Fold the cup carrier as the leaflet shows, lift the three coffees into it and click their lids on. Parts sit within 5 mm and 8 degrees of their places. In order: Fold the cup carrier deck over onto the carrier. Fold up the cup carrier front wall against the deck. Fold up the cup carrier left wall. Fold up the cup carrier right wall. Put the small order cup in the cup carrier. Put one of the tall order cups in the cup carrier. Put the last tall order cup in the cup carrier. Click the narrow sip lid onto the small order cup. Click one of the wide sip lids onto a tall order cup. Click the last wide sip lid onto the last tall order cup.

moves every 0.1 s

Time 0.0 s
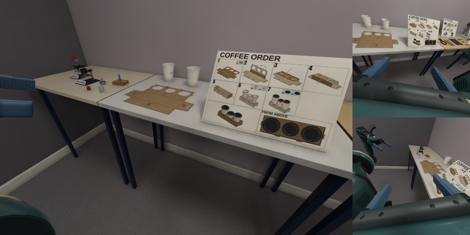C532 R557503283425532557548467581110e621557250 L443519302572538558563500422110e378569271 E518532

hold
R500499500 L500499500
R500495500e500495500 L500495500e500495500
R500490500e500490500 L500490500e500490500
R500485500e500485500 L500485500e500485500
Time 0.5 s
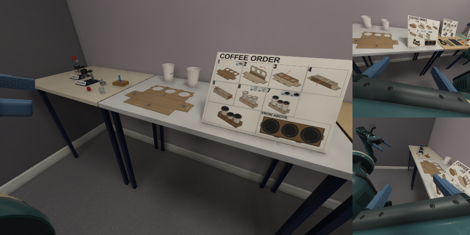C532 R557503283425532557548467581110e621556250 L443518302572538558563500422110e378568271 E518532

R500481500e500481500 L500481500e500481500
R500477500e500477500 L500477500e499477500
R500473500e501473501 L500473500e498473501
R500475500e500475501 L500475500e499475501
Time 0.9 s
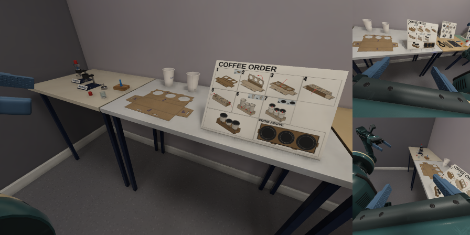C532 R557501283425532557548467581110e621555250 L443517302572538558563500422110e377567272 E518532

R500477500e500477500 L500477500e500477500
R500477500e500477500 L500477500e500477500
R500477500e500477500 L500477500e500477500
R500477500e500477500 L500477500e500478500
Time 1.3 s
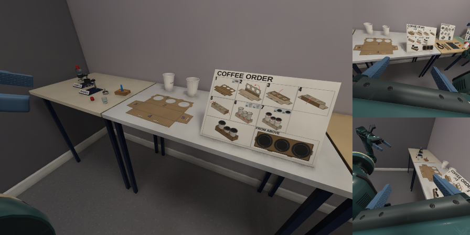C532 R557501283425532557548467581110e621555251 L443517302572538558563500422110e377567272 E518532

R500477500e500478500 L500478500e500478500
R500479500e500479500 L500479500e500479500
R500480500e500480500 L500480500e500480500
R500481500e500481500 L500481500e500481500
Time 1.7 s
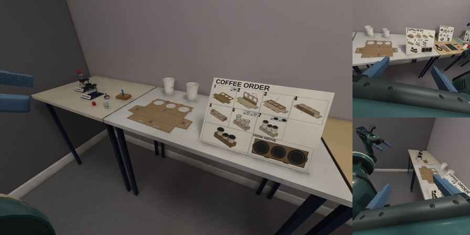C532 R557501283425532557548467581110e621555251 L443517302572538558563500422110e377567272 E518532

R500481500e500481500 L500481500e500481500
R500481500e500481500 L500481500e500481500
R500480500e500481500 L500480500e500481500
R500479500e500480500 L500479500e500480500
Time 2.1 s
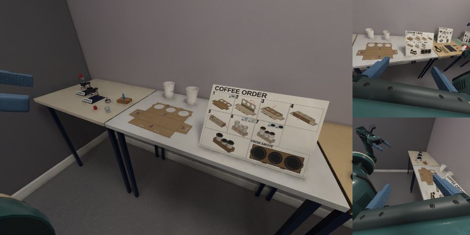C532 R557501283425532557548467581110e621555251 L443517302572538558563500422110e377567272 E518532

R500479500e500479500 L500479500e500479500
R500481500e500481500 L500481500e501481500
R500480500e500480500 L500480500e500480500
R500480500e500480500 L500480500e500480500
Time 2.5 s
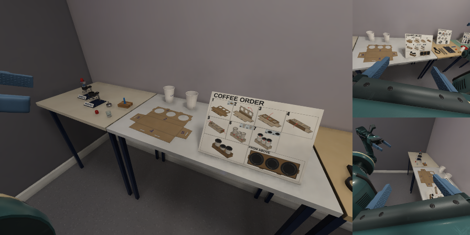C532 R557501283425532557548467581110e621555251 L443517302572538558563500422110e377567272 E518532

R500481500e500481500 L500481500e500481500
R500482500e500482500 L500482500e501482500
R500480500e500480500 L500480500e500480500
R500480500e500480500 L500480500e500480500
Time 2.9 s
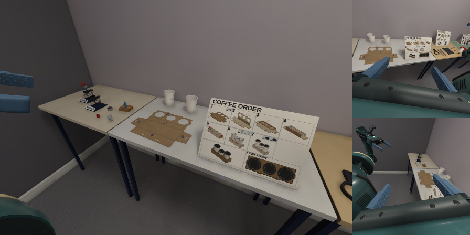C532 R557501283425532557548467581110e621555251 L443517302572538558563500422110e377567272 E518532

R500482500e500482499 L500482500e501482499
R500487500e499487498 L500487500e503488498
R500492500e499492498 L500492500e502493498
hold
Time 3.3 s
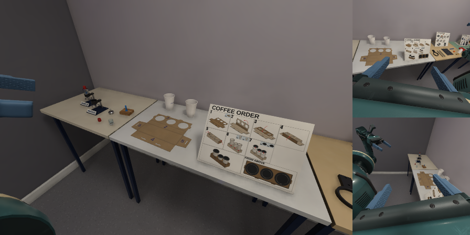C532 R557503283425532557548467581110e621557250 L443519302572538558563500422110e378569271 E518532

L500499500
hold
hold
R500499500
B501501500
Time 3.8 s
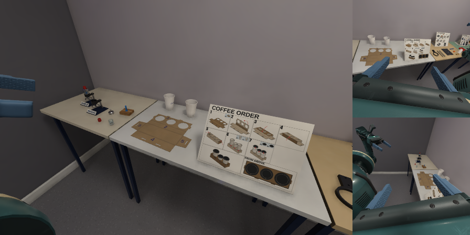C532 R557503283425532557548467581110e621557250 L443519302572538558563500422110e378569271 E518532

B502503499
B505506499
B507510498
B510514497
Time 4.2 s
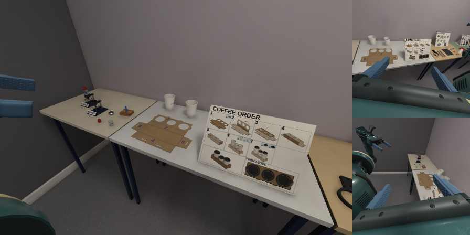C532 R557503283425532557548467581110e621557250 L443519302572538558563500422110e378569271 E518532

B512517497
B514520496
B516522496
B519525495
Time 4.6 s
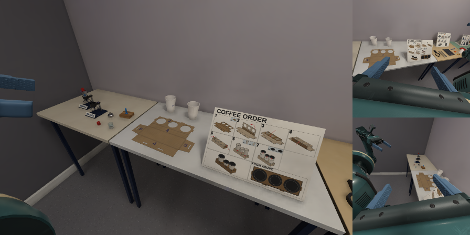C532 R557503283425532557548467581110e620557251 L443519302572538558563500422110e377569273 E518532

B521528495
B522530494
B524532493
B525534493
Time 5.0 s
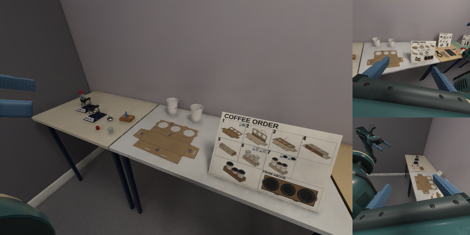C532 R557503283425532557548467581110e621557250 L443519302572538558563500422110e378569271 E518532

B527536493
B528538493
B529539492
B529539492
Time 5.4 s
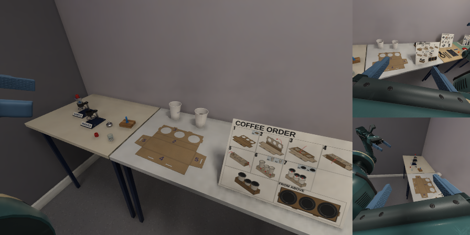C532 R557503283425532557548467581110e621557250 L443519302572538558563500422110e378569271 E518532

B529540492
B530541492
B530541492
B530540492
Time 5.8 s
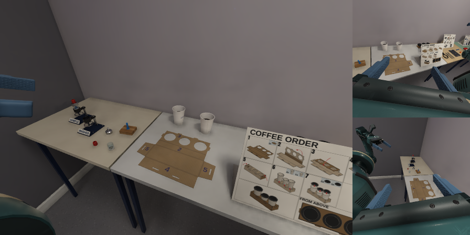C532 R557503283425532557548467581110e621557250 L443519302572538558563500422110e378569271 E518532

B530540492
B529539492
B528539492
B527537493
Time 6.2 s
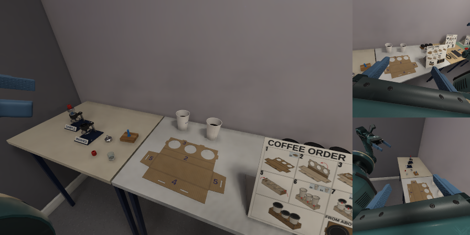C532 R557503283425532557548467581110e621557250 L443519302572538558563500422110e378569271 E518532

B527536493
B525534494
B524532494
B522529494
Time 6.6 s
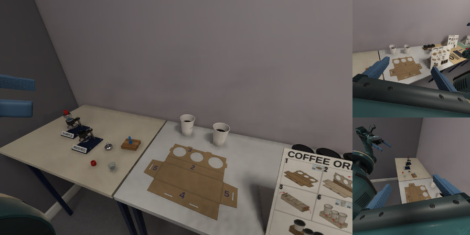C532 R557503283425532557548467581110e621557250 L443519302572538558563500422110e378569271 E518532

B520527494
B518525495
B516522496
B514519496
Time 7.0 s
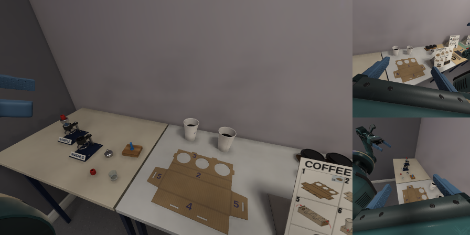C532 R557503283425532557548467581110e620557251 L443519302572538558563500422110e377569272 E518532

B511516497
B509512498
B507509498
B505506499
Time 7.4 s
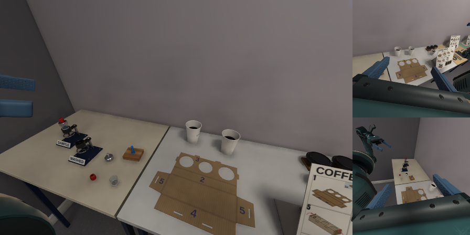C532 R557503283425532557548467581110e621557250 L443519302572538558563500422110e378569271 E518532

hold
hold
hold
hold
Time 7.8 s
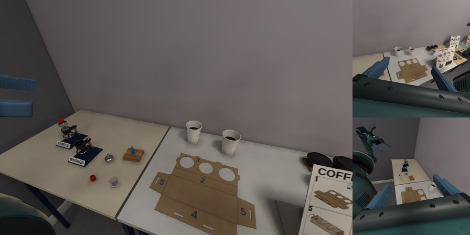C532 R557503283425532557548467581110e621557250 L443519302572538558563500422110e378569271 E518532

hold
hold
hold
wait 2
L500500501
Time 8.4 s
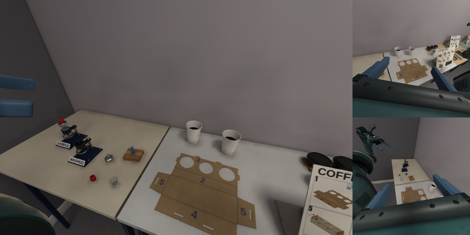C532 R557503283425532557548467581110e621557250 L443519302572538558563500422110e378569271 E518532

L501500502500501500500
L501501503
L502501505499502500500e501502503
L503502507498503499500e503502506
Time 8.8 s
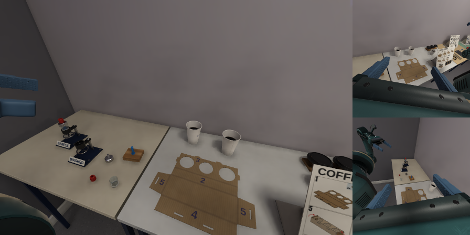C532 R557503283425532557548467581110e621557250 L443519303573538557561499421110e378569272 E518532

L504502509499503499500e503503506
L504503510499503499500e504503506
L505503511498504500500e503503507
L506504512498505500500e504503508
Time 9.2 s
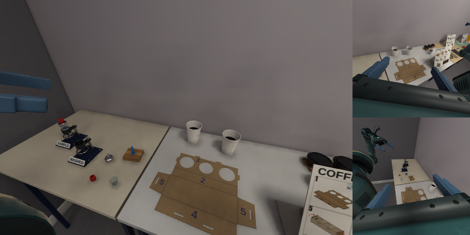C532 R557503283425532557548467581110e621557250 L445520306576539553558497419110e379570274 E518532

L508505514498505500500e505504509
L510507515498506500500e506504510
L511507516498506500500e506504510
L513509517498507500500e506504510
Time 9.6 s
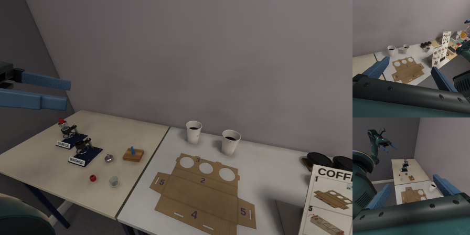C532 R557503283425532557548467581110e621557250 L449523313580540544550494414110e382571278 E518532

L515510518498507500500e507504512
L517512519498507501500e508504513
L519513519498507501500e509503514
L521515519498508502500e509503514
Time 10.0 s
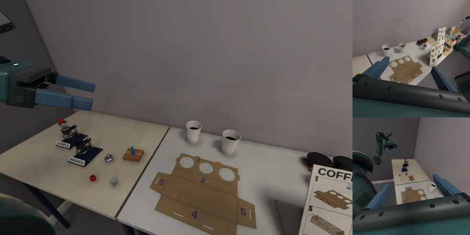C532 R557503283425532557548467581110e621557250 L456527321584542534540492409110e385572283 E518532

L523518518498508502500e510502514
L525519518498508503500e510501514
L527522517498508504500e511501515
L528523515498509505500e511500516
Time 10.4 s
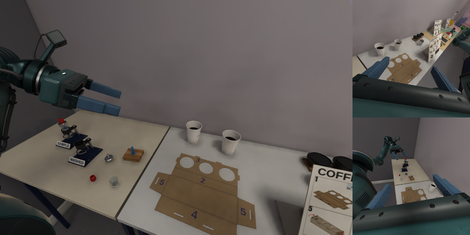C532 R557503283425532557548467581110e621557250 L466536328585547522529490405110e389573290 E518532

L529526513499509505500e512500516
L530527512500509505500e511499515
L531530511500509506500e511498515
L530531509500509507500e511496515
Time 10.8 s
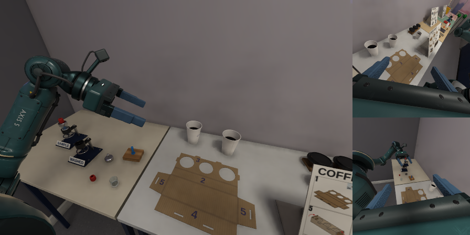C532 R557503283425532557548467581110e621557250 L479547334584554509517491402110e394572296 E518532

L529533506500509508500e511496514
L528534504501509508500e511495514
L527536503502509509500e511495514
L524537502502509509500e511494513
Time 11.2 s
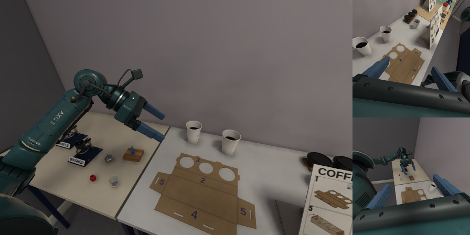C532 R557503283425532557548467581110e621557250 L489559335578563500506493400110e398570302 E518532

L522537500502509510500e510493512
L518537499502509510500e510492512
L515537498503509510500e509492511
L512537498503509510500e508492510
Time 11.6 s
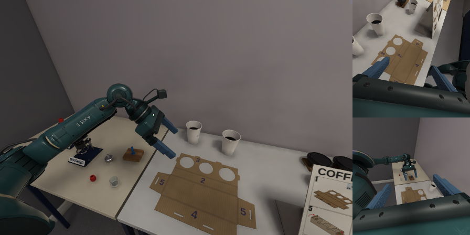C532 R557503283425532557548467581110e621557250 L499577335566574491491496400110e403568307 E518532

L509536498503508510500e508492510
L506535498503508510500e507492509
L504533498503507509500e507492508
L501531499504507509500e507492507
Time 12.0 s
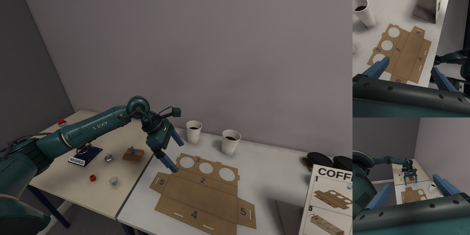C532 R557503283425532557548467581110e621557250 L502592334554583487480498402110e406564311 E518532

L499529499504507509500e506493507
L497526500503506508500e505493506
L496523500502505508500e505492506
L495521500502505507500e504495504
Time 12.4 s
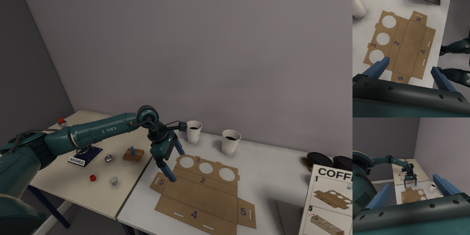C532 R557503283425532557548467581110e621557250 L501602334544589487472500404110e408561314 E518532

L495518500503505506500e504495504
L495516500502504505500e503495503
L496512501502503504500e501496502
L496510501501502503500e502497502
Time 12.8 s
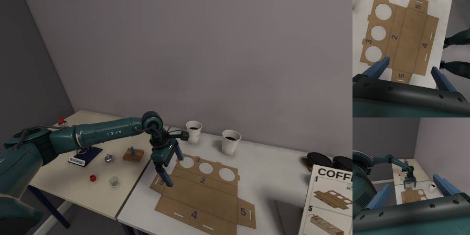C532 R557503283425532557548467581110e621557250 L499610334534593487465500406110e410560315 E518532

L497506500501501503500
L499503500
hold
hold
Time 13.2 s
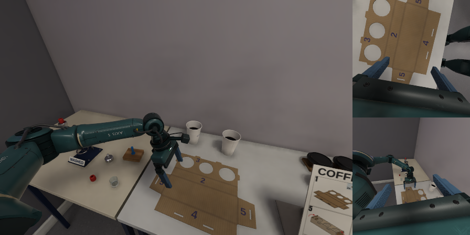C532 R557503283425532557548467581110e621557250 L498612334532594488464500407110e410559316 E518532

hold
R496504513493502503490 L500500500500501500500
R492508526486503506500
R489511532483504507500
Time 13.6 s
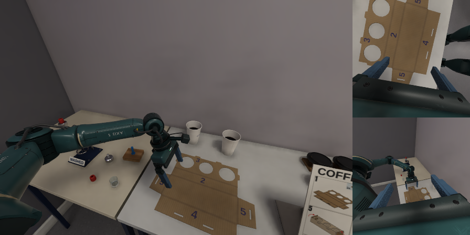C532 R555504288425534556551477583100e620557252 L498612334532594488464500407110e410559316 E518532

R488512532483505506500
R487514532483505505500
R487517532482506505500
R487520532482507504500
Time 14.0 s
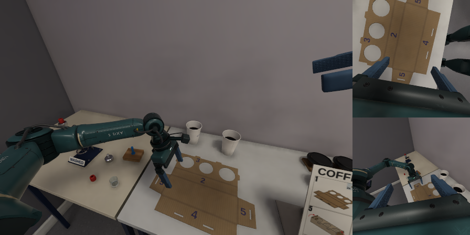C532 R550511303426543551559505581100e618555256 L498612334532594488464500407110e410559316 E518532

R486522531483507504500
R486524531484508503500e488503515
R485526530483508502500
R485529530483509501500
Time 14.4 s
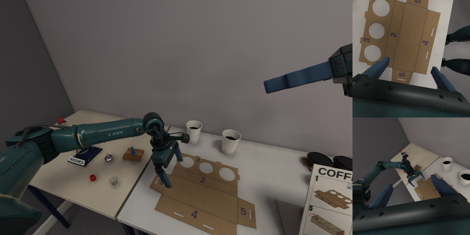C532 R543521316429553547566527570100e613556262 L498611334532594488464500407110e410559316 E518532

R485531529484510500500
R486534528485510499500
R487536526485510499500
R488539525485511498500
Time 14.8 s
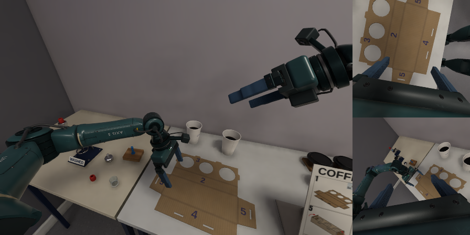C532 R538536328437564544576540552100e608557267 L498611334532594488464500407110e410559316 E518532

R488541524485512497500
R489543523486513495500
R492544522487513494500
R494546520488513494500
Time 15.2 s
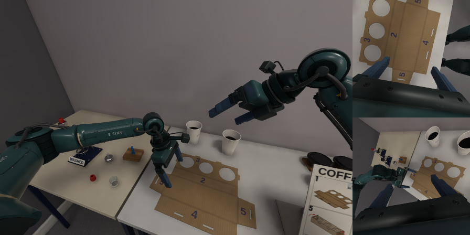C532 R534554337449576540586542528100e603558272 L498611334532594488464500407110e410559316 E518532

R496547518489513494500e485510508
R499548517490514492500
R501548515491515491500
R504549514493515490500
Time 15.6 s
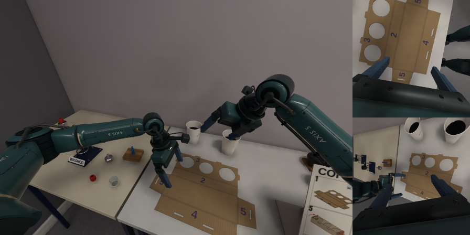C532 R533572343464586537593536507100e597562275 L498612334532594488464500407110e410559316 E518532

R508548513494514490500
R512547512495514489500
R515546511496515488500
R518544510498514488500
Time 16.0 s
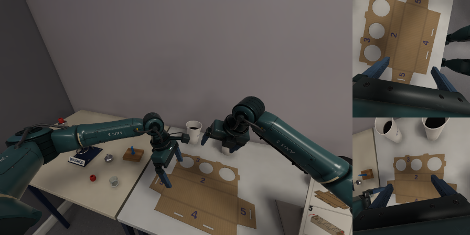C532 R538594349489593535597518482100e593565276 L498612334532594488464500407110e410559316 E518532

R521542510499514487500
R525539510501513487500
R525534509502512487500
R518520505502508491500
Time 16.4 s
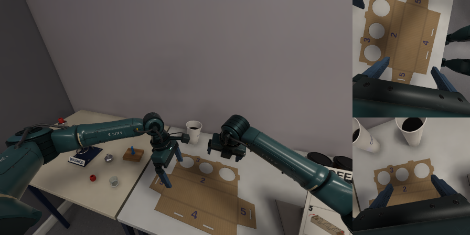C532 R547608352510593536594503467100e590568276 L498612334532594488464500407110e410559316 E518532

R507507501
R501500500
hold
L500500500500500500460
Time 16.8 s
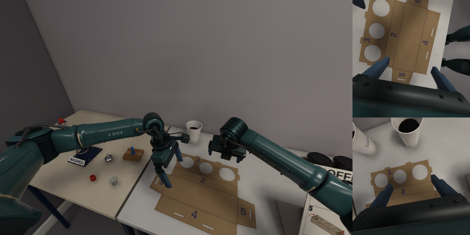C532 R549610353514592537593500464100e590569276 L498611334532594488464500407108e410559316 E518532

L499500500500500500460
L499500500500500500462
hold
hold
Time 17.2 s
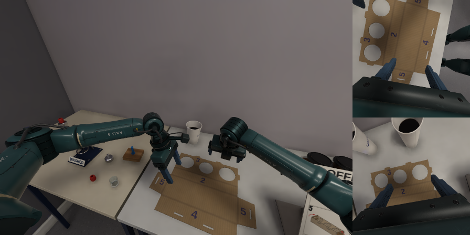C532 R549610353514592537593500464100e590569276 L498611334532594488464500407072e410559316 E518532

hold
hold
hold
hold
R499514507499500500500 L499518500
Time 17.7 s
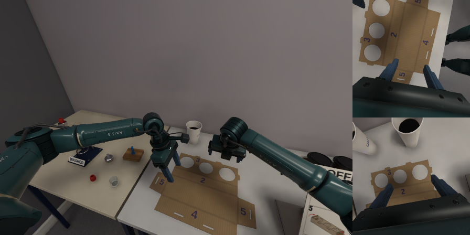C532 R549610353514592537593500464100e590569276 L498612335532594488464500407066e410559316 E518532

R498528514499500501500 L497536501500501500500
R497534512498500501500 L496545502
R498532505498500501500 L496543503
R499531500498500501500 L497542501
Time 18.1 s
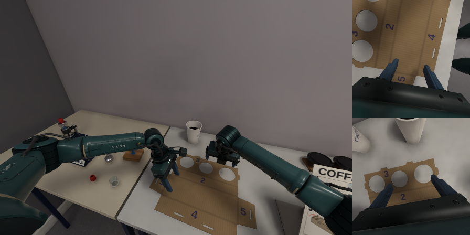C532 R548622357513593534593500464100e585572277 L497628335532594487463500407066e411565314 E518532

R500529499498501501500 L497539501
R500518500498501501500 L498533501
R500506500 L499525501
L500518500
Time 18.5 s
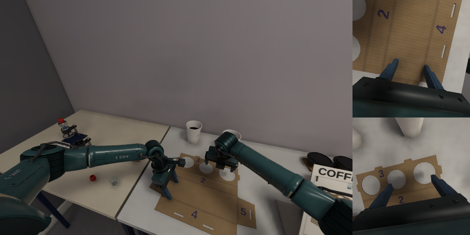C532 R548630357512594532593500463100e583575277 L496642336532594487463500407066e413571312 E518532

L500514500
L499514499
L499514499
hold
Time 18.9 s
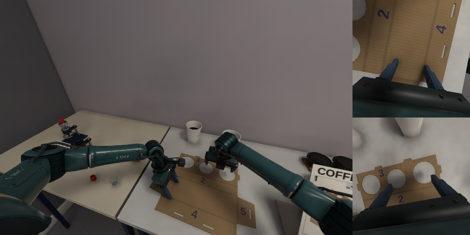C532 R548630357512594532593500463100e583575277 L496642336532594487463500407066e413571313 E518532

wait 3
R500501503
hold
R500502503
hold
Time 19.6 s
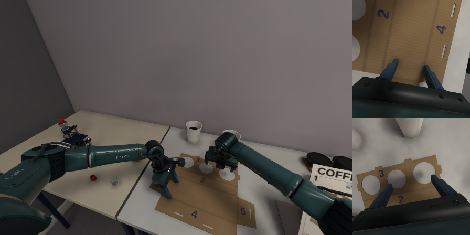C532 R548630357512594532593500463100e582575277 L496642336532594487463500407066e413571313 E518532

hold
hold
R499515502495499502500
R499529502490499504500
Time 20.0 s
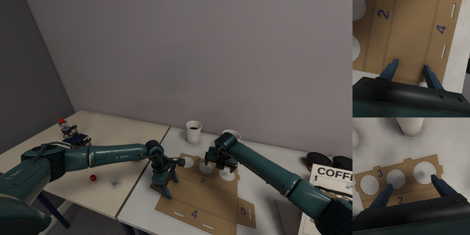C532 R548632358511595530593500464100e581575278 L496642336532594487463500407066e413571313 E518532

R499530502491500503500
R499521501495500502500
R500516501497500501500
R501515501498500501500
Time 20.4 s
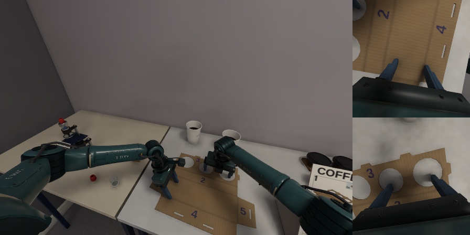C532 R548642358508598520593500464100e575576279 L496642336532594487463500407066e413571313 E518532

R500510501
hold
R500506501499500501500
R500506501499500501500
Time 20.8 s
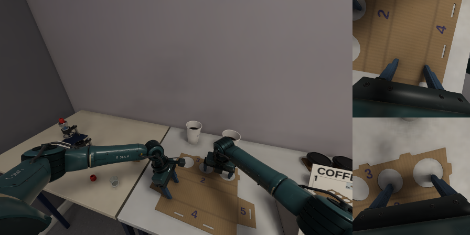C532 R548643358508598519593499464100e574576280 L496642337532594487463500407066e413571313 E518532

hold
R499506500
R498505497497500502500
R496504492494500503500
R495504488493500504500
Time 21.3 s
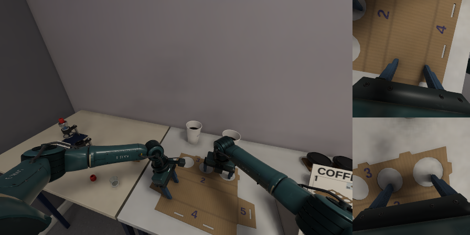C532 R548643356507598516593499464100e573576280 L496642336532594487463500407066e413571313 E518532

R495502488493500504500
R497497492
R496491494
R495486494
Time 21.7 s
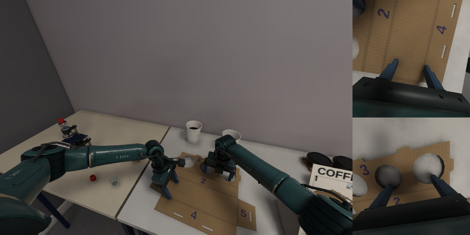C532 R547641353504599511593500463100e575576280 L496642336532594486461500408066e413571313 E518532

R494485494500498500500
R495485496502498499500
R497486500504498499500
R505489512505499498500
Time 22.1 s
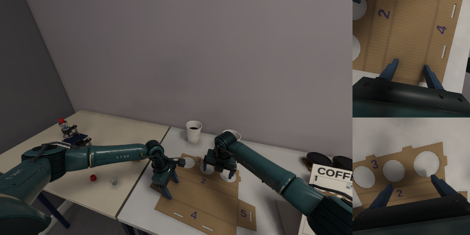C532 R546635352506599514593500464100e579575279 L496642336532594486461500408066e413571313 E518532

R507494518504499498500
R504498514503500499500
hold
R501501502500500500500
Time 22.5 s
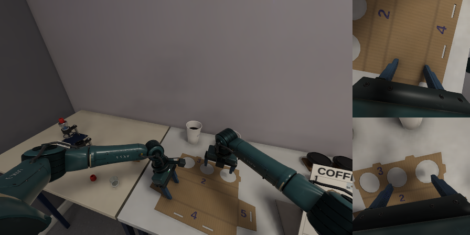C532 R548633357507598520593500464100e578573280 L496642336532594486461500408066e413571313 E518532

hold
hold
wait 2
R500503501
hold
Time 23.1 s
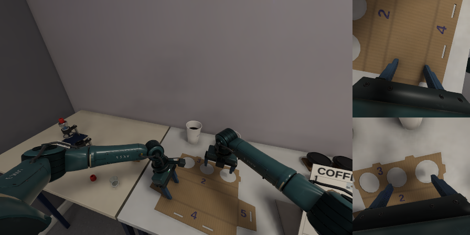C532 R548633357507598520593500464100e578573280 L496642336532594486461500408066e413571313 E518532

hold
hold
R502513499499501500500
R503524497498502501500
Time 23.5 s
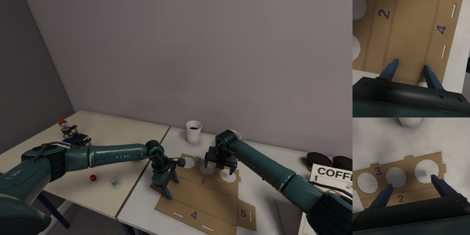C532 R548636356508598519593500463100e578574280 L496642336532594486461500408066e413571313 E518532

R502528497496502501500
R500523498496501502500
R498514497496501502500
R498507494496500502500
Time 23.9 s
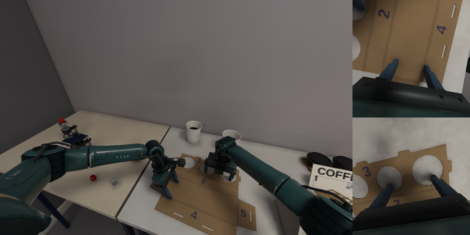C532 R548643354506599514592500461100e575576280 L496642336532594486462500408066e413571313 E518532

R496504493496500502500
R496503491496500502500
R496496491
R495488492498499501500e506502496
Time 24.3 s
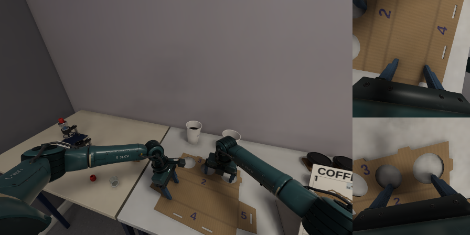C532 R548641352505599511592500460100e576576279 L496642336532594486461500408066e413571313 E518532

R494484492500499500500
R493484491502498499500
R496484492505499498500
R497486493508499496500
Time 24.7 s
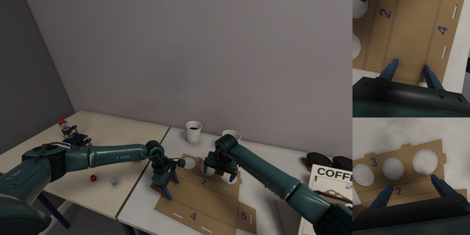C532 R546635349506599515592500461100e581578277 L496642336532594486461500408066e413571313 E518532

R496489491511499495500
R495490489513500494500
R495492488515500494500
R495494490515500494500
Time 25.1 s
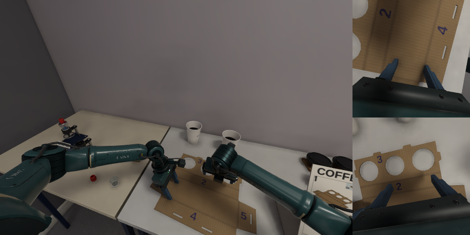C532 R543630343515592537592500462100e588580271 L496642336532594486461500408066e413571313 E518532

R500497501508500497500
R505498514500500500500
R508489521498500501500
R508477522501500500500
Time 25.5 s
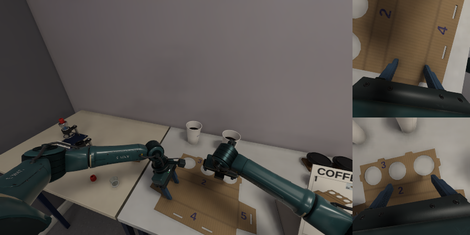C532 R545626348516590540592500462100e589579272 L496642336532594486461500408066e413571313 E518532

R509472525503500499500
R511474528503500498500
R513478531
R512481531501500500500
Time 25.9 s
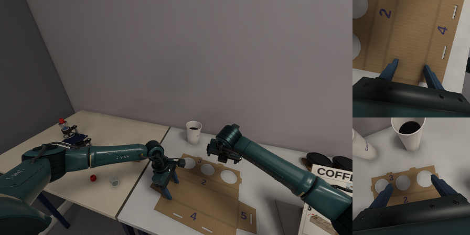C532 R550615359518589543592500461100e587572277 L496642336532594486461500408066e413571313 E518532

R508489521
R503497509
hold
hold
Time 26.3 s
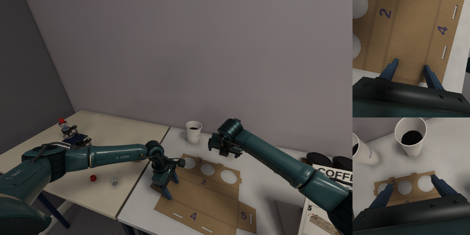C532 R551613362518588543592500462100e586570279 L496642336532594486461500408066e413571313 E518532

R498520493493501502500
R495538485487501505500
R494547482484501507500
R495545484485501507500
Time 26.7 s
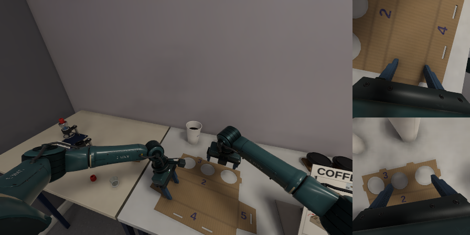C532 R550627356511596527592500460100e583573278 L496642336532594486461500408066e413571313 E518532

R496541490489501505500
R498536497493500503500
R499531500494500502500
R500526499494500502500
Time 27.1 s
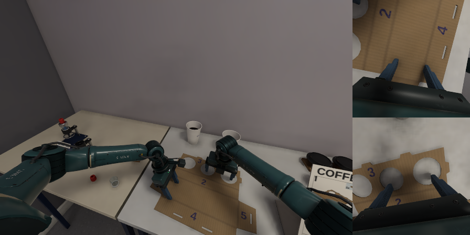C532 R549640354508598517592500460100e577577278 L496642336532594486461500408066e413571313 E518532

R498516497495500502500
R496507494496500502500
R495504491497500502500
R496503490497500502500
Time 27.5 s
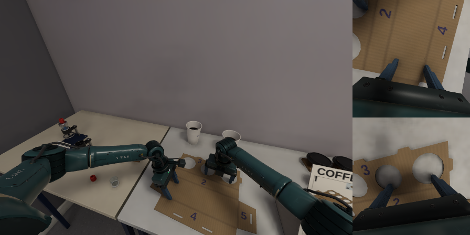C532 R548643352505599512592500460100e576578278 L496642336532594486461500408066e413571313 E518532

R496496491
R495488492
R493483492499499500500
R492483491501498499500
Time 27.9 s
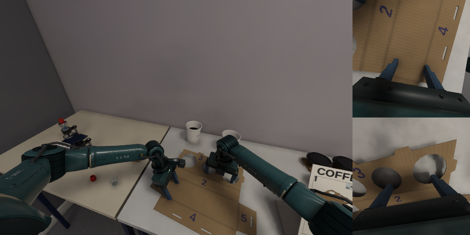C532 R548639350506599512591500458100e579577277 L496642336532594486461500408066e413571313 E518532

R491485489505497498500
R491487487507497497500
R491489486509497496500
R494489489512499494500
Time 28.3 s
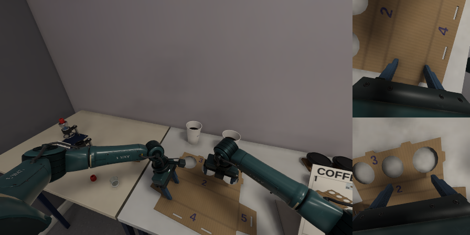C532 R545632345511596525591500459100e585578274 L497642336532594486461500408066e413571313 E518532

R495492489515499493500
R495494490515500494500
R500497501508500497500
R505498513500500500500
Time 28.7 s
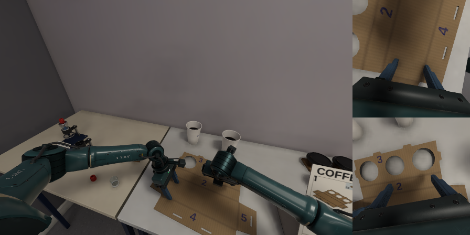C532 R543630342518590540591500459100e590581270 L496642336532594486461500408066e413571313 E518532

R509489521
R509478522501500500500
R510472525503500499500
R511473528503500498500
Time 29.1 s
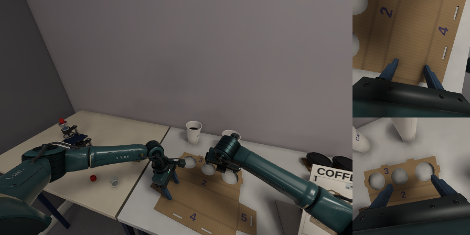C532 R548620352518589542591501459100e589576274 L496642336532594486461500408066e413571313 E518532

R513477531
R513481531501500499500
R509489521
R503497509
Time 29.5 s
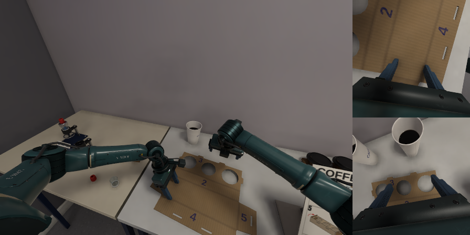C532 R552613361519588543591500459100e587569278 L496642336532594486461500408066e413571313 E518532

hold
hold
R498520494494500503500
R495539486487501506500
R494548482484501507500
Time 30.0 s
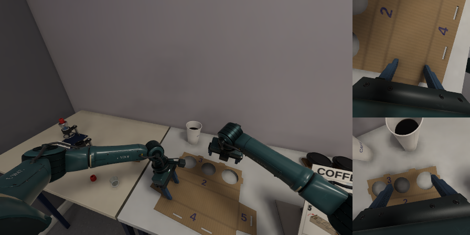C532 R551621358516592535591500459100e585572278 L496642336532594486462500408066e413571313 E518532

R494544484485501507500
R496541490489501505500
R498536496493500504500
R500531500494500503500
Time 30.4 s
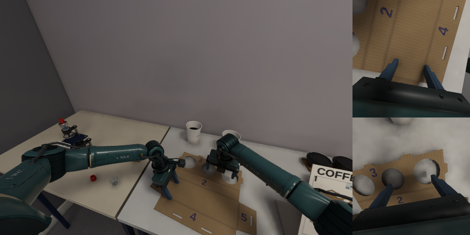C532 R549636353509597520591500458100e580577277 L496642336532594486462500408066e413571313 E518532

R499526500494500502500
R498516497495500502500
R496507494496500502500
R496504491496500502500
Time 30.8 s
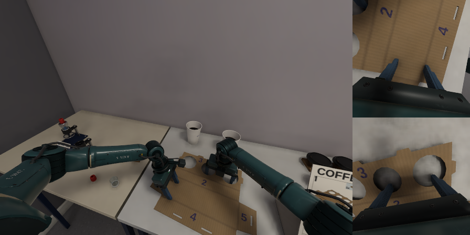C532 R549643352506599513591500458100e577578278 L497642336532594486462500408066e413571313 E518532

R495503490
R495496491497500501500
R495489492
R493484492500498501500
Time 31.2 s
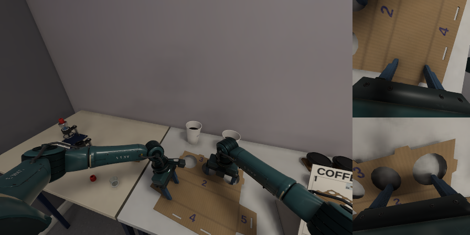C532 R548641349506599511590500456100e579578277 L496642336532594486461500408066e413571313 E518532

R492483491502498499500
R492485489505498498500
R492487488507498496500e513507490
R491489487510498495500
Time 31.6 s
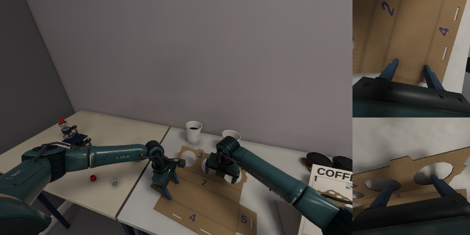C532 R546634346509598519590500456100e584578274 L496642336532594486461500408066e413571313 E518532

R491491487512498494500
R491493486513497493500
R492495488513498493500
R497499498
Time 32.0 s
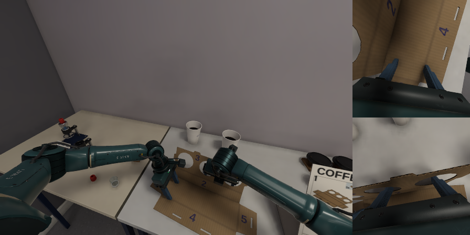C532 R544629341517592536590500457100e589581270 L496642336532594486461500408066e413571313 E518532

R503500511499498500500
R507490519497498500500
R509477522500499499500
R511471525503500499500
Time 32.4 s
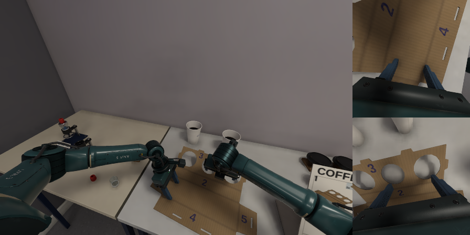C532 R546625347518590539591500458100e589578272 L496642336532594486461500408066e413571313 E518532

R513473528503500499500
R514477531502500499500
R514481531501500499500
R509489521
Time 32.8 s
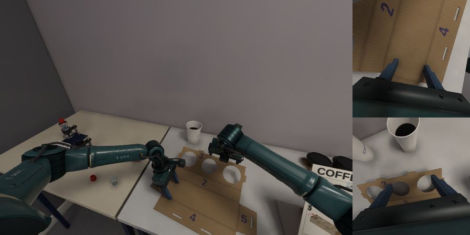C532 R552614358520589542591500458100e588571277 L496642336532594486461500408066e413571313 E518532

hold
hold
hold
L496502503500499501500
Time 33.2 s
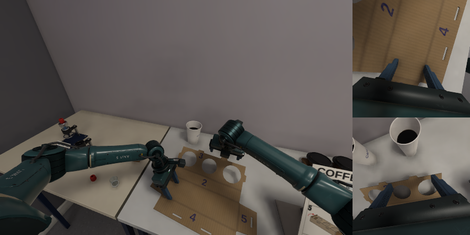C532 R553613360520588542591500458100e587570278 L496642336532594486461500408066e413571313 E518532

R501503503 L492491506
R506510510500501500500 L481489516501502500500
R510517516499502501500 L472492524501504499500
R509522515 L468501526500505500500
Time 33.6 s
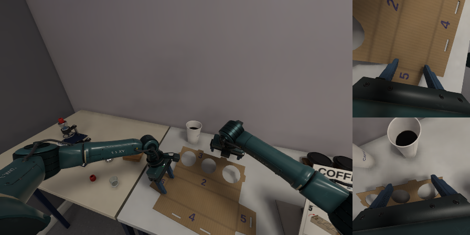C532 R555617363520589541590500457100e585570278 L489639341531594486459500409066e410569312 E518532

R506522511 L474507522500504500500
R504521508 L485514513
R503518505 L494518504
R499511498499500501500 L500513499
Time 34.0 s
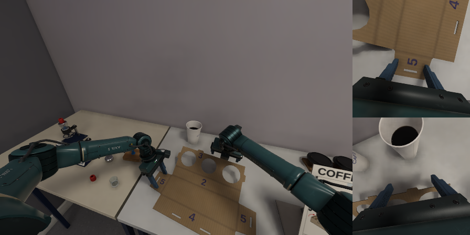C532 R557625367520589541590500456100e582572279 L482642348531594485455500410066e409569311 E518532

R495503490496500502500
R492492487493500503500 L500513499
R491483485491500504500
R489480481490500505500
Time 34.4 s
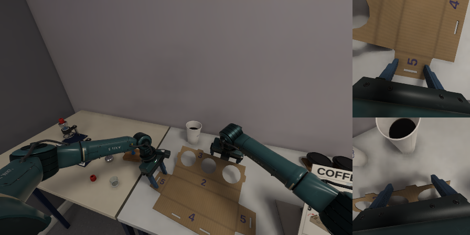C532 R555622362516593534590500456100e583571279 L482642348531594484455500411066e409569312 E518532

R488482479490500505500
R486487475487500506500
R485493473484499507500
R484505471484499508500
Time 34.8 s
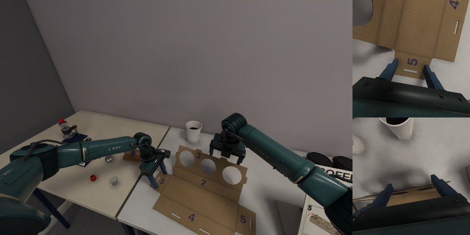C532 R550614352509598518590500456100e584569280 L482642348531594484455500411066e409569312 E518532

R484514471485500507500
R485515470485500506500
R485514470484499507500
R488521475487499505500
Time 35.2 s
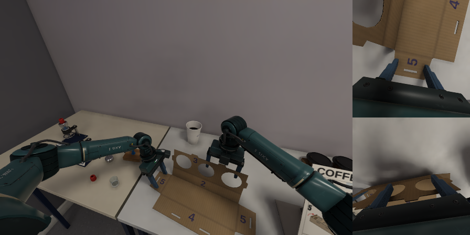C532 R544618340498600498590501456100e584572278 L482642348531594484455500411066e409569312 E518532

R491523483493500502500
R492527486498500500500
R493527487501500499500
R493526486502500499500
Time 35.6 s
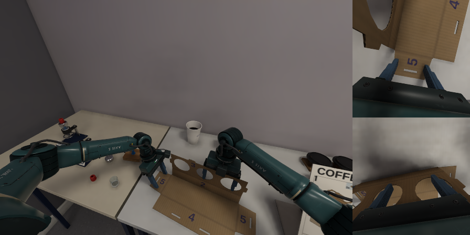C532 R540627334496600494590501456100e584577275 L482642348531594484455500411066e409569312 E518532

R492533483502500498500
R492539481501500497500
R492531483502500498500
R492521484503500499500
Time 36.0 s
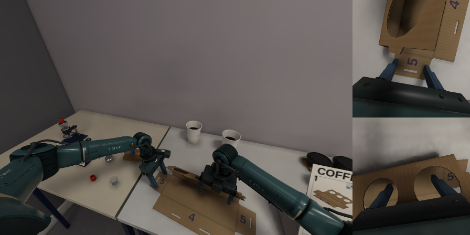C532 R536638326499600497590500457100e585584270 L482642348531594484455500411066e409569312 E518532

R493517485503500499500
R496510491
hold
R500502501
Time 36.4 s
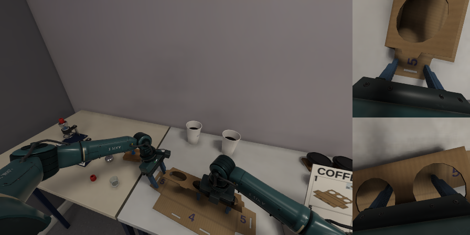C532 R534642321500600500590500457100e586587267 L482642348531594484455500411066e409569312 E518532

hold
R500502500
R497503495500501500500
R494504491
R495508493e498508494
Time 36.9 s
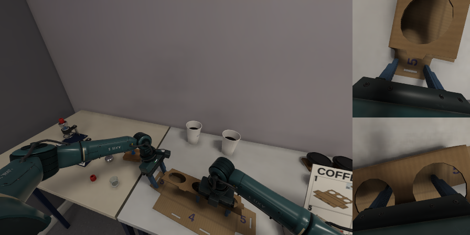C532 R533642319500600500590500456100e586588266 L482642348531594484455500411066e409569312 E518532

R498511498
R499514500
R500518500 L500510499500500500460
R500518500 L500496500500500500460
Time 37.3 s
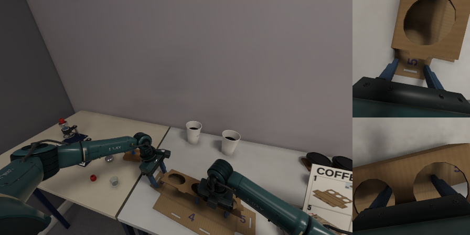C532 R533643319501600500590499456100e585589266 L482642348531594484455500411063e410569313 E518532

L500481499500499500460e491488500
L497469493500499500460
R500518500 L490470481500500500460
L483483468500500500466
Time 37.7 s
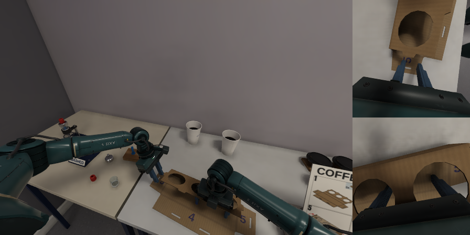C532 R533643318501600500590499456100e585589266 L481633345530594484455500411029e403563311 E518532

L478494459
L478500453
L484501452500500501500
L504502456500500502500
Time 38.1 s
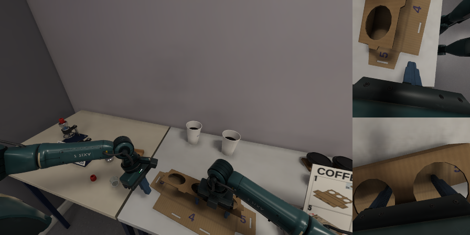C532 R533643318501600500590499456100e586589266 L472630324530594486455501411000e390559301 E518532

L524503461501501504500
L538504465501501505500
L539503470502500505500
L526502483
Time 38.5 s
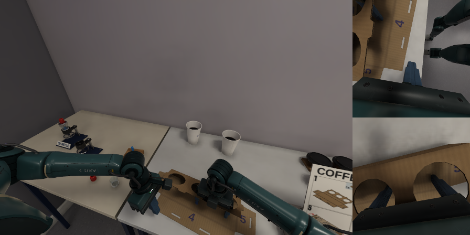C532 R533643318501600500590499456100e585589266 L484631308524596488455500411000e398565305 E518532

L510502495
hold
hold
hold
hold
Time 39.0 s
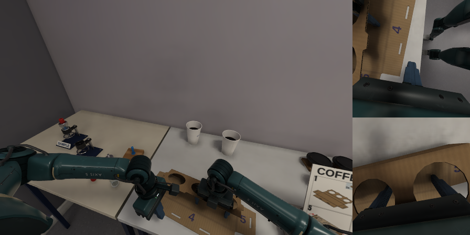C532 R533643318501600500590499456100e585589266 L486631307523597488455500411000e400567306 E518532

L500501503
L500502504
L501502504
hold
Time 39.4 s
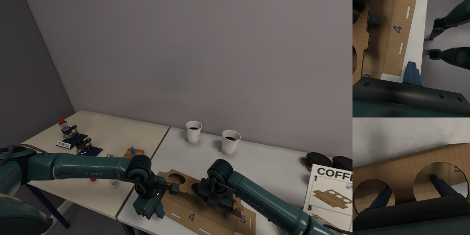C532 R533643318501600500590499456100e585589266 L487631307524596488455500411000e400567306 E518532

hold
L501511504e503501502
L502521506
L502525506
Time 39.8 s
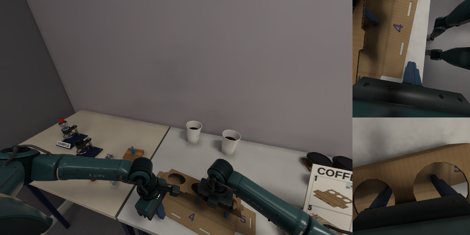C532 R533643318501600500590499456100e585589266 L487636308524596488455500411000e401567307 E518532

L501522504
L500518503
L501513503
L502508506
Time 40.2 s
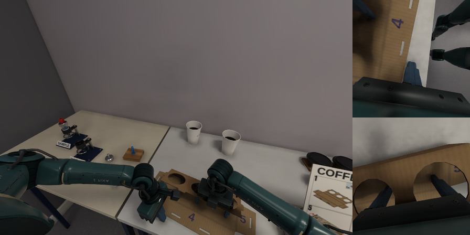C532 R533643318501600500590499456100e585589266 L487643309523596488455500411000e403570307 E518532

L504504508
L505504512
L507502514501500500500
L506497510
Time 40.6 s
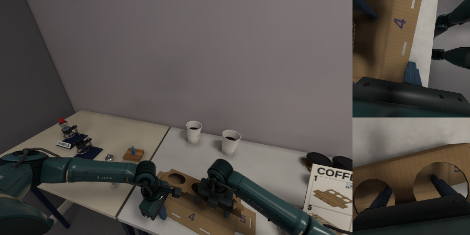C532 R533643319501600500590499456100e586589266 L488643311522597487455498411000e404571308 E518532

L506490511
L506484510
L506482508
L502488499
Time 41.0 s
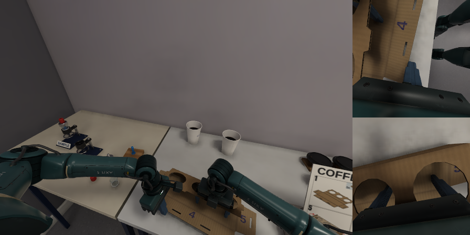C532 R533643319501600500589499454100e586589266 L489637312522597488455499411000e404569309 E518532

L498494491
L495499490
hold
hold
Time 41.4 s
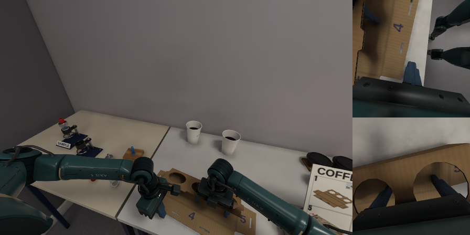C532 R533643319501600500589499454100e585589266 L487636309523597489455500411000e402568307 E518532

hold
L500507502499501500500
L500514503
L500517503500501500500
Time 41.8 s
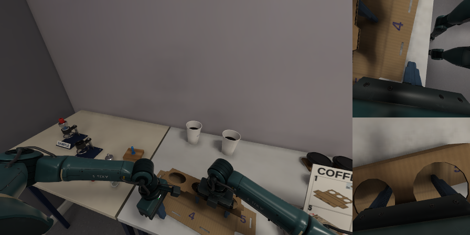C532 R533643319501600500589499454100e585589266 L487639310523597488454500411000e402569307 E518532

L501515504500502500500
L503509509
L506500514
L507490515
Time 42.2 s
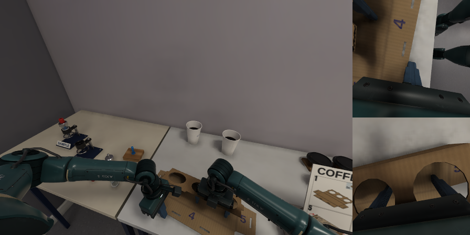C532 R533643319501600501589499454100e585589266 L488642312522597486452498412000e404570308 E518532

L509481517
L511479520
L513480523
L514481524
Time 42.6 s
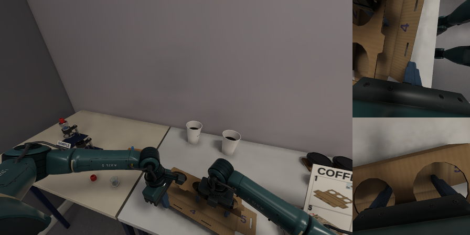C532 R534643320501600501588499453100e586589266 L491633318521597486452498412000e407568311 E518532

L513481522503499498540
L506478514505499497540
L496474505508500495540e483484495
L489478506512500493540
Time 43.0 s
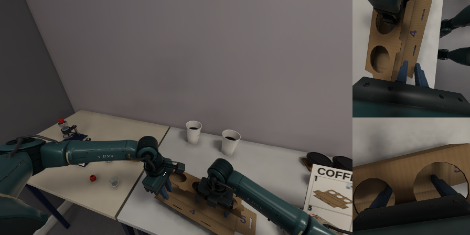C532 R533643319501600501588499453100e585589265 L492624321525596492452505412018e405564311 E518532

L486489509515500492540
L487495513517500491540
L488496513516500491540
L492498508510500494540
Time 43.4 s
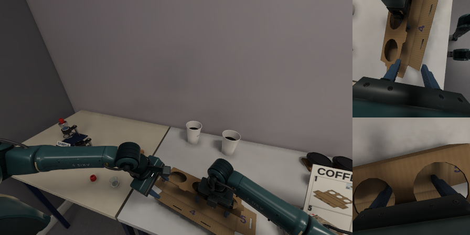C532 R533643319501600501588499453100e585589266 L486621326538591516455533417059e393560303 E518532

L497500503503500498534
hold
L501501502
hold
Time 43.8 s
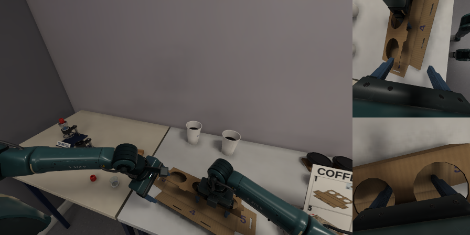C532 R533643319501600501588499453100e585589266 L486620326539591517455534417088e392559302 E518532

R498518495500497501500 L500505502500500500500
R498518495502497500500 L501513503
R497518495503497499500 L501520504500501500500
R497518496502497500500 L501522505
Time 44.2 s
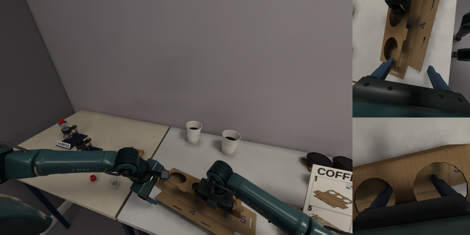C532 R533643319503600505588499453100e585589265 L486626327539591517455534418088e393561302 E518532

L501522505500501500500
L501522505
L501518504499501500495
L501511504
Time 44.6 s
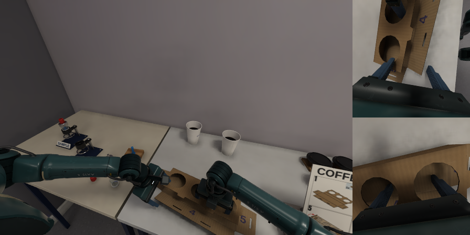C532 R533643319503600505588499453100e586589265 L486633328539591516454534418083e394564302 E518532

R498518496498497502500 L502503504500500500486
R498518496495497503500 L502500505
R498518496493497504500 L503499506500500500484
R498518496492497505500 L504499508
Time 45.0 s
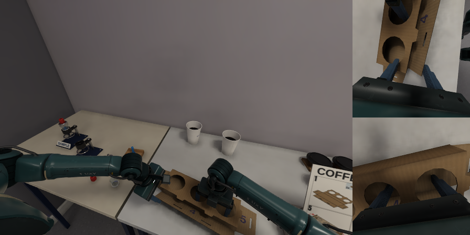C532 R533643319501600500588499453100e585589266 L487633329539591516454534418063e395565303 E518532

R498517496492497505500 L505498510500500500484
R498517496492497505500 L505499510
R498517496491497505500 L504500509500500500486
R498517496491497506500 L504500508
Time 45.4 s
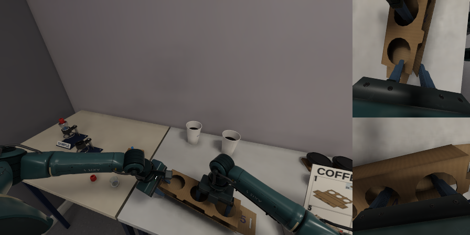C532 R533643319495599490589499454100e584588267 L488632332539591516454534418037e397565304 E518532

R498517496492497505500 L504500508500500500487
L504499508
L504499508500500500490
L505499510
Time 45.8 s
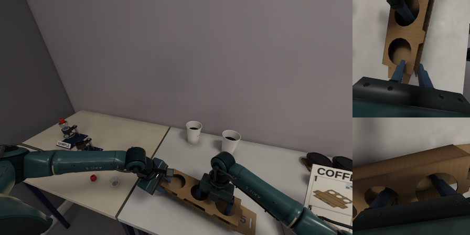C532 R533643320493599486589499454100e583587269 L489631333539591516453534418033e398565305 E518532

L505499510
R498518495498497502500
L504500507497499501500
L504501506492499504500
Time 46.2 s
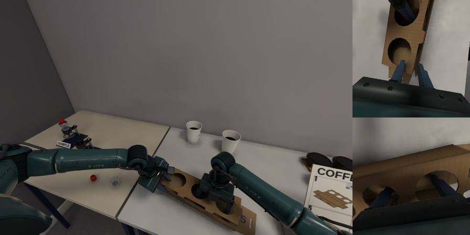C532 R533643320493599486588499453100e583587268 L490631335538591515453533418033e399565306 E518532

L504501506487499507500
L503502505485499508500
L503502504485499507500
L502504503486500506500
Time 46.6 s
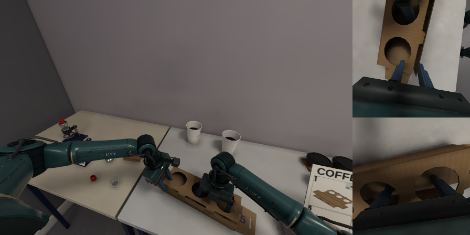C532 R533643320493599486588499453100e583587268 L490630336529596498451513414034e405565311 E518532

R498518495499497501500 L502505502487500506500e517498512
R498518495503497500500 L501506502489500506500e517499511
R498518495506497498500 L502505502493500504500
R498518495507497497500 L501505501498500501500
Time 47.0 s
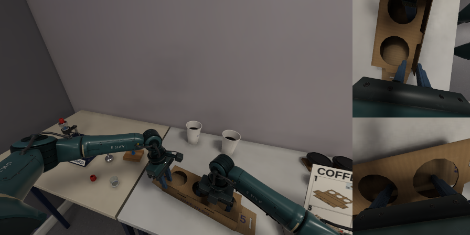C532 R533643320498600494588499453100e584588267 L490631336523597487450500413026e410564315 E518532

R498518495507497497500 L501504500501500499500
R498518495507497497500 L501504501502499499500
R498518495506497498500 L502504504502499499500
L504504506
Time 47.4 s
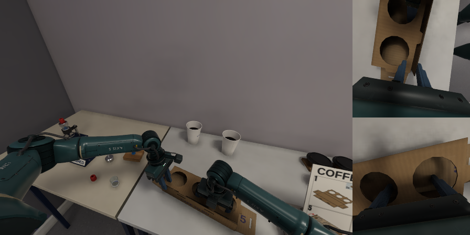C532 R533643320503600505588499453100e586589266 L490631335523597489451502413026e409564314 E518532

L504502506500500500500
L504499506499500500500
L505496503499500500520
L509492499
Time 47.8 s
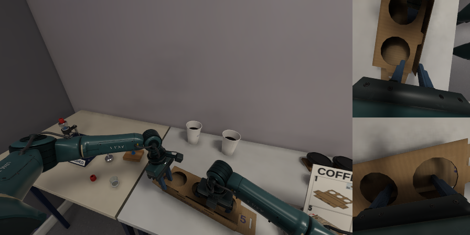C532 R533643319503600504588499453100e586589265 L490630335523597487450500413033e410564314 E518532

L512490495
L513490493
L511492494
hold
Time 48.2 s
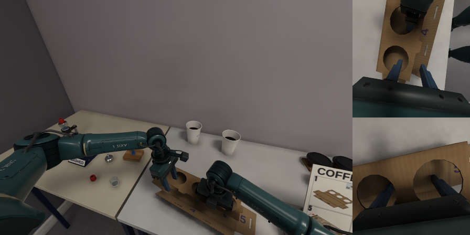C532 R533643319503600505588499453100e586589265 L495626332523597487450500413046e412563316 E518532

hold
hold
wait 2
L500501500
hold
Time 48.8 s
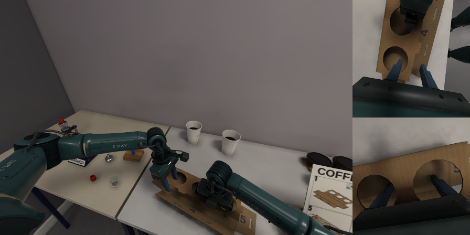C532 R533643319503600505588499453100e586589265 L495626332523596487450500413046e412563316 E518532

L500501500
hold
hold
L491500498503500498540
L483498495507500496540
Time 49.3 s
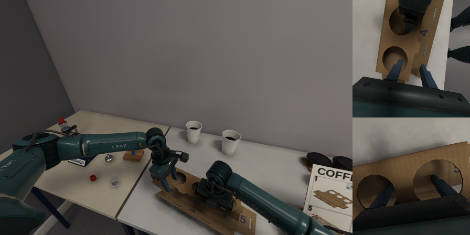C532 R533643319503600505588499453100e585589265 L494626331524596489450502413047e410563315 E518532

L479497494509500495540
L481497495510500494532
L488501497512500493500
L494505498514500492500
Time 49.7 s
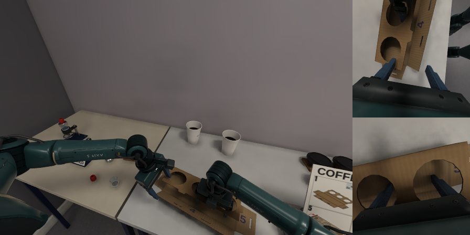C532 R533643319503600505588499453100e586589265 L486625329532595504452520415083e397560307 E518532

L499511499512501494500
L500516500508501496500
L501520501504500498500
L500520502501499499495
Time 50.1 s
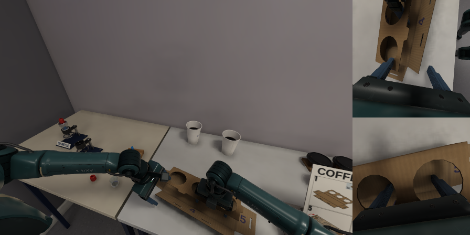C532 R533643319503600505588499453100e586589265 L486630328539591516453534419088e394562303 E518532

L500514502
L501506503500500500488
R499518495496497503500 L502501505
R499518495493497504500 L503499506499500500485
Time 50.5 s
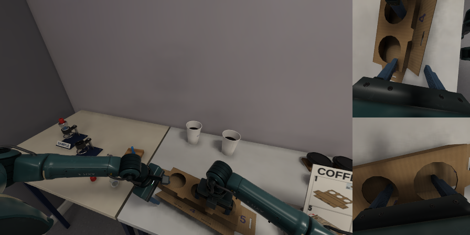C532 R533643319503600504588499453100e586589265 L486633329539591516453535419071e395564303 E518532

R499518495492497505500 L503499507
R499517495492497505500 L504499507500500500485
R499517495492497505500 L504499507
R499517495491498505500 L504499508500500500485
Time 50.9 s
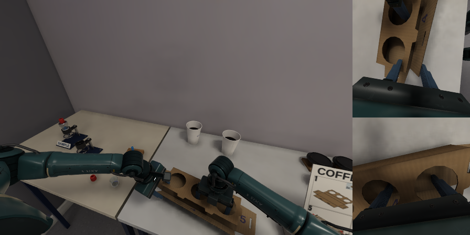C532 R533643319498600495589499454100e584588267 L488632331539591516453534419047e396564304 E518532

R499517495491498505500 L504499508
R499517495491498505500 L504499508500500500487
R499517495494498504500 L504499508
L504499507500500500496
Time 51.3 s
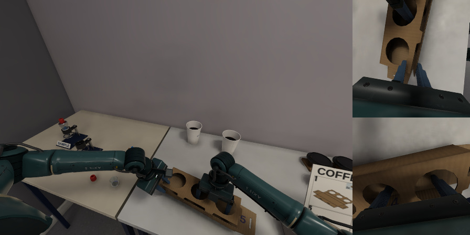C532 R533643319493599486589499454100e583587268 L489631333539591516453534418026e397564305 E518532

L504499508
L504499508
hold
L502500505499500500500
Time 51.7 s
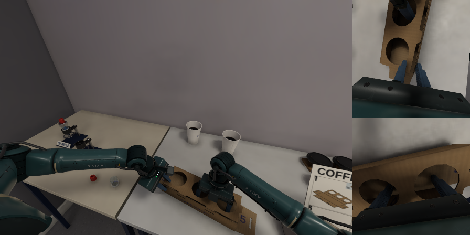C532 R533643319493599486589499454100e583587268 L490631335539591515453534418025e398564306 E518532

L502500505494500503500
L502501505490500506500
L502501504488500507500
L502502503487500507500
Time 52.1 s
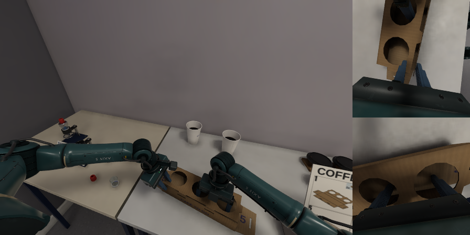C532 R533643319494599486589499454100e583587268 L490631335532595504451520415025e403564310 E518532

L502502503488500507500
L502501503490500506500
L502501503494500503500
hold
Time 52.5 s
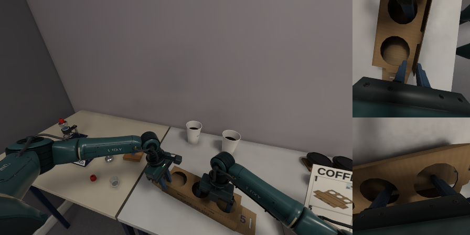C532 R533643319493599486589499454100e583587268 L490631335524596490450504413024e409565313 E518532

hold
L502501502500500500500
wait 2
R499518495501498501500
R499518495504498499500 L501501502501500499500
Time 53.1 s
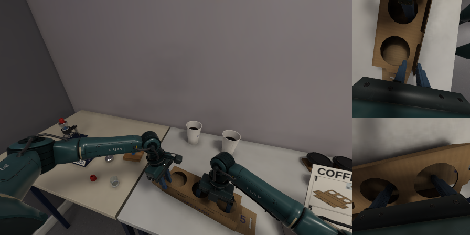C532 R533643319494599487589499454100e583587268 L490631335524597490450503413024e409565313 E518532

R499518495505498498500
R499518495506498498500 L501501502501500499500
R499518495506498498500 L502501503
R499518495505498498500
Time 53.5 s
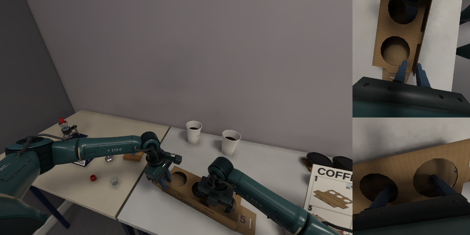C532 R533643319499600498589499454100e585588266 L490631335525596491450504413024e408565313 E518532

R499518495505498498500
R499518495505498498500 L502501503
R499518495503498499500 L502501504
L503501505500500500500
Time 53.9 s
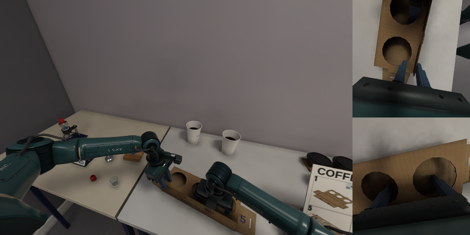C532 R533643319504600507589499454100e586589265 L490631336525596491450504413024e409565313 E518532

hold
hold
hold
R499518495 L503501506
L504501507502500499500
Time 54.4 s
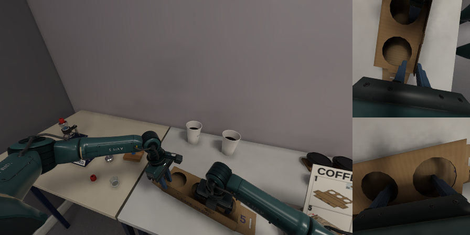C532 R533643320504600507589499454100e586589265 L490632336524597490450503413024e409565314 E518532

hold
hold
hold
L502501504500500499500
L501500502499500500503
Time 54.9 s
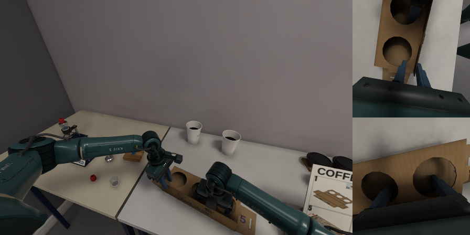C532 R533643320504600507588499453100e586589265 L490631336524597490450503414025e409565314 E518532

L500498501498500501500e501494503
L501495500497500501519e503494504
L504493497498500501500
L508492494
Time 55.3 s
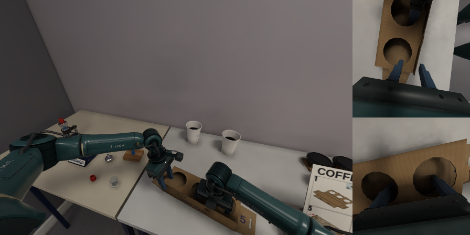C532 R533643319504600507588499453100e586589265 L491629335523597487450500413046e410563315 E518532

L511491492
L511492493
L507495496
hold
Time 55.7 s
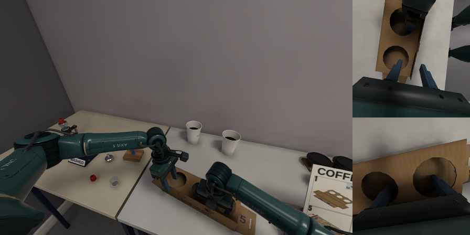C532 R533643319504600507588499453100e586589265 L495626332522597487450500413046e412563316 E518532

hold
hold
L500509501
L500517501
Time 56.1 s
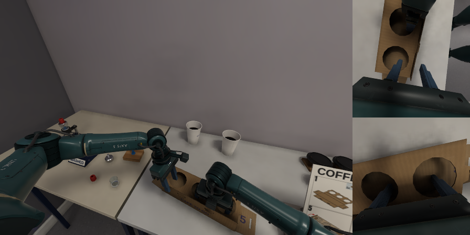C532 R533643319504600507588499453100e586589265 L495627332523597487450500413046e412563316 E518532

L500521501
L500519501
L500512501
L500505501
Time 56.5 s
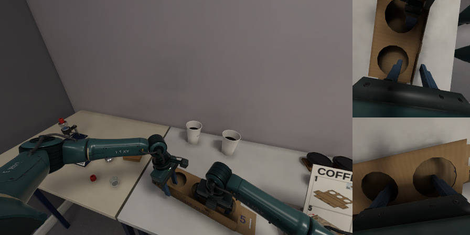C532 R533643319504600507588499453100e586589265 L495634332523597487450500414046e413566315 E518532

hold
L500501501500500500492
hold
hold
L500501501499500500492
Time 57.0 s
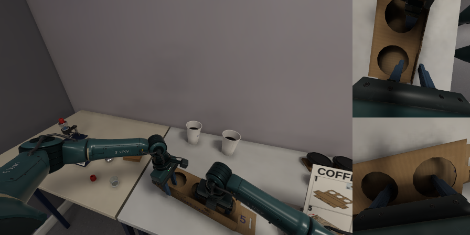C532 R533643319504600507588499453100e586589265 L495634332523597487450500414038e413566315 E518532

hold
L501501502500500500492
hold
L500501501500500500492
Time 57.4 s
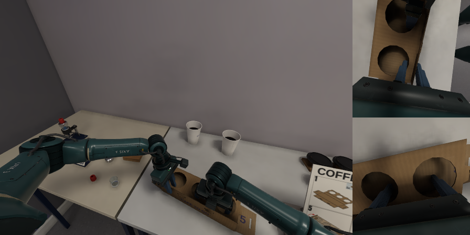C532 R533643319504600507589499453100e586589265 L495634332523597487450500414022e413566315 E518532

hold
L500501501500500500493
hold
L501501502499500500493
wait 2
L501501502500500500517
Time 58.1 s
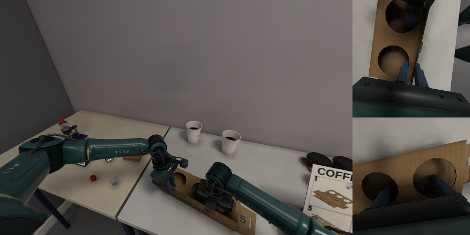C532 R533643319505600507589499453100e586589265 L495634332523597487450500414017e413566315 E518532

hold
L500501501
hold
L500498501499500500466
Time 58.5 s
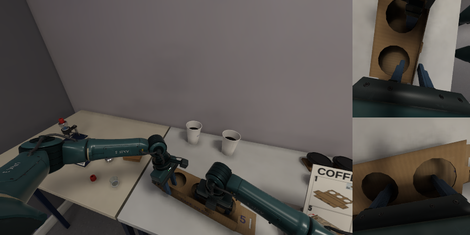C532 R533643319504600507589499454100e586589265 L495634332523597487450501414034e413566315 E518532

L499483501499498500500
L496470502500495500500
L491474504500489500500
L488486508500483499500
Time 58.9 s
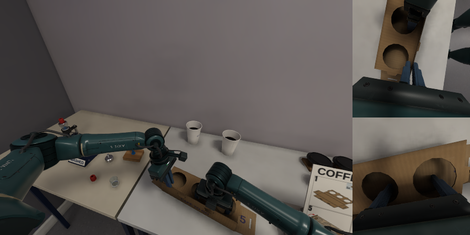C532 R533643319504600507589500454100e586589265 L493625333524597489457501410003e410562315 E518532

L485496508499481498500
L485500508499481498500
L485500508500481499500
L485501508500481499500
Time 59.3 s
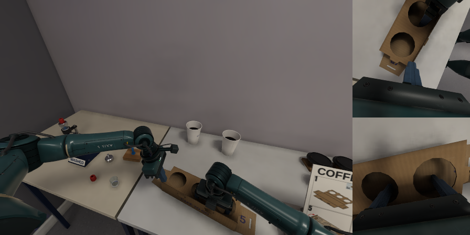C532 R533643319504600507589499454100e586589265 L487624335528596495480500402000e402561311 E518532

L485501508500481499500
L486502509499481499500
L487502510499481499500
L488502510500481499500
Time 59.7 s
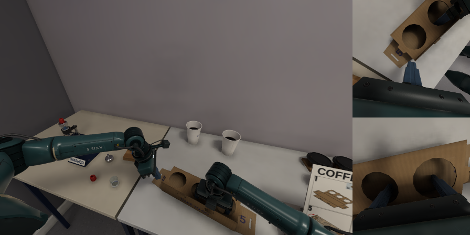C532 R533643319504600507589499454100e586589265 L481624339530595503511500401000e397560307 E518532

L489503509500481499500
L489504510500481499500
L491505511500481499500
L491506511501481499500
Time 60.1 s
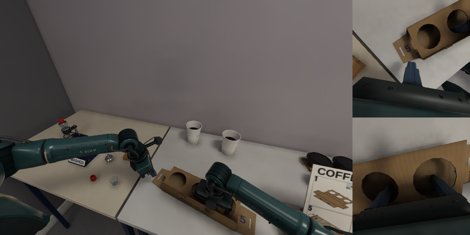C532 R533643319504600507589499454100e586589265 L476625343529595512538500407000e394559304 E518532

L492506511501481499500
L493506512500481499500
L494507512500481499500
L495509512500481500500e502501502
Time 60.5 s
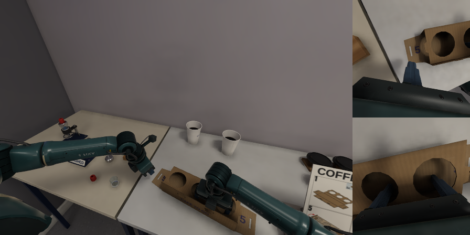C532 R533643319504600507589499454100e586589265 L473627347526594520562500421000e393560303 E518532

L495508512501481500500
L494508513501481500500
L494508511500481499500
L494508511500482499500
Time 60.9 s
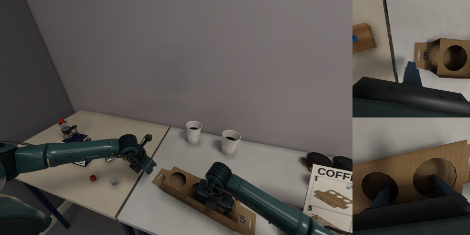C532 R533643319504600507589499454100e586589265 L470630352520594527581500441000e395562304 E518532

L497505508500488500500
hold
hold
L500501501
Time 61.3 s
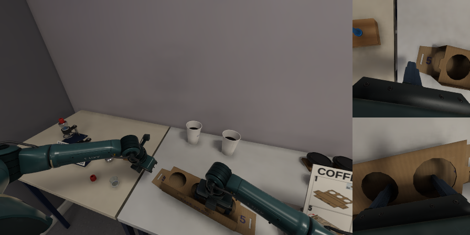C532 R533643319504600507589499454100e586589265 L470631353517594529587500450000e396563304 E518532

L500503501
L501512500
L502521499
L503524499
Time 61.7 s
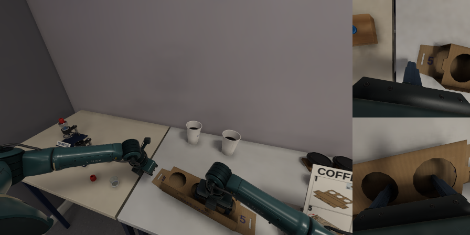C532 R533643319504600507589499454100e586589265 L470637353517594529587500450000e396565304 E518532

L502521500
L502517500
L502513500
L506508498
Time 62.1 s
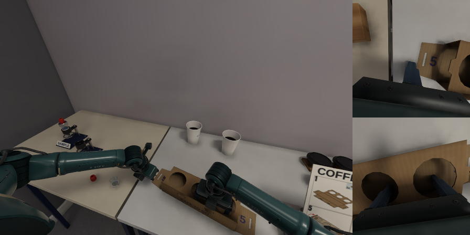C532 R533643319504600507589499454100e586589265 L471643353517594529587500450000e398568304 E518532

L510502496
L511497495
L507491498
L508485497
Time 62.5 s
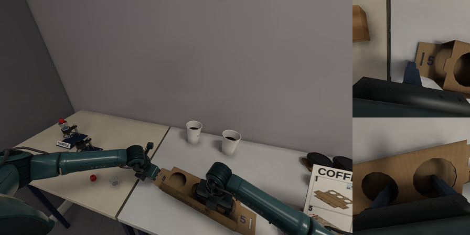C532 R533643319504600507589499454100e586589265 L472640351516594530587501451000e399568304 E518532

L508485497
L502491501
L494499506
L492511507
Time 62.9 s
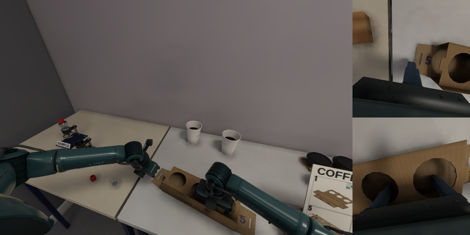C532 R533643319504600507589499454100e586589265 L471637352517594529587500450000e398566304 E518532

L495520504
L503516499
L510503495
L512491494e503497504
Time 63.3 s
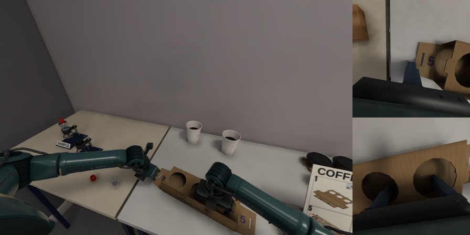C532 R533643319504600507589499454100e586589265 L472641352516594530587501451000e399568304 E518532

L512484494
L516482492
L520484490
L523488488
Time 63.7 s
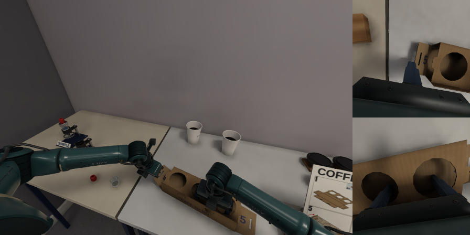C532 R533643319504600507589499454100e586589265 L476633350515594531587502451000e400566306 E518532

L525492487
L525496487
L519496491
L517496492
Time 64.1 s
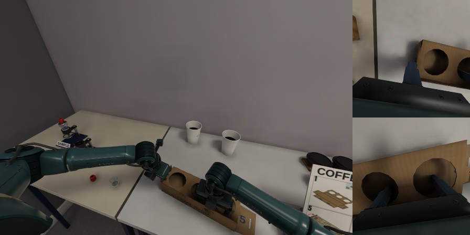C532 R533643319504600507589499454100e586589265 L485631344517594529587500450000e404568308 E518532

L515499493
L511500496
L509500497
L500497502
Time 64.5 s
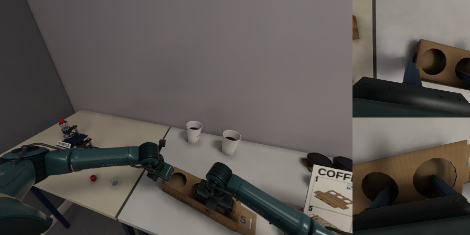C532 R533643319504600507589499454100e587589265 L486630344515594530587502451000e406569309 E518532

L490493507
L484483511
L484479510
L491485507
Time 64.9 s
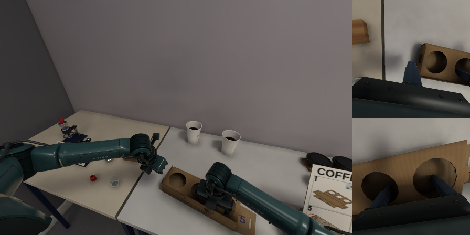C532 R533643319504600507589499454100e586589265 L480623347517594530587500450000e401565308 E518532

hold
hold
hold
L508501500500507500500
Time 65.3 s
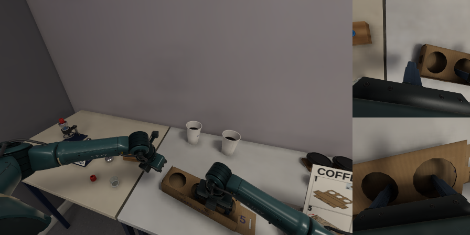C532 R533643319504600507589499454100e586589265 L480623347517594529587500450000e400564307 E518532

L516500498500515499500
L520500497500518499500e506498506
L520500497501518499500
L520500498501518499500
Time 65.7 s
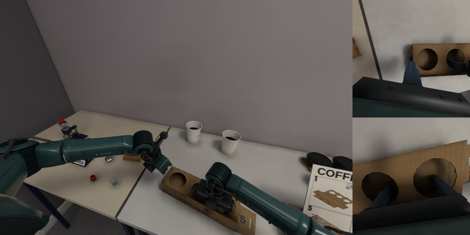C532 R533643319504600507589499454100e586589265 L488622346526593525571500429000e402564310 E518532

L519500498500518500500
L520500497500518499500
L519500497500518499500
L519501497500518499500
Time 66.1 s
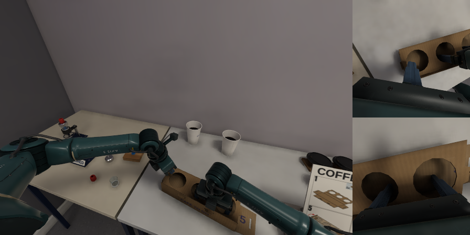C532 R533643319504600507589499454100e586589265 L496622344532593518550499413000e406564312 E518532

L519501497501518499500
L519508497501518499500
L516517497500516500500
L510530499500510500500
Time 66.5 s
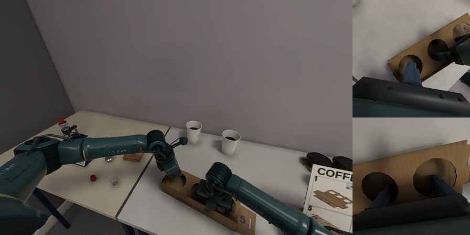C532 R533643319504600507589499454100e586589265 L503626342536593510527500404000e412566314 E518532

L504539500
L500538501
L500531501
L500525502
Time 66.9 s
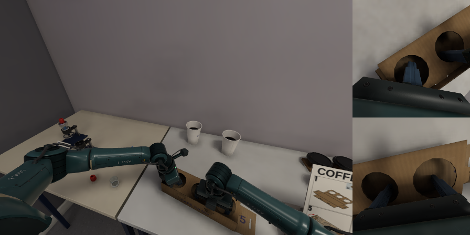C532 R533643319504600507589499454100e586589265 L503641342536593510526500404000e414572313 E518532

R500516497 L500521501
R501507501 L500513501
R503494505
R504476508498500502500
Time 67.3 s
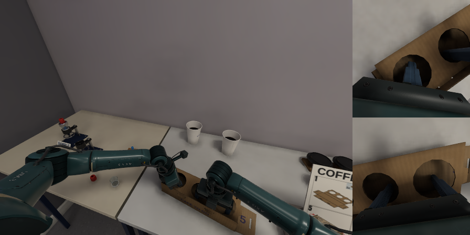C532 R533641320504600506589499455100e586588266 L503642342537592510526500404000e415573312 E518532

R506460509497502503460
R512459502498503502460
R519466493500502500460
R529478483504501498460
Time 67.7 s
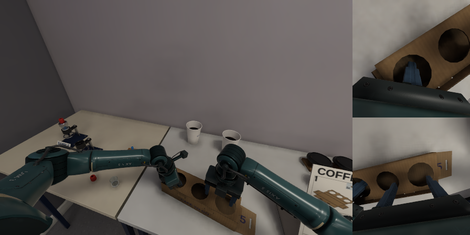C532 R539625319502600505588500452071e591583267 L503642342537592510526500404000e415573312 E518532

R537489475507501496460
R542497470509501494460
R542499470509500494460
R541503472508500495460
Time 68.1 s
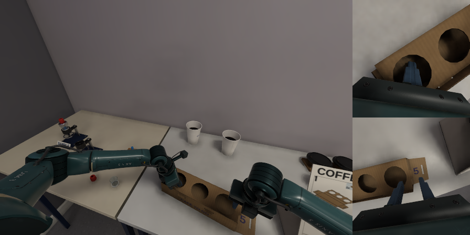C532 R556623306510598518587500451035e607581253 L503642343537592510526500404000e415573312 E518532

R540509473506500496460
R538521476
R533529482501500499500
R521522490
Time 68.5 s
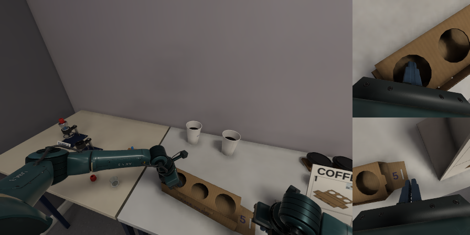C532 R571631297513597523587500451000e618578235 L503642343537592510526500404000e415573312 E518532

hold
hold
hold
hold
hold
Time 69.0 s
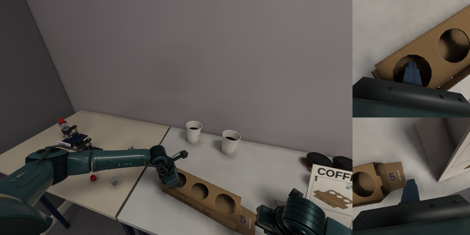C532 R571632296513597523587500451000e619578233 L503642343537592510526500404000e415573312 E518532

R498512503
R496522504
R496525504
R497522503
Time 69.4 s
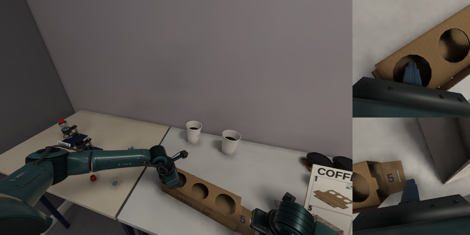C532 R570640297513597523587500451000e617581233 L503642343537592510526500404000e415573312 E518532

R498517503
R498513502
R495508504
R491503506
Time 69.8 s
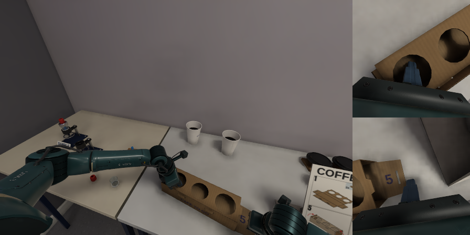C532 R570643298513596523587499451000e616583234 L503642343537592510526500404000e415573313 E518532

R489498507 L500512500499500501500
R491491506
R491485506
R492484505
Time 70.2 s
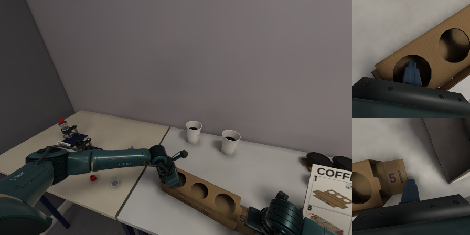C532 R568640299514597522587498451000e615583236 L503642343537592510526501403000e415573313 E518532

R499490501
R506498497
R509512496
R506520499
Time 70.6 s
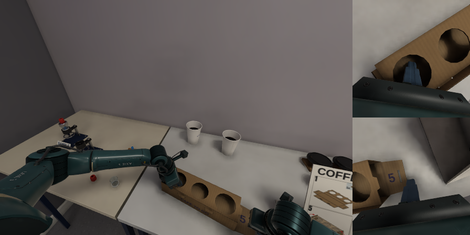C532 R569639298513597523587500451000e617582234 L503642343537592510526500403000e415573313 E518532

R497516503
R490503507
R489491507
R488483508
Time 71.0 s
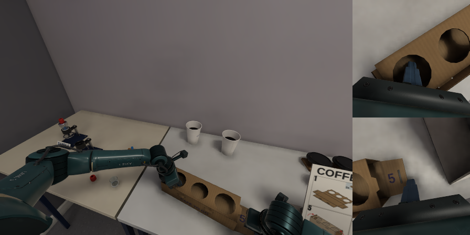C532 R567641299514597522587499451000e614584236 L503642343537592511526501404000e414573313 E518532

R484480510
R481482512
R478486514
R476491514
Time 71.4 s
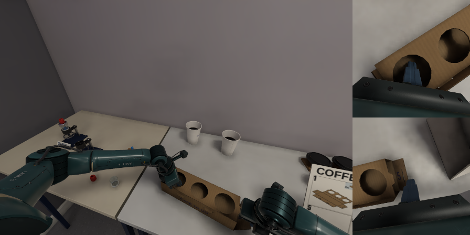C532 R561632302514597522587499451000e612584242 L503642344537592511526501404000e415573313 E518532

R477496514
R483496512
R485496510
R485498510
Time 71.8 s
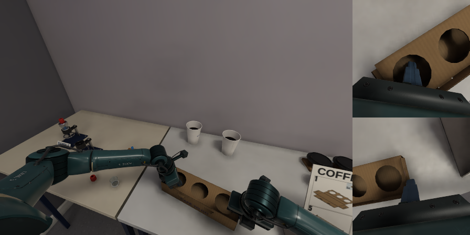C532 R555631306514597522587499451000e607586248 L503642343537592511526501404000e415573313 E518532

R490500507
R492499505
R502497500
R511493494
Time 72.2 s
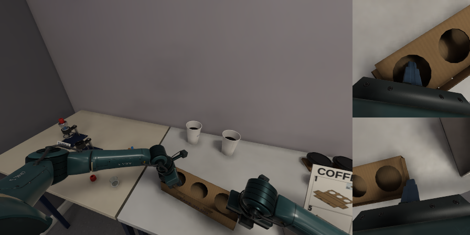C532 R555630306513597522587499451000e606586249 L503642343537592511526501404000e415573312 E518532

R518484491
R518479491
R510484496
hold
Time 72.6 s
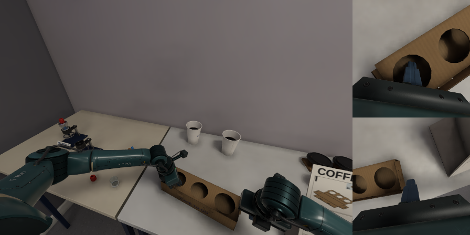C532 R560623303512597523587500451000e612582245 L503642343537592511526501404000e415573312 E518532

R501501501
hold
R501501501
hold
R501500501
hold
R501500501
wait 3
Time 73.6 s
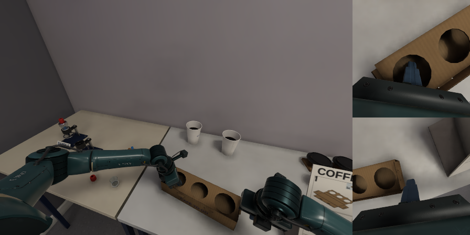C532 R560623302513597523587500451000e612582245 L503642343537592511526501404000e415573312 E518532

E491506
E468522
E438542
E416557
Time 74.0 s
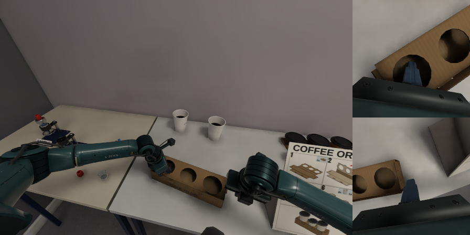C538 R549621312509597524593500464000e608580262 L486640344535592516540501408000e403571300 E510538

E414558
E436544
hold
hold
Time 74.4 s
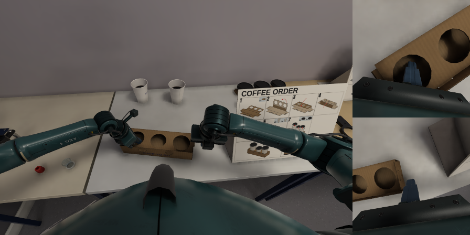C548 R525617325502597526599500490000e596576292 L456636339529592525563501422000e388567276 E495548

hold
hold
hold
hold
R504480508501500500540 L501489498e497492502
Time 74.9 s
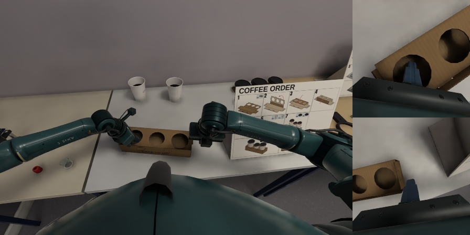C548 R524617325502597526600500491000e595576293 L455636339529592525563501423000e387567275 E494549

R509459516502500500540 L500467499498500500540e492483503
R512447520503499500540e508468516 L498447506500499500540e491477504
R513449520503499500540e510463516 L496446509500498500540e493478505
R513449522503499500540e510459514 L493453523501493499540
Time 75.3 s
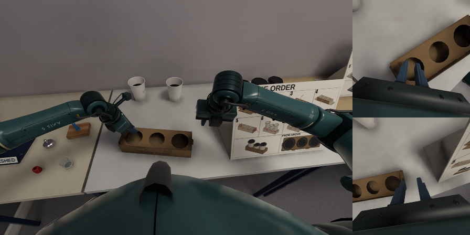C548 R529595333502595530600501492034e598564299 L454616341529593525565500424023e384559276 E494549

R513450523503499500540e509460511 L489464537501488498540
R513450523503499500540e508456509 L488470546501484498540
R514450522503500500540e508456506 L488472548502483499540
R516450522504500500540e508461502 L487472548502483499540
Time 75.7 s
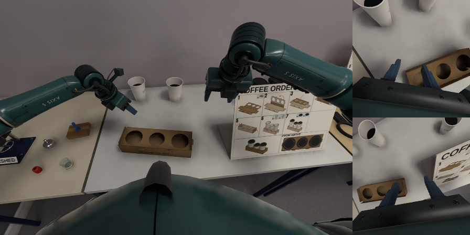C549 R535574343502594534600501493070e602547302 L449603360524591533581500441059e388554283 E494549

R519452521505499500540e508470498 L488474545502484499537
R528460521506498499535 L492483528501490499500
R538468520508498499500 L497494510
R547480517510498500500
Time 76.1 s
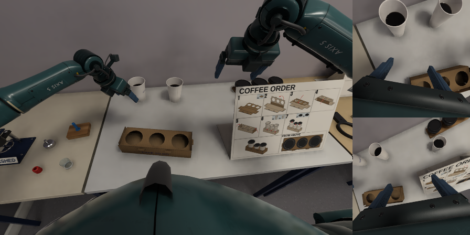C549 R546560350502591542600500495102e608537298 L447598370521591536587499451090e393551288 E494549

R553489514512498500500 L500500500501500500500
R556496512512498499500
R556498511512498499500
R555498511512498499500
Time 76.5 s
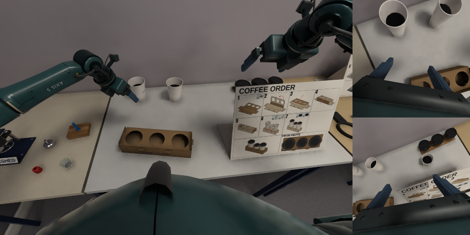C549 R568557356500583556600501498110e622537280 L446598370521591536587499451091e392551288 E494549

R552498510511498499500
R533499506507499500500
R512500502
L500501500
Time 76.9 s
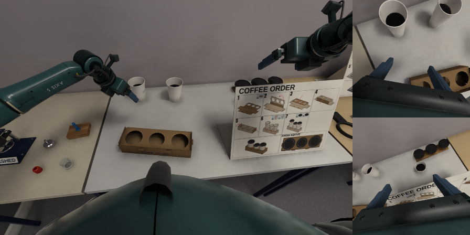C549 R582556358500577564600500500110e628536268 L446598370521591537587499451091e392551288 E494549

hold
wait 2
R500500499
R499500499 L501499499
L501499499
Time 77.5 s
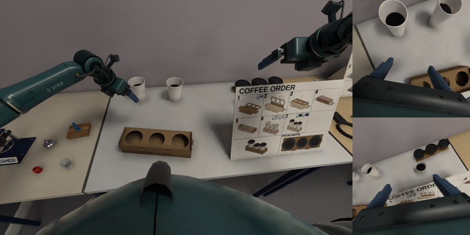C549 R582556358500577564600500500110e629536267 L447598370521591536587499451091e392551288 E494549

hold
hold
hold
B502498494
B506493482
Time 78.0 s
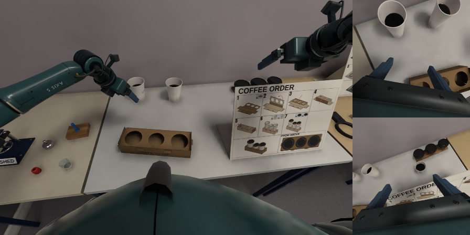C548 R582556358500577564600500500110e628536268 L447598370521591537587499451091e392551287 E494549

B510488469
B514483457
B518480446
B521476437
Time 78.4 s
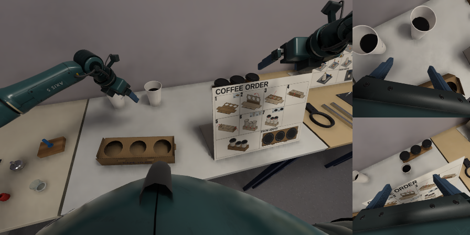C549 R582556358500577564600500500110e629536268 L447598369521591537587499451091e393551288 E494549

R501501500 B522473430
B523470424
B524469421
B525469420
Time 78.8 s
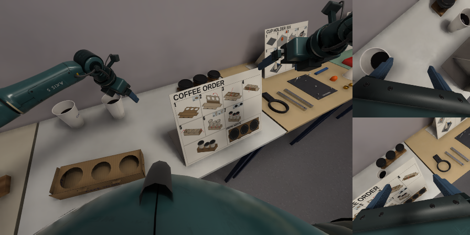C549 R582556358500577564600500500110e629536267 L447598369521591536587499451091e392551288 E494549

B525470422
B524471425
B522474431
B519477438
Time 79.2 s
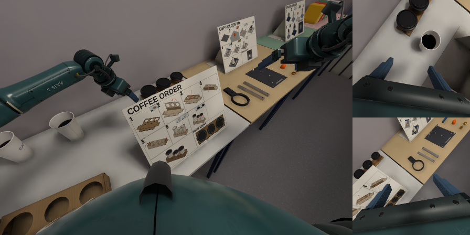C549 R582556358499577564600501500110e626535269 L447598369521591536587499451091e390551284 E494549

B516480448
B513484460
B509489472
B505495484
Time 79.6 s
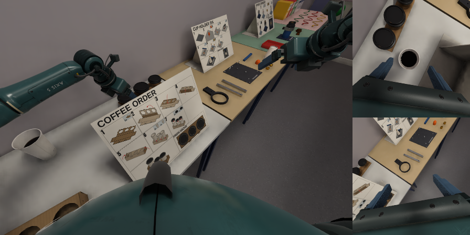C549 R582556358499577564600501500110e628535268 L447598369521591536587500451091e391551287 E494549

hold
hold
hold
hold
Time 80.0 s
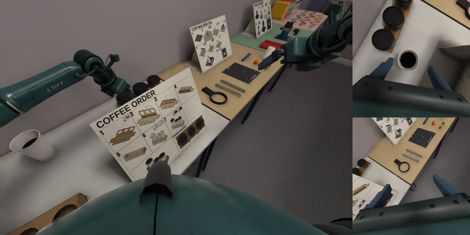C549 R582556358500577564600500500110e629536267 L447598369521591537587499451091e392551288 E494549

hold
L498514501
L495526501
L496523500
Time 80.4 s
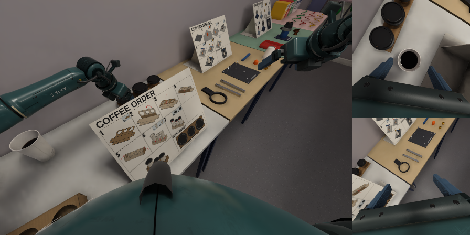C549 R582556358500577564600500500110e629536267 L446604370521591536587499451091e393554287 E494549

hold
hold
hold
hold
L500500501
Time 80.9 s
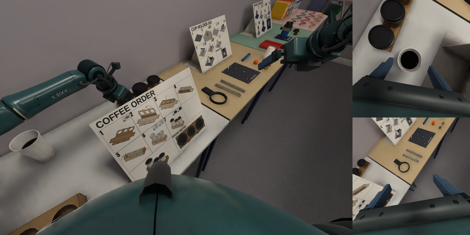C549 R582556358500577564600500500110e629536267 L446605370521591536587499451091e393554287 E494549

L501506503
L503518507
L505527509500500501500
L505527510
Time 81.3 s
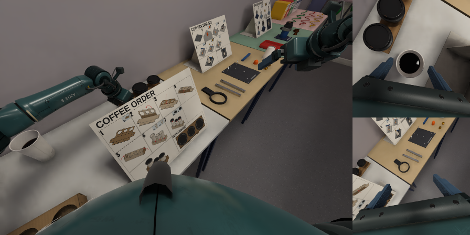C549 R582556358500577564600500500110e629536267 L447611372521591536587500451091e396557288 E494549

L505522509
L504521508
L503516506
hold
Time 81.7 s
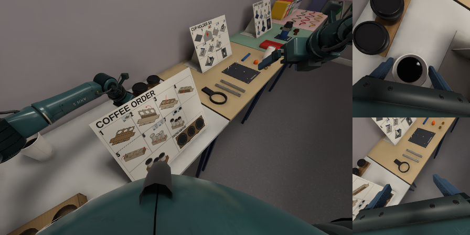C549 R582556358500577564600500500110e629536267 L449620376521591536587500451091e401560290 E494549

L501501501
L500500500
L500500500500500500497
L499500500500500500496
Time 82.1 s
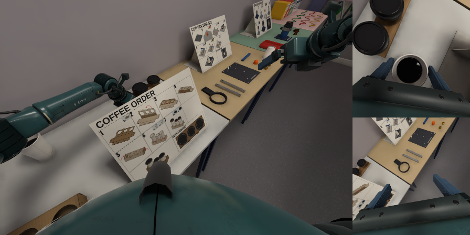C549 R582556358500577564600500500110e629536267 L449620376521591537587500451088e401561291 E494549

L500500500500500500497
hold
L500500500500500500497
hold
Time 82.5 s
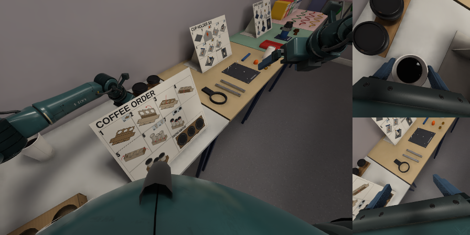C549 R582556358500577564600500500110e629536267 L449620376521591537587500451082e401561291 E494549

L500500500500500500497
hold
L500500500500500500497
hold
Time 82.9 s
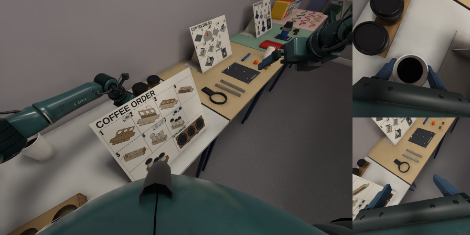C549 R582556358500577564600500500110e629536267 L449620376521591537587500451077e401561291 E494549

L500500500500500500497
hold
hold
hold
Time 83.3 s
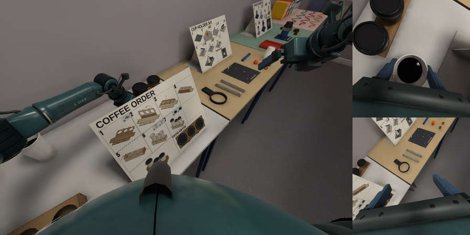C549 R582556358500577564600500500110e629536267 L449620376521591537587500451074e401561291 E494549

L500500500500500500497
L500500500500500500496
L500497499500500500508
L499493498
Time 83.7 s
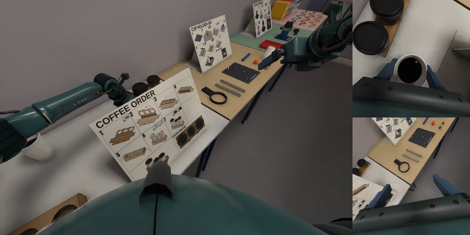C549 R582556358500577564600500500110e629536267 L449620375521591536587500451072e401561290 E494549

L496487495500502500508
L493483490500505500500
L488478483500508500500
L483476475500511499500
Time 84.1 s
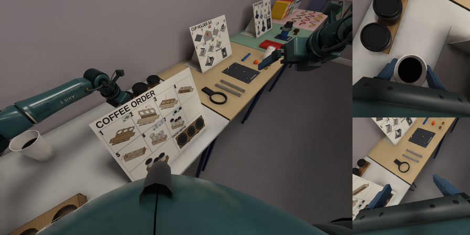C549 R582556358500577564600500500110e629536267 L446614371523591535584500445071e395558287 E494549

L478476468500514499500
L474478462500516500500
L471480458500518500500
L470481457499519500500
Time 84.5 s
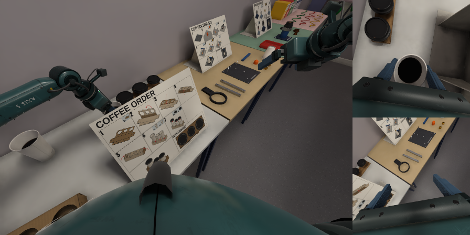C549 R582556358500577564600500500110e629536267 L435604357530590530570501428071e381553275 E494549

L470482456499520500500
L470481456500520500500
L472483459500518500500
L476485465499515500500
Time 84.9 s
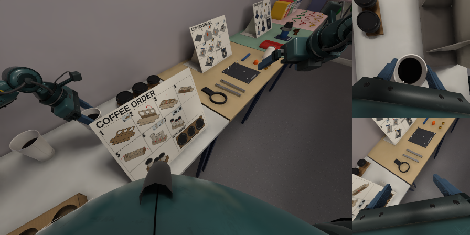C549 R582556358500577564600500500110e629536267 L422596337537591520546501411071e371547259 E494549

L482488472499512500500
L486491480500509500500
L491495487500506500500
L496497494
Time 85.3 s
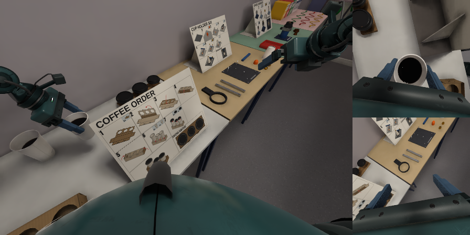C549 R582556358500577564600500500110e629536267 L417593329539591515535501406071e368544252 E494549

hold
hold
L500500501500500500508
hold
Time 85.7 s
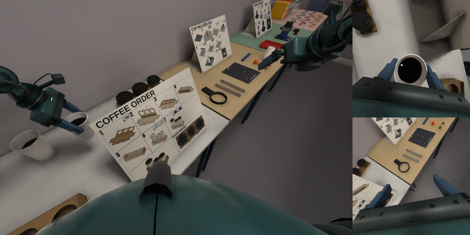C549 R582556358500577564600500500110e629536267 L417593329539591515535500406071e367544251 E494549

B500500503
B500500511
B500500524
B500500536
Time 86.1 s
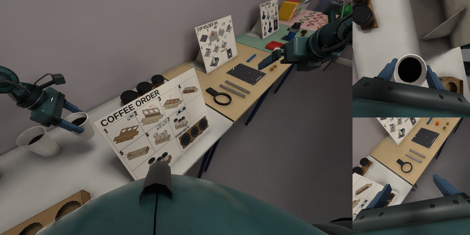C549 R582556358500577564600500500110e628536267 L417593329539591515535500406070e367544251 E494549

B500501548
B500501558
B501500566
B501500572
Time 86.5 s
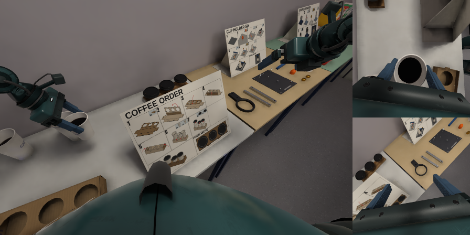C549 R582556358500577564600500500110e630536264 L417593330539591515535500406070e368544255 E494549

B500500577
B500500580
L499499499 B500500581
B501501579
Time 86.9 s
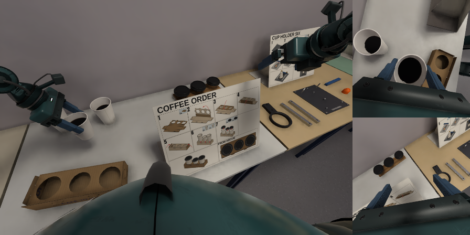C549 R582556358500577564600500500110e630536264 L416593329539591515535500406070e368544255 E494549

B501501575
B501500568
B500500561
B500500552
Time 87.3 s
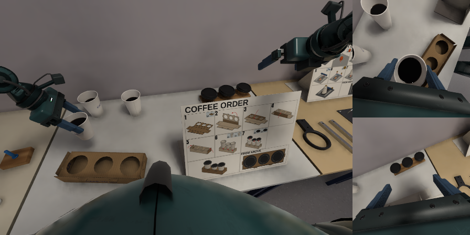C549 R582556358500577564600500500110e629536265 L417593329539591515535500406070e368544254 E494549

B500500541
B500500529
B500500516
hold
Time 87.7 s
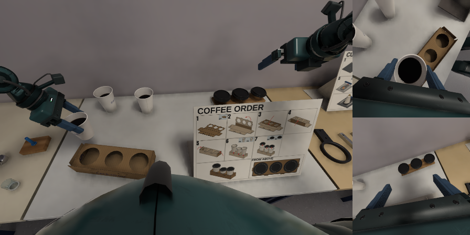C549 R582556358500577564600500500110e629536267 L417593329539591515535500406070e368544251 E494549

hold
hold
hold
hold
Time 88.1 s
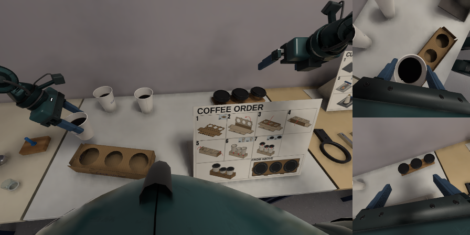C549 R582556358500577564600500500110e629536267 L417593329539591515535500406070e368544251 E494549

L501504501
L502509501
L502513502
L501512502500501500500
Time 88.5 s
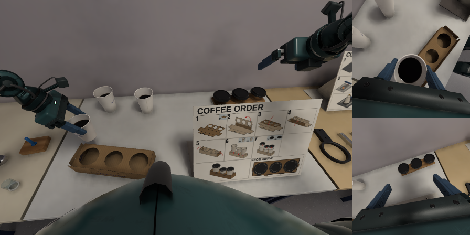C549 R582556358500577564600500500110e629536267 L417597330540591515535500406070e368545252 E494549

L501512502
L501511502
L501507501
L501502500
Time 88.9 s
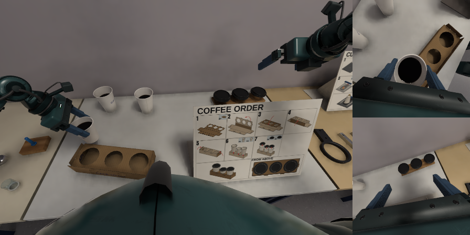C549 R582556358500577564600500500110e629536267 L418601331540591515534500406070e368547253 E494549

hold
hold
L504495497
L508491494
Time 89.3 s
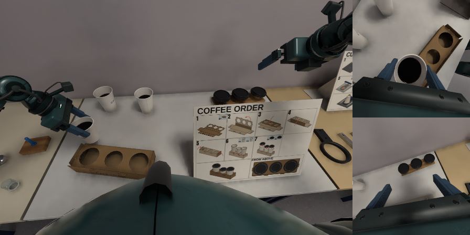C549 R582556358500577564600500500110e629536267 L419600330540591515534500406070e368547253 E494549

L513487490
L518486486
L523487481
L527489478
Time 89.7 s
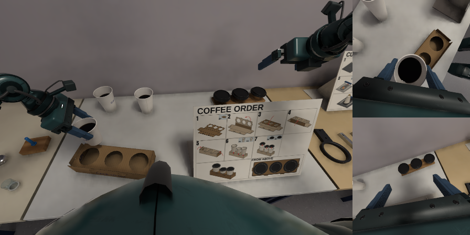C549 R582556358500577564600500500110e629536267 L427594323539591515534501406070e367545251 E494549

L530496477
L529504478
L525512480
L520517484
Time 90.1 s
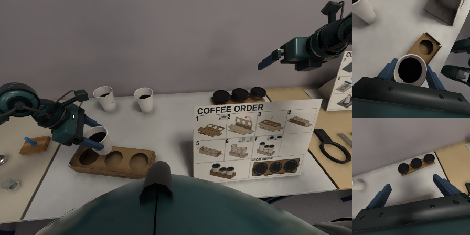C549 R582556358500577564600500500110e629536267 L438597315539591515534500406070e367545250 E494549

L514520489
L509521493
L504524496
L501526498
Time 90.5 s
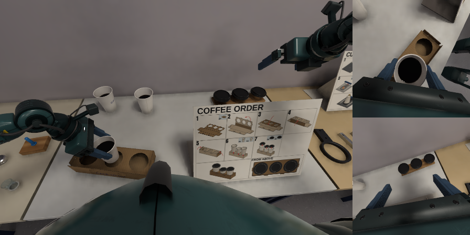C549 R582556358500577564600500500110e629536267 L441607312540591515534500406070e368549250 E494549

L500527500
L500526501
L500524500
L500521499
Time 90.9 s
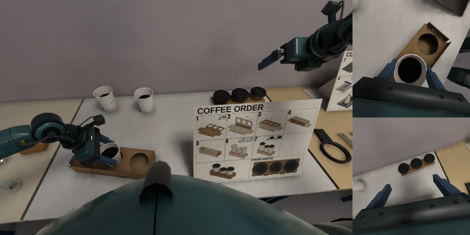C549 R582556358500577564600500500110e629536267 L442617312540591515534500406070e369553250 E494549

L500513500
L499507500
L499503500
L499503500
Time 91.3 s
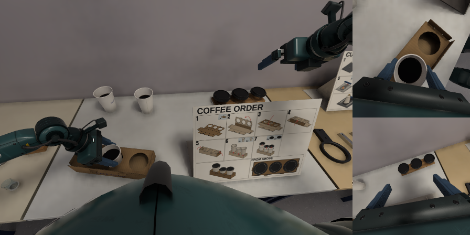C548 R582556358500577564600500500110e629536268 L441620312540591515534500406071e369554251 E494549

hold
hold
L499503500500500500518
hold
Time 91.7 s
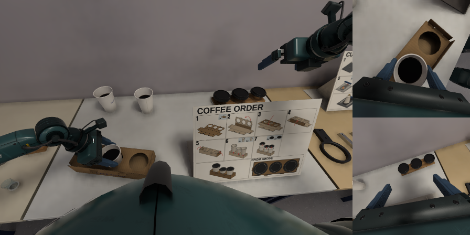C549 R582556358500577564600500500110e629536267 L441620312540591515534500406078e369554251 E494549

hold
hold
hold
hold
L499491500
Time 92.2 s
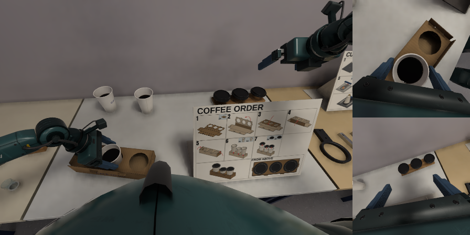C549 R582556358500577564600500500110e629536267 L441620312540591515534500406089e369554251 E494549

L498475499
L496466505500497500512e496485499
L492469515500492500500
L488478526499487500500
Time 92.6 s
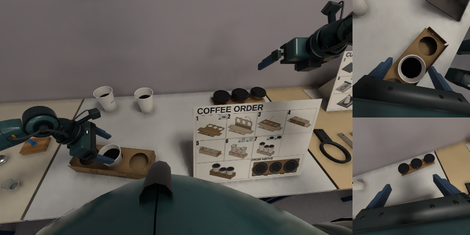C549 R582556358500577564600500500110e629536267 L440609315539591517539501408099e368550250 E494549

L485487533499484500500
L485493537500482500500
L485495538501481500500
L484495538501481500500
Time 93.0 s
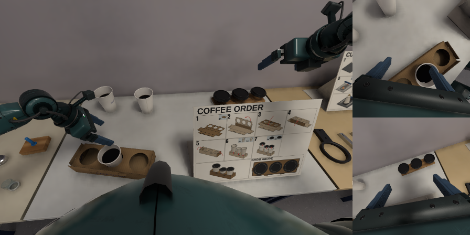C549 R582556358500577564600500500110e629536267 L433605329534591525560500420101e370550255 E494549

L484495537500482500500
L484495537500482500500
L484495537500481500500
L484495537501481500500
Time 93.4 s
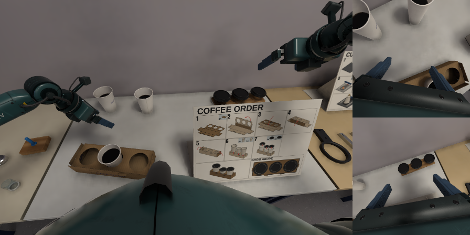C549 R582556358500577564600500500110e629536267 L427603345526591533579499439101e373552262 E494549

L484494536501482501500e510499520
L484494536500482501500e511498521
L483494537500481500500
L483496536500481500500
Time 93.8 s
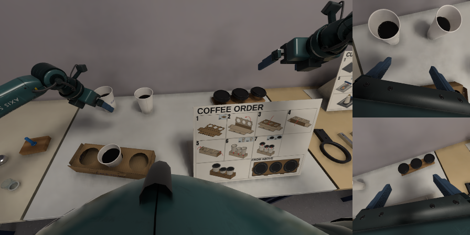C549 R582556358500577564600500500110e629536267 L420601360516591539593500463101e378552271 E494549

L483495536501482500500
L484495536501482501500
L484495536500481501500
L484495535500481500500
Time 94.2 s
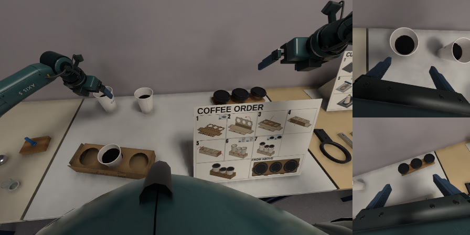C549 R582556358500577564600500500110e629536267 L413599375505591542599500489101e386551282 E494549

L483494535501482500500
L487496528501486501500
L494498514
L498500503500498500500
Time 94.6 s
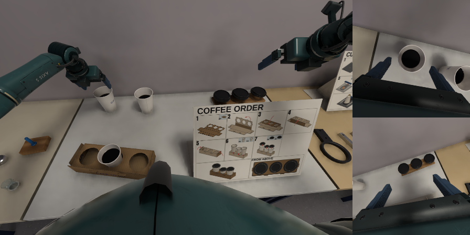C549 R582556358500577564600500500110e629536267 L408597386497591542600500508101e394550290 E494549

hold
hold
L500512507
L501523512
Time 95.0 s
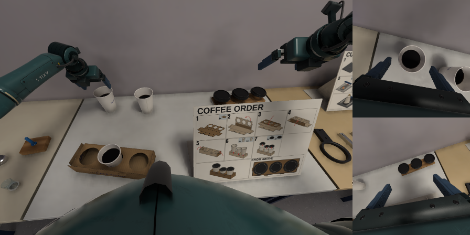C549 R582556358500577564600500500110e629536267 L408599387497591542600500508101e395550291 E494549

L501528514
L500525512
L499523510
L499520509
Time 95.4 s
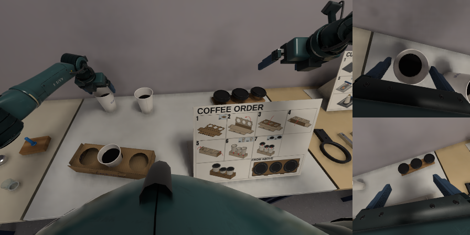C549 R582556358500577564600500500110e629536267 L408610392497591542600500508101e403553295 E494549

L500512506
hold
hold
L499499500501500501497
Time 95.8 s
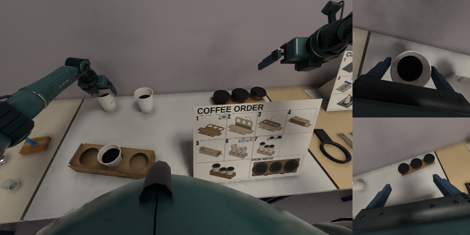C549 R582556358500577564600500500110e629536267 L408613394497591542600500508101e406554296 E494549

hold
L500500500500500500500
L501500500500500500497
L501500500500500500500
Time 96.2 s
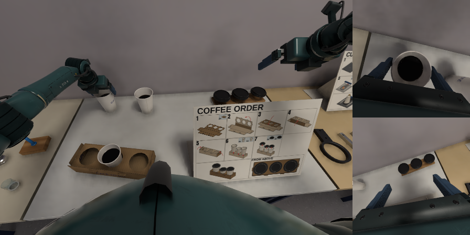C549 R582556358500577564600500500110e629536267 L408613394496591542600500508095e406554296 E494549

L500500500500500500497
hold
L500500500500500500497
hold
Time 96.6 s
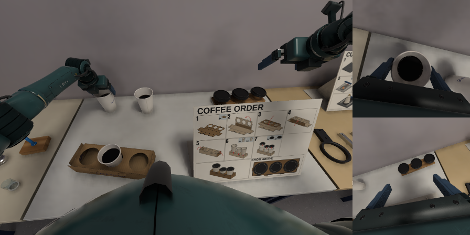C549 R582556358500577564600500500110e629536267 L408613394496590542600500508089e406554296 E494549

L500500500500500500497
hold
L500500500500500500497
hold
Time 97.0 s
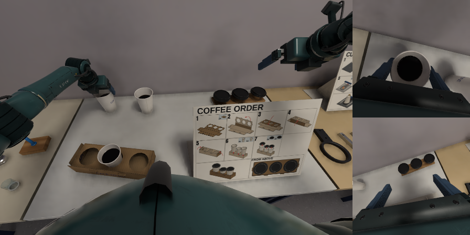C549 R582556358500577564600500500110e629536267 L408613394496590542600500508085e406554296 E494549

hold
L499500500500500500497
hold
L499499500
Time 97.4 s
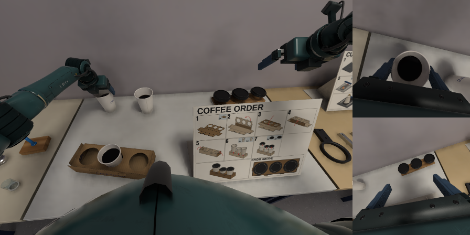C549 R582556358500577564600500500110e629536267 L408613394496590542600500508082e406554296 E494549

L500495499
L501491498500499500497
L503486495500496500496
L505484489500494500508
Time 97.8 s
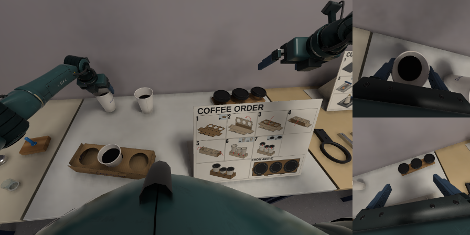C549 R582556358500577564600500500110e629536267 L408610393495591542599500511080e404553295 E494549

L508482483500491500500
L509483477500488500508
L512485472500486499500
L513489468500484499500
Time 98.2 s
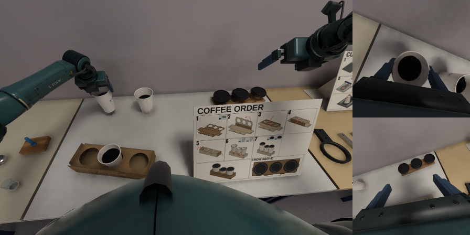C549 R582556358500577564600500500110e629536267 L412603384489590541596500526079e395552290 E494549

L514492466500482500500
L514493465499482500500
L515493465499482500500
L515492465500482499500
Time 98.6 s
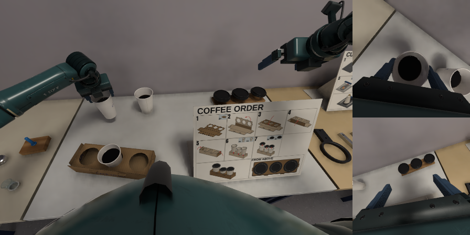C549 R582556358500577564600500500110e629536267 L417600371480590538588500547079e390553285 E494549

L515492465500482499500
L515493465499482500500
L515493465499482500500
L515493465500482500500
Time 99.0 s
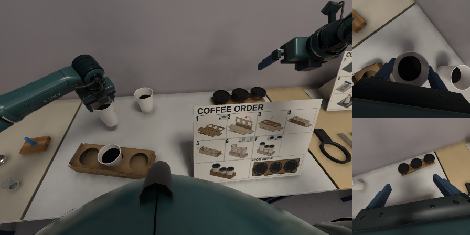C549 R582556358500577564600500500110e629536267 L424597355470590530571500570079e389554284 E494549

L515492465500482500500e500498501
L515493466499483500500e500490504
L513493470499485500500e499487504
L511494474499487500500e500489504
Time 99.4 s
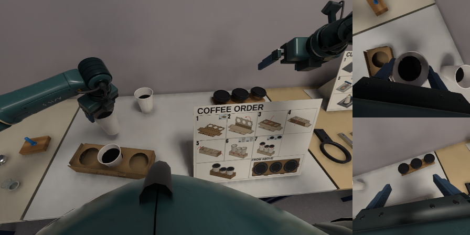C549 R582556358500577564600500500110e629536267 L429594341464590523552500585079e389551285 E494549

L508495481500490499500e501492503
L506497487500493499500e502495503
L503498493500496500500e501496502
hold
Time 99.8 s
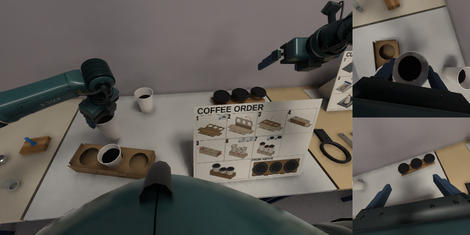C549 R582556358500577564600500500110e629536267 L432593335462590519543500590079e389549286 E494549

hold
hold
L499494498e498492500
L496488495e495483499
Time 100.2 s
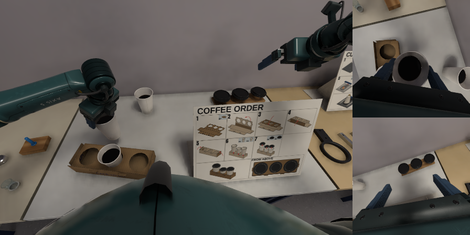C549 R582556358500577564600500500110e629536267 L432593335462590518543500590079e389548286 E494549

L492480492e489473495
L488477489e485470490
L483475485e483468485
Re500500500 L479477481e480471479
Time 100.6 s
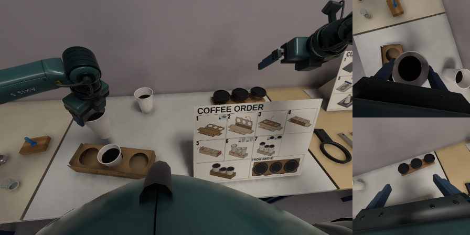C549 R582556358500577564600500500110e629535267 L428585331462590519543500590079e383536282 E494549

L477485478e479482474
L476496478e479496472
L477509479e483503473
L478518481
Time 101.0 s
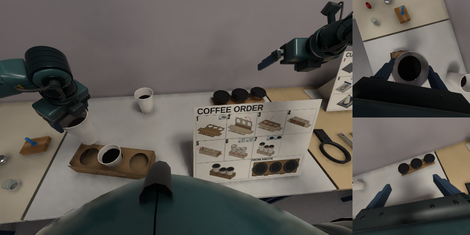C549 R582557358500577564600500500110e629536267 L418581322462590519543499590079e375532271 E494549

L483524484
L488525488
L492525492499500500500
L494525495
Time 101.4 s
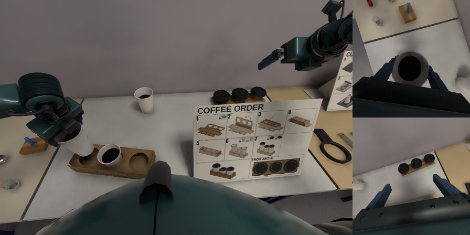C549 R582556358500577564600500500110e629536267 L411592316462591518543500590079e371536263 E494549

L497526498
L499527499
L500526500
L500526500
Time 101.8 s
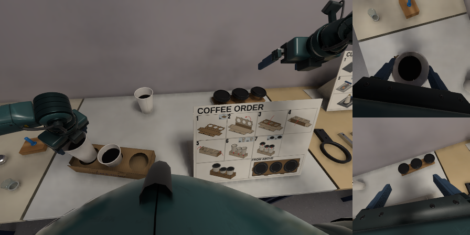C549 R582556358500577564600500500110e629536267 L410603315462591518543500590079e371540263 E494549

L500523500
L500520500
L500513500e502501503
L500507500
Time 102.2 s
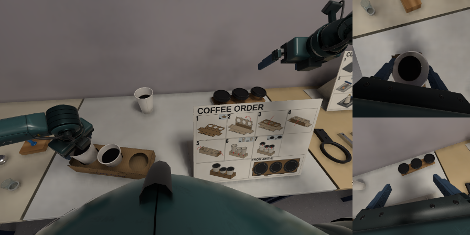C549 R582556358500577564600500500110e629536267 L410611316462591518543500590079e372543264 E494549

hold
L500503499
hold
hold
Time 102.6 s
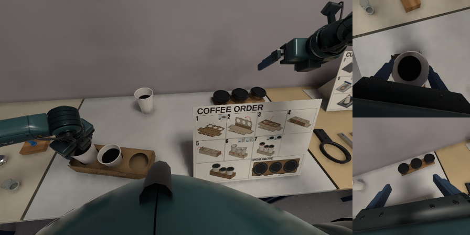C549 R582557358500577564600500500110e629536267 L410612316462591518543500590079e372543264 E494549

L500503499500500500520
hold
hold
hold
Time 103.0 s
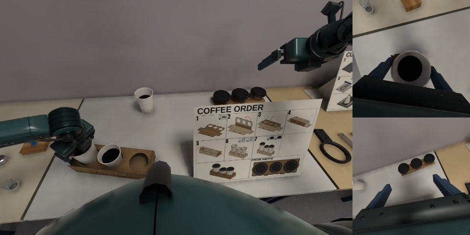C549 R582556358500577564600500500110e629536267 L410613316462591518543500590099e372543264 E494549

L500497500
L501483499
L503469501500501500500
L509467509500505500500
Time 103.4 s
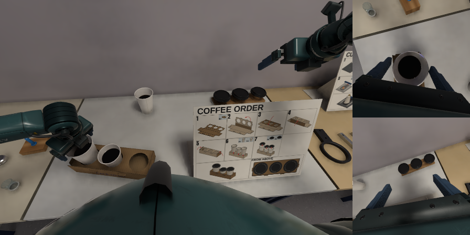C549 R582556358500577564600500500110e629536267 L411606316462591519543500590099e372541264 E494549

L515475519500510500500
L519486528500515500500
L521494533500517500500
L522498535500518500500
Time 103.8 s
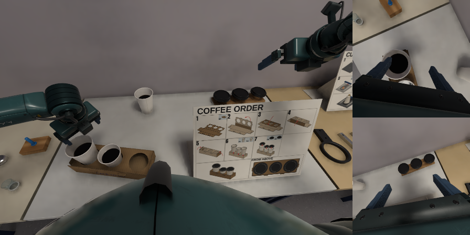C549 R582556358500577564600500500110e629536267 L418599326466591525560500580099e375539270 E494549

L523499535500519500500
L523499534500519500500e515497521
L523499534500519500500e515496520
L522498534500518500500e514496518
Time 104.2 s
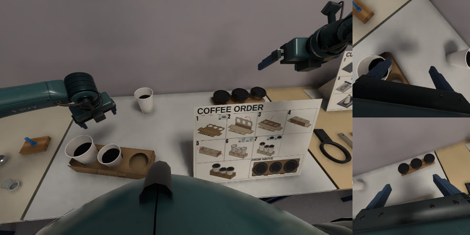C549 R582556358500577564600500500110e629536267 L428599340474591533579500561099e381538279 E494549

L522499533501518500500
L523498533501519500500
L523498534500519500500
L523498534500518500500
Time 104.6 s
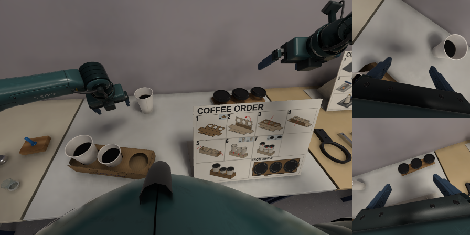C549 R582556358500577564600500500110e629536268 L436598353482591538591500541099e388538287 E494549

L523499533501518500500
L523499533501519500500
L523499533500519499500
L523498533500518499500
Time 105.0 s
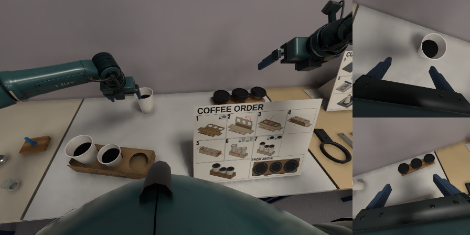C549 R582556358500577564600500500110e629536268 L447598369495591542599500512099e397538294 E494549

L524498532501518500500
L524499532501519500500
L522499530500518500500
L513499519500511500500
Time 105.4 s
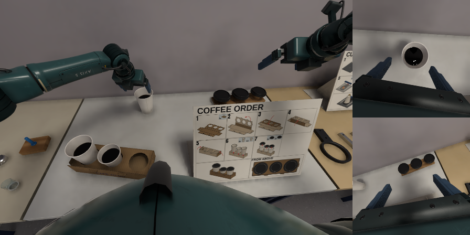C549 R582556358500577564600500500110e629536268 L457597382506591541599500486099e408539300 E494549

L505500507
hold
hold
hold
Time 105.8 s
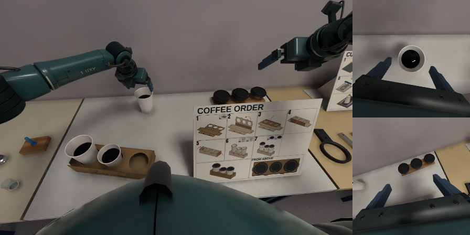C549 R582556358500577564600500500110e629536267 L458597384507591541598500482099e409540301 E494549

hold
L499500500
hold
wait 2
L501512506
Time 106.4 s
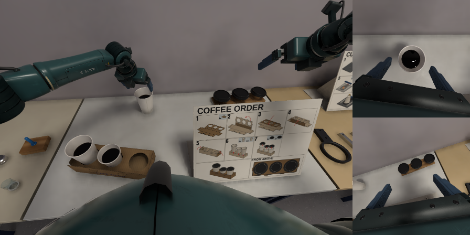C549 R582556358500577564600500500110e629536267 L458597384507591542598500482099e409540301 E494549

L503524512
L504529513
L503525512
L502522510
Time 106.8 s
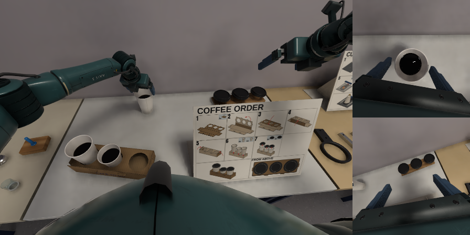C549 R582556358500577564600500500110e629536267 L459607389507591541598500482099e416545303 E494549

L502520509
L501512506
hold
hold
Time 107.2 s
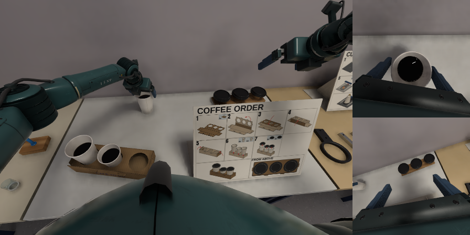C549 R582556358500577564600500500110e628536267 L459613391507591541598500482099e420548303 E494549

L500499500500500500497
L500500500500500500496
hold
L500500500500500500497
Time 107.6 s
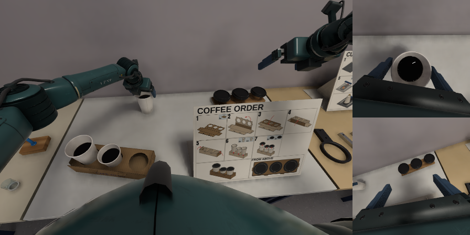C549 R582556358500577564600500500110e629536267 L459613391508591541598500482095e420548304 E494549

hold
L500500500500500500497
hold
L500500500500500500497
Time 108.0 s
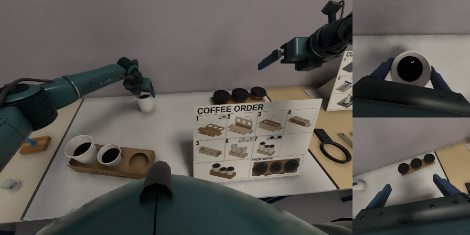C549 R582556358500577564600500500110e629536267 L459613391508591541598500482089e420548304 E494549

hold
L500500500500500500497
hold
hold
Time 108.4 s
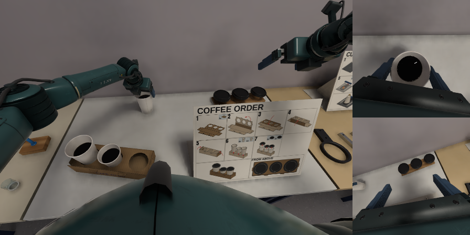C549 R582556358500577564600500500110e629536267 L460613391508591541598500482085e420548304 E494549

hold
L499500500500500500497
L499499500500500500496
L500495499500500500508
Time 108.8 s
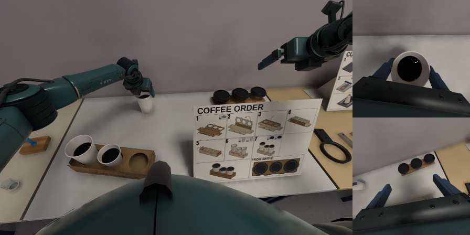C549 R582556358500577564600500500110e629536267 L459613391508591541598500482083e420548304 E494549

L501490498
L501484492501501500508
L501480485
L500476476500502500500
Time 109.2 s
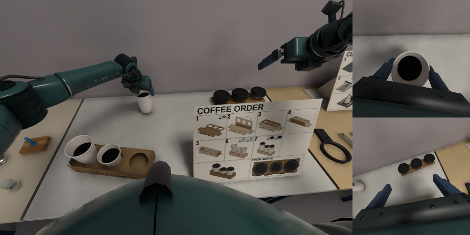C549 R582556358500577564600500500110e629536267 L460607388508590542598500482082e415545302 E494549

L501473469
L502474461499503500500e468481487
Re500498500 L503475455499504500500
L503477452499504500508
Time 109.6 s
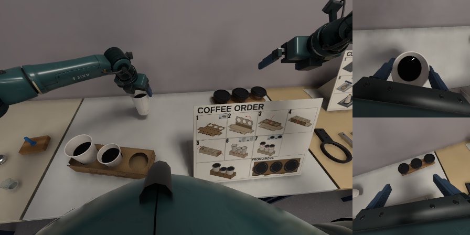C549 R582556358500577564600500500110e629536267 L460597372509590542597500477081e402538297 E494549

L502477451500504500500
L502479450499504500500
L503477451499504500500
L503478451499503500500
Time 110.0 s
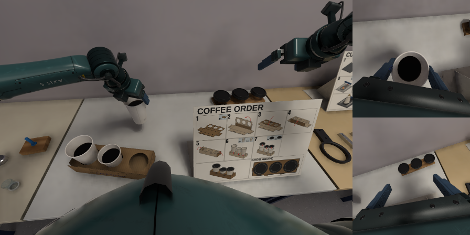C549 R582556358500577564600500500110e629536267 L461589354511590541596500473081e391533290 E494549

L502478453500503500500
L502481458500503500500
L502484465499503500500
L502488473499502500500
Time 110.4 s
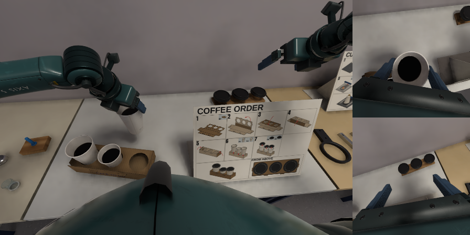C549 R582556358500577564600500500110e629536267 L462580334513590541595501468080e385530284 E494549

L502491481
L501495490500501500500
hold
L500499500
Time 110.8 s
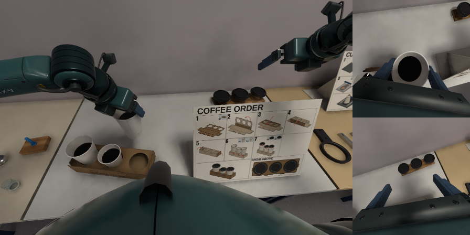C549 R582556358500577564600500500110e629536267 L462578329513591540594501467080e384529282 E494549

L500499500
hold
hold
B500499503
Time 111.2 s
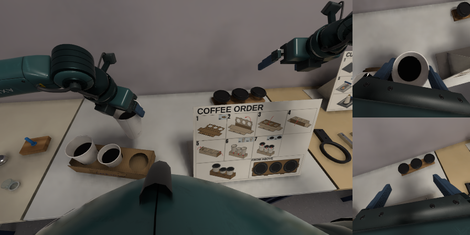C549 R582556358500577564600500500110e629536267 L462578329514591540594501467080e384529282 E494549

B498495511
B496489524
B494483537
B493478549
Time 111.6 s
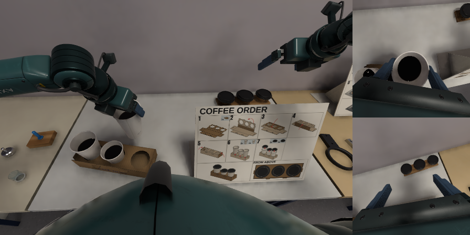C549 R582556358500577564600500500110e629536267 L462578329514591540594500467080e384529282 E494549

B492473559
B491469568
B490466574
B490465578
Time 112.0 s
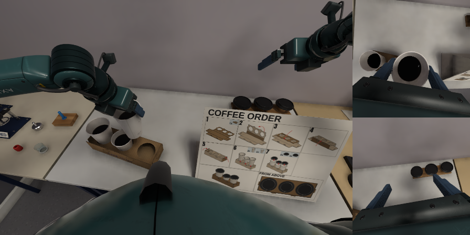C549 R582556358500577564600500500110e629536270 L462578329514591540594500467080e384529278 E494549

B490464579
B490464579
B490466576
B491468571
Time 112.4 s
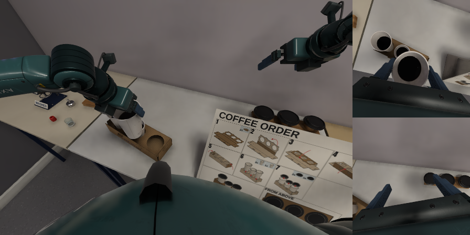C549 R582556358500577564600500500110e628536267 L462578329514591540594501467080e384529282 E494549

B492471563
B493476554
B494481543
B495486531
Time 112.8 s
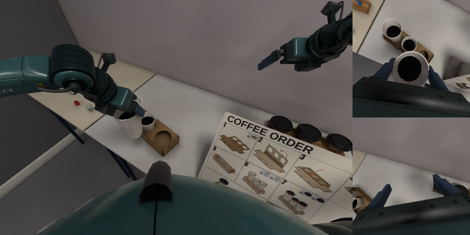C549 R582557358500577564600500500110e629536269 L462578329514591540594501467080e383529280 E494549

B497492518
hold
hold
hold
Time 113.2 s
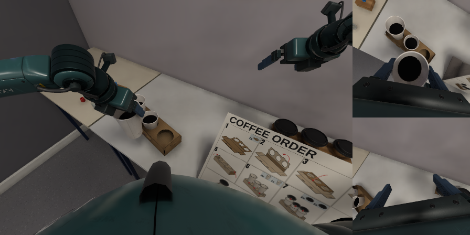C549 R582556358500577564600500500110e629536267 L462578329514591540594500467080e384529282 E494549

hold
hold
L500504500
L499510500
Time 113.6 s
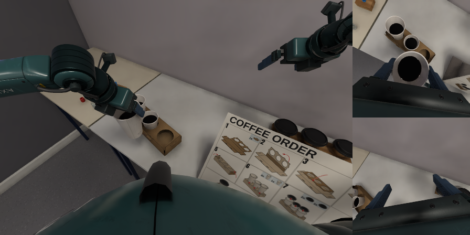C549 R582556358500577564600500500110e629536267 L462579329514591540594501467080e384530282 E494549

L499516499
L498520499
L498523499
L498522500
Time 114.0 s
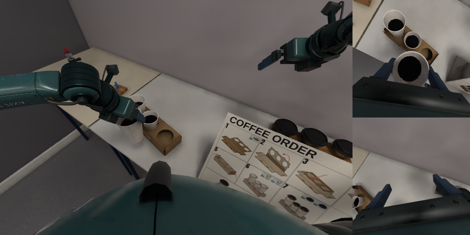C549 R582556358500577564600500500110e629536267 L461586329514591540594500467080e383534282 E494549

L499518500500499500500
L500513500
L500506499
hold
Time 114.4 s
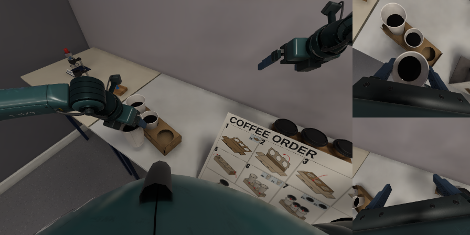C549 R582556358500577564600500500110e629536267 L461593329513591540595500468080e383537282 E494549

hold
L500499500
hold
hold
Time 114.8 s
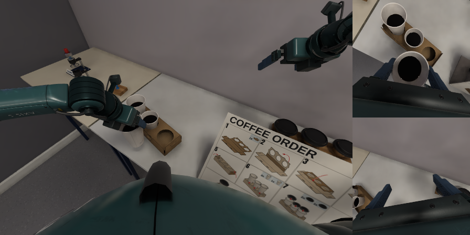C549 R582556358500577564600500500110e629536267 L461593329513591540595500468080e383537282 E494549

L504495501
L509491503
L516487506
L522487508e517491518
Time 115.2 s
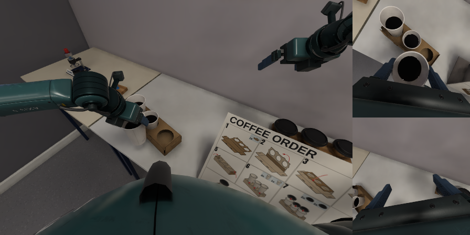C549 R582556358500577564600500500110e629536267 L463591330513591540595500468080e386536285 E494549

L528487511
L532489513
L534496513
L533504513
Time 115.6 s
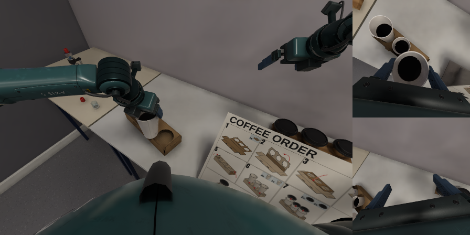C549 R582556358500577564600500500110e629536267 L475586335513591540595501468080e397534294 E494549

L529511511
L523516509
L516519506
L510520504
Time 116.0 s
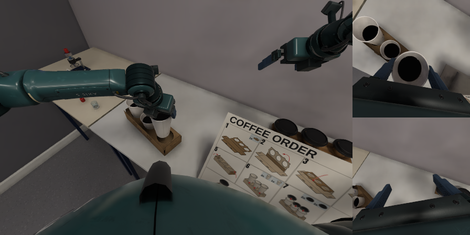C549 R582556358500577564600500500110e629536267 L486592339513591540595501468080e407537300 E494549

L505524501
L502526500e502511500
L500527500e501512499
L499526500e502512499
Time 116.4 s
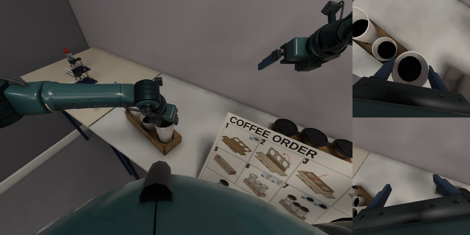C549 R582556358500577564600500500110e629536267 L489603340513591540595500468080e409543300 E494549

L499524499
L500520499
L500513500
L500507500
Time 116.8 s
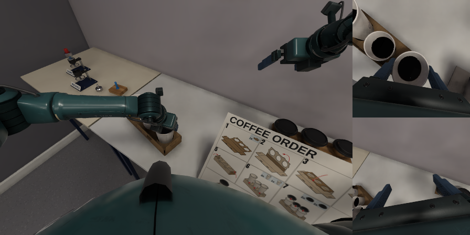C549 R582556358500577564600500500110e629536267 L488612340513590540595500468081e410547300 E494549

L500504500
L500503499
hold
hold
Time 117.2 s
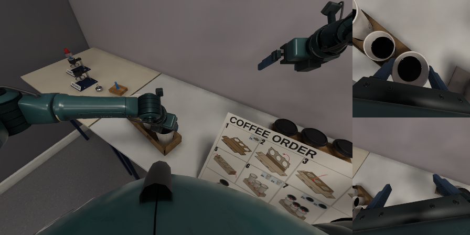C549 R582556358500577564600500500110e629536267 L488612340513590541595500468081e410548300 E494549

hold
Re501496500
hold
Re501491498 Le500500500
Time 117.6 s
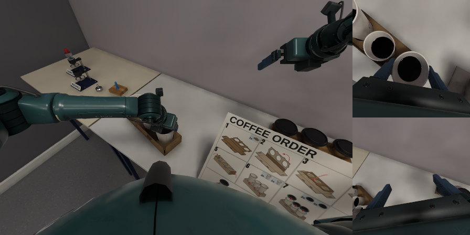C549 R582556358500577564600500500110e629535267 L488612340513590541595500468081e410548300 E494549

hold
Re501490497 Le500500500
hold
Re501491498 Le500502500
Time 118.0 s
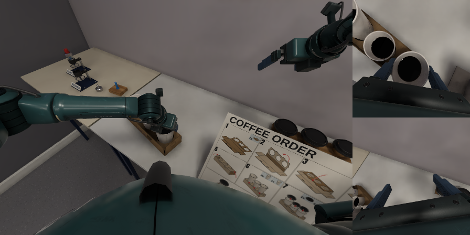C549 R582556358500576564600500500110e629531266 L488612340513590541595500468081e410548300 E494549

hold
Re500492498 Le501502500
hold
Re500491498 Le500500500
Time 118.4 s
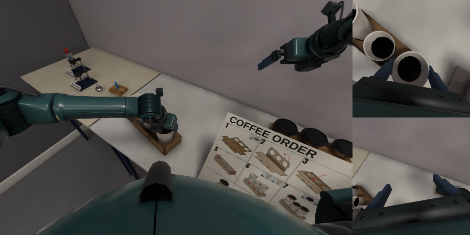C549 R582556358500577564600500500110e629528266 L488612340513590541595500468081e410548300 E494549

hold
Re500491497
hold
Re499492499
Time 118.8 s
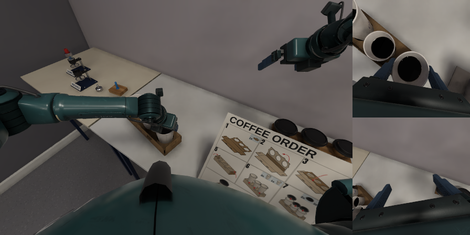C549 R582556358500576565600500500110e629525265 L488612340513590541595500468081e410548300 E494549

hold
hold
hold
R517500498499508501489 L500503500499500500518
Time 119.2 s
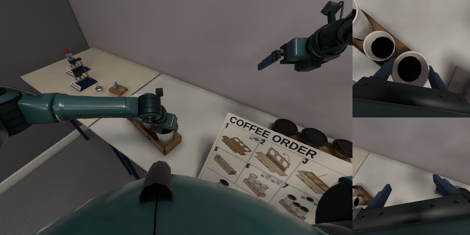C549 R582556358500577564600500500110e629524265 L488612340513590541595500468081e410548300 E494549

R534500495498515502500 L500500500
R542501494498519503500 L500486498
R542501493498519502500 L498469497500500500519
R542501493497519502500 L489463497501499500500
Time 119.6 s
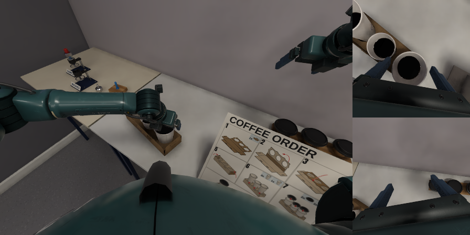C549 R595557356510578561598503479099e631527260 L488608340514591540595500468103e409545300 E494549

R541500493497519502500 L479465498502497500500
R541500493497520502500 L466471499503495500500e472482486
R541501493498520502500 L457476499503493500500e466484480
R540500493498519503500 L451478500503492500500e463485475
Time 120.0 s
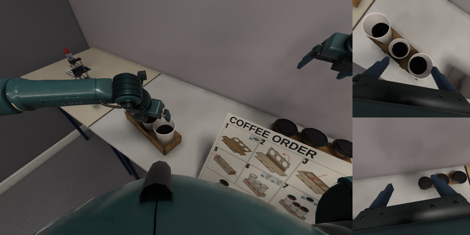C549 R613557353524581553588505453099e631529257 L478595339511589544596501473110e397538294 E494549

R540501492497519503500 L451478500503492500500
R541501492497519502500 L451479500504492500500
R541500492498519502500 L452479500504492500500
R540501492498519502500 L452478500504493500500
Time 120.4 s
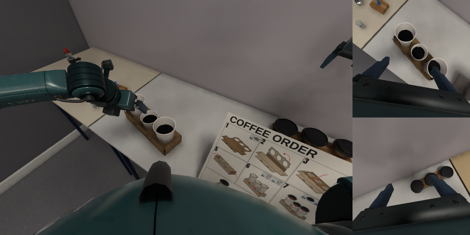C549 R632557349535584541569506428099e632530257 L455584339506586550599502486110e383533281 E494549

R539503491497519502500 L452478500503493500500
R538508490497519502500 L451478500503492500500e475492463
R536514488498519502500 L451479500504492500500e478491462
R533525485498519502500 L451478500504492500500
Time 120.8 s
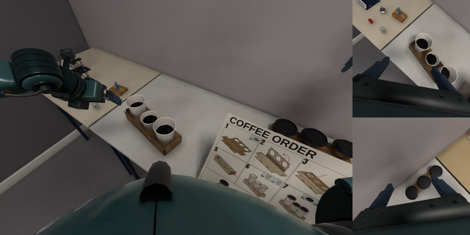C549 R646559346541587529550505413099e631530257 L437577339501584554600502495110e372530266 E494549

R528535482497518502500 L451478499504492500500
R522544481498516502500 L451477500504492500500
R517549480498514502500 L451479499504492500500
R514551479498514502500 L451479499503492500500
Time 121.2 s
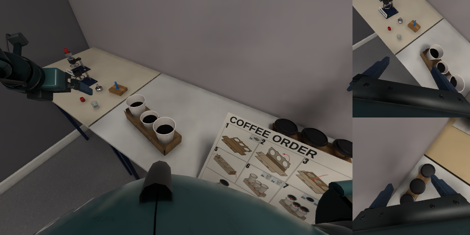C549 R657574338544589516527504404099e632532254 L417567339495581559600501506110e367530251 E494549

R512551479498513502500 L452478499503493500500
R512551480499513501500 L451478500504493500500
R513551480499513501500 L454480500504493500500
R513551480498513502500 L471487500502495500500
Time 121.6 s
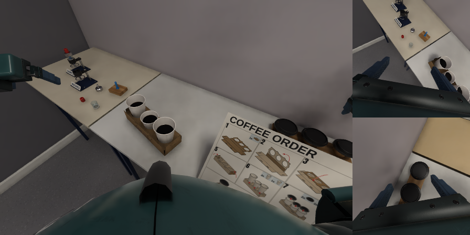C549 R663599328544590504505502400099e632534253 L394557338488577563598500518110e364530240 E494549

R512548481498512502500 L490495500
R507531488499508501500
R502511495
hold
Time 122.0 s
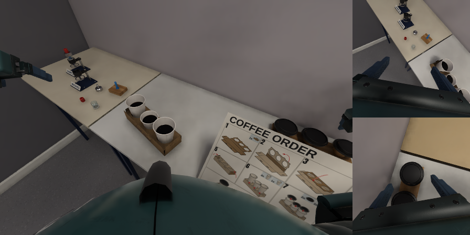C549 R666612323542591497493500400099e632534256 L392556338487577563598500520110e364530239 E494549

hold
L500500500
hold
R504507500
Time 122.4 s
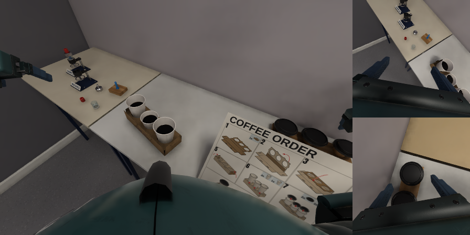C549 R666612323542591497493500400099e632534256 L392556338487577563598500520110e364530239 E494549

R509519499
R513527498
R514527498
R512524499
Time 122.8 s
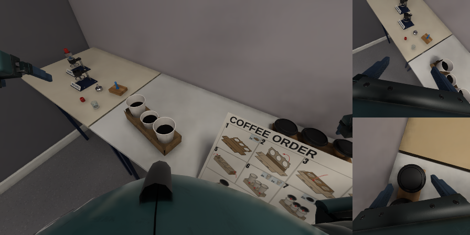C549 R670620322542591497493500400099e631535260 L392556338487577563598500520110e364530239 E494549

R510522499
R507517499
hold
R501502500
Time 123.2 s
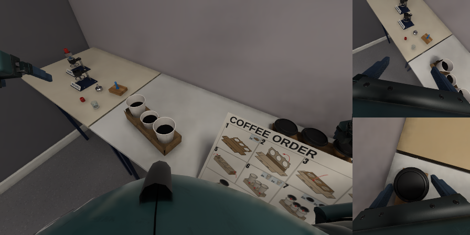C549 R674628322542591497493500400099e629536265 L392556338487577563598500520110e364530239 E494549

hold
R500500500500500500494
hold
R500499500500500500494
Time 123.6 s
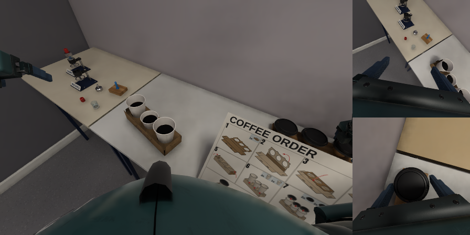C549 R674628322542591497493500400090e629536265 L392556338487577563598500520110e364530239 E494549

R500499500500500500494
R500500500500500500494
R500500500500500500494
R500500500500500500494
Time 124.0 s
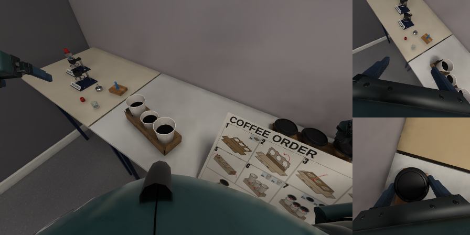C549 R674628322542591497493500400084e629536265 L392556338487577563598500520110e364530239 E494549

hold
R499492500500500500494
R498478501500499500500
R490466505500495500500
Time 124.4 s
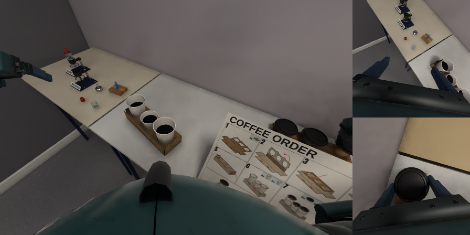C549 R673624322542591497494500400084e630536262 L392556338487577563598500520110e364530239 E494549

R477463512500489500500
R465464517500484500500
R460465520500481500500
R458466521500480500500
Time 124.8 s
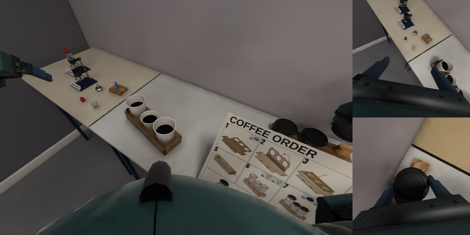C549 R659607329542591508518500402084e632534254 L392556338487577563598500520110e364530239 E494549

R458467521500480500500
R457468521500480500500
R457468520500480500500
R455470519500481500500
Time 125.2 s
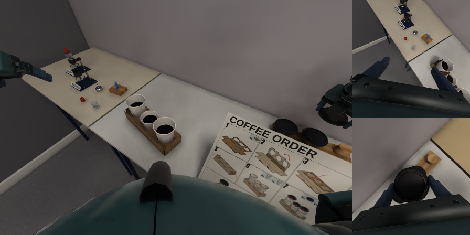C549 R643595337539590518542500409084e632534254 L392556338487577563598500520110e364530239 E494549

R453475518500481500500
R450481517500480500500
R447488515499480501500
R444494513499481501500
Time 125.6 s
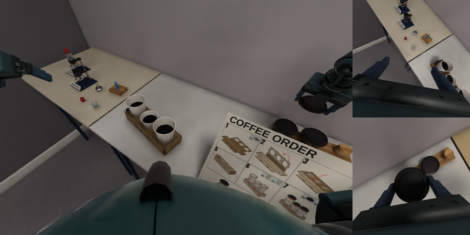C549 R619586345531591528568500427084e631532259 L392556338487577563598500520110e364530239 E494549

R443498511500481500500
R442500510501481500500e493494520
R442500509500481501500e492491523
R442500510500481501500
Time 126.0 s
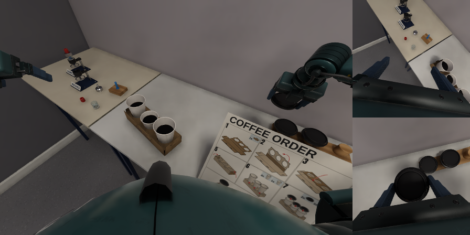C549 R598586348523591535584500445084e628530268 L392556338487577563598500520110e364530239 E494549

R442500510500480500500
R442501509500480500500
R442500509500481501500
R441500508500481501500e480491532
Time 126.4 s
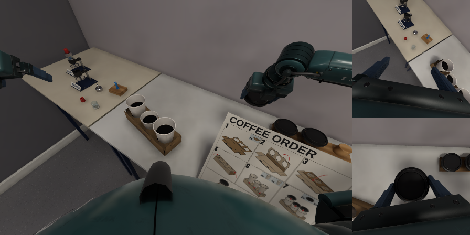C549 R571586353511591541597500474084e623527280 L392556338487577563598500520110e364530239 E494549

R441500507500481500500
R442499504500480500500
R444500501500480500500 L500500500
R446500497500480501500
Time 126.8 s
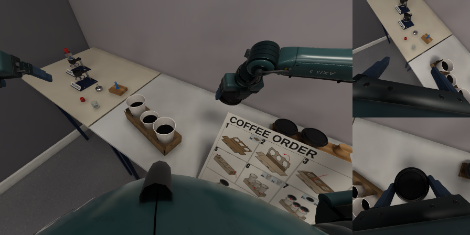C549 R547586354500591542600499502084e613525293 L392556338487577563598500520110e364530239 E494549

R446500494500481501500e477497523
R446499492500481501500e475494522
R447499492500480500500
R448500491500480500500
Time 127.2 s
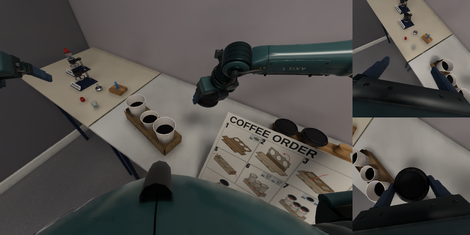C549 R525586351487591540595500531084e603523302 L392556338487577563598500520110e364530239 E494549

R448500491500480500500
R448500490501480501500
R448499490501480501500e469498517
R459500492500485501500
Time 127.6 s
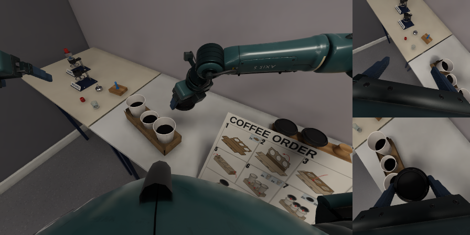C549 R503586347476591535583500556084e590523310 L392556338487577563598500520110e364530239 E494549

R480500496500493500500
hold
R501500500500500500500
hold
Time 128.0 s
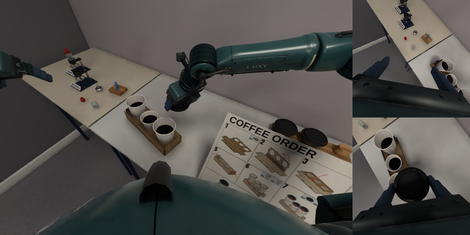C549 R500586347475591534581500559084e586523312 L392556338487577563598500520110e364530239 E494549

R492505503
R480512507
R470518510
R466520511
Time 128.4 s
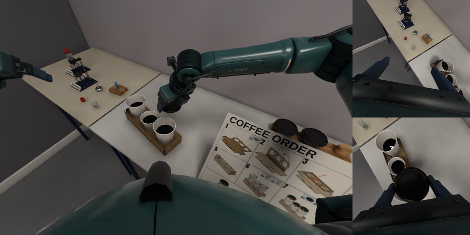C549 R493590349475591534581500559084e579526315 L392556338487577563598500520110e364530239 E494549

R466521510
R466520510
R467520510
R467520511
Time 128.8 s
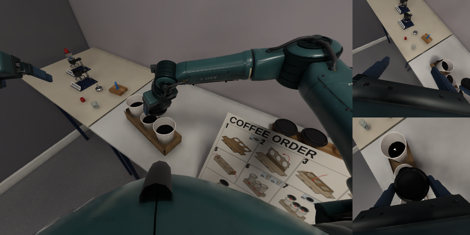C549 R479599353476591534581500559084e564532319 L392556338487577563598500520110e364530239 E494549

R471519510
R478515507e477507500
R487517504
R495523502
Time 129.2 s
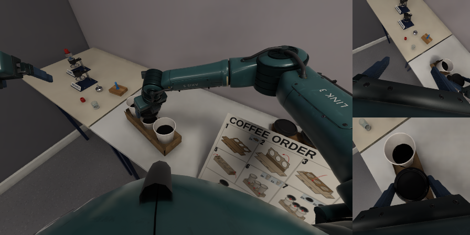C549 R469608357475591534581500559084e553537319 L392556338487577563598500520110e364530239 E494549

R500527500
R500521500
R500515500
R500512500
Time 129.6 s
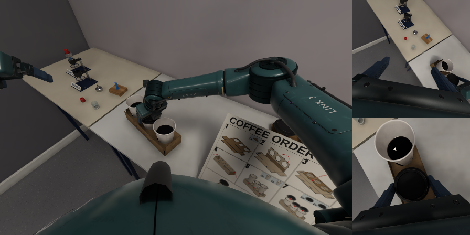C549 R469616357475591534581500559084e552542319 L392556338487577563598500520110e364530239 E494549

R500511500
R501511500
R501512500
R501512500
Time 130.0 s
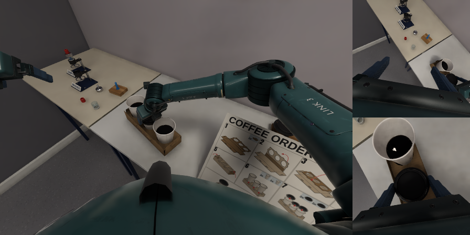C548 R469618357475590535581500559084e551543319 L392556338487577563598500520110e364530239 E494549

hold
hold
R501507500
R501503499
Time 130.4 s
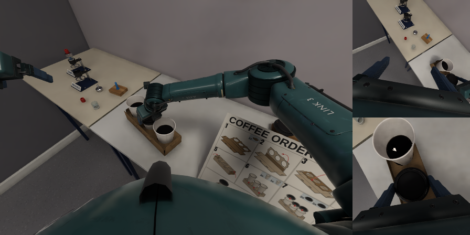C548 R469618357474590535581500559084e551543319 L392556338487577563598500520110e364530239 E494549

R501498499
R500495499
R500494500
hold
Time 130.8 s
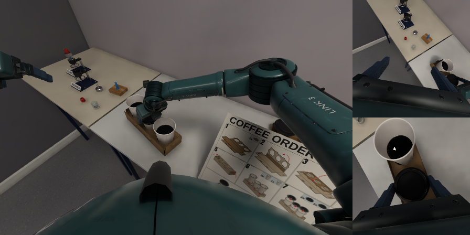C549 R469616356475591534581500559084e552542319 L392556338487577563598500520110e364530239 E494549

hold
hold
R500502500500500500490
R500504500500500500513
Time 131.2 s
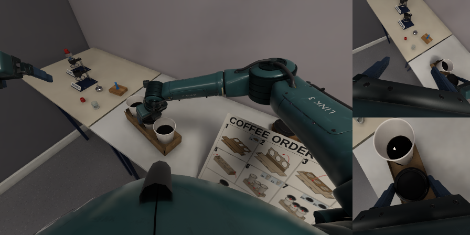C549 R469616356475591534581500559084e552542319 L392556338487577563598500520110e364530239 E494549

R500504500
hold
hold
R500500499
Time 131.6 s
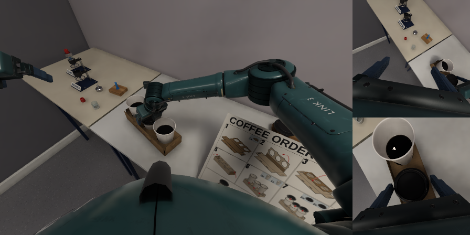C549 R469617357475591534581500559097e551543319 L392556338487577563598500520110e364530239 E494549

R500497499
R500495500
R500496500
hold
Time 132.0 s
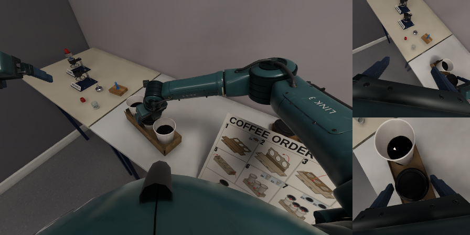C549 R469616356475591534581500559097e552542319 L392556338487577563598500520110e364530239 E494549

hold
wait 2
R502484499
R507469499500502500512
R521467502499507501500
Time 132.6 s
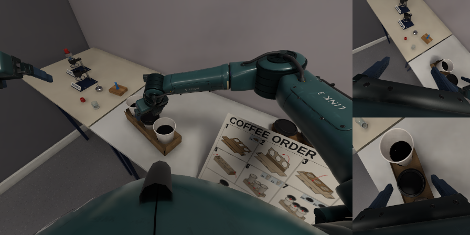C549 R471608356476591535582500557105e554539319 L392556338487577563598500520110e364530239 E494549

R536478505498513501500e530483500
R546486509498517501500e535487498
R549491510498518500500e535491496
R550493510498518500500e534491494
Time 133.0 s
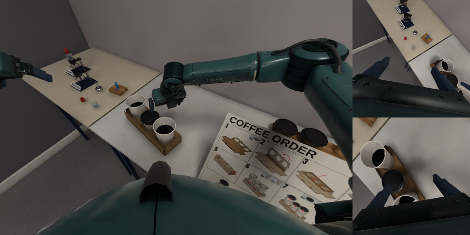C549 R490602359483591537593502536109e568533318 L392556338487577563598500520110e364530239 E494549

R551493510498519500500
R551493509498519501500
R551493508498519501500
R553494506498518501500
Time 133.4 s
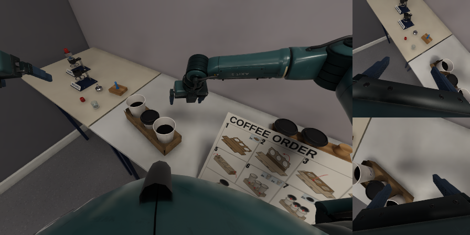C549 R509599363491592538599504512109e582530315 L392556338487577563598500520110e364530239 E494549

R554495504497518500500
R555497501497518500500e532494484
R556499498498518500500
R556500496498517501500
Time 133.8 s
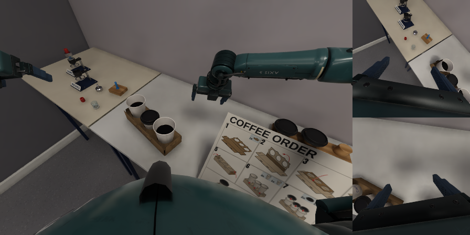C549 R532597363500593537599505486109e596529308 L392556338487577563598500520110e364530239 E494549

R556501495498517501500
R556501495498517500500
R556501495498517500500
R555500494498516500500e527499474
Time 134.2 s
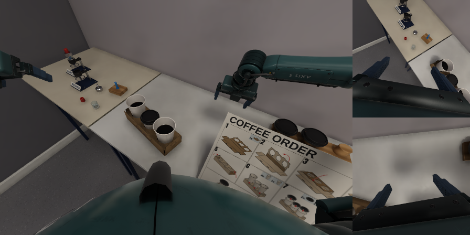C549 R559598361508594533591506459109e609530298 L392556338487577563598500520110e364530239 E494549

R555500494498516501500e524499474
R556500494498517501500e521499475
R556501494498517500500
R555500494498517500500
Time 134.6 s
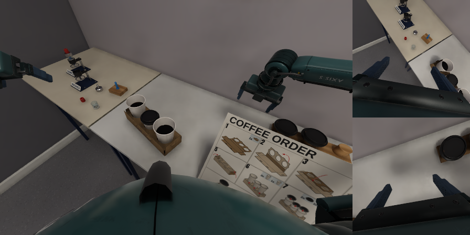C549 R582598358515595527579505439109e619530287 L392556338487577563598500520110e364530239 E494549

R555502492498517500500
R554504489498518501500
R553507486498518501500
R552510483498518500500
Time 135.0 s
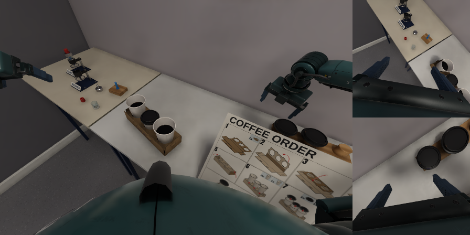C549 R604600353519596520560504420109e625532277 L392556338487577563598500520110e364530239 E494549

R551512481498519500500
R549513479498519500500
R548514479498519501500
R548514479498518501500
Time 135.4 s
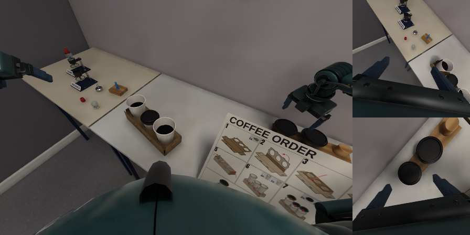C549 R622605345523597512540503408109e628533268 L392556338487577563598500520110e364530239 E494549

R548513479498518501500
R548513478498519500500
R545513480498518500500
R529508487499511500500
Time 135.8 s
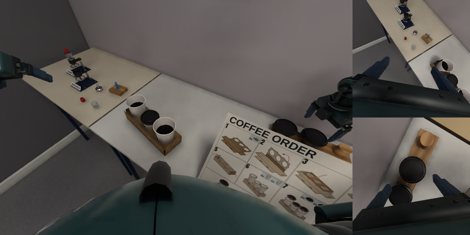C549 R642611336524597503514500401109e630535263 L392556338487577563598500520110e364530239 E494549

hold
hold
R499500500
R501503500
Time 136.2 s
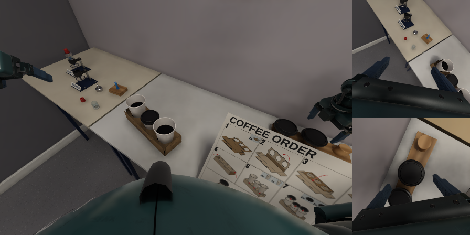C549 R645611335524597503511500401109e630535262 L392556338487577563598500520110e364530239 E494549

R504514500
R507525501
R508530501
R508528501e496503513
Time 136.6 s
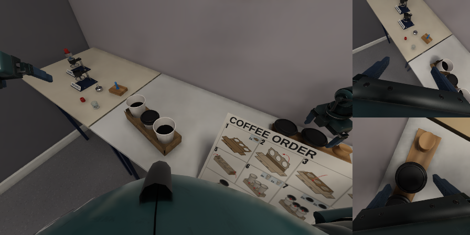C549 R647621335524597502511500401109e629536265 L392556338487577563598500520110e364530239 E494549

R507524501e496502513
R505521501
R503513501
hold
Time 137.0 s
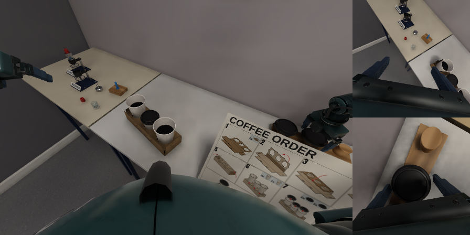C549 R649628336524597502511500401109e628537270 L392556338487577563598500520110e364530239 E494549

hold
R499500500500500500494
hold
R500500500500500500494
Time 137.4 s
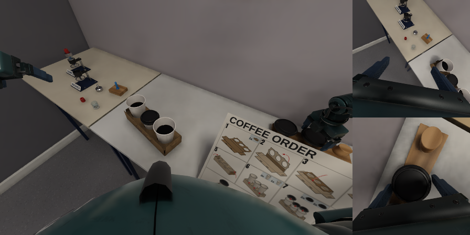C549 R649628336524597502511500401099e628537270 L392556338487577563598500520110e364530239 E494549

hold
R500500500500500500494
R500500500
R500500500500500500494
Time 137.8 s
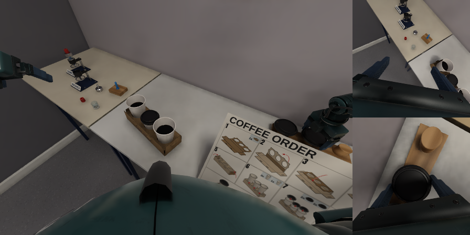C549 R649628336524597502511500401094e628537270 L392556338487577563598500520110e364530239 E494549

hold
R500497500
R499485500
R496472502500498500500
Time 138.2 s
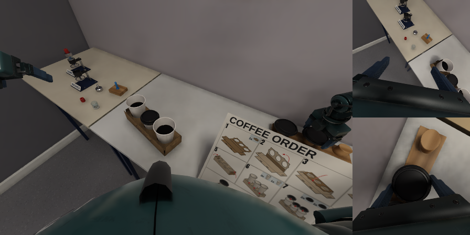C549 R649624336524597503511500401094e628537269 L392556338487577563598500520110e364530239 E494549

R484466507500493500500
R472466513500488500500
R463467517500485500500
R460469519500483500500
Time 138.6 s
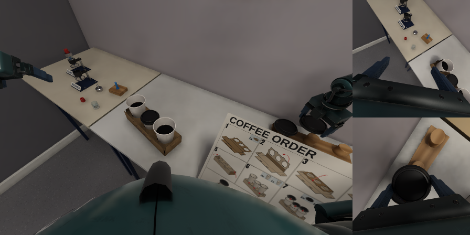C549 R637610341523597507528500404094e629534266 L392556338487577563598500520110e364530239 E494549

R459470519500482500500
R458470519500482500500
R458472518500482500500
R457475517499481500500e493492514
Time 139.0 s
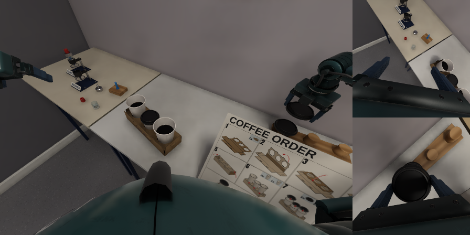C549 R620598349521597513553500415094e628532270 L392556338487577563598500520110e364530239 E494549

R457478514500481500500e493490515
R456481512500481500500
R456486510500482501500
R456489509500482501500
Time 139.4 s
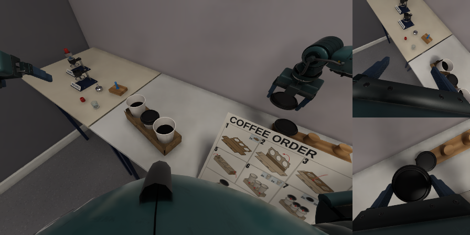C549 R601591354516597518573500432094e625529276 L392556338487577563598500520110e364530239 E494549

R456492506500481500500
R456494505500481500500
R456497503500481500500
R456499502500482500500
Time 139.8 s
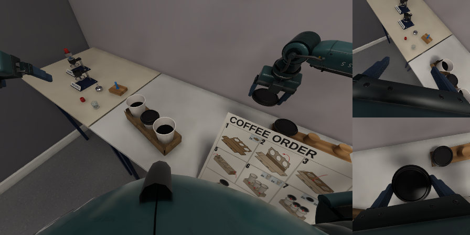C549 R583588356511597522589500455094e621527283 L392556338487577563598500520110e364530239 E494549

R457500500500482500500
R457500499500481501500e489496515
R458499498500481501500e488494515
R458499496500482500500
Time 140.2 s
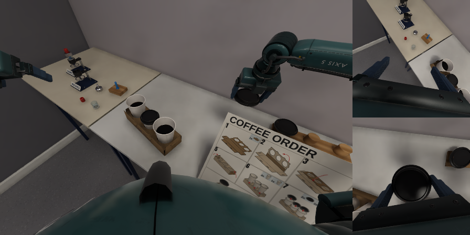C549 R565588355505597524598500480094e616526289 L392556338487577563598500520110e364530239 E494549

R459500494500482500500
R459500492500481500500
R460500491500481500500
R460500489500481500500
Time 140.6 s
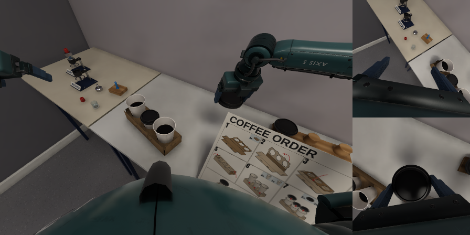C549 R548588352499597524600500507094e611525296 L392556338487577563598500520110e364530239 E494549

R461500488500482501500
R462500486500482501500
R462500485500481500500e483496514
R462501484500481500500e482495514
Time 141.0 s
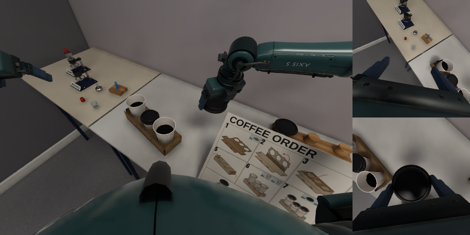C549 R532588346492597523594500534094e605525301 L392556338487577563598500520110e364530239 E494549

R463502484500482500500
R464505484500482500500
R468515487500484500500
R475523490500488501500
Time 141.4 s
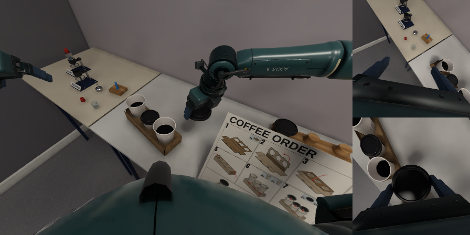C549 R518593340487597520583500556094e597525307 L392556338487577563598500520110e364530239 E494549

R486518494500493501500
hold
hold
R500500500
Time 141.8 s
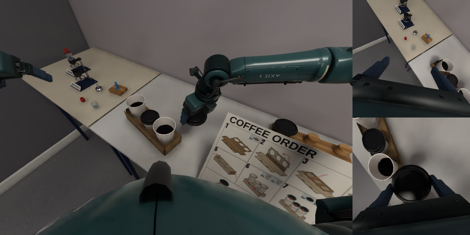C549 R516596339485597520581500559094e595528309 L392556338487577563598500520110e364530239 E494549

R497501500
R484505500
R470509499
R461512498
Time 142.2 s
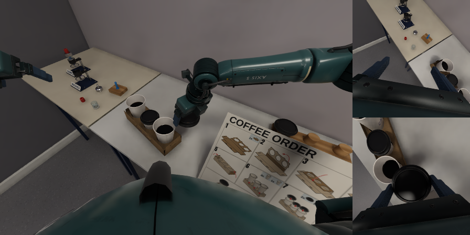C549 R507598339486597520581500559094e589529312 L392556338487577563598500520110e364530239 E494549

R460512498e463503515
R460512498e462504513
R462511498
R471512498
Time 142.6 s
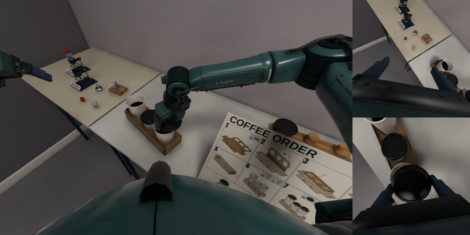C549 R493603338486597520581500559094e573531317 L392556338487577563598500520110e364530239 E494549

R481511499
R491511500
R497511500
R500512500
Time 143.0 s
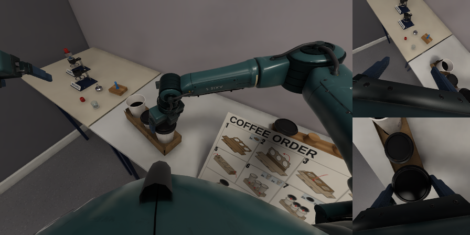C549 R488607338486597520581500559094e568534318 L392556338487577563598500520110e364530239 E494549

R501512500
R501511500
R501513500
R501513500
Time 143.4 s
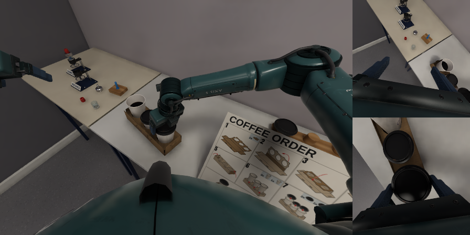C548 R487610339485597521581500559095e567536319 L392556338487577563598500520110e364530239 E494549

hold
hold
hold
R501510500
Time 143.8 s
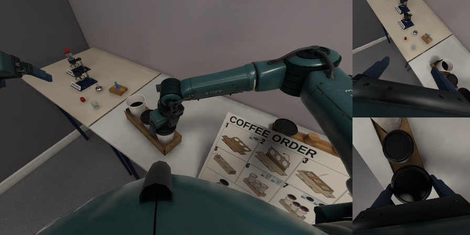C548 R487610339485597521581500559094e567536319 L392556338487577563598500520110e364530239 E494549

R501511500
R501511499
hold
hold
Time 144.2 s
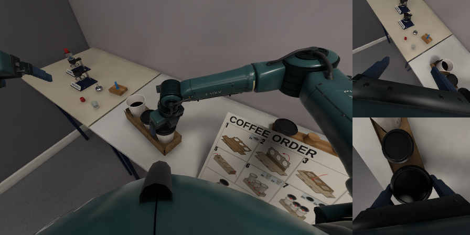C548 R487611339485597521581500559094e567537319 L392556338487577563598500520110e364530239 E494549

hold
R501501499
R501495499
R500494499
hold
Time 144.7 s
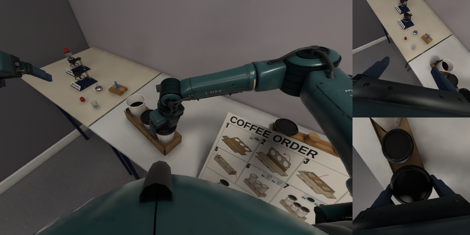C549 R488611338486597520581500559094e567536318 L392556338487577563598500520110e364530239 E494549

hold
hold
R500502500500500500490
R500504500500500500513
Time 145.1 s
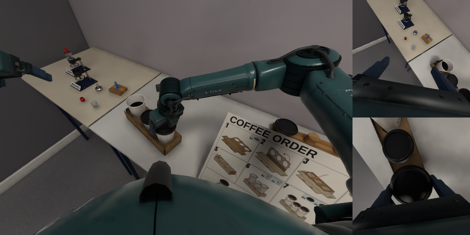C549 R488610338486597520581500559094e567536318 L392556338487577563598500520110e364530239 E494549

hold
R500501500
hold
hold
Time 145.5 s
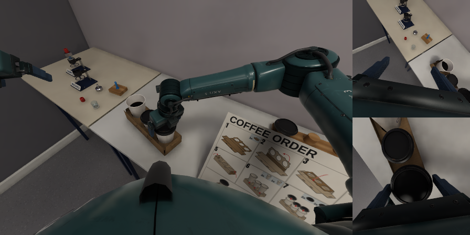C549 R487611338486597520581500559107e567537318 L392556338487577563598500520110e364530239 E494549

R500497500
R500495500
hold
R501499500
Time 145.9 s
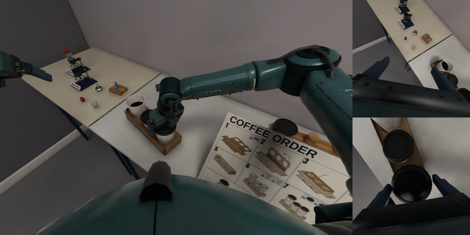C549 R487610338486597520581500559107e567536318 L392556338487577563598500520110e364530239 E494549

hold
R500500500
R500497500
R501483500
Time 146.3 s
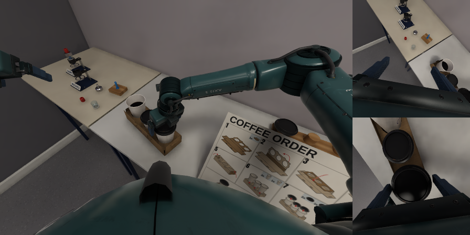C549 R488610338486597520581500559107e567536318 L392556338487577563598500520110e364530239 E494549

R505469501500501500500
R520468508501506500500
R536475516502512500500e528481493
R546483522502516500500e535487490
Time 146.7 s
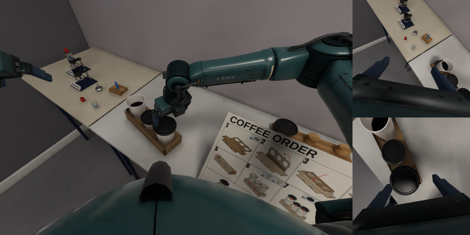C549 R495598341487597522586499552107e575529317 L392556338487577563598500520110e364530239 E494549

R549487525502517500500e535491488
R551491525502517499500
R553491522502517499500
R554492519502517499500
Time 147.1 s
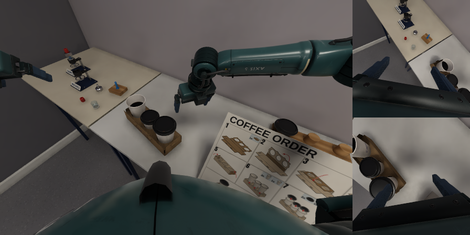C549 R517593351494596528596498529107e590526311 L392556338487577563598500520110e364530239 E494549

R555494515503517500500
R556497511503516500500
R557499507502515499500e533497476
R557499505502515499500
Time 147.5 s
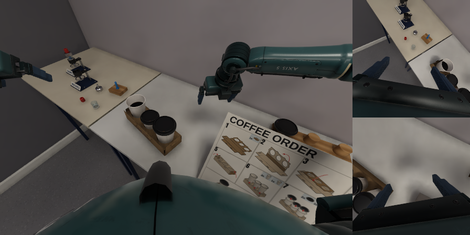C549 R540592356501595532600497506107e604526302 L392556338487577563598500520110e364530239 E494549

R557499504502515500500
R557500504502515500500
R557501503502516499500
R557502502502516499500
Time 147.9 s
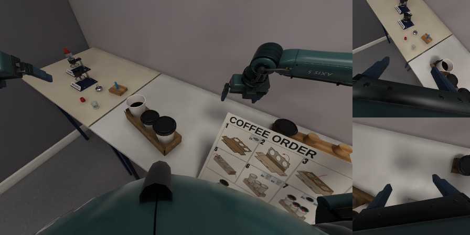C549 R561591357507594534599497487107e615528291 L392556338487577563598500520110e364530239 E494549

R557504501502515500500
R557508498503516500500e517503474
R555513494503516499500
R552519489502516499500
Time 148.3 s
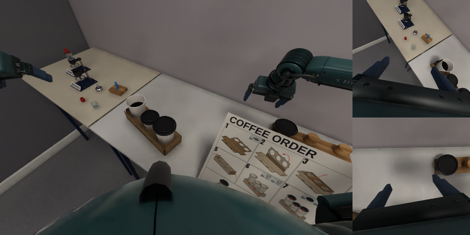C549 R584594357515593534593498464107e623529279 L392556338487577563598500520110e364530239 E494549

R550524486502516500500
R549526485502516500500
R548527484502516499500
R548527484502516499500
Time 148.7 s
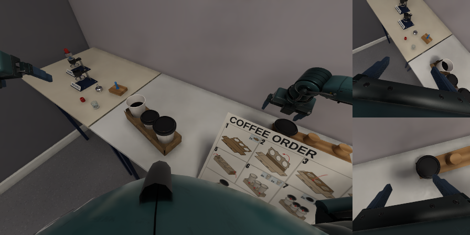C549 R608605350525592532581499441107e628533269 L392556338487577563598500520110e364530239 E494549

R544525484502515500500
R528516490502509500500
R510506496
hold
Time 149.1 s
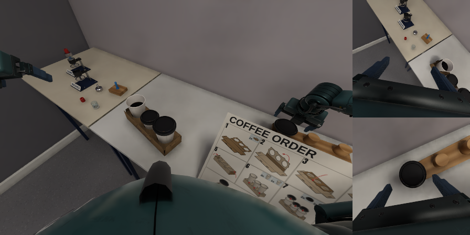C549 R620612346529591531572500431107e630535264 L392556338487577563598500520110e364530239 E494549

hold
hold
hold
R500499501
hold
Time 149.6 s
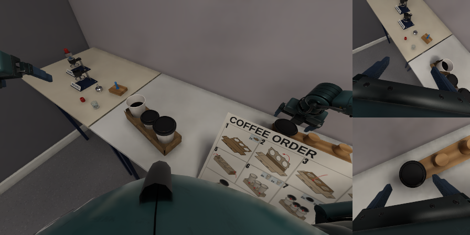C549 R620612346529591531572500431107e630535264 L392556338487577563598500520110e364530239 E494549

R500499501
hold
hold
R505513503
R509525506
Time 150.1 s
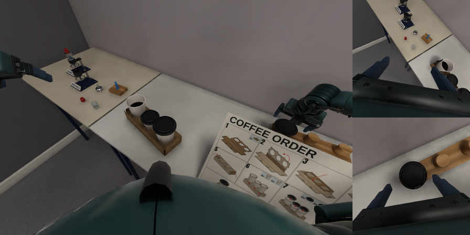C549 R621615347529591531572500431107e630535265 L392556338487577563598500520110e364530239 E494549

R511529507
R509526507
R508523506e495501514
R506520506e494503514
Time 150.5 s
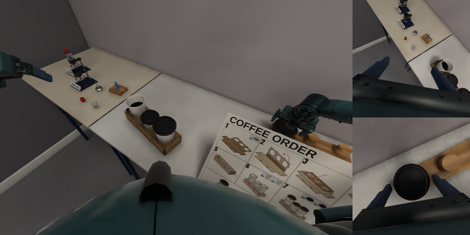C549 R625626350529591531572500431107e627537271 L392556338487577563598500520110e364530239 E494549

R504511505e497502507
hold
hold
R500500499500500500494
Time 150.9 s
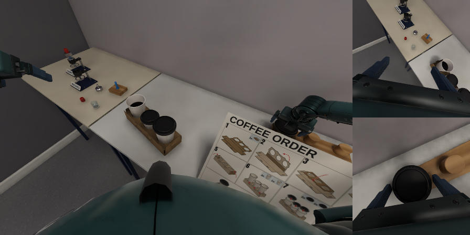C549 R626628350529591531572500431107e627537273 L392556338487577563598500520110e364530239 E494549

R500500500
R500500500500500500494
R500500500500500500494
hold
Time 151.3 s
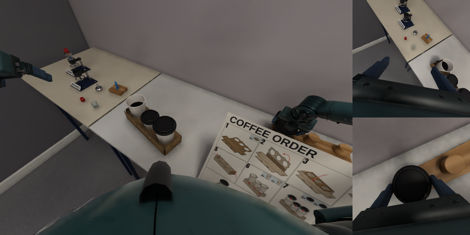C549 R626628350529591531572500431095e627537273 L392556338487577563598500520110e364530239 E494549

R500500500500500500494
hold
R500500500500500500494
R499498500
R498485500
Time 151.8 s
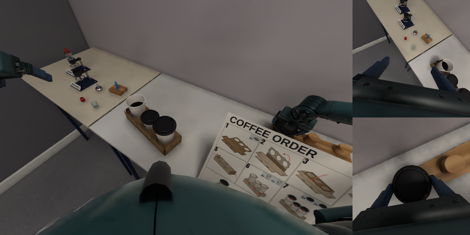C549 R625627350529591531572500431094e627537272 L392556338487577563598500520110e364530239 E494549

R493472502500499500500
R476470505500495500500
R457477508500491500500
R446483510500489500500
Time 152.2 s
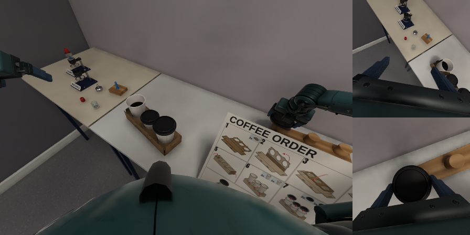C549 R613616353526591533578500438094e627535271 L392556338487577563598500520110e364530239 E494549

R444486511499488500500e491495521
R444487511500488500500e488494525
R444487511500488500500
R444487510500488500500
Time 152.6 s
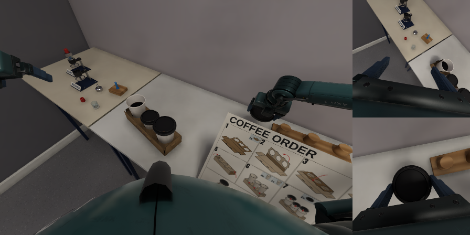C549 R590610357520591537588500452094e623534280 L392556338487577563598500520110e364530239 E494549

R444487511500488500500
R444487510500488500500
R444487510500488501500e477494528
R444487510500488501500
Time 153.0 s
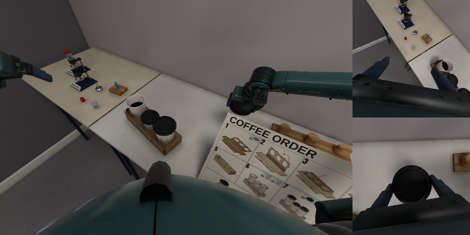C549 R567605362514591540595500468094e615532292 L392556338487577563598500520110e364530239 E494549

R444486511500488500500
R444487510500488500500
R444487510500488500500
R444487510500488501500e466494525
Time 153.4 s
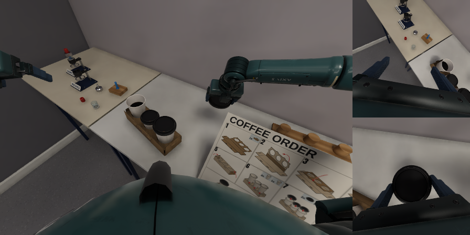C549 R543599366507591541599500485094e603530303 L392556338487577563598500520110e364530239 E494549

R444486510500488500500e463492524
R444486510501488500500e463492521
R443486509501488501500
R444486509500488501500
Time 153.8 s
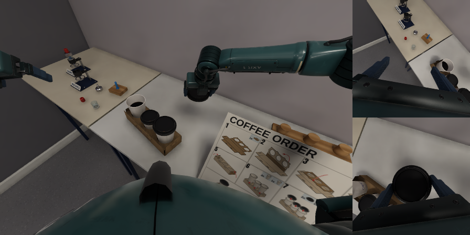C549 R522594370500591543600500500094e587527312 L392556338487577563598500520110e364530239 E494549

R444487509500488500500
R444487510500488500500
R444487510500488500500
R444486510501488500500
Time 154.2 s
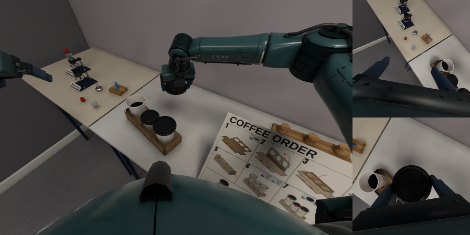C549 R499589374493591541599500517094e569527318 L392556338487577563598500520110e364530239 E494549

R448487508501488501500
R467492505
R488497502
hold
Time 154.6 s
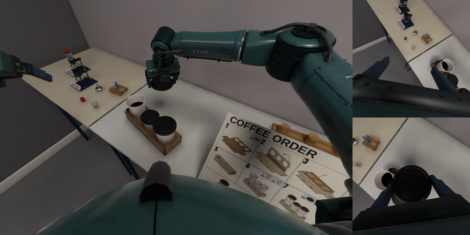C549 R484585376488591541596500527094e557527319 L392556338487577563598500520110e364530239 E494549

R501500500500500500500
hold
hold
R486508500
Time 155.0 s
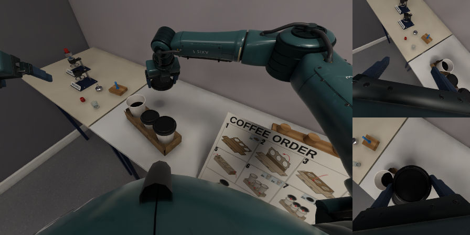C549 R484586376488591541596500527094e557527319 L392556338487577563598500520110e364530239 E494549

R473516500
R465521499
R465520499
R465520499
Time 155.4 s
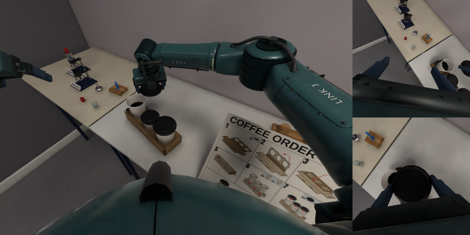C549 R470594376488591540596500527094e544532318 L392556338487577563598500520110e364530239 E494549

R466520499
R465520498
R466519499
R473517499
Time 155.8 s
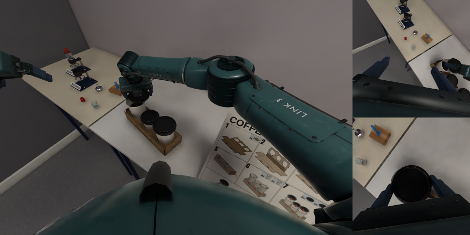C549 R456602375488591540596500527094e526539313 L392556338487577563598500520110e364530239 E494549

R483514499
R492512500
R497511501
R500511500
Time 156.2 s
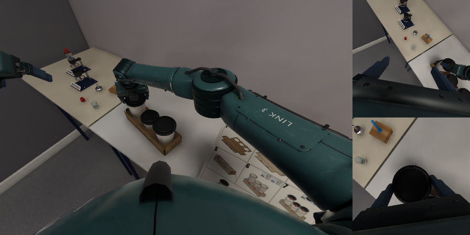C549 R452607375488591541596500527094e519543309 L392556338487577563598500520110e364530239 E494549

R501511500
R500511500
R500511500
hold
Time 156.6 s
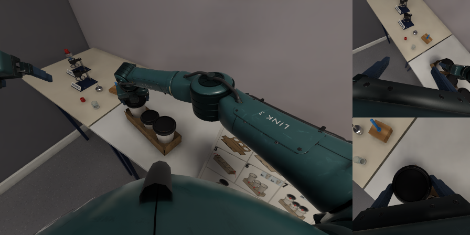C548 R452609376487590542596501528094e518545309 L392556338487577563598500520110e364530240 E494549

R502511500
hold
hold
R501502500
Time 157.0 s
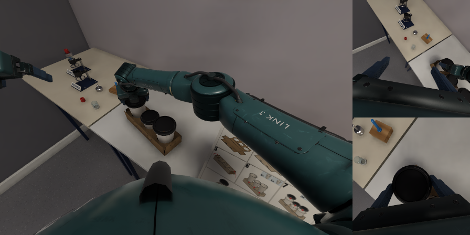C548 R452609376487590542596501528094e518545309 L392556338487577563598500520110e364530239 E494549

R501495500
R500493500
hold
hold
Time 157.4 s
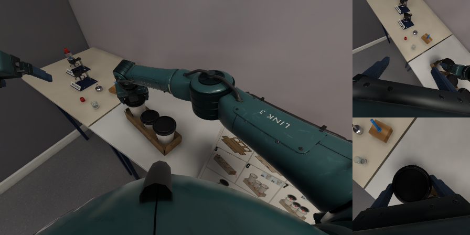C549 R452608375488591540596500527094e517544309 L392556338487577563598500520110e364530239 E494549

hold
hold
R500502500500500500490
R500504500500500500513
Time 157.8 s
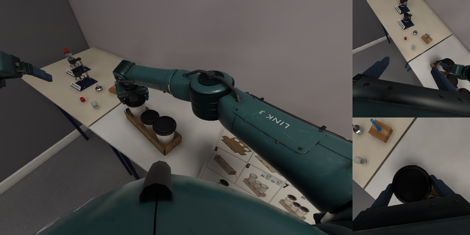C549 R452608375488591540596500527095e517544308 L392556338487577563598500520110e364530239 E494549

hold
hold
R501501500
hold
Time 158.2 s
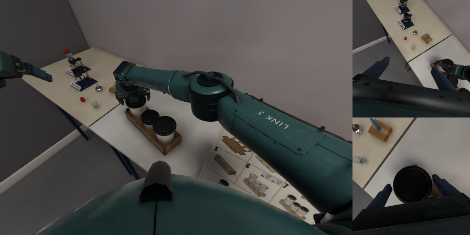C549 R452609375488591540596500527107e517544308 L392556338487577563598500520110e364530239 E494549

R500498500
R500495500
R500495500
hold
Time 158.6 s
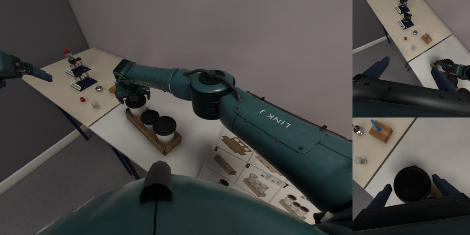C549 R452607376488591541596500527107e518544309 L392556338487577563598500520110e364530239 E494549

hold
hold
R500484498
R501468496
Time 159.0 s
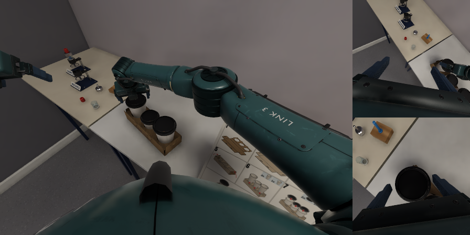C549 R452603375488591541596500527107e519542309 L392556338487577563598500520110e364530239 E494549

R505457493
R508455489
R511452486
R512455485
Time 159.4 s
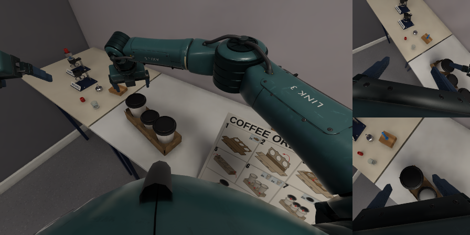C549 R456584370488590541596500527107e528530314 L392556338487577563598500520110e364530239 E494549

R508471490
R503490496
hold
hold
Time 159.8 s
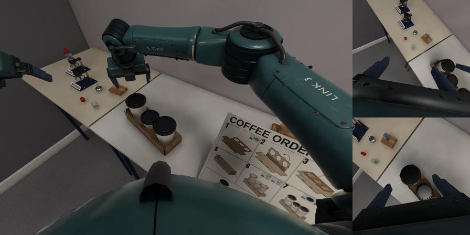C549 R457579368488591541596500527107e532526315 L392556338487577563598500520110e364530239 E494549

R500500500
hold
hold
hold
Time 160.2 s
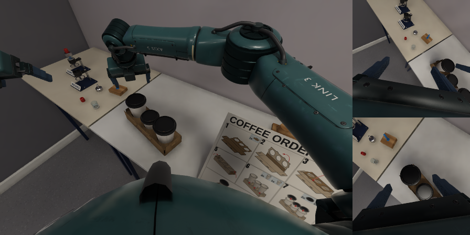C549 R457579368488591541596500527107e532526315 L392556338487577563598500520110e364530239 E494549

hold
hold
hold
hold
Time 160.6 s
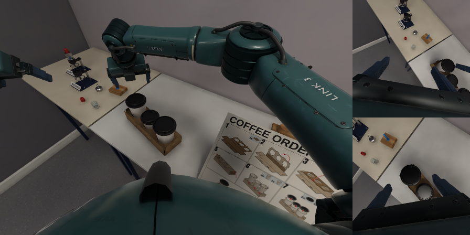C549 R457579368488591541596500527107e532526315 L392556338487577563598500520110e364530239 E494549

done
